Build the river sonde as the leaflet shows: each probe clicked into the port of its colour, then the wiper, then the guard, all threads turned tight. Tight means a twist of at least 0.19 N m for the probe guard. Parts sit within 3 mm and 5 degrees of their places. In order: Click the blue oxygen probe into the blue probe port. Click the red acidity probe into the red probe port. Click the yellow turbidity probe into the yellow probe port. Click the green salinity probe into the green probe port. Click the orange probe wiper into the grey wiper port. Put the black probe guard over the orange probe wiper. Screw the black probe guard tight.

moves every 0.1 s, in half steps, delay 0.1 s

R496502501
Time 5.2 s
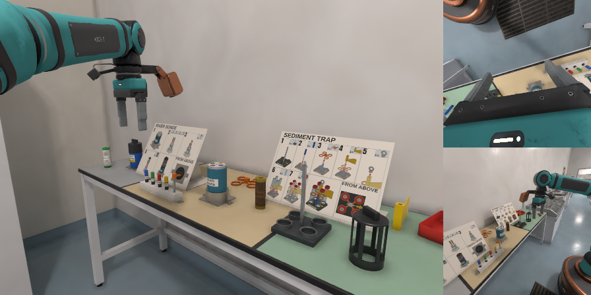C512 R437526434500600500433500574110

B501502499
B503509497
B507518493
B511526489
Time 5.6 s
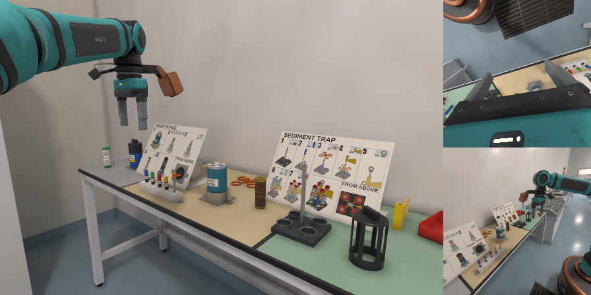C512 R437526436500600500434500575110

B515534486
B518542483
B521549480
B523554478
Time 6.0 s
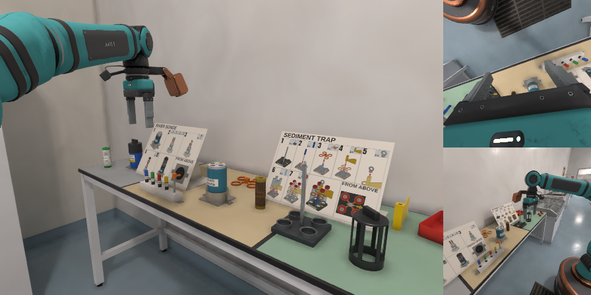C512 R439526451500600500437500578110

B525558476
B526562475
B527565474
B528566474
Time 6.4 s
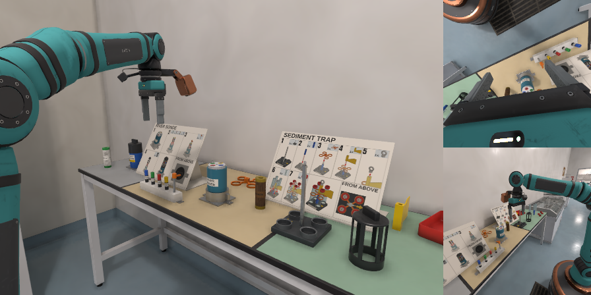C512 R443526474500600500443500582110

B529565473
B528564474
B526561475
R495500494 B524559475
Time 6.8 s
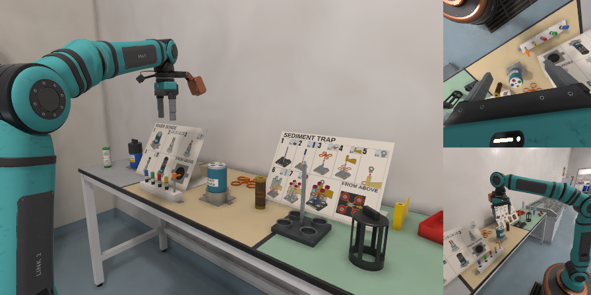C512 R450527501500600499449500586110

B522553478
B519546482
B517539485
B513532487
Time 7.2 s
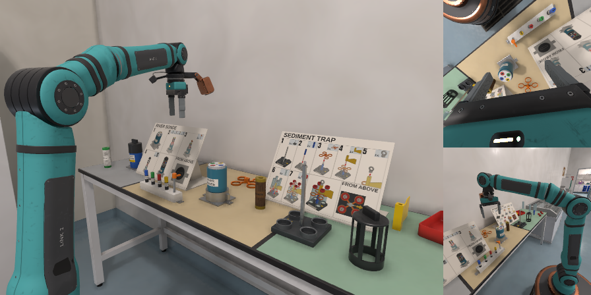C512 R456526518500600500455500589110

B510523490
B506515494
B502508498
hold
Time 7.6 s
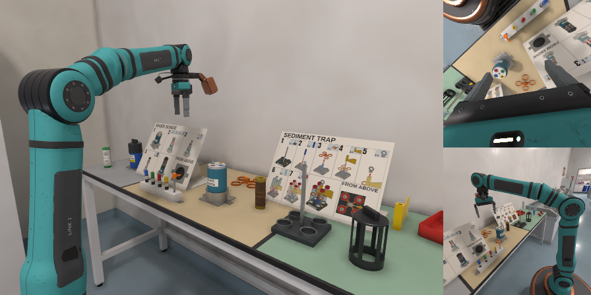C512 R459526526500600500457500590110

hold
hold
hold
hold
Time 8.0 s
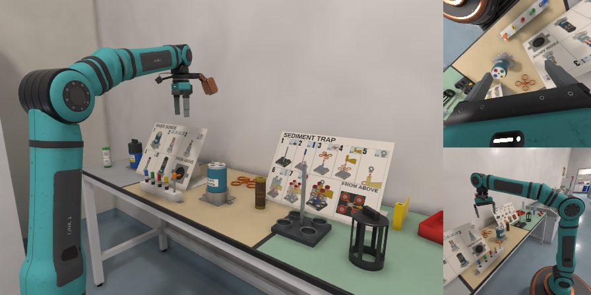C512 R459526526500600500457500590110

hold
R487508502500498500497
R473516507500496500487
R447532516500492500500
R427544525500488500490
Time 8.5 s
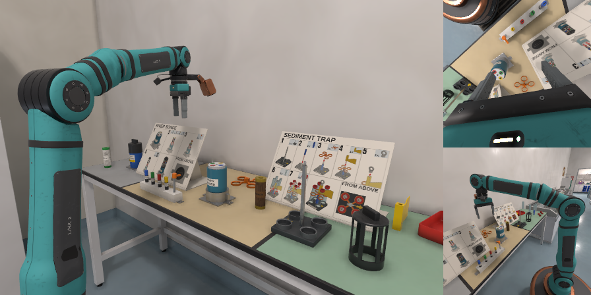C512 R456528527500600500455500589097

R409556531500486500500
R403560533500484500489
R401562534500484500500
R400562535501484502489
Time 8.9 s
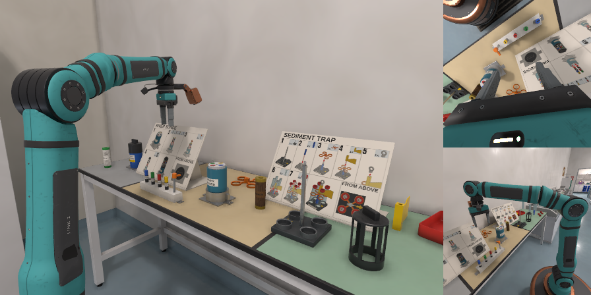C512 R440538533500600499447501585076

R401566534501484502500
R406572530503482500488
R418584527503482500500
R430594523501482502488
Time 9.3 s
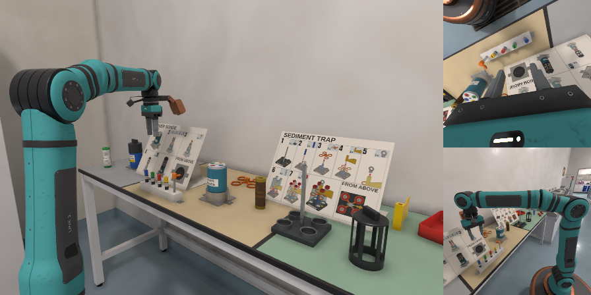C512 R423551540501600500438501579053

R448606517501482502500
R464614511500482500491
R482612503500484500500
R493604500501486502500
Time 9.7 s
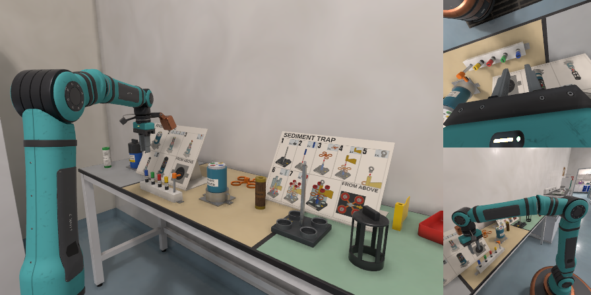C512 R414570543500600500429501571032

R499580498
R499554498
R498528497
hold
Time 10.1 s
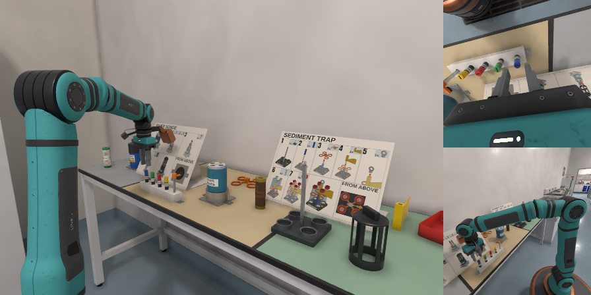C512 R413584543500600500426500567032

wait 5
R498500497
hold
hold
hold
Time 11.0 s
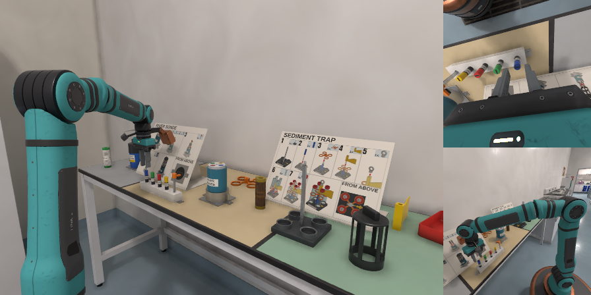C512 R413585543500600500426500567032

R500510497
R500522497500500500495
R499540498
R498552497
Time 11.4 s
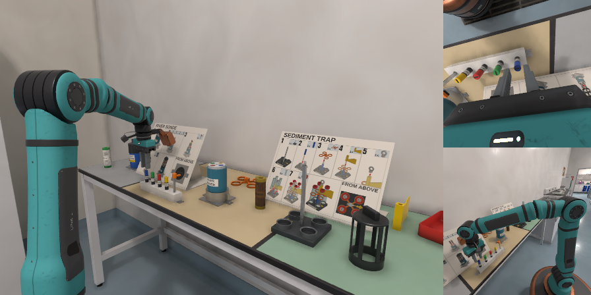C512 R413587543500600500426500567027

R498550497500500497500
R498536497
R499520498
hold
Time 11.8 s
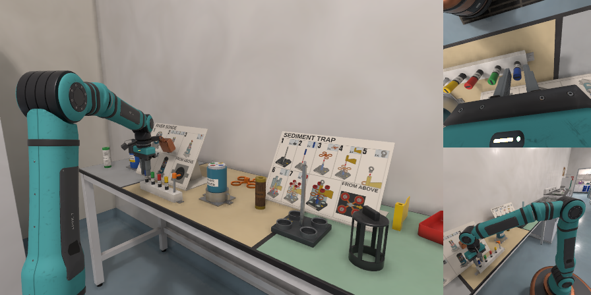C512 R413595543501600500426501567027

hold
hold
R500498497500500500473
hold
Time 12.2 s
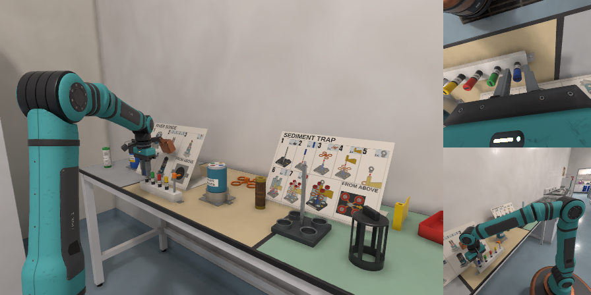C512 R413596543501600500426501567026

hold
hold
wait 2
R498486497
R498468497
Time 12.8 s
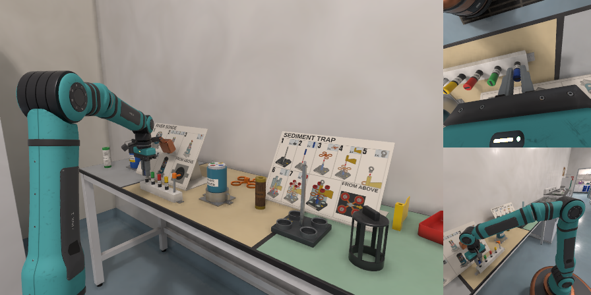C512 R413596543501600500426501567015

R499436498
R499410498
R499390498
R500380497
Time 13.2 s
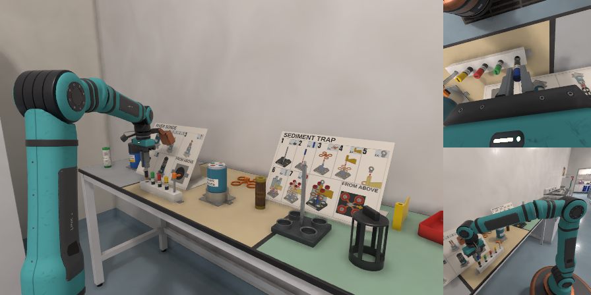C512 R413583543501600500426501567015

R504378495
R511380492
R532390482
R556406472
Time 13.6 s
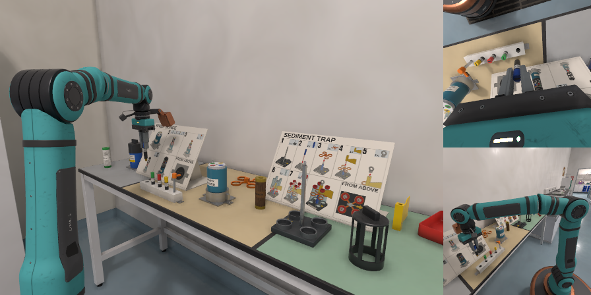C512 R414561542501600500426500567015

R584436462
R601464455
R610486451
R612496447
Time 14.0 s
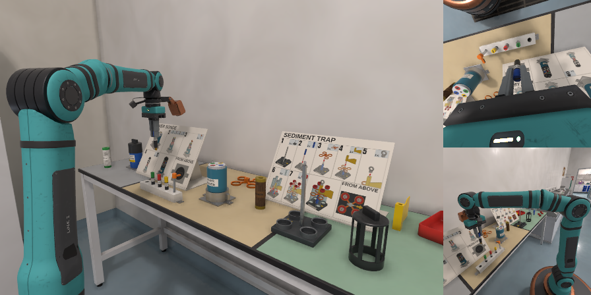C512 R430550536500600500426500567015

R612500447
R613502448
R613502448
R613502448
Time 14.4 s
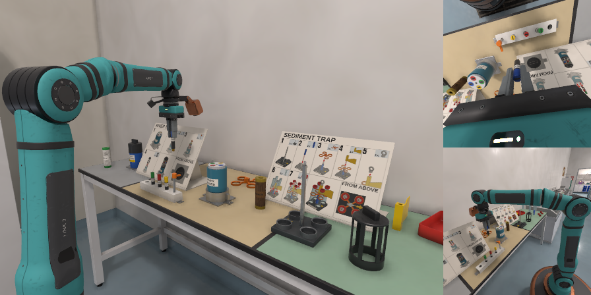C512 R451549526500600500426500567015

R613502448
R614502450
R614502450
R614502450
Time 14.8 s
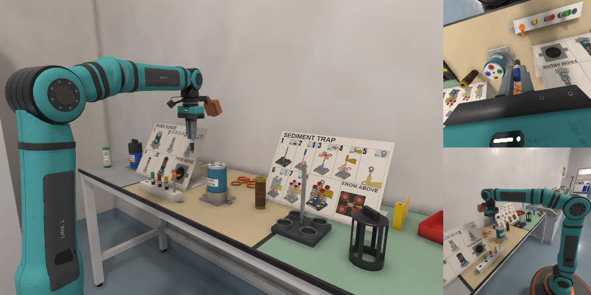C512 R472549517500600500426500567015

R613502448
R608506452
R588522461
R562538473
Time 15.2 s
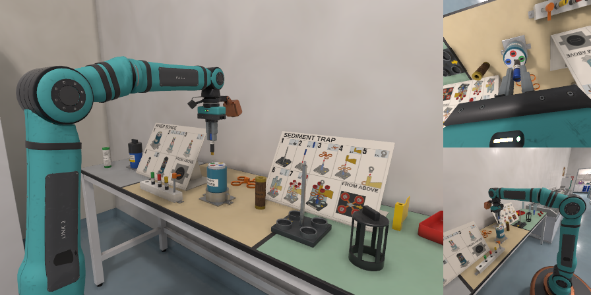C512 R492550508500600500426500567015

R531540485
R513530493
R502518499
R497510500
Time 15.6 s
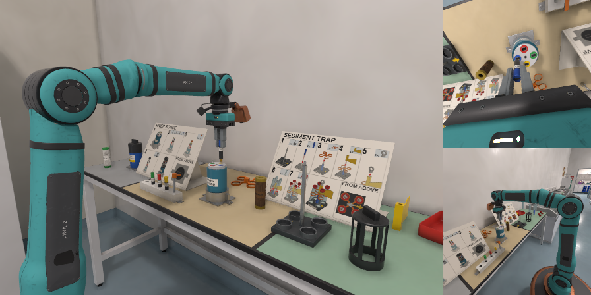C512 R498556505500600500426500567015

R497506500
R497504500
hold
hold
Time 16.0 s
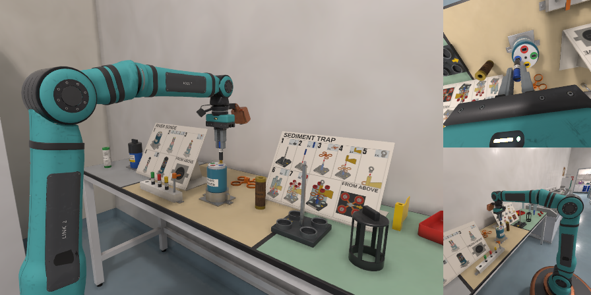C512 R498557505501600500426501567015

hold
hold
hold
R497502500
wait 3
R498502501
R497506502501500502500
R497510502
R497512500
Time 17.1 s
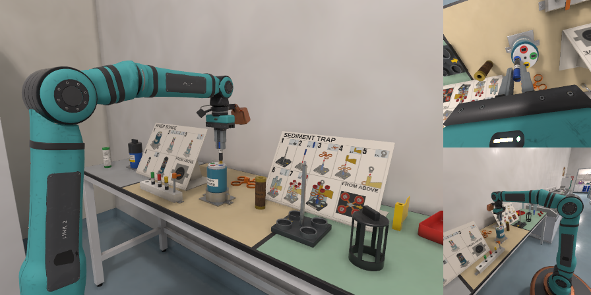C512 R498558506500600500426500567015

R497512500
R497512500
R497514500
R499514498
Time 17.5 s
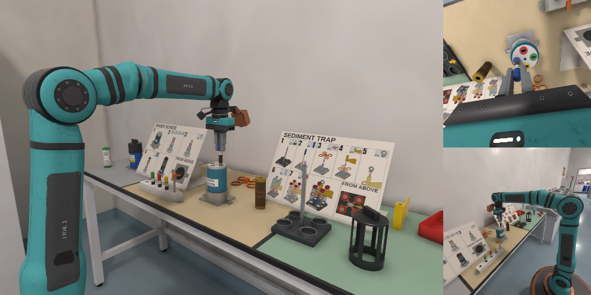C512 R498560506500600500426500567015

R497516500
R497516500
R497518500
R497520500
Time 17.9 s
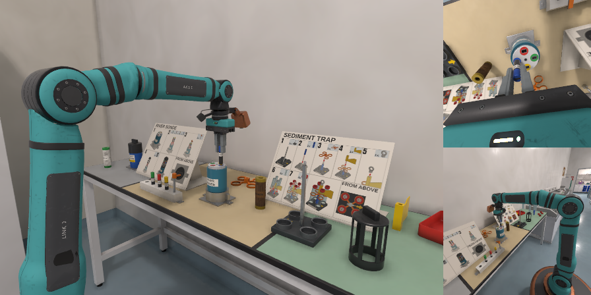C512 R498561505500600501426500567015

R497524500
R497524500
R497520500
hold
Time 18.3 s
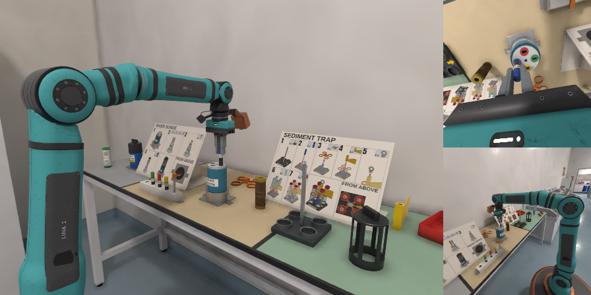C512 R498562505501600501426500567015

hold
R497510500
R497500500
R497498500
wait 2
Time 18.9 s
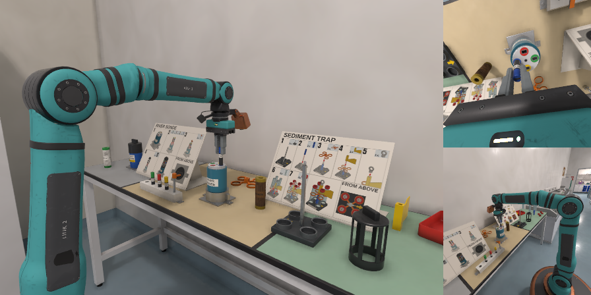C512 R498562506500600500426500567015

hold
R497500500500500500511
R497502500
hold
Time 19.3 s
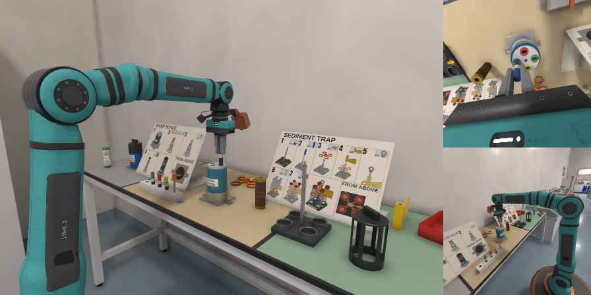C512 R498562506500600500426500567015

hold
R499498498
R497486500
R497472500500498500500
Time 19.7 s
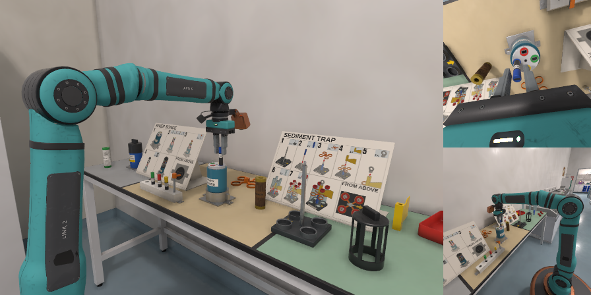C512 R498562506500600500426500567026

R496448501500492500500
R491432501500482500500
R473436507500472500500
R452454512500464500500
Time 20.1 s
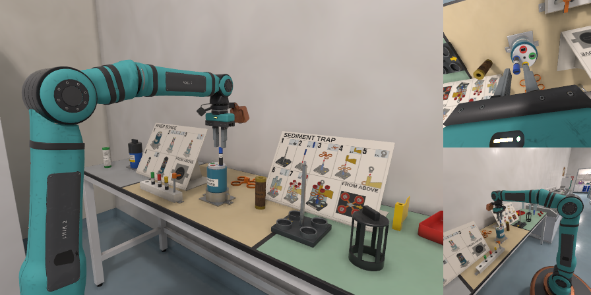C512 R498554506500600500423500564026

R428480520500458500500
R414498525500458500500
R407510528500458500500
R405512529500458500503
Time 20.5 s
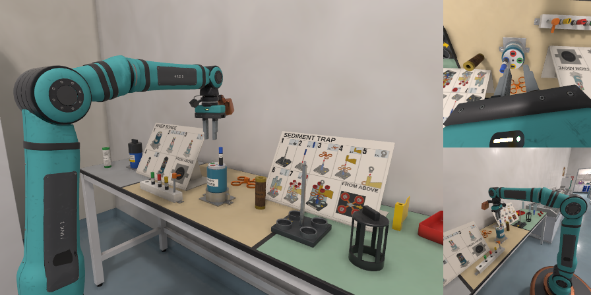C512 R486548509500600500410500543026

R402512528500458500500
R402512528501458502500
R404512527501458502500
R404512527501458502500
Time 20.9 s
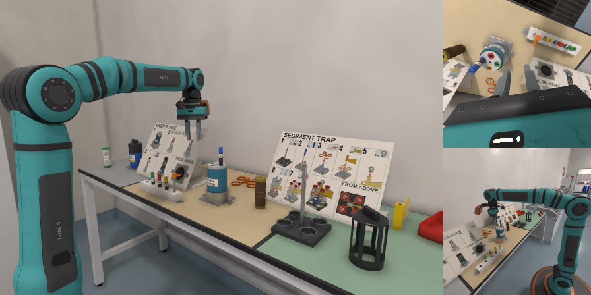C512 R469550515501600500401501517029

R404512527501458502500
R404514527501456502500
R410518525500456500500
R416524523500458500500
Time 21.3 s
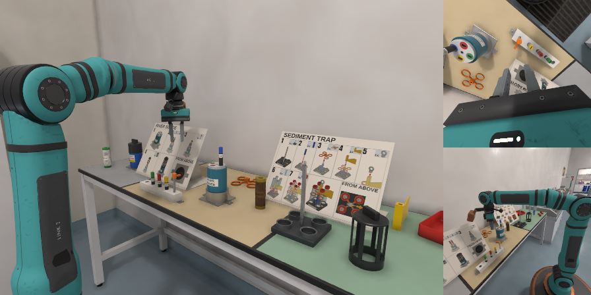C512 R452552520500600500401500489029

R426532521498458501500
R437542518500458503503
R449554515501458502500
R457562512501458502500
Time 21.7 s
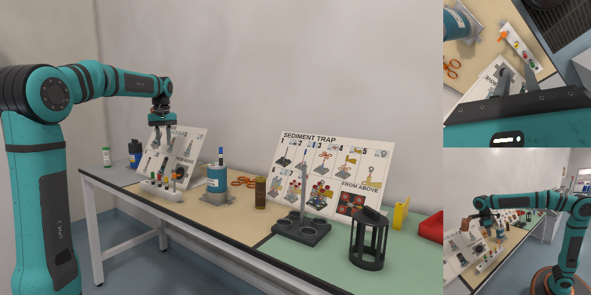C512 R438558524500600499407500462031

R469574505501458502500
R478582504500458500500
R490586503500460500500
R496582501500466500500
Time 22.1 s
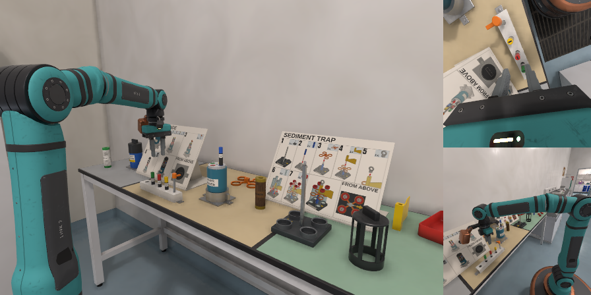C512 R432571526500600500421500438032

R499568498501478502500
R498550497
R499526498
R499512498500500500500
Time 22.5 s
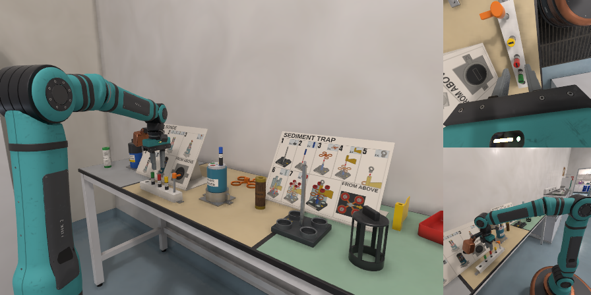C512 R431583526500600500432500426032

hold
hold
hold
R499512498
R499524498500500500496
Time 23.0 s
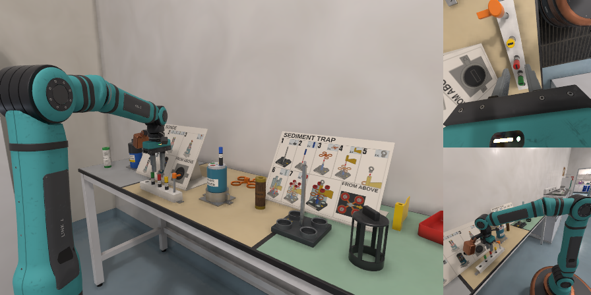C512 R431585526500600500432500426032

R502542499
R502552499
R502550499
R499538498
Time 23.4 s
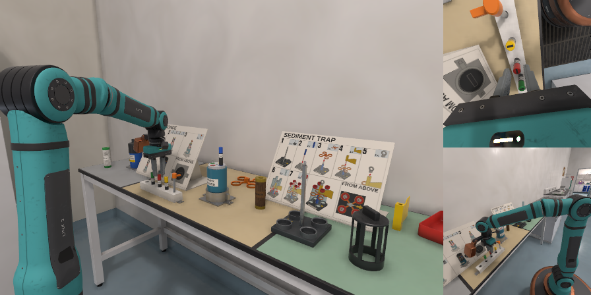C512 R432591526500600500432500426028

R500520497
R499508498502500499497
R499502498502500499497
hold
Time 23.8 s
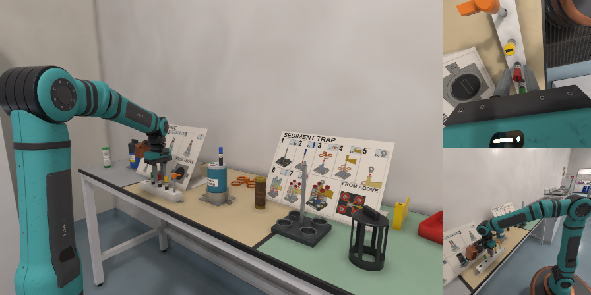C512 R432596526500600500432500426026

R499500498
R499500498500500500475
hold
hold
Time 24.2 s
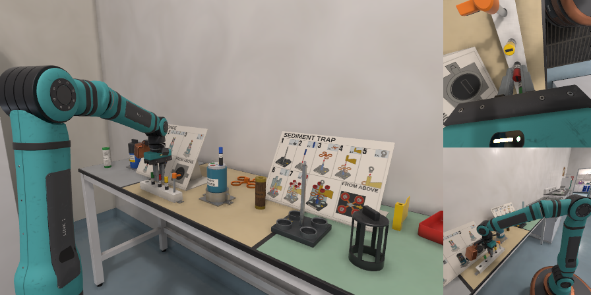C512 R432596526500600500432500426015

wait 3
R499486498
R499466498
R499434498
R499406498
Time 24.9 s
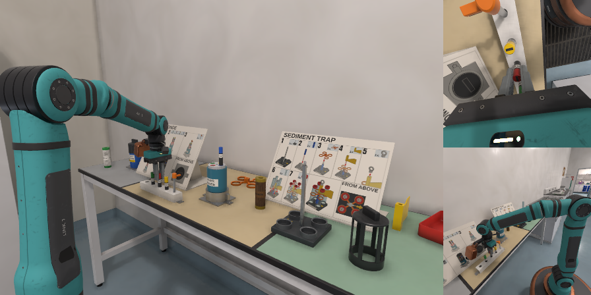C512 R432594526500600500432500426015

R499386498
R500378497
R505376496
R514378492
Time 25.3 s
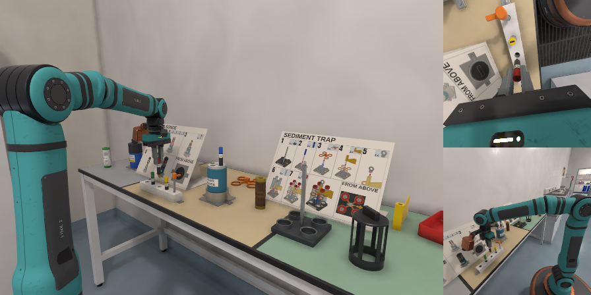C512 R432574526500600500432500426015

R540392484
R567412474
R593444465
R610470461
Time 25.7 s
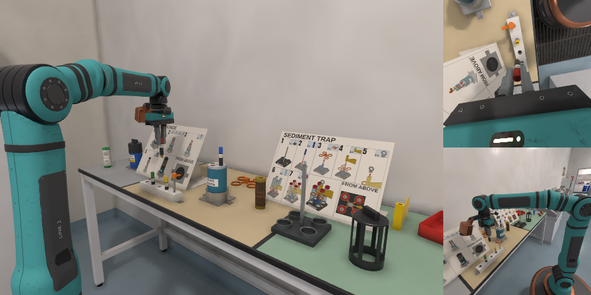C512 R438554524500600501432500426015

R617490458
R619498456
R619502456
R619502456
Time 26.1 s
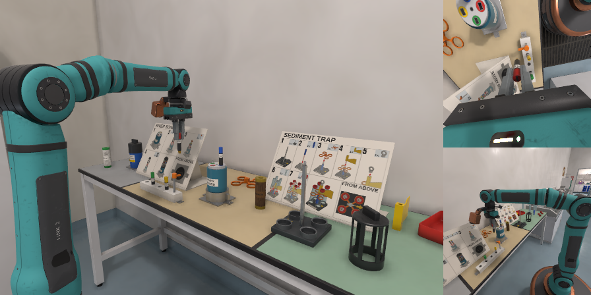C512 R459550517499600501432500426015

R621504455
R616506456
R596524466
R569540475
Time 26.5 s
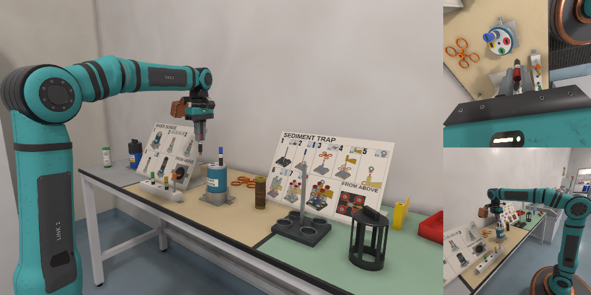C512 R481550509499600501432500426015

R537542486
R514532492
R500518497
R497512500
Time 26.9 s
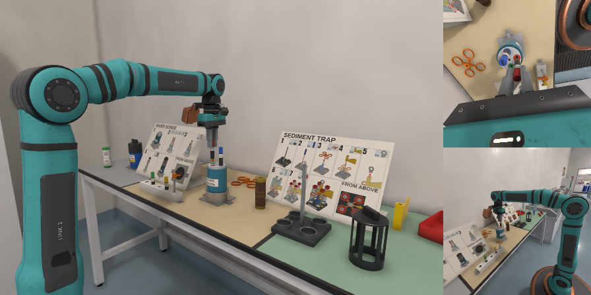C512 R490556505500600500432500426015

hold
hold
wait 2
R500506500
R500510500
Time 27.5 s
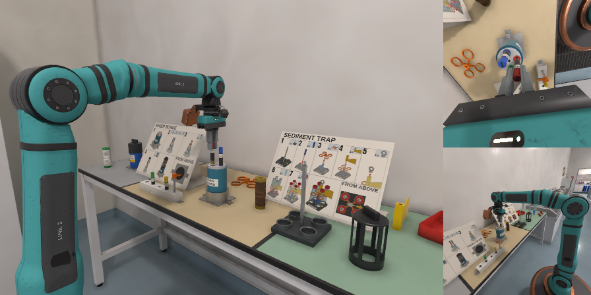C512 R490557505500600500432500426015

R500514500
R499514498
R497514500
R497512500
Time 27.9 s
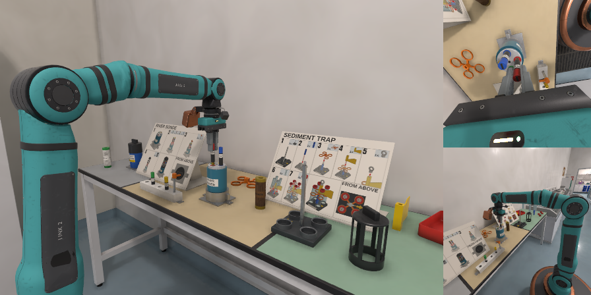C512 R491559505500600500432500426015

R497514500
R499516498
R499518498
R497518500
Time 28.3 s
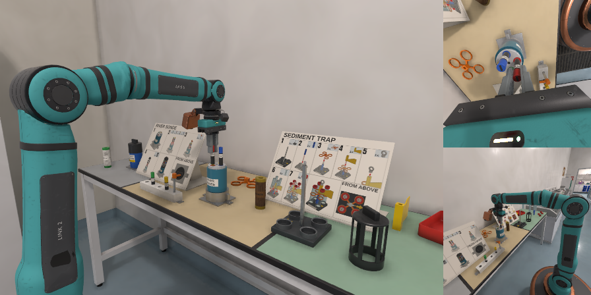C512 R490561505500600500432500426015

R497520500
R498524501
R498524501
R497524500
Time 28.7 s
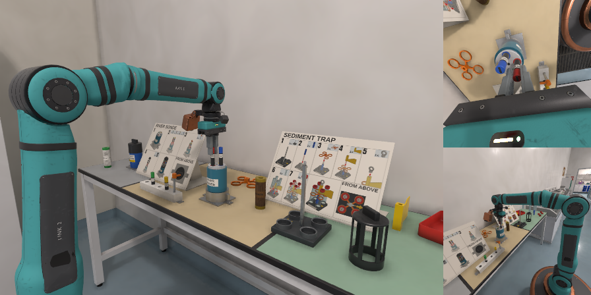C512 R490563505500600500432500426015

hold
hold
hold
R498512501
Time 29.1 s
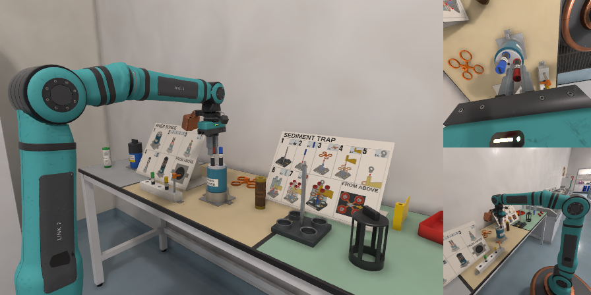C512 R490563505500600501432501426015

R498500501
R498498501
hold
hold
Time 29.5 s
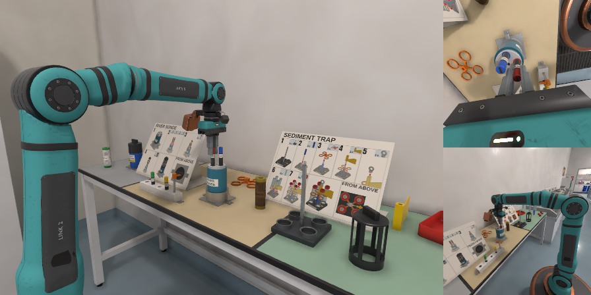C512 R490563505500600500432499426015

hold
R499502498500500500511
hold
hold
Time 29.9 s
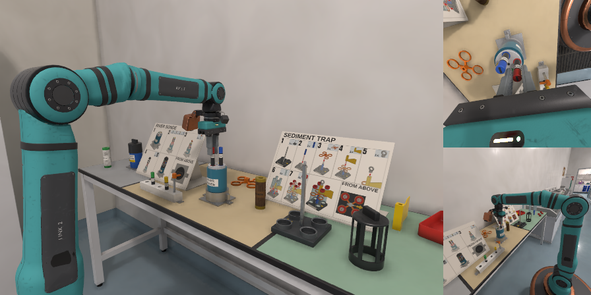C512 R490563505500600500432500426026

hold
R497498500
R497486500
R496468501
R490438503
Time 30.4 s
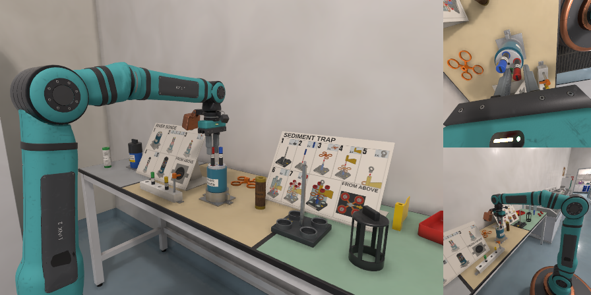C512 R490561505500600500432500426026

R475420506
R441436513
R405472522500500500503
R381502526
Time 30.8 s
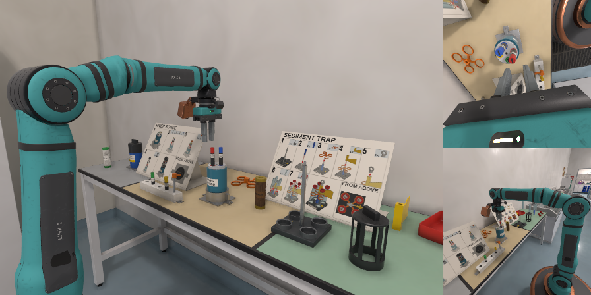C512 R484549507500600500432500426026

R375514528
R375522531
R376528530
R382544528
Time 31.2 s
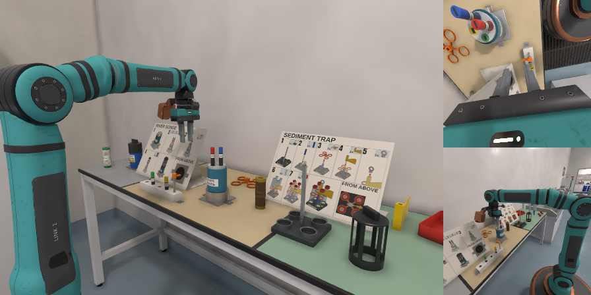C512 R462552513500600499432500426029

R394562524501500502503
R415588519
R439606514
R466616507
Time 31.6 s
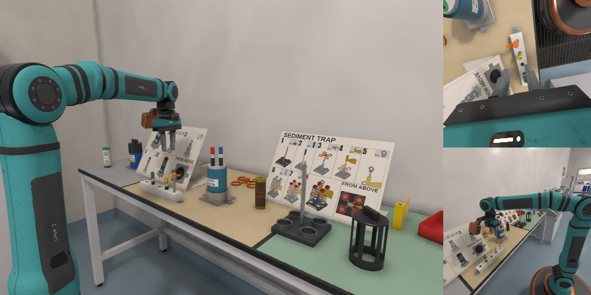C512 R444564517500600500432500426032

R485612503
R494588499
R496560498
R498532497
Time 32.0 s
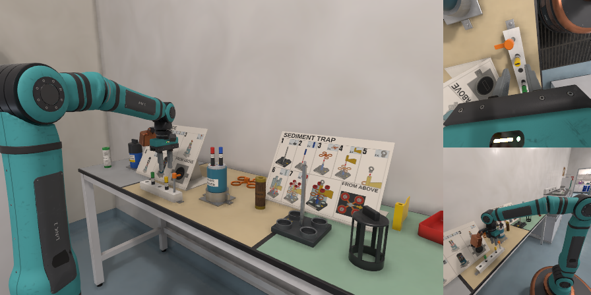C512 R441582518500600500432500426032

hold
R499504498
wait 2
R499512498
R499524498500500500496
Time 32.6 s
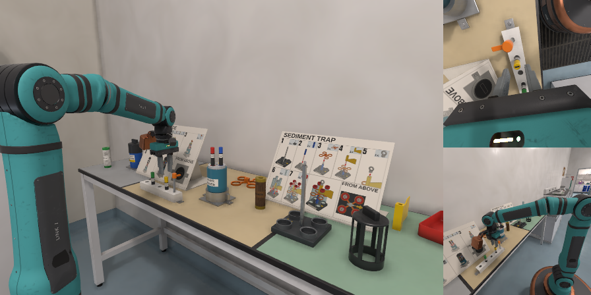C512 R441585518500600500432500426032

R499542498
R500552497
R500550497
R500538497
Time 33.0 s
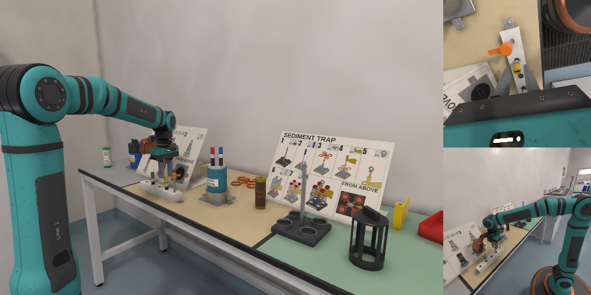C512 R441591518500600500432499426028

R499522498502500499500
R499510498502500499497
hold
hold
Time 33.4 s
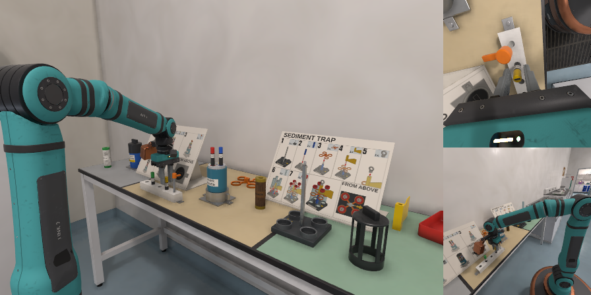C512 R441596518500600500432500426026

R497500500500500500475
hold
hold
hold
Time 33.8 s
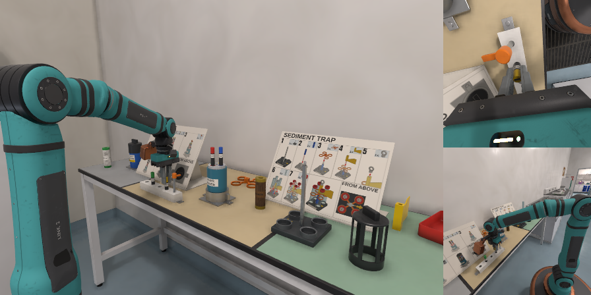C512 R441596518500600500432500426015

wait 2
R499486498
R499468498
R499440498500506500500
R500420500500514500500
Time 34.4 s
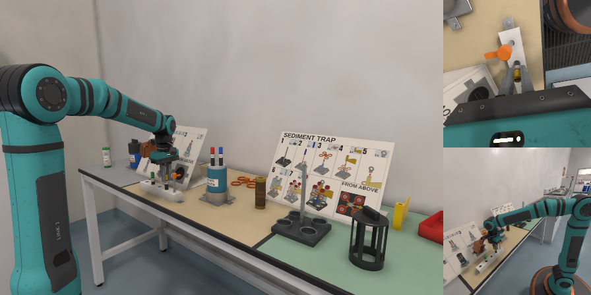C512 R441592518500600500432500426015

R499406498500528500500
R499402498500538500500
R499404498499542498500
R500406500499542498500
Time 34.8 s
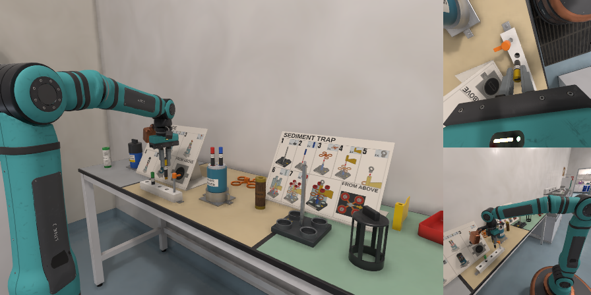C512 R441575518500600500420500440015

R506412498500542500500
R513418498500544500500
R525430497500544500500
R535442497500544500500
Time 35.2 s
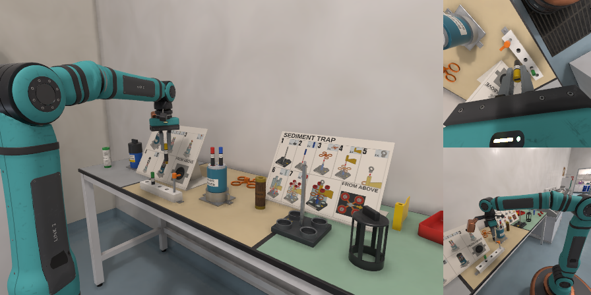C512 R443559517500600500406500465015

R549456497500544500500
R560466494500544500500
R573480495499542498500
R584490494499542498500
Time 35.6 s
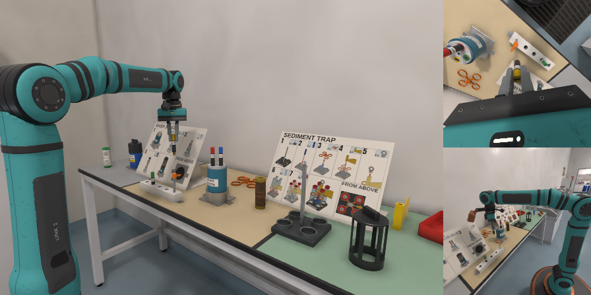C512 R452551517499600500400499493015

R591498493499542498500
R593500492499544498500
R593500492500544497500
R596500493500544497500
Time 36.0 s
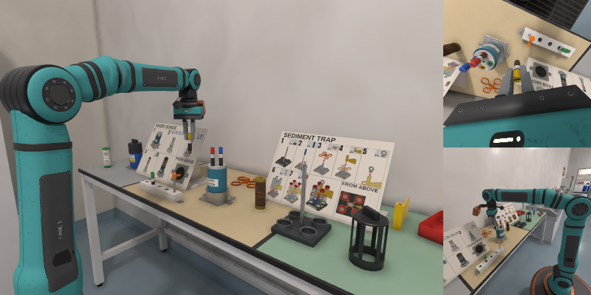C512 R469550516499600500402499520015

R596500493500542497500
R596502493500542500500
R591506493500542500500
R584512494499542498500
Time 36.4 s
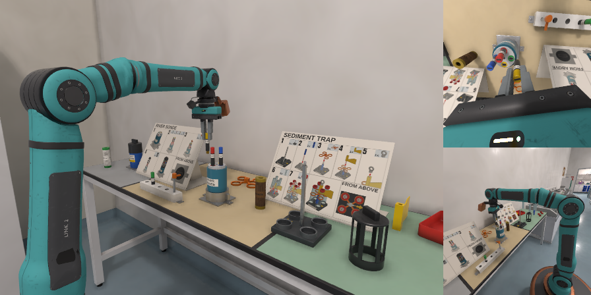C512 R487550515499600500412499547015

R561524496499538498500
R535534497500532497500
R513534498500520497500
R502524499
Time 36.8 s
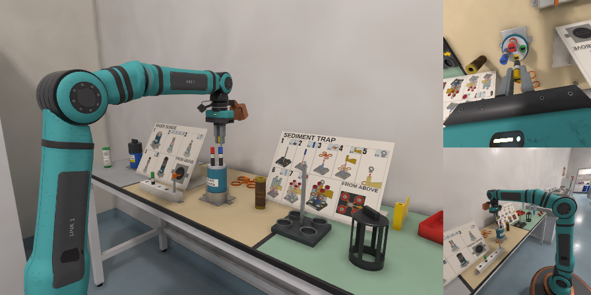C512 R498555514500600500425500566015

R498514501500502500500
R497510500
R499508498
hold
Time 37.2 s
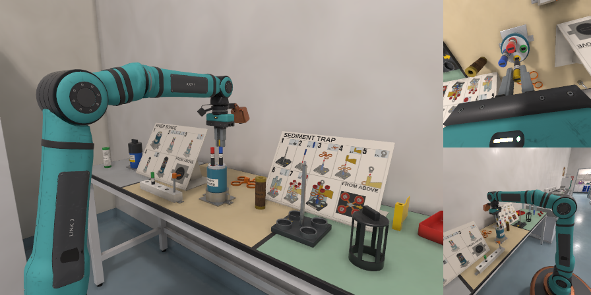C512 R498557514500600500426500568015

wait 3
R496504498
R496508498
R496512498
R496514498
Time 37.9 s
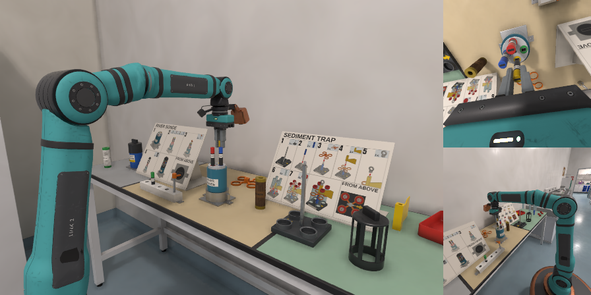C512 R498558514500600500426500568015

R497514500
R497514500
R497514500
R497514500
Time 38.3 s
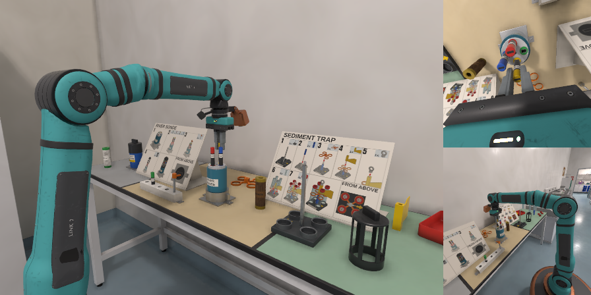C512 R498560514500600500426500568015

R499516498
R499516498
R499520498
R497522500
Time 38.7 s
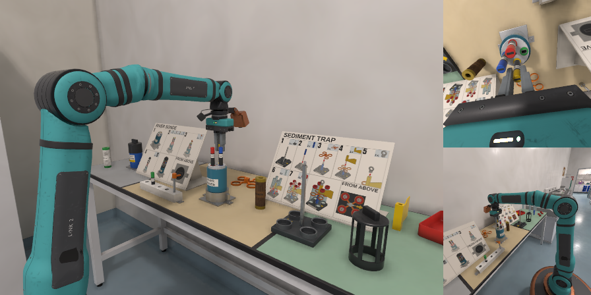C512 R498562514500600500426500568015

R497526500
R497522500
hold
hold
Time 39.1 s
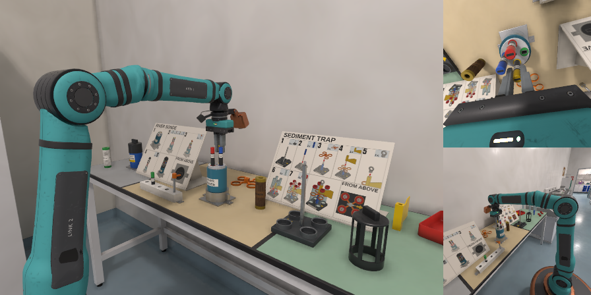C512 R498563514501600501426500568015

R497510500
R497500500
R497496500
hold
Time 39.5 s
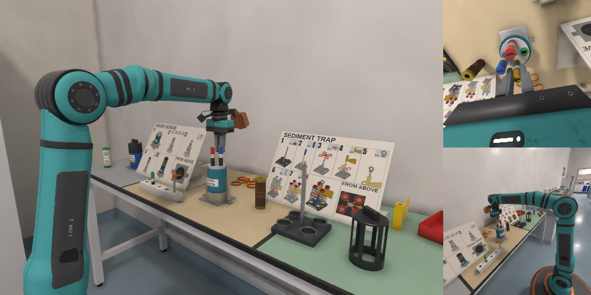C512 R498563514500600500426500568015

hold
R497498500
R497500500500500500511
hold
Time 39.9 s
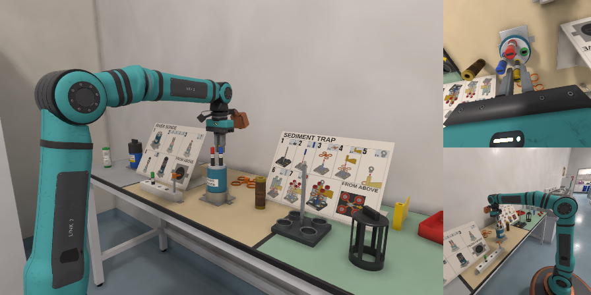C512 R498563514500600500426500568015

hold
R499502498
R499500498
R499488498
R497472500
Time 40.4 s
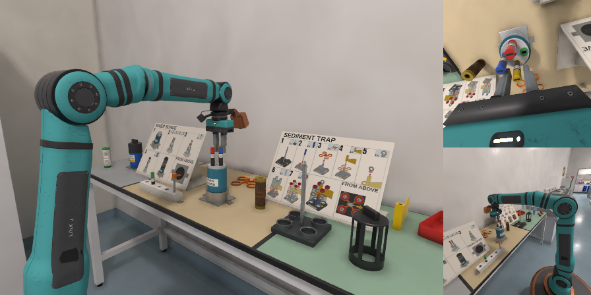C512 R498563514500600500426500568026

R496446501500492500500
R488428501500484500500
R470434507500472500500
R448454513500464500500
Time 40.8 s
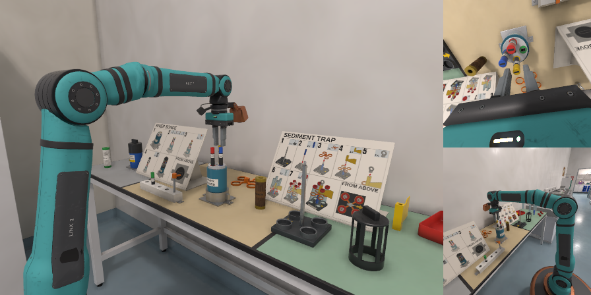C512 R497554514500600500423500564026

R424482520500458500500
R407498525500456500500
R395508526500456500500
R394510527500458500503
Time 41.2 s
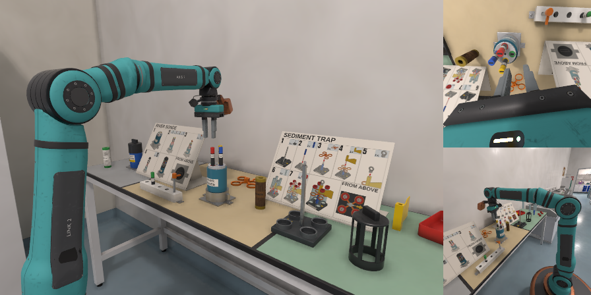C512 R485548517500600500410501543026

R394512527501458502500
R395512529501458502500
R395512526501458502500
R394512527501458502500
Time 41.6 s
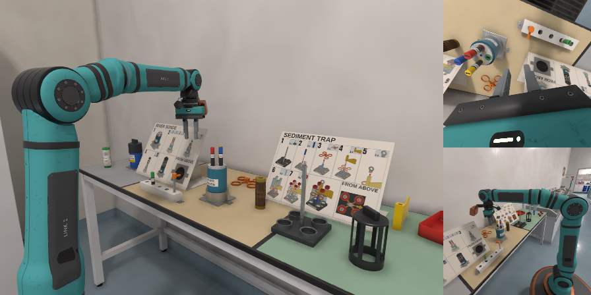C512 R466550523501600500401501517029

R395512526501458502500
R395512529501458502500
R398514526500458500500
R403518526500458500500
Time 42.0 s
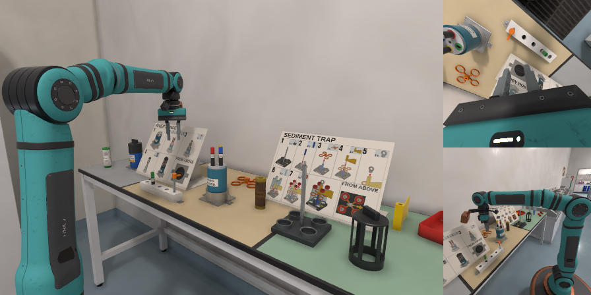C512 R447552528501600500401501489029

R413528523501458502500
R424538520500458503503
R437552516500458503500
R449562512501458502500
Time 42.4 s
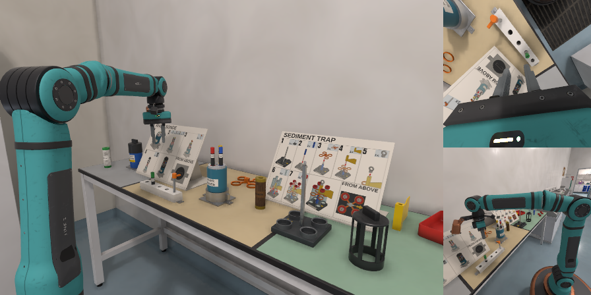C512 R430557533501600500407501463029

R463574507501458502500
R474584504500458500500
R487592502500460500500
R493590500500464500500
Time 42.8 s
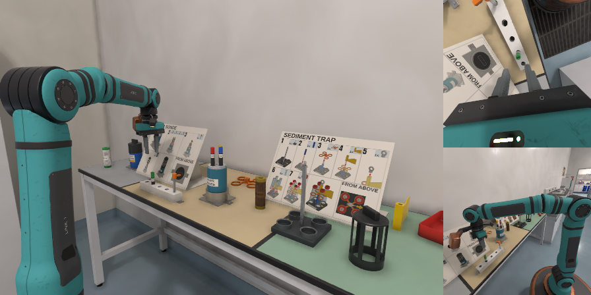C512 R423569535500600500421500439032

R499572498501476502500
R499550498
R500526497
R498512497
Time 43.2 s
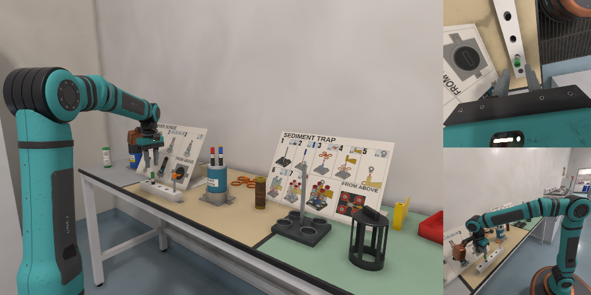C512 R422583535500600500432500426032

hold
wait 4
R500500497
hold
hold
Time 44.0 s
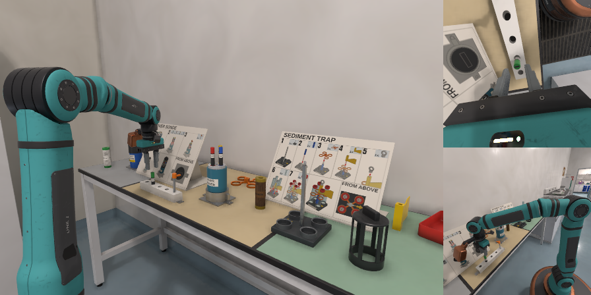C512 R422585535500600500432500426032

hold
R499510498
R500522497500500500496
R500540497
R500552497500500500497
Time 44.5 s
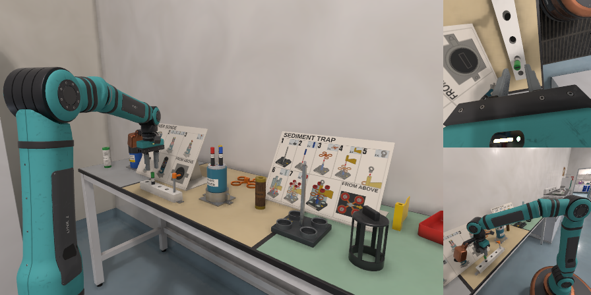C512 R422586535500600500432500426029

R499550498
R499538498
R499520498
hold
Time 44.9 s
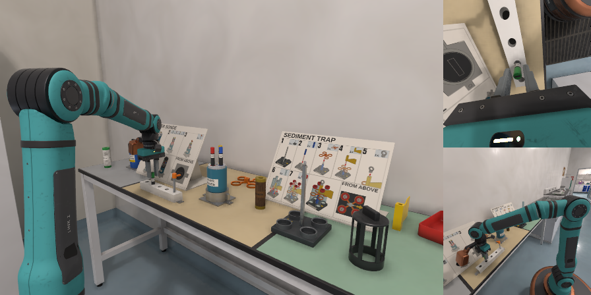C512 R423595535500600500432500426026

hold
hold
R499500498500500500474
hold
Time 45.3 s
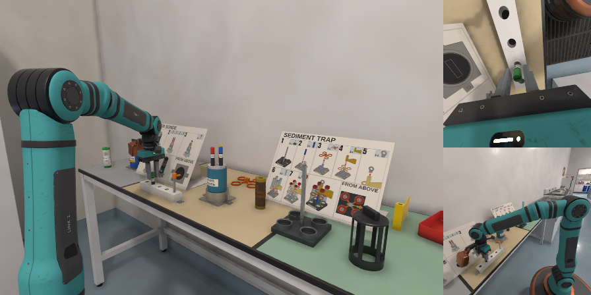C512 R423596535500600500432500426026

hold
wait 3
R499486498
R499468498
R499438498502506499500
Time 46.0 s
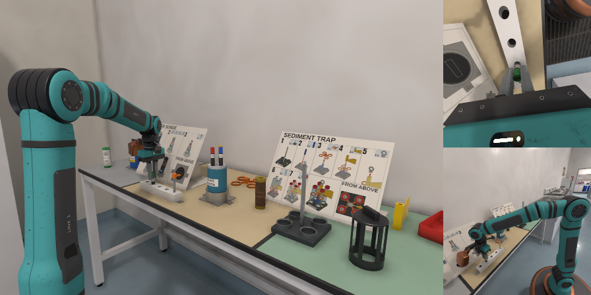C512 R423595535500600500432500426015

R499414496500514500500
R499396496500528500500
R499390498500536500500
R500392500499542498500
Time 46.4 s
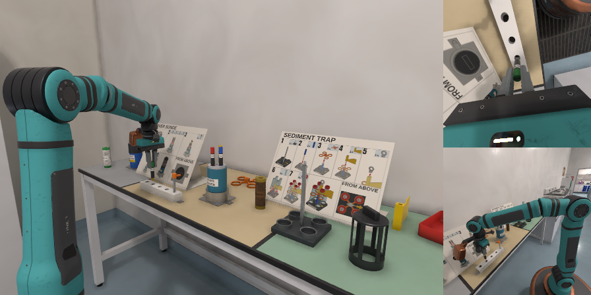C512 R423581535500600500426500432015

R503396498499544498500
R513404493500544500500
R523416488500544500500
R538432485500542500500
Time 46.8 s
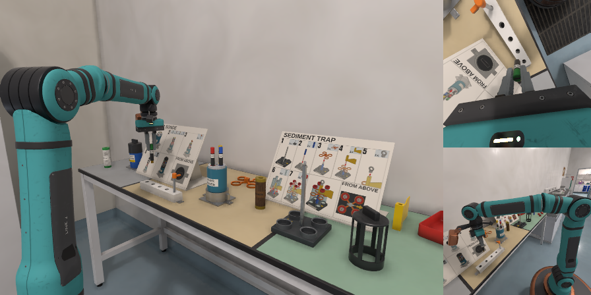C512 R423562535500600500411500455015

R553448481500542500500
R570464477500544500500
R583478472499544498500
R593490468499544498500
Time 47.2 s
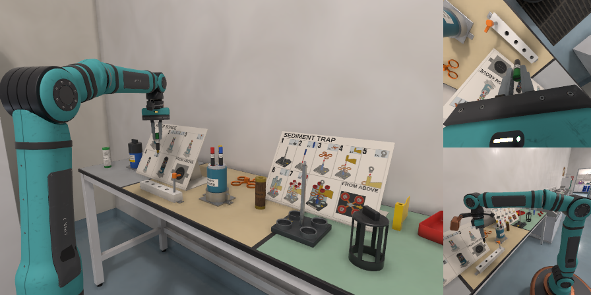C512 R433551532499600500402499482015

R599496466500542497500
R603500465500542497500
R606500466500542497500
R606500466499544498500
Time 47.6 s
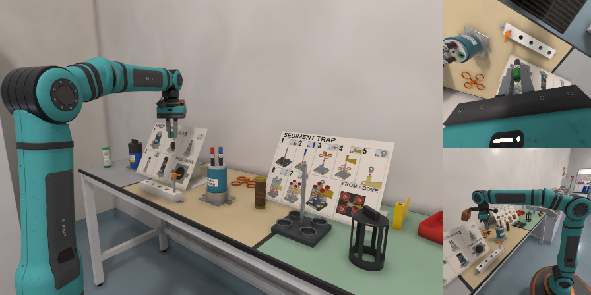C512 R451550526499600500400499510015

R604500467499544498500
R603502465499544498500
R603504465500542497500
R602504466500542497500
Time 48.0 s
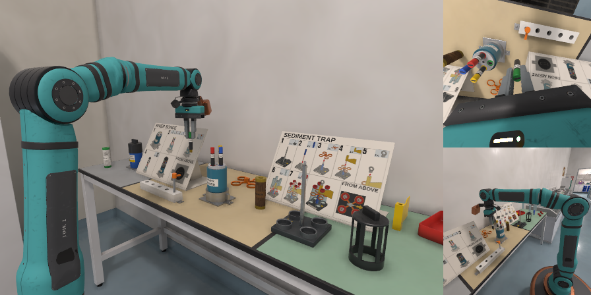C512 R470549520499600500407500537015

R595508468500542497500
R572522477499538498500
R546536485500532500500
R518538494500520500500
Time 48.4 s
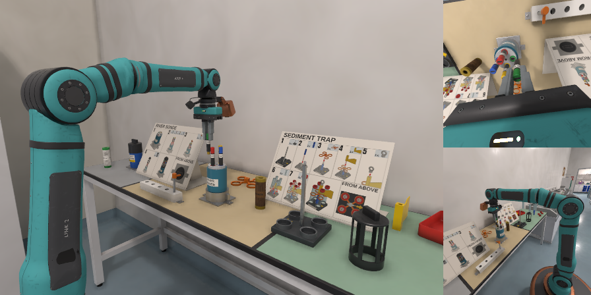C512 R488551514500600500421500561015

R505528496
R499516498
R497510500
hold
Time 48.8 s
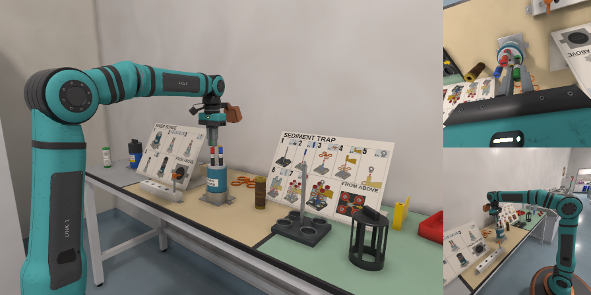C512 R490556513500600500426500568015

R498504501
hold
hold
hold
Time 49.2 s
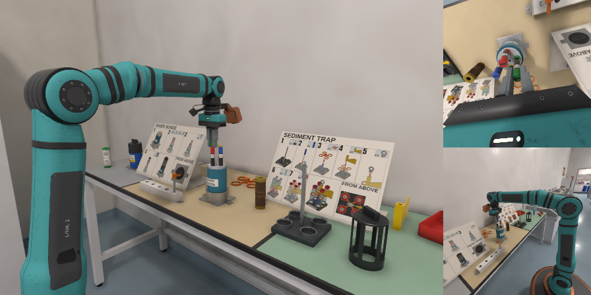C512 R490557513500600500426500568015

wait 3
R497500500
hold
hold
R496504498
R496508498
R496512498500500497500
R497514500
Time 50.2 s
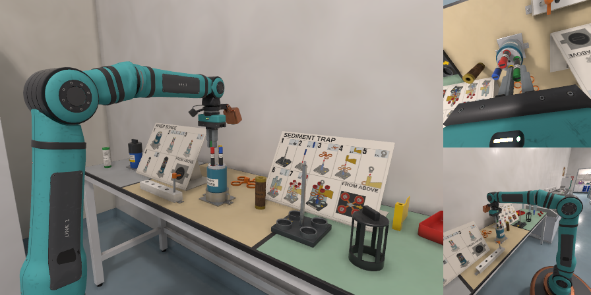C512 R490558513500600500426500568015

R497514500
R499514498
R499514498
R499514498
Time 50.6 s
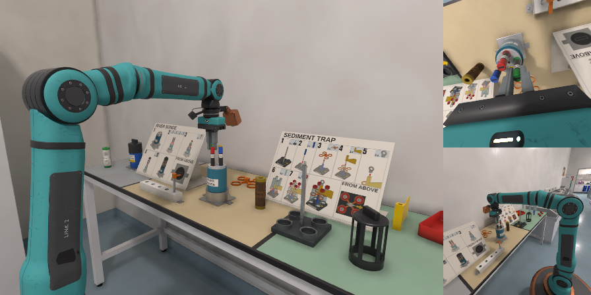C512 R490560513501600500426501568015

R499516498
R499516498
R497518500
R497522500
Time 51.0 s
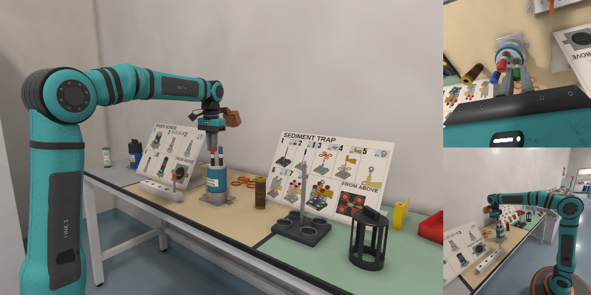C512 R490561513501600501426500567015

R497524500
R499524498
R499522498
hold
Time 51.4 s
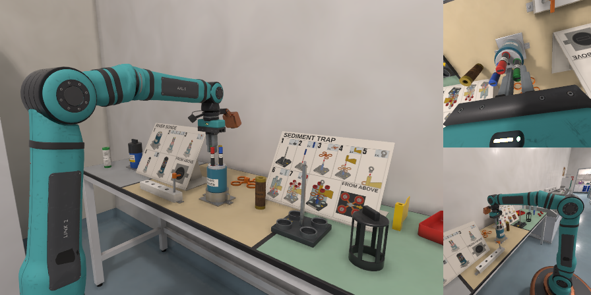C512 R490562513501600501426500568015

hold
R497510500
R497500500
R497496500
hold
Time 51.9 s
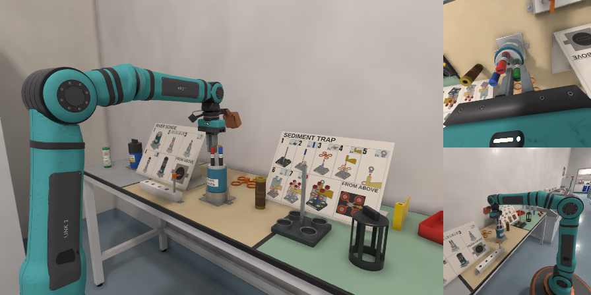C512 R490562513501600500426500567015

hold
R498498497
R499500498500500500511
hold
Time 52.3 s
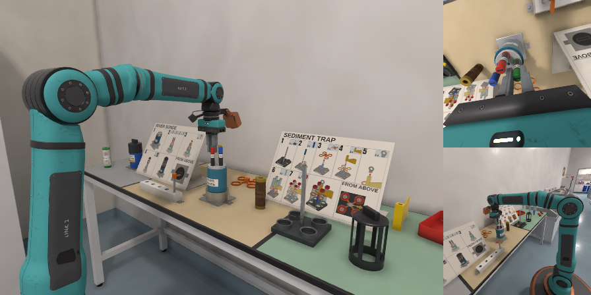C512 R490562513501600500426500568015

hold
hold
R497500500
R497488500
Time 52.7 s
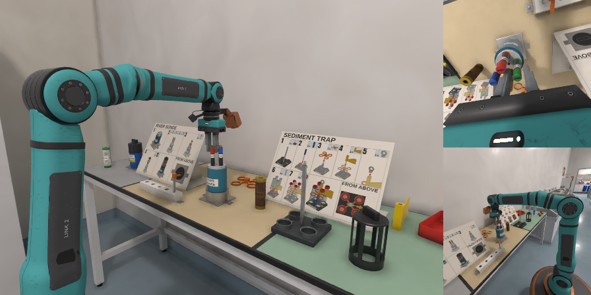C512 R490562513501600500426500568026

R496472498
R493444497500498500500
R483424497500492500503
R449438495500486500500
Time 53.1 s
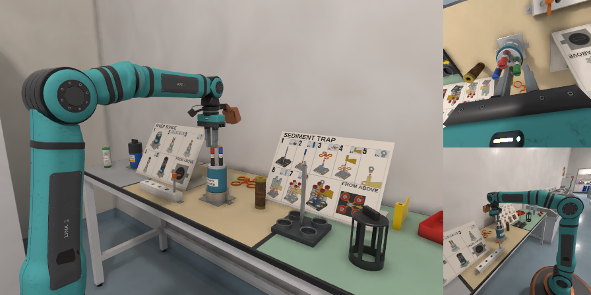C512 R489556513501600500426500567026

R414470493500482500500
R388500492500482500500
R383518491500482500504
R387536490498482501500
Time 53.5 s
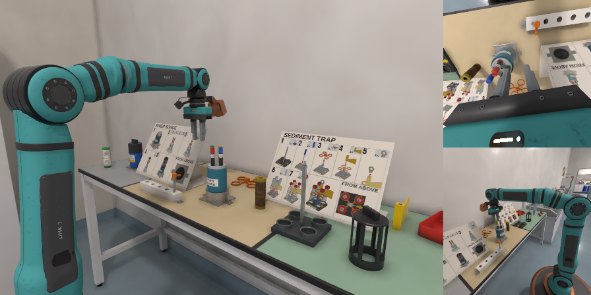C512 R474550512501600500419501558033

R394552490500480503500
R411572493501480502500
R429590494501480502503
R452600495501482502500
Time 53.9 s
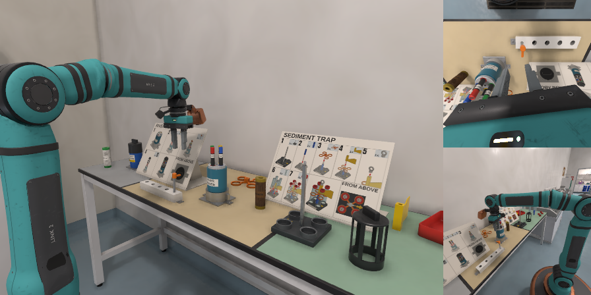C512 R456560511501600500412501548036

R473600497501484502500
R489578498500490500500
R494552499500496500500
R497526500
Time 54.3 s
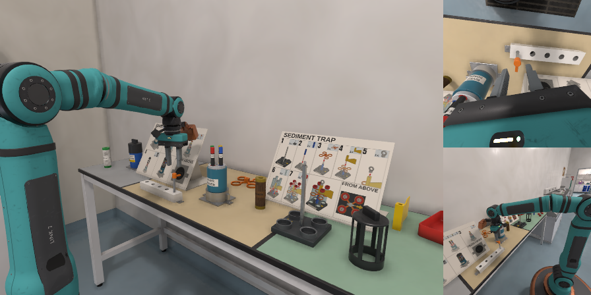C512 R451577511500600500408501540036

R499512498
hold
R499502498
hold
hold
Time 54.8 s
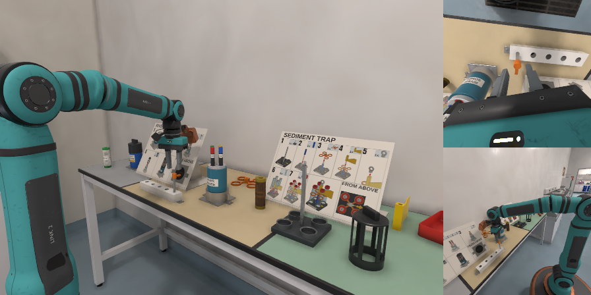C512 R451579511500600500408500540036

R497508500498500501500
R499518498496500505495
R498534497495500506500
R498544497495500506500
R496540498
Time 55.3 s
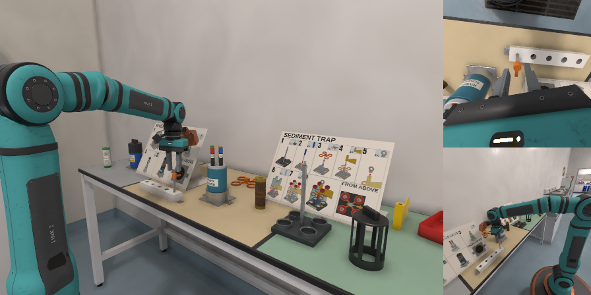C512 R451582510498600498408499540031

R496532498
hold
hold
R499502498500500500500
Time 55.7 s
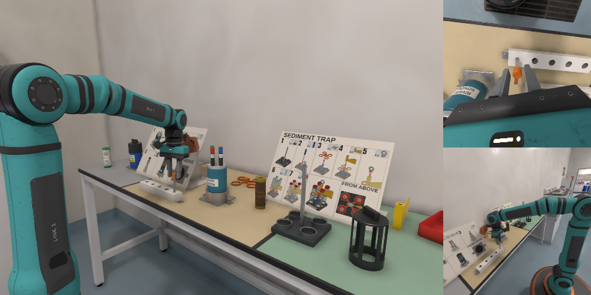C512 R451588510496600496408498540031

R499502498500500500469
hold
hold
hold
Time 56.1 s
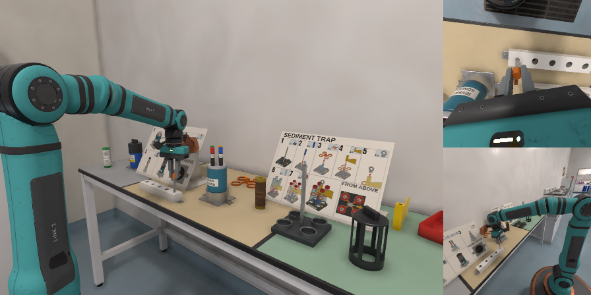C512 R451588510496600496408498540017

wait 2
R498486501
R500470500500502500500
R501442502500506500500
R501422502500514500500
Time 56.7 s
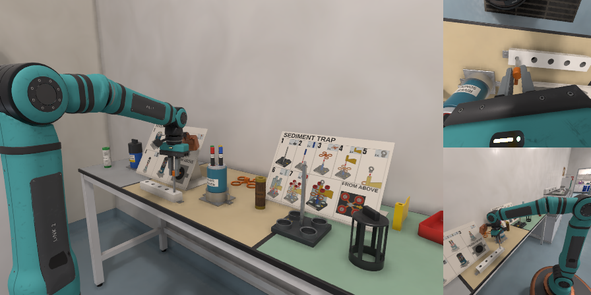C512 R451584510496600496409498541016

R498410501500526500500
R497410500499534498500
R499412498499540498500
R499412498499542498500
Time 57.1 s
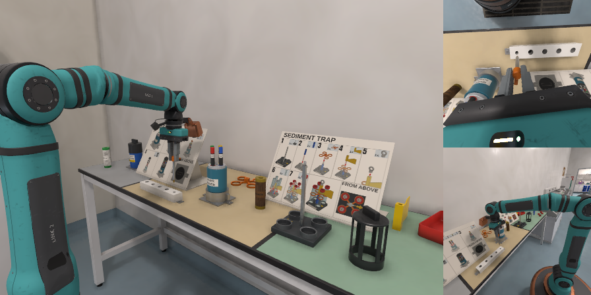C512 R451568511496600497417498555016

R499412498500542497500
R497412500500542497500
R497412500499542498500
R499414498499542498500
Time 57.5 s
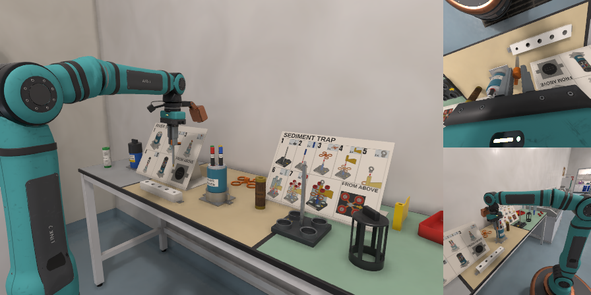C512 R451551510497600498435499576016

R504420499499542498500
R512426499499542498500
R522436499499544498500
R532446499499542498500
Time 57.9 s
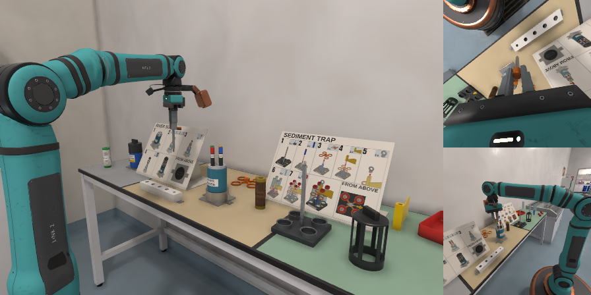C512 R453537510497600499458500591016

R542456497500542497500
R553466499500542497500
R565478498499542498500
R575488498499542498500
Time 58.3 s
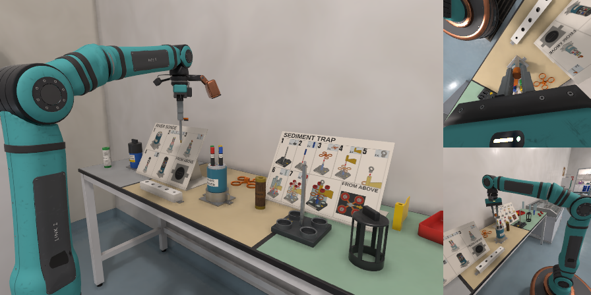C512 R461528510498600500485500599016

R582496498499542498500
R585498498500542497500
R588500499500542497500
R586502497499542496500
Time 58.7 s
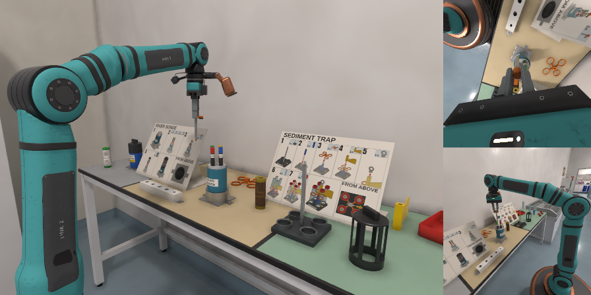C512 R476527510498600500512500599016

R584504497498542497500
R575506498499538498500
R553514499499526498500
R526520499
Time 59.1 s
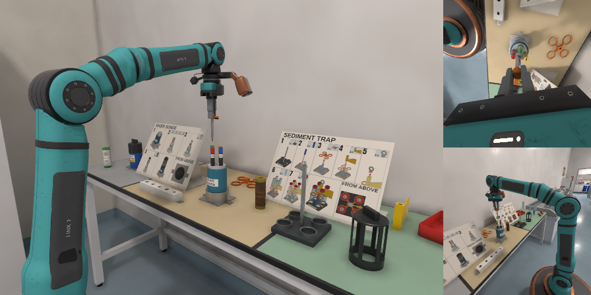C512 R492528510499600500537501593016

R509516499500504497500
hold
hold
R497502500
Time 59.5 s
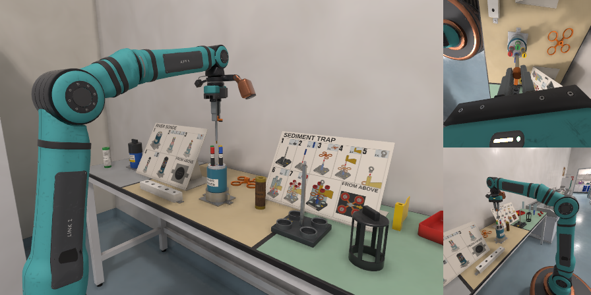C512 R494530510500600500540500592016

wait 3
R499510498
R499524498501500502500
R499546498
R499564498
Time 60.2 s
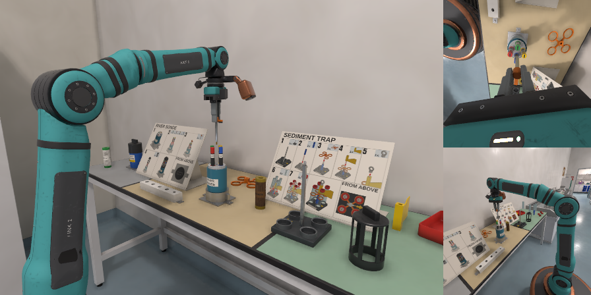C512 R494532510500600500540500592016

R497574500
R497574500500500500500
R497560500
R499542498
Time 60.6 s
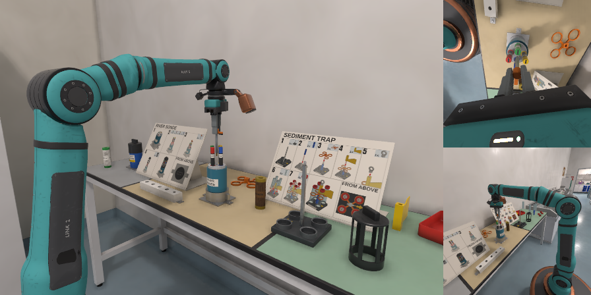C512 R494544510499600500540500592016

R499522498
hold
R497504500
R497502500
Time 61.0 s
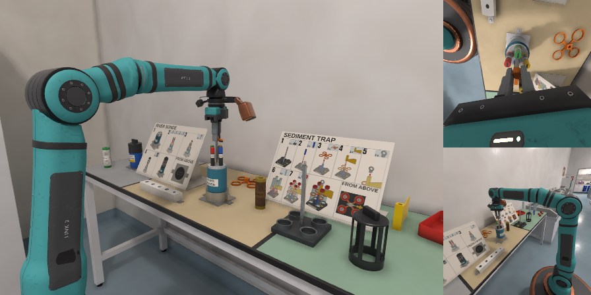C512 R494550510499600500540500592016

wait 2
R499502498
R499504498
R499508498
R497512500
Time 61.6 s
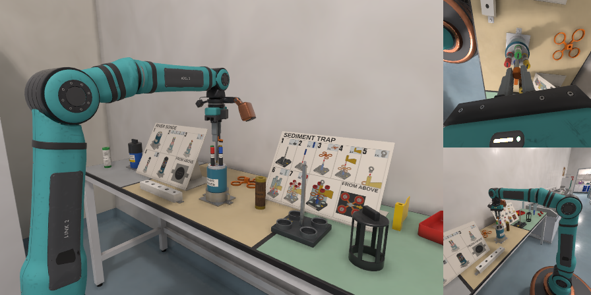C512 R494550509499600500540500592016

R497514500
R497514500
R499512498
R499512498
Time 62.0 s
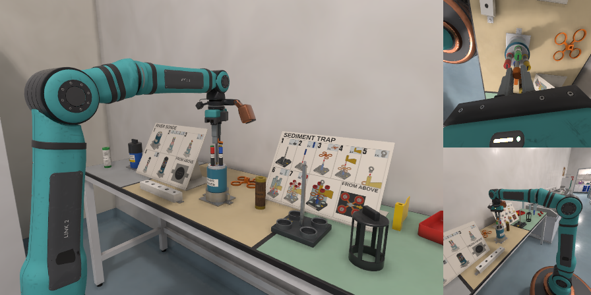C512 R494552510499600500540500592016

R499512498
R497514500
R497514500
R497518500
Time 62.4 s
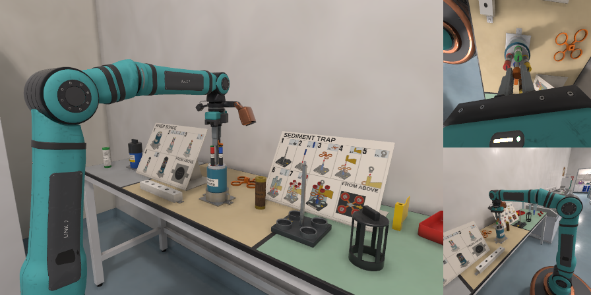C512 R494554509499600500540500592016

R499522498
R499526498
R499526498
hold
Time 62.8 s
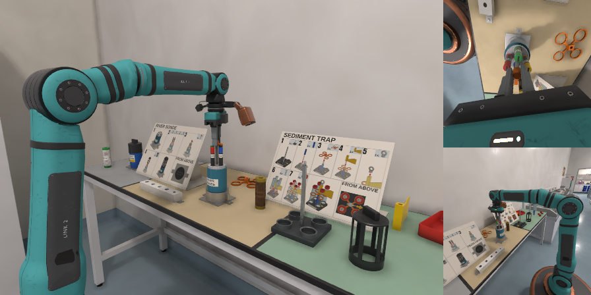C512 R494554509500600501540499592016

hold
R499512498
R499500498
R499496498
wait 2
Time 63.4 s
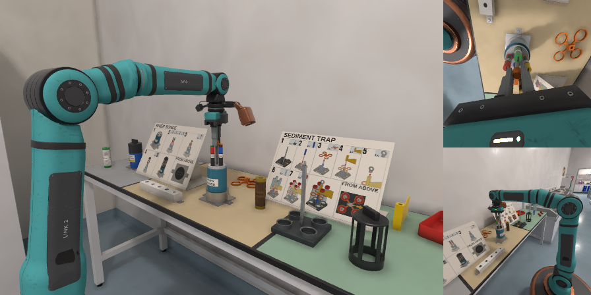C512 R494554510499600500540500592016

R499498498
R499500498498500501514
hold
hold
hold
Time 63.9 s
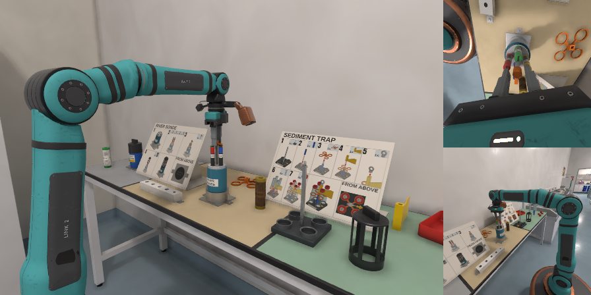C512 R494554509499600500540501592030

R497498500
R499486498
R500470497502500499505
R509442486502496499500
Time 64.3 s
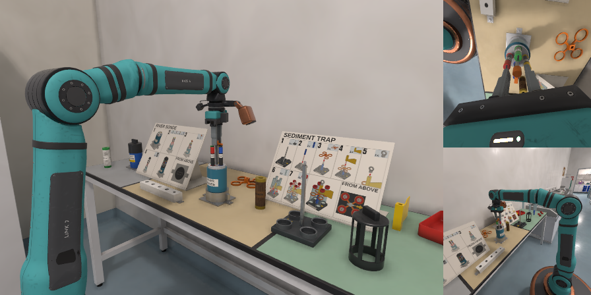C512 R494553509499600500540501592030

R522426472500490500511
R548444446500486500500
R571476424500484500516
R584500408500484500500
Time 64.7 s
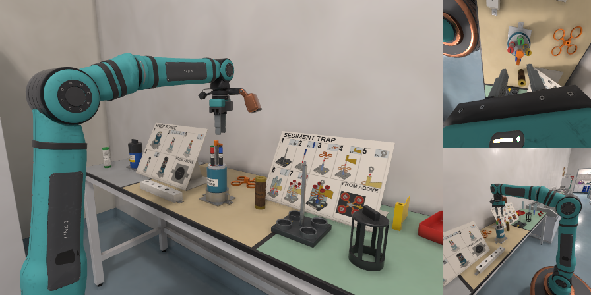C512 R500542503499600500534500594046

R587506405500484500506
R586508407499484498500
R586508407499484498505
R587508405499486498500
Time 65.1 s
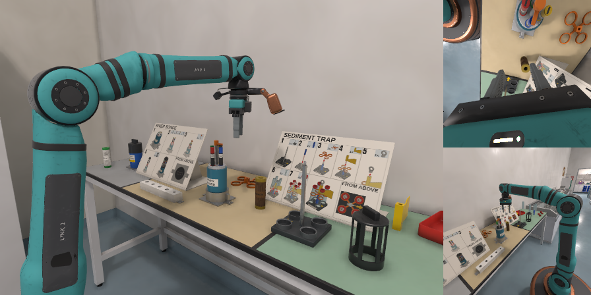C512 R516542486499600500524500597057

R587508405499486498506
R587508405499484498500
R586508407499484498505
R586508407499484498500
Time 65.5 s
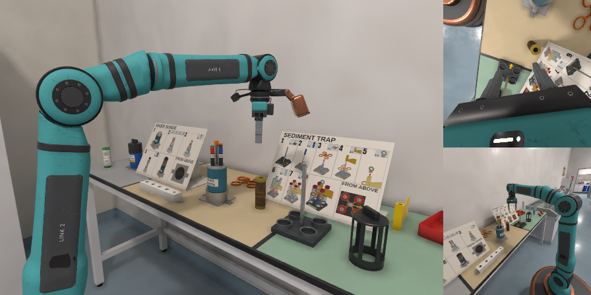C512 R532544469499600500514500599068

R586510407499486498506
R586510407499486498500
R586508407499484498505
R586508407499484498500
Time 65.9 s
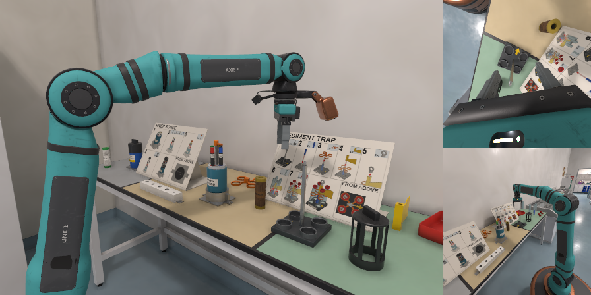C512 R548545451499600500505500600079

R587508408499484498506
R587508408499484498500
R587508408499484498505
R584508408499486498500
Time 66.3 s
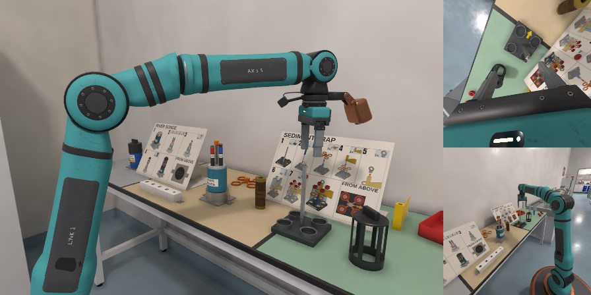C512 R565546434499600500494500600090

R584510408499486498507
R585514409499484498500
R582524412499482498507
R573548420499482498500
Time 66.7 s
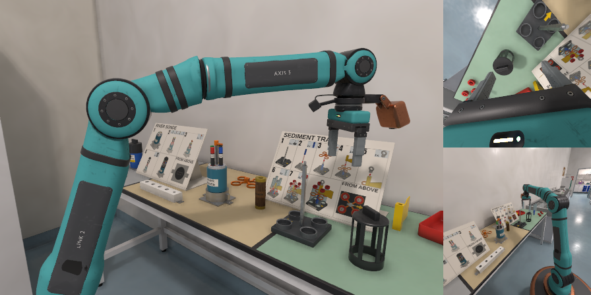C512 R581548417499600500484500599104

R560572432499482498506
R542594455499482498500
R524600475499484498500
R509584489499488498500
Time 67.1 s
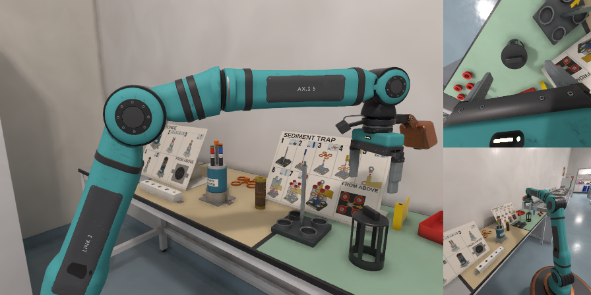C512 R591562405500600500473500596110

R502558496
R497530500
hold
hold
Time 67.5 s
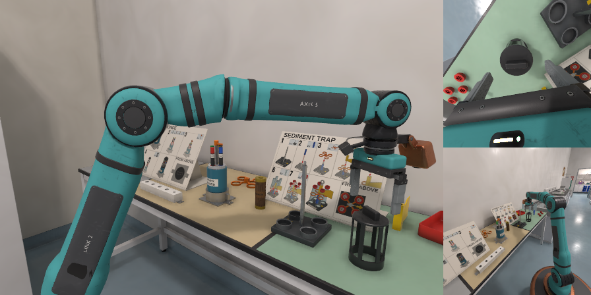C512 R592572404500600500469500595110

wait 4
R497500502
hold
hold
hold
R498512501
R497528500
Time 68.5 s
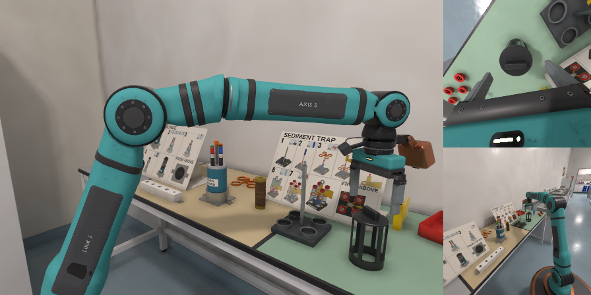C512 R592572404500600500469500595110

R494548499
R493560497
R494556499
R496546498501500502500
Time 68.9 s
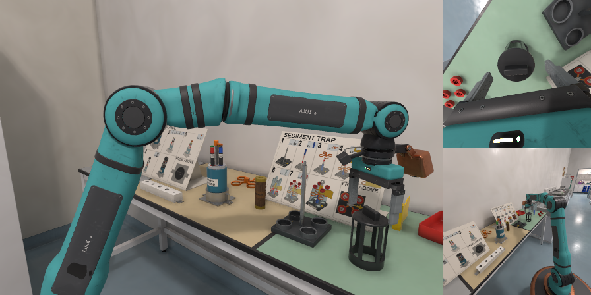C512 R592579404500600500469500595110

R497526500
hold
hold
hold
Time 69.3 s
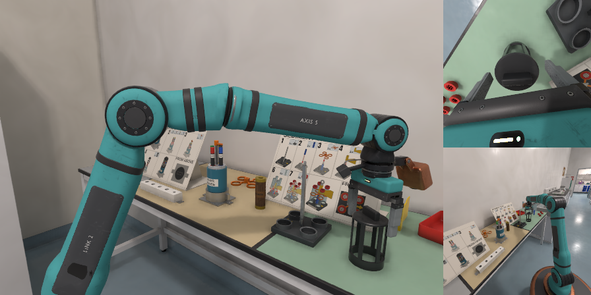C512 R592586404499600500469500595110

R496490501
R496476501
R497452500
R497434500
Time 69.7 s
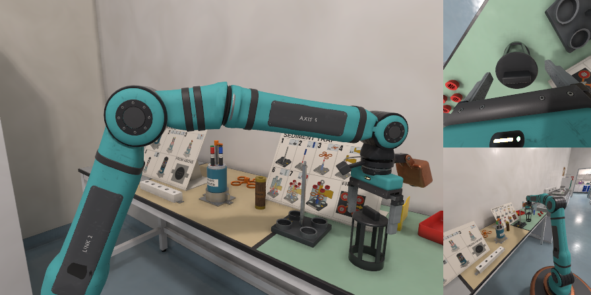C512 R592583404499600500469500595110

R493428500
R486438501499500498500
R486468501
R488500501
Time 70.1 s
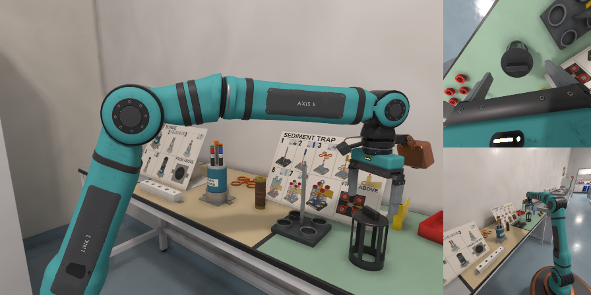C512 R590571404500600500469500595110

R494514502
hold
hold
hold
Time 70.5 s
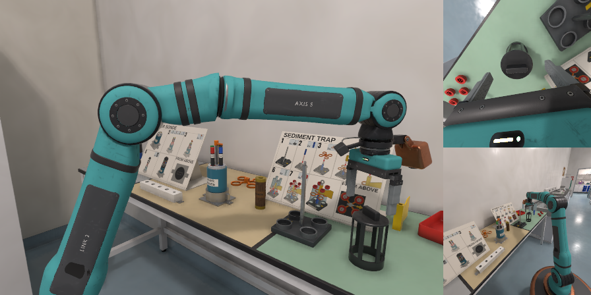C512 R590572404500600500469500595110

R498512501
R498528501
R498550501
R497562500
R497558500
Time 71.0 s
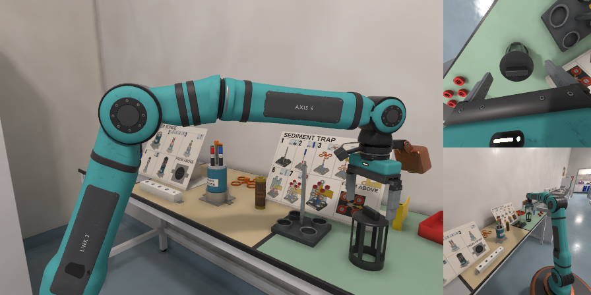C512 R590576404500600500469500595110

R497544500502502499500
R498524501
hold
hold
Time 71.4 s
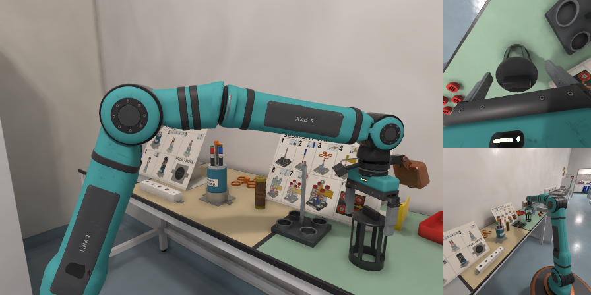C512 R590585404500600500470500595110

hold
R501502502500498500486
R506502501498498501460
R506502501498500501460
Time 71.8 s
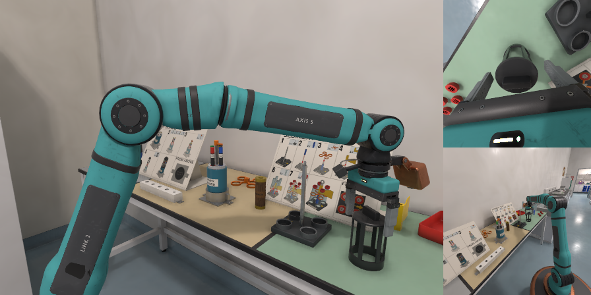C512 R590585404500600500470500595097

R501500502500500500460
R498502501499500498490
R498498501499500498490
R498486501499500498490
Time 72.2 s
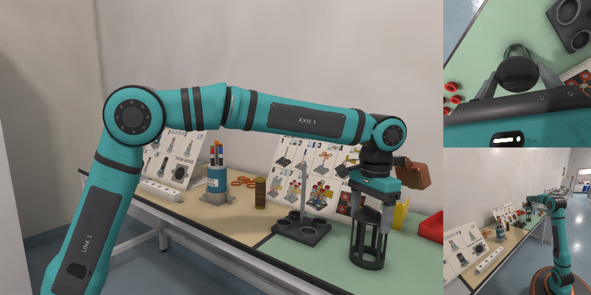C512 R591585404499600500469500595080

R498468501
R497436500500498500500
R497408500500496500500
R498388501500494500500
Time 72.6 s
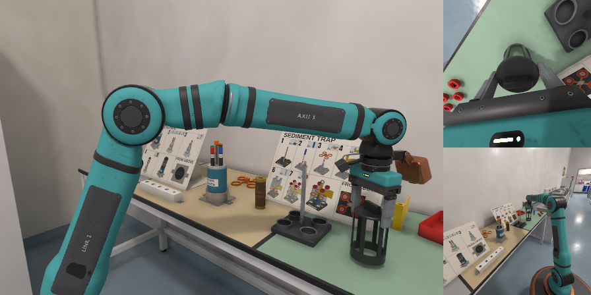C512 R591580404500600500469500595080

R497380502500492500500
R497376502500490500500
R497376502500488500500
R490378507500488500500
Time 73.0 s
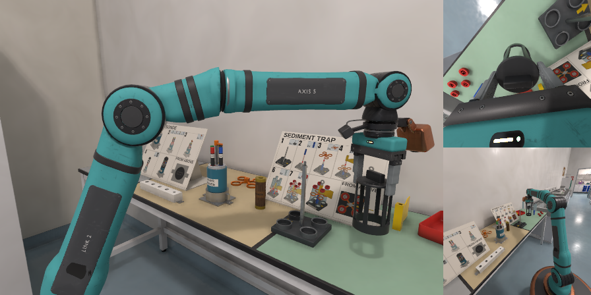C512 R591559404500600500464500593080

R483380514500488500500
R473384527500488500500
R462390540500488500500
R447406553500486500500
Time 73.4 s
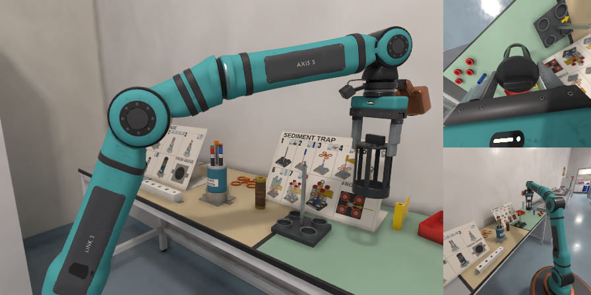C512 R589536406500600500457500590080

R435422567500486500500
R426442578500486500500
R419458586500488500500
R415478588501488502500
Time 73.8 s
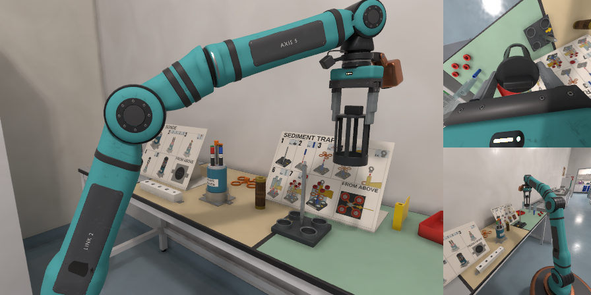C512 R578521418500600500449501586080

R412488590501490502500
R413496592501490502500
R413498592502490499500
R413500592502490499500
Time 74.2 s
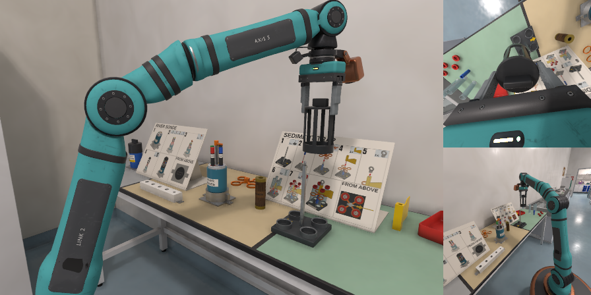C512 R563518434500600499443500582080

R412500590502490499500
R412500593501490502500
R412500593501490502500
R413500592500490500500
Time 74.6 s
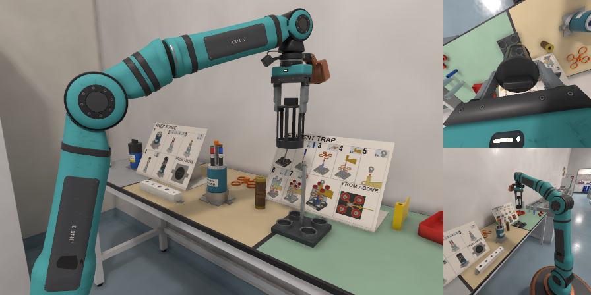C512 R548518451500600500438500578080

R413502592500490500500
R413500592502490499500
R412500593503490500500
R413500592501490502500
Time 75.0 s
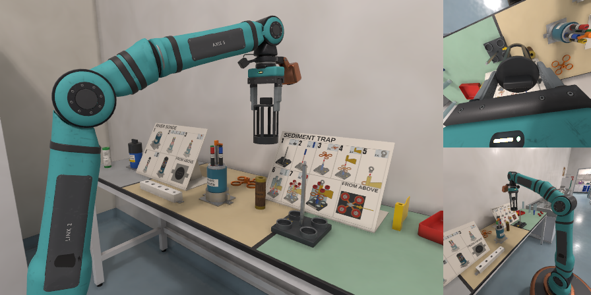C512 R532518468500600499433501574080

R413500592501490502500
R413502592501490502500
R412502593501490502500
R412500593500490500500
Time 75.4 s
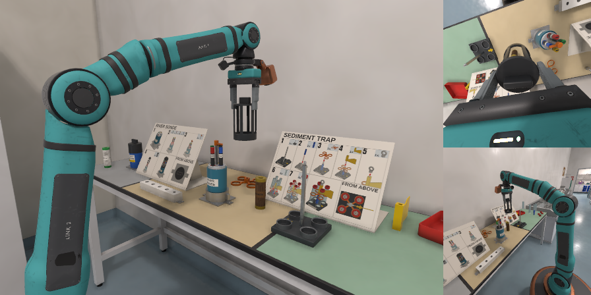C512 R517518485500600500428500569080

R413500592500490500500
R418502588503490500500
R424504579503490500500
R445512557
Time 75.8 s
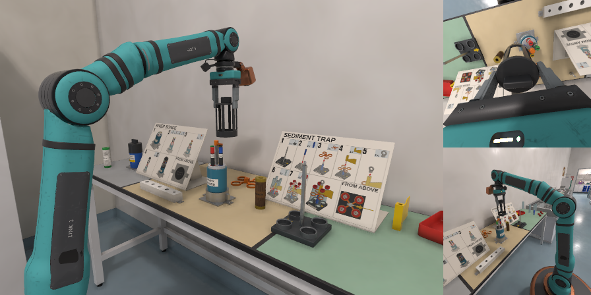C512 R501518502500600499424501565080

R467520533
R487518512
R495510504
hold
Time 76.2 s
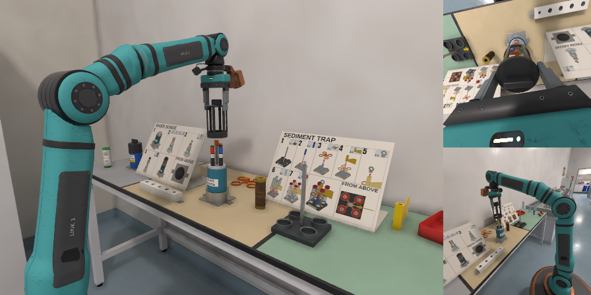C512 R494520510500600500422500562080

R499500498500498500500
hold
hold
hold
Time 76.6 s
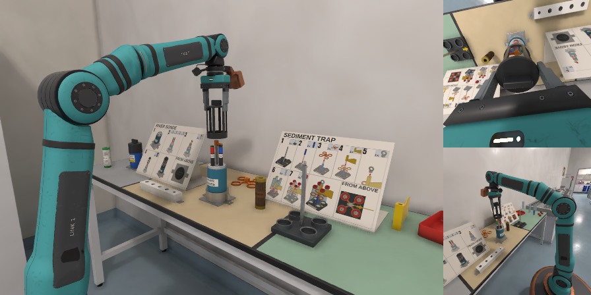C512 R494521510500600500421500562080

hold
hold
R498502497
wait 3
R495514496
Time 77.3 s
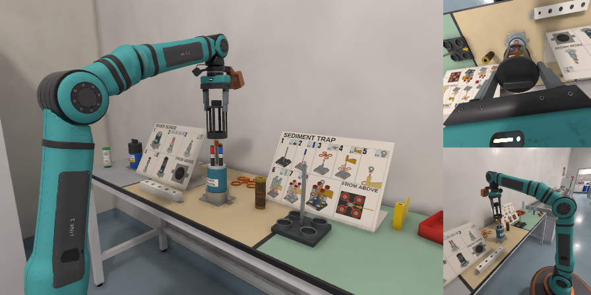C512 R494521510500600500421500562080

R493528493503502500500
R491550491
R495568494
R498580497
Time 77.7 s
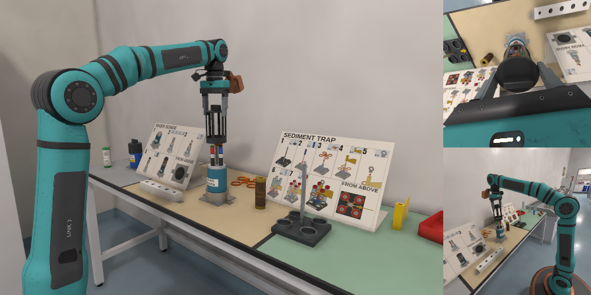C512 R493527509500600501422499562080

R499582498
R497576500
R497570500
R498552501
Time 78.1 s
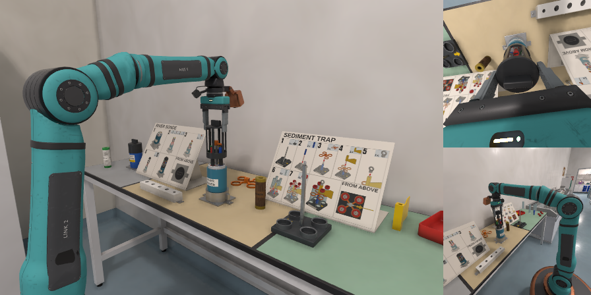C512 R493542508500600501422499562080

R499536498
R499522498
R499518498
hold
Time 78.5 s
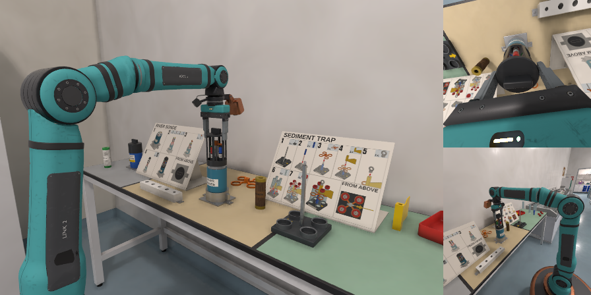C512 R493548508500600501422499562080

R497506500
hold
hold
R497504500500540500500
R496504501500580500500
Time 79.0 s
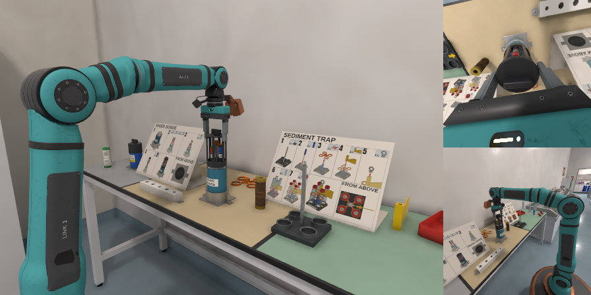C512 R493549509500600501422499563080

R496504501500610500500
R497504502500614500500
R497504502500614500500
R498504504500614500500
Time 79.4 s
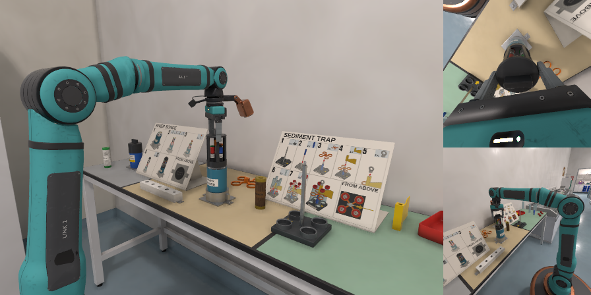C512 R493549509501600501478499598080

R500504503500616500500
R500504503500616500500
R501504502500614500500
R501504502500614500500
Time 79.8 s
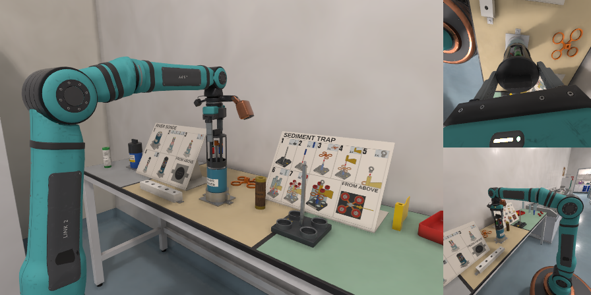C512 R493549510501600501549499587080

R503504500500614500500
R503504500500616500500
R503504498500616500500
R503504498500616500500
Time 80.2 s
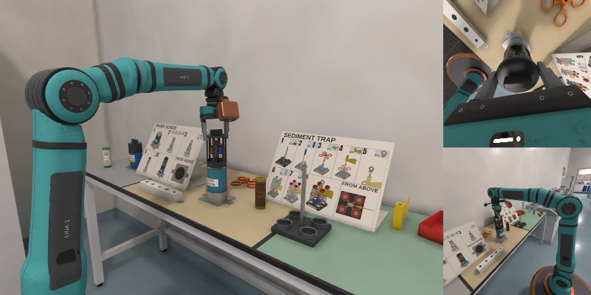C512 R494549511501600499595499532080

R503504498500614500500
R502504496500608500500
R502504496500574500500
R499504496500536500500
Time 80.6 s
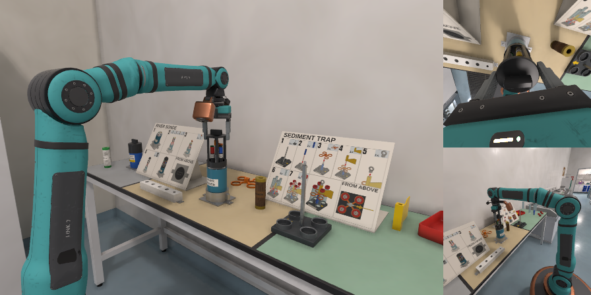C512 R495549511501600499593499463080

hold
hold
hold
R499500498
hold
hold
hold
R499500498500500500512
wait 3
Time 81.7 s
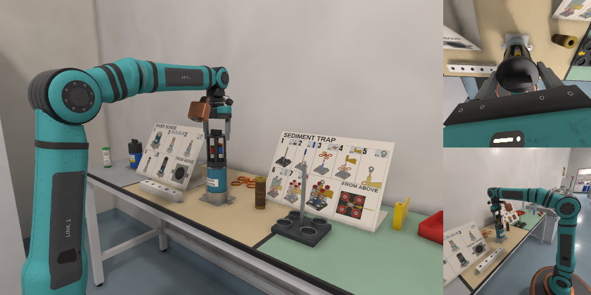C512 R495549511501600499590499456080

hold
hold
R497502500500484500500
R496504498500442500500
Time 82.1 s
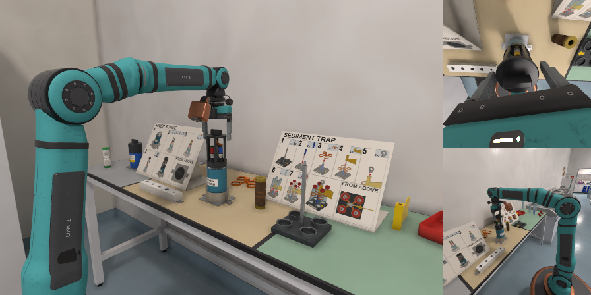C512 R495549511501600499590499456092

R496504498500402500500
R498504497500378500500
R499502498502374499500
R499500498502372499500
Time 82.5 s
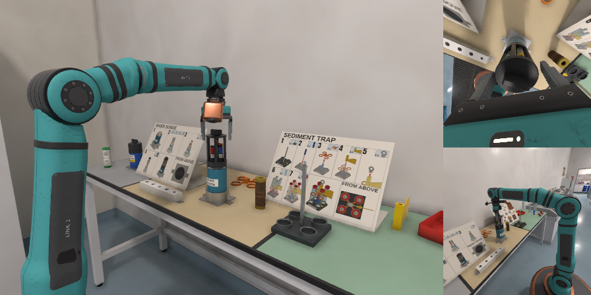C512 R495550510501600499600499505092

R497500500502372499500
R497500500499374498500
R497502500499374498500
R496500498502374499500
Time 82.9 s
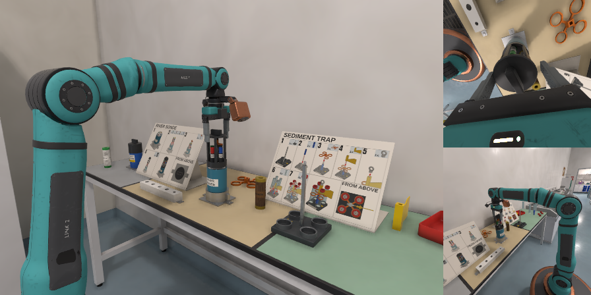C512 R495549510501600500564499577092

R496500498502374499500
R498500497502374499500
R497502500500374500500
R499502498500374500500
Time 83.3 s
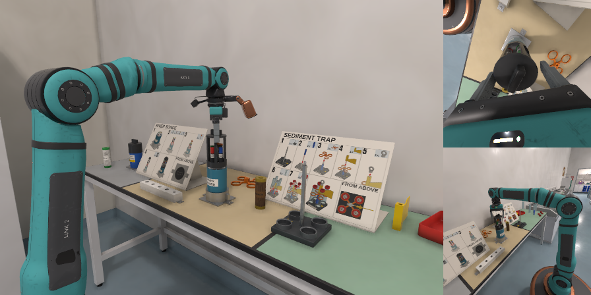C512 R494549510501600501488499599092

R497500500500374500500
R496500498500372500500
R496500498501372502500
R498502497501374502500
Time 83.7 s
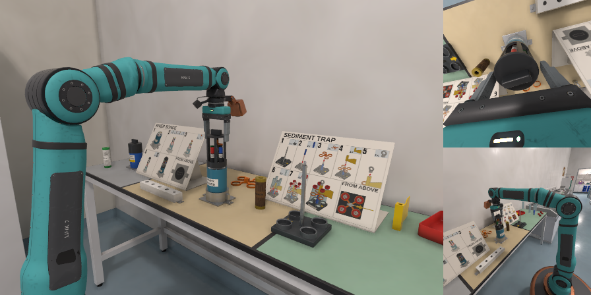C512 R494549510500600501419499559092

R499500498501374502500
R499500498500374500500
R499500498500374500500
R498500497500374500500
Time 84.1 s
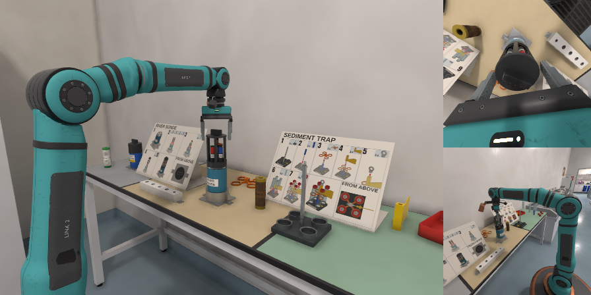C512 R494549510499600500402499482092

R498500497501374502500
R496500498500374500500
R499502498500374500500
R499500498500374500500
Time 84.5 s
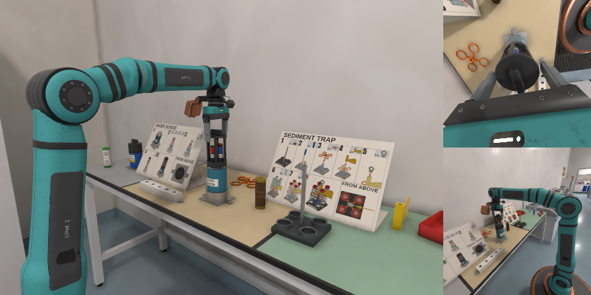C512 R494549510499600500446499416092

R499500498498390501500
R497500500498432501500
R497502500
R497502500500496500500
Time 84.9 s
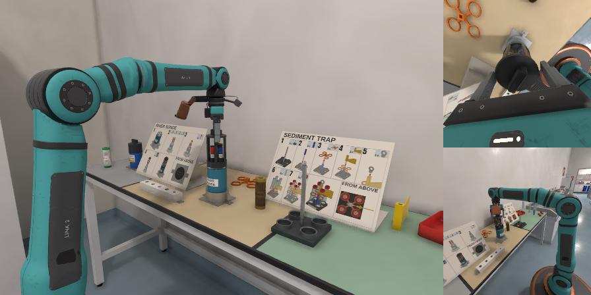C512 R494549510499600499512499401092

hold
R499500498500500500485
hold
hold
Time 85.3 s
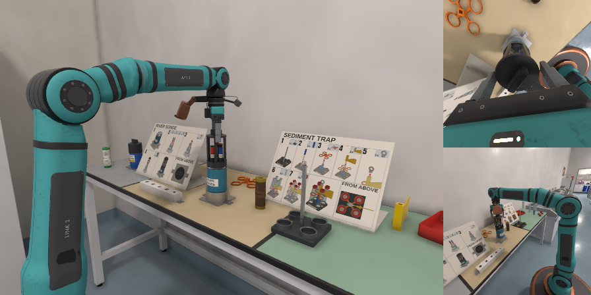C512 R494549510499600499514499401081

hold
R497502500500518500500
R497502500500560500495
R497502500500598500500
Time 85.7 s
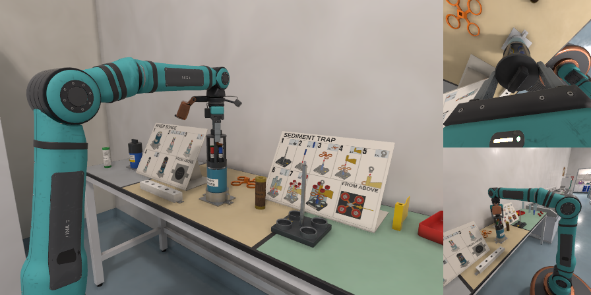C512 R494549510499600499507499400081

R497502500500620500500
R497502500500624500500
R497502500500626500500
R497502500500626500500
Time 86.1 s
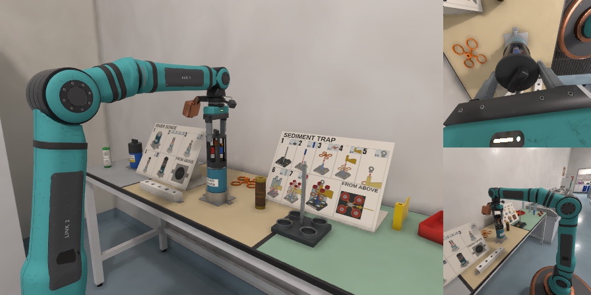C512 R494549510498600500437499422081

R497502500500626500500
R497502500500626500500
R497502500500626500500
R497502500500626500500
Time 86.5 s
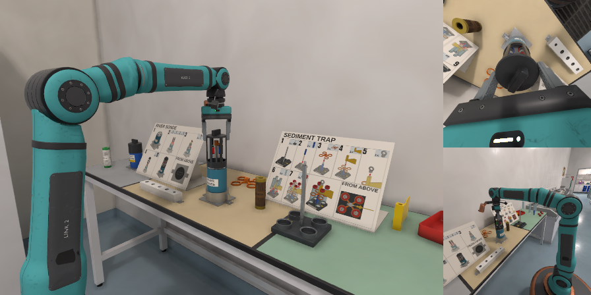C512 R494549510499600501400499492081

R498502501500624500500
R498502501500624500500
R500502500500626500500
R500502500500626500500
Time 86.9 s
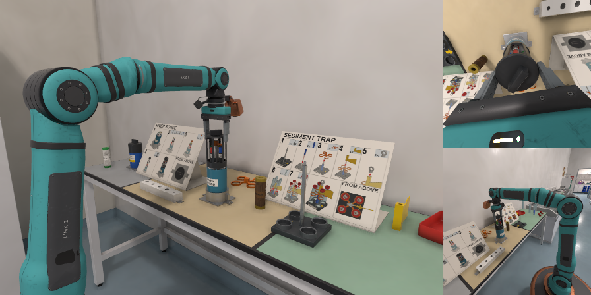C512 R494549510500600501426499567081

R500502500500626500500
R500502500500626500500
R500502500500626500500
R499502498500626500500
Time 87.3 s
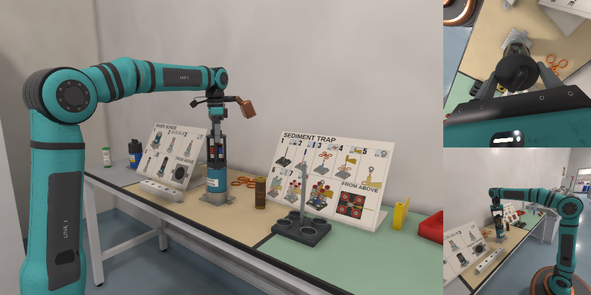C512 R494550510501600501498499600081

R499502498500626500500
R499502498500626500500
R499502498500624500500
R499502498500624500500
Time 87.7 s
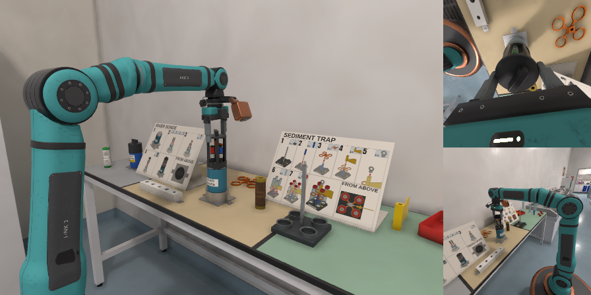C512 R494550510501600500571499571081

R499502498500626500500
R499502498500626500500
R499502498500626500500
R499502498500608500500
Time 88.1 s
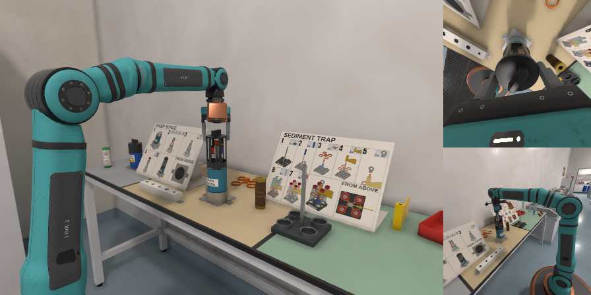C512 R494550510501600499600499497081

R499502498500568500500
hold
hold
hold
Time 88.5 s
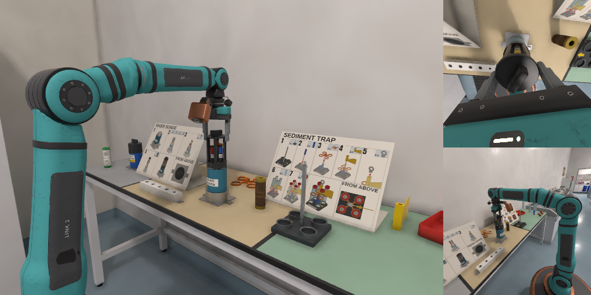C512 R494550510500600499591499459081

R499500498500500500512
hold
hold
hold
R497502500502496499500
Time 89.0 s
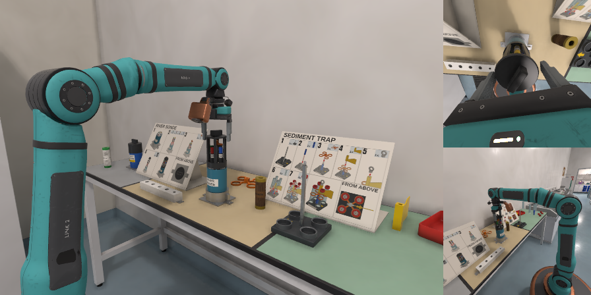C512 R494550510500600499591499459093

R497502500502464499500
R499502498500420500500
R499500498500386500500
R499502498500374500500
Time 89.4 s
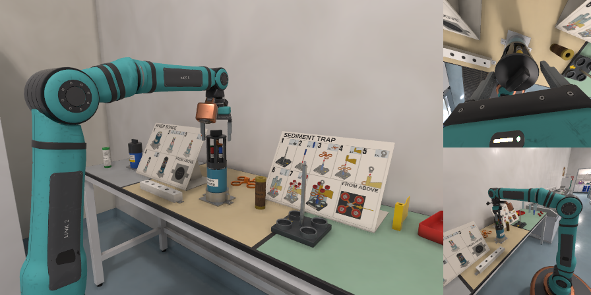C512 R494550510501600499599499489093

R497500500502374499500
R497502500500374497500
R497500500500374497500
R497502500499372498500
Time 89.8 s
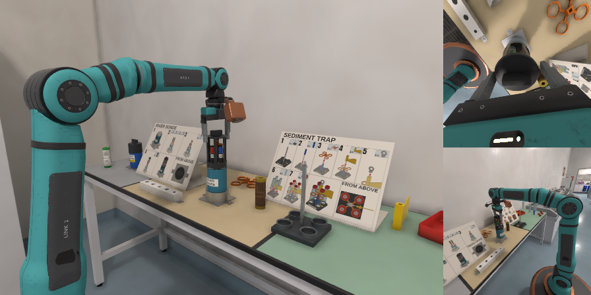C512 R494550510501600500576499564093

R497500500500372500500
R497502500500374500500
R497500500502374499500
R497502500502374499500
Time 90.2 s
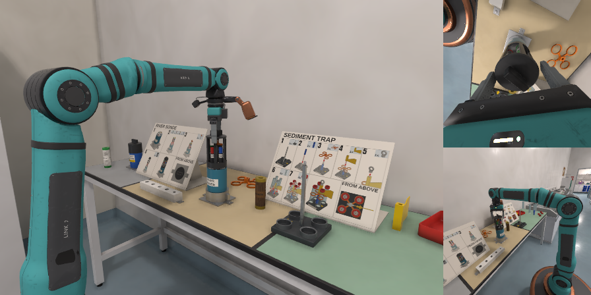C512 R494550510501600501505499600093

R497500500502374499500
R497502500500374500500
R497500500500374500500
R499502498500374500500
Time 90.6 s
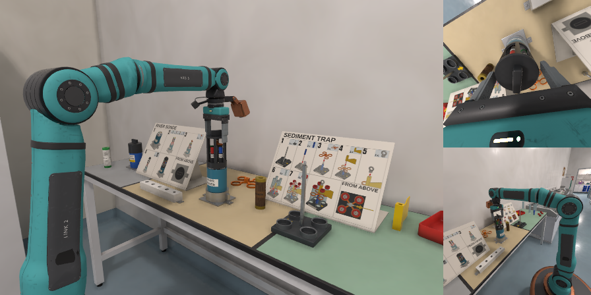C512 R494550510500600501431499572093

R499500498501374502500
R499502498501374502500
R497500500500374500500
R497502500500374500500
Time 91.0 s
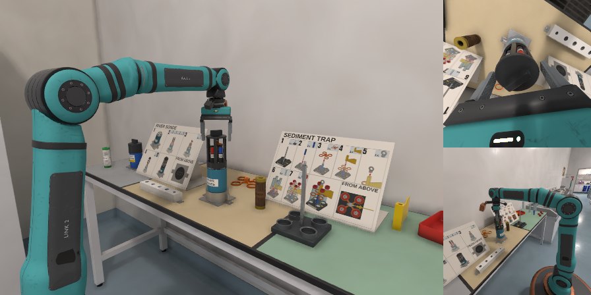C512 R494550510499600501400499499093

R497500500500372500500
R499502498500372500500
R499500498500374500500
R499500498500374500500
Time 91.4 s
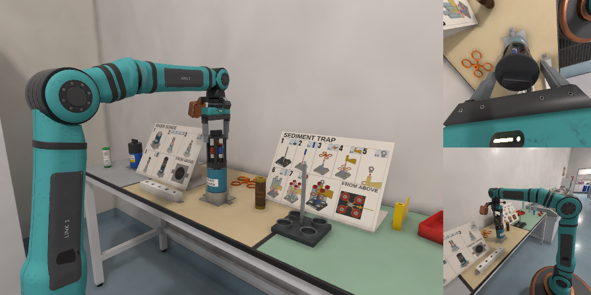C512 R494550510499600500433499426093

R499500498498374501500
R499502498498376501500
R497502500498410501500
R497500500500454500500
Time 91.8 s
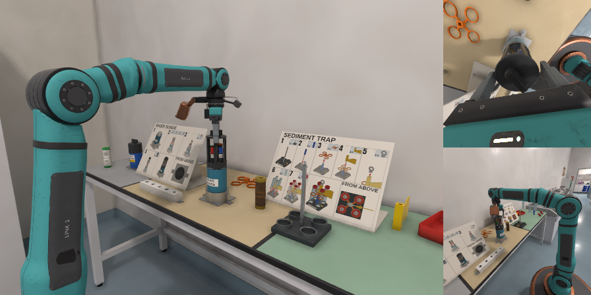C512 R494550510499600499506499400093

hold
hold
R499502498500502500485
hold
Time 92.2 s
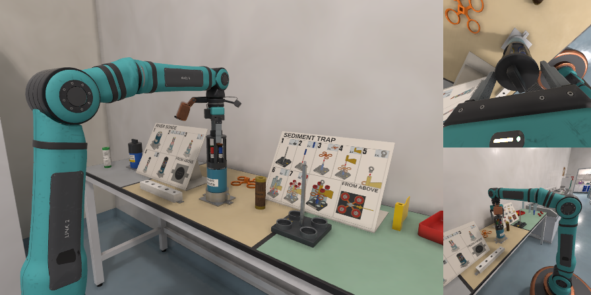C512 R494550510499600499518499402093

hold
hold
R497500500500504500500
R497502500500536500495
R497502500500580500500
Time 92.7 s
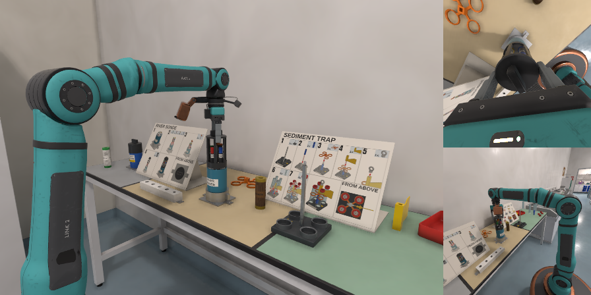C512 R494550510499600499517499401081

R497502500500612500500
R497502500500624500500
R497502500500626500500
R497502500500626500500
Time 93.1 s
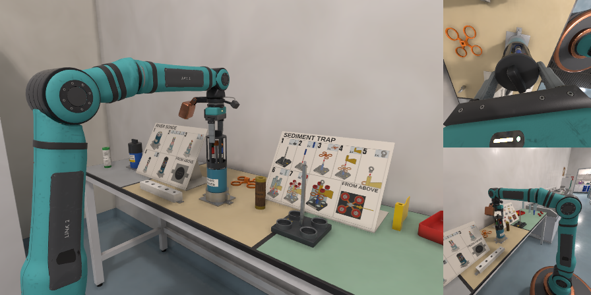C512 R494550510499600499457499410081

R497502500500626500500
R497502500500626500500
R497502500500626500500
R497502500500624500500
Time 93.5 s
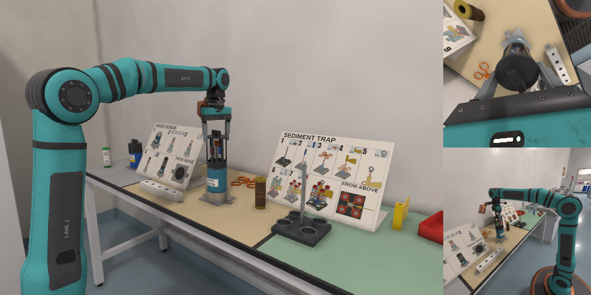C512 R494550510499600500405499469081

R497502500500624500500
R497502500500626500500
R497502500500626500500
R497502500500626500500
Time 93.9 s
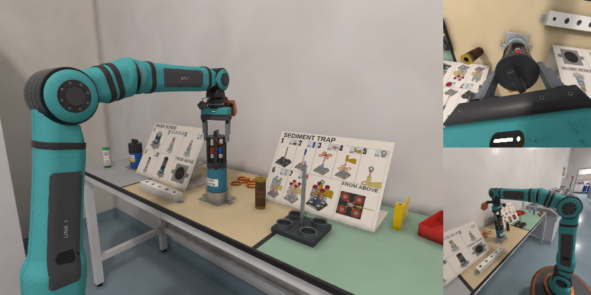C512 R494550510500600501412499547081

R499502498500626500500
R499502498500626500500
R499502498500626500500
R499502498500624500500
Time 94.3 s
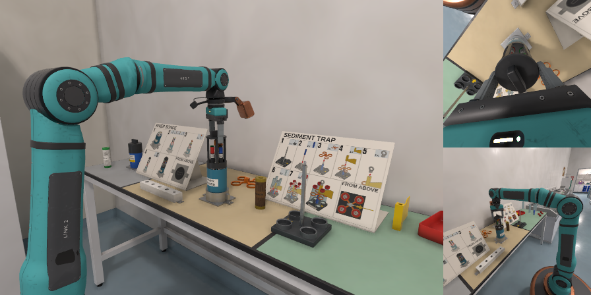C512 R494550510500600501474499597081

R499502498500626500500
R499502498500626500500
R499502498500626500500
R499502498500624500500
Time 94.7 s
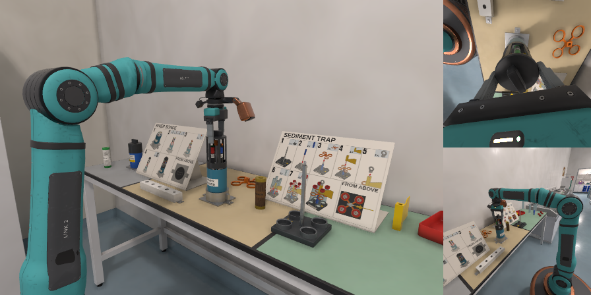C512 R494550510501600500552499585081

R499502498500626500500
R499502498500626500500
R499502498500626500500
R499502498500622500500
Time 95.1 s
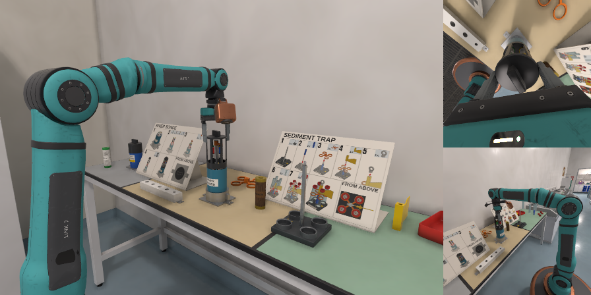C512 R494551510501600499598499521081

R499502498500588500500
R499502498500546500500
hold
hold
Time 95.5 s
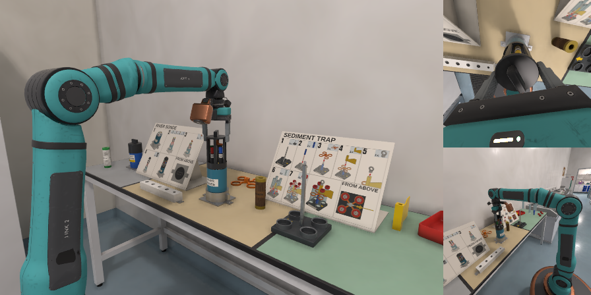C512 R494551510501600499593499463081

hold
R499500498500500500512
hold
hold
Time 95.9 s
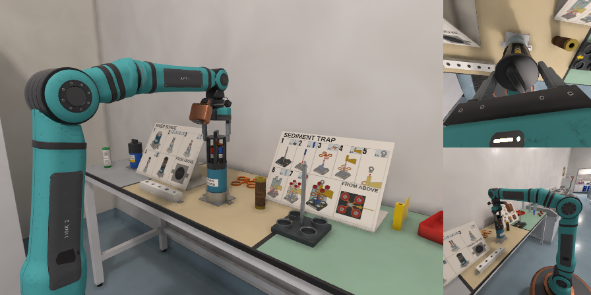C512 R494551510501600499592499462092

hold
R497502500500484500500
R497502500500444500500
R497502500500406500500
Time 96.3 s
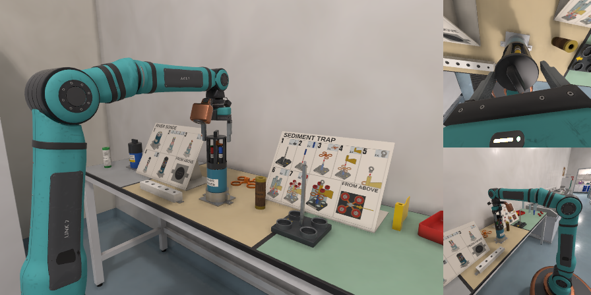C512 R494551510500600499595499467093

R497500500500384500500
R497500500502380499500
R497500500502378499500
R499502498500378497500
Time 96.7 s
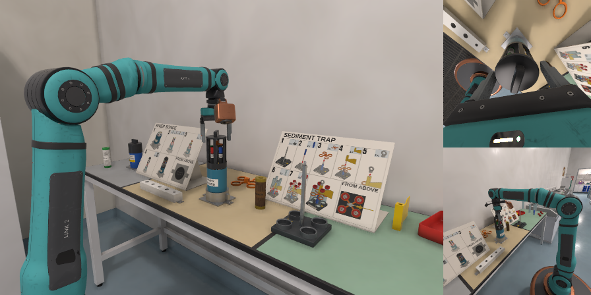C512 R494551510501600500592499538093

R499502498499380498500
R498502501499380498500
R498500501500380500500
R497500500502380499500
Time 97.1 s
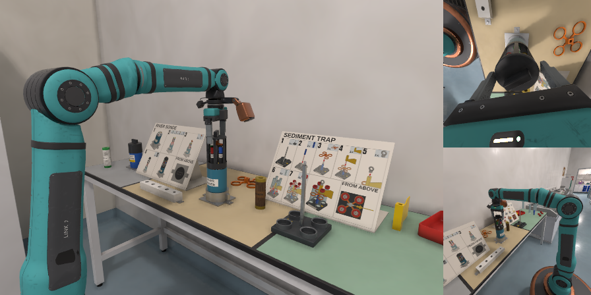C512 R494551510501600500539500592093

R497500500503380500500
R496500498502380499500
R497502500500380500500
R497502500500380500500
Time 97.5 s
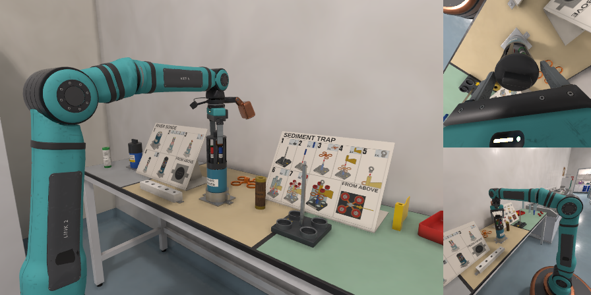C512 R494551510500600501463499593093

R497502500500380500500
R499500498501378502500
R498500497501378502500
R499500498501380502500
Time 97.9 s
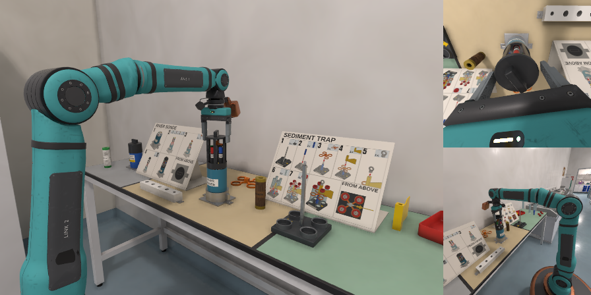C512 R494551510499600501408499540093

R497502500502380499500
R497502500502380499500
R499502498500380500500
R499500498498380501500
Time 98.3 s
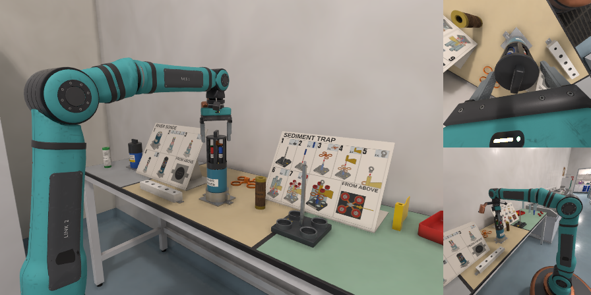C512 R494551510499600501407499464093

R499500498498380501500
R497500500500380500500
R499500498500380500500
R499502498500380500500
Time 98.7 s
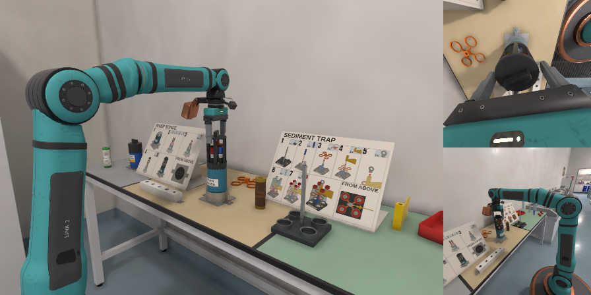C512 R494551510499600499459499409093

R499502498500380500500
R497502500500396500500
R497500500498436501500
R497500500498474501500
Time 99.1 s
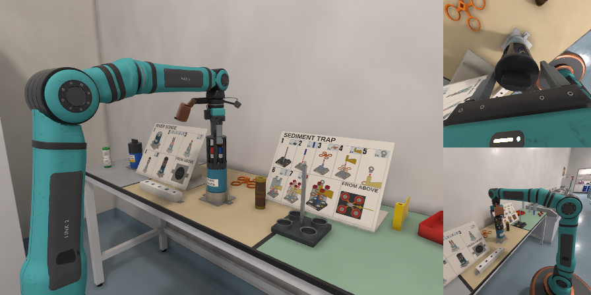C512 R494551509500600499529499404093

hold
R499502498
R499502498499500498485
hold
hold
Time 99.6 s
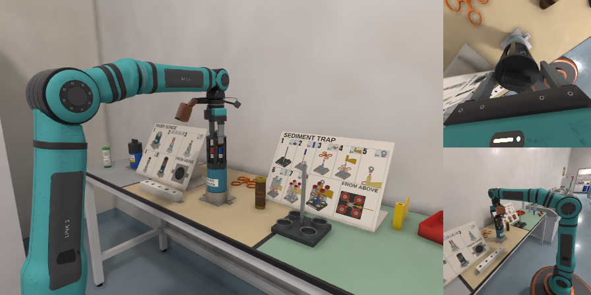C512 R494551509499600498534499406093

R497500500500500500495
R497500500500504500500
R497500500500536500500
R497500500500578500500
R497500500500608500500
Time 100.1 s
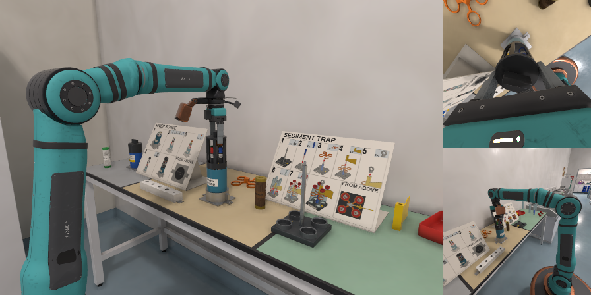C512 R494551510499600498528498404081

R497500500500620500500
R497500500500620500500
R497500500500622500500
R497500500500622500500
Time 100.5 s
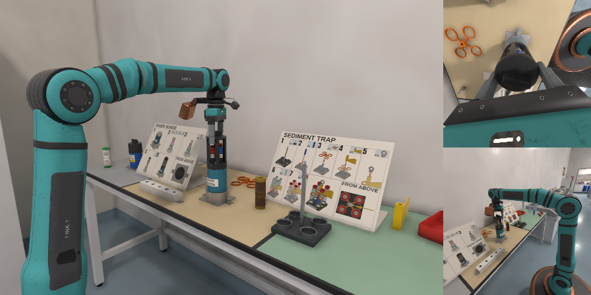C512 R494551510498600499457498410081

R497500500500622500500
R497500500500620500500
R497500500500620500500
R497500500500620500500
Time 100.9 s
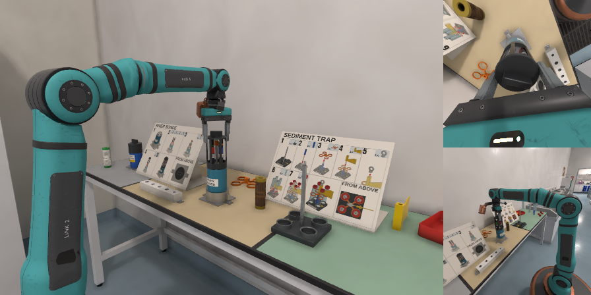C512 R494551510498600500406498466081

R497500500500622500500
R497500500500622500500
R497500500500622500500
R497500500500620500500
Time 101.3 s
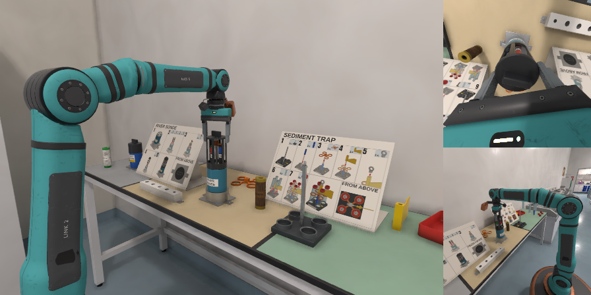C512 R494551510499600502410499543081

R499500498500620500500
R499500498500620500500
R497500500500622500500
R497500500500622500500
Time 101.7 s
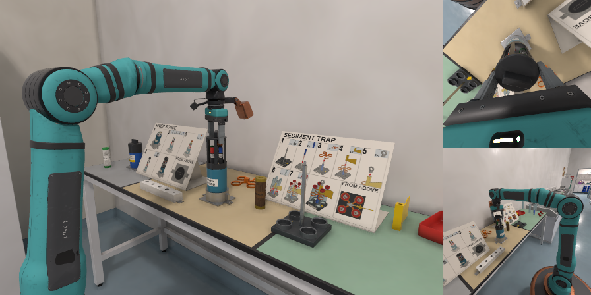C512 R494551510501600502466499594081

R497500500500622500500
R497500500500620500500
R499500498500620500500
R499500498501622502500
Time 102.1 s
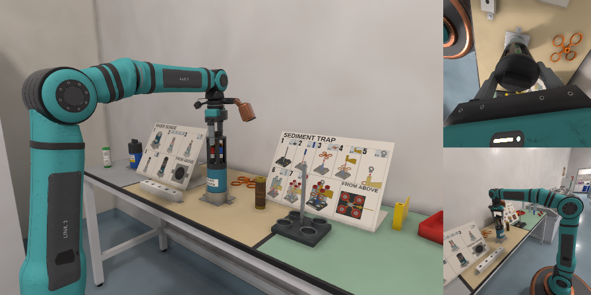C512 R494551510502600501542499591081

R499500498501622502500
R499500498500612500500
R499500498500598500500
R497500500500580500500
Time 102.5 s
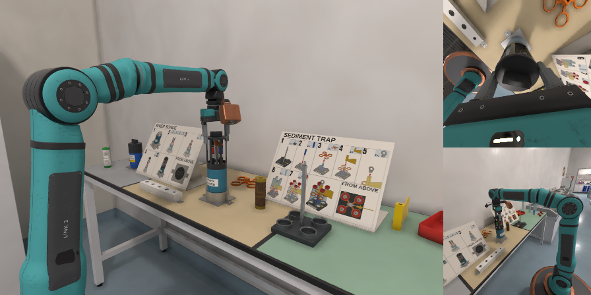C512 R494551510502600500593499536081

R497500500500564500500
R497500500500548500500
R499500498500538500500
R499500498500526500500
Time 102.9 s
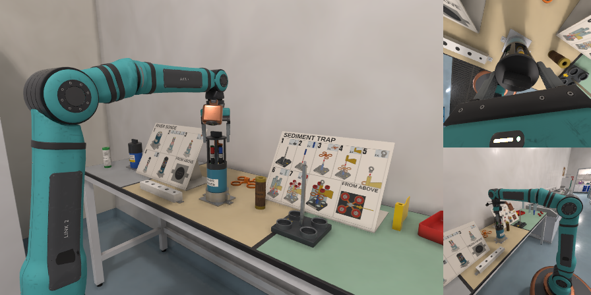C512 R494551510501600499600499492081

R499500498500518500500
R499500498500510500500
hold
hold
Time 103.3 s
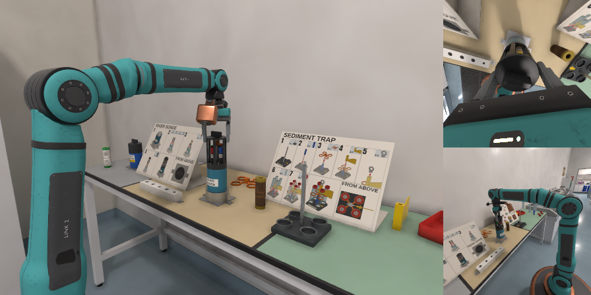C512 R494551510501600499598499480081

hold
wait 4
R499500498500504500524
hold
hold
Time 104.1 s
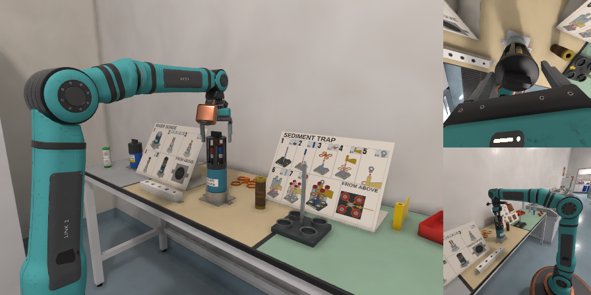C512 R494551509501600499598499479104

R499500498500500500500
R497496500
R497482500500496500500
R497462500500492500500
R499430498500488500500
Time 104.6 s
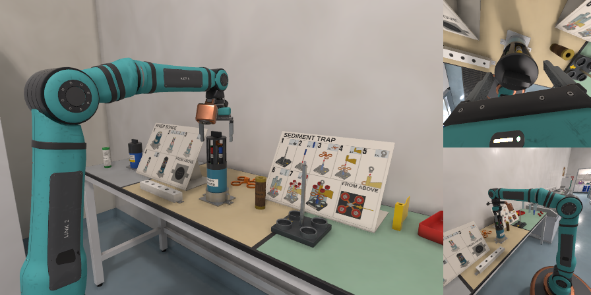C512 R494550509501600499598499479105

R499406498500484500500
R499394498500482500500
R497402500500482500500
R497424500500486500500
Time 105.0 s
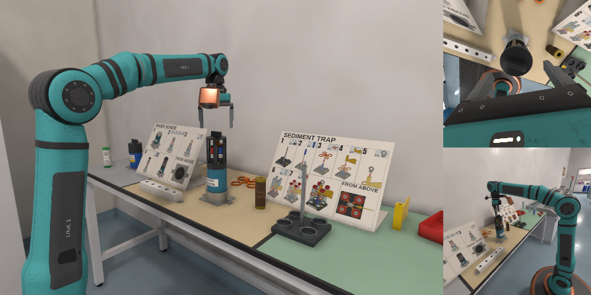C512 R494535509501600499599499488105

R497452500
R497478500
hold
hold
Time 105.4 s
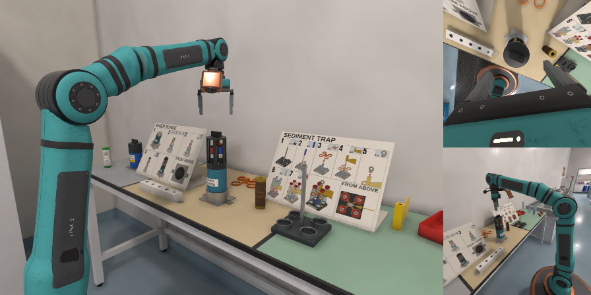C512 R494524509501600499600499494105

hold
hold
hold
hold
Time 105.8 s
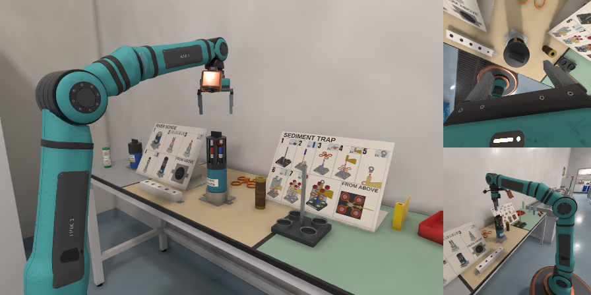C512 R494524509501600499600499494105

hold
hold
hold
hold
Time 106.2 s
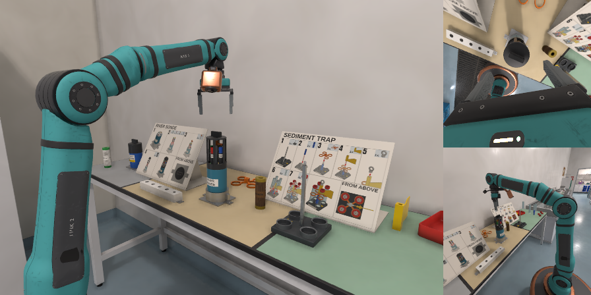C512 R494524509501600499600499494105

done
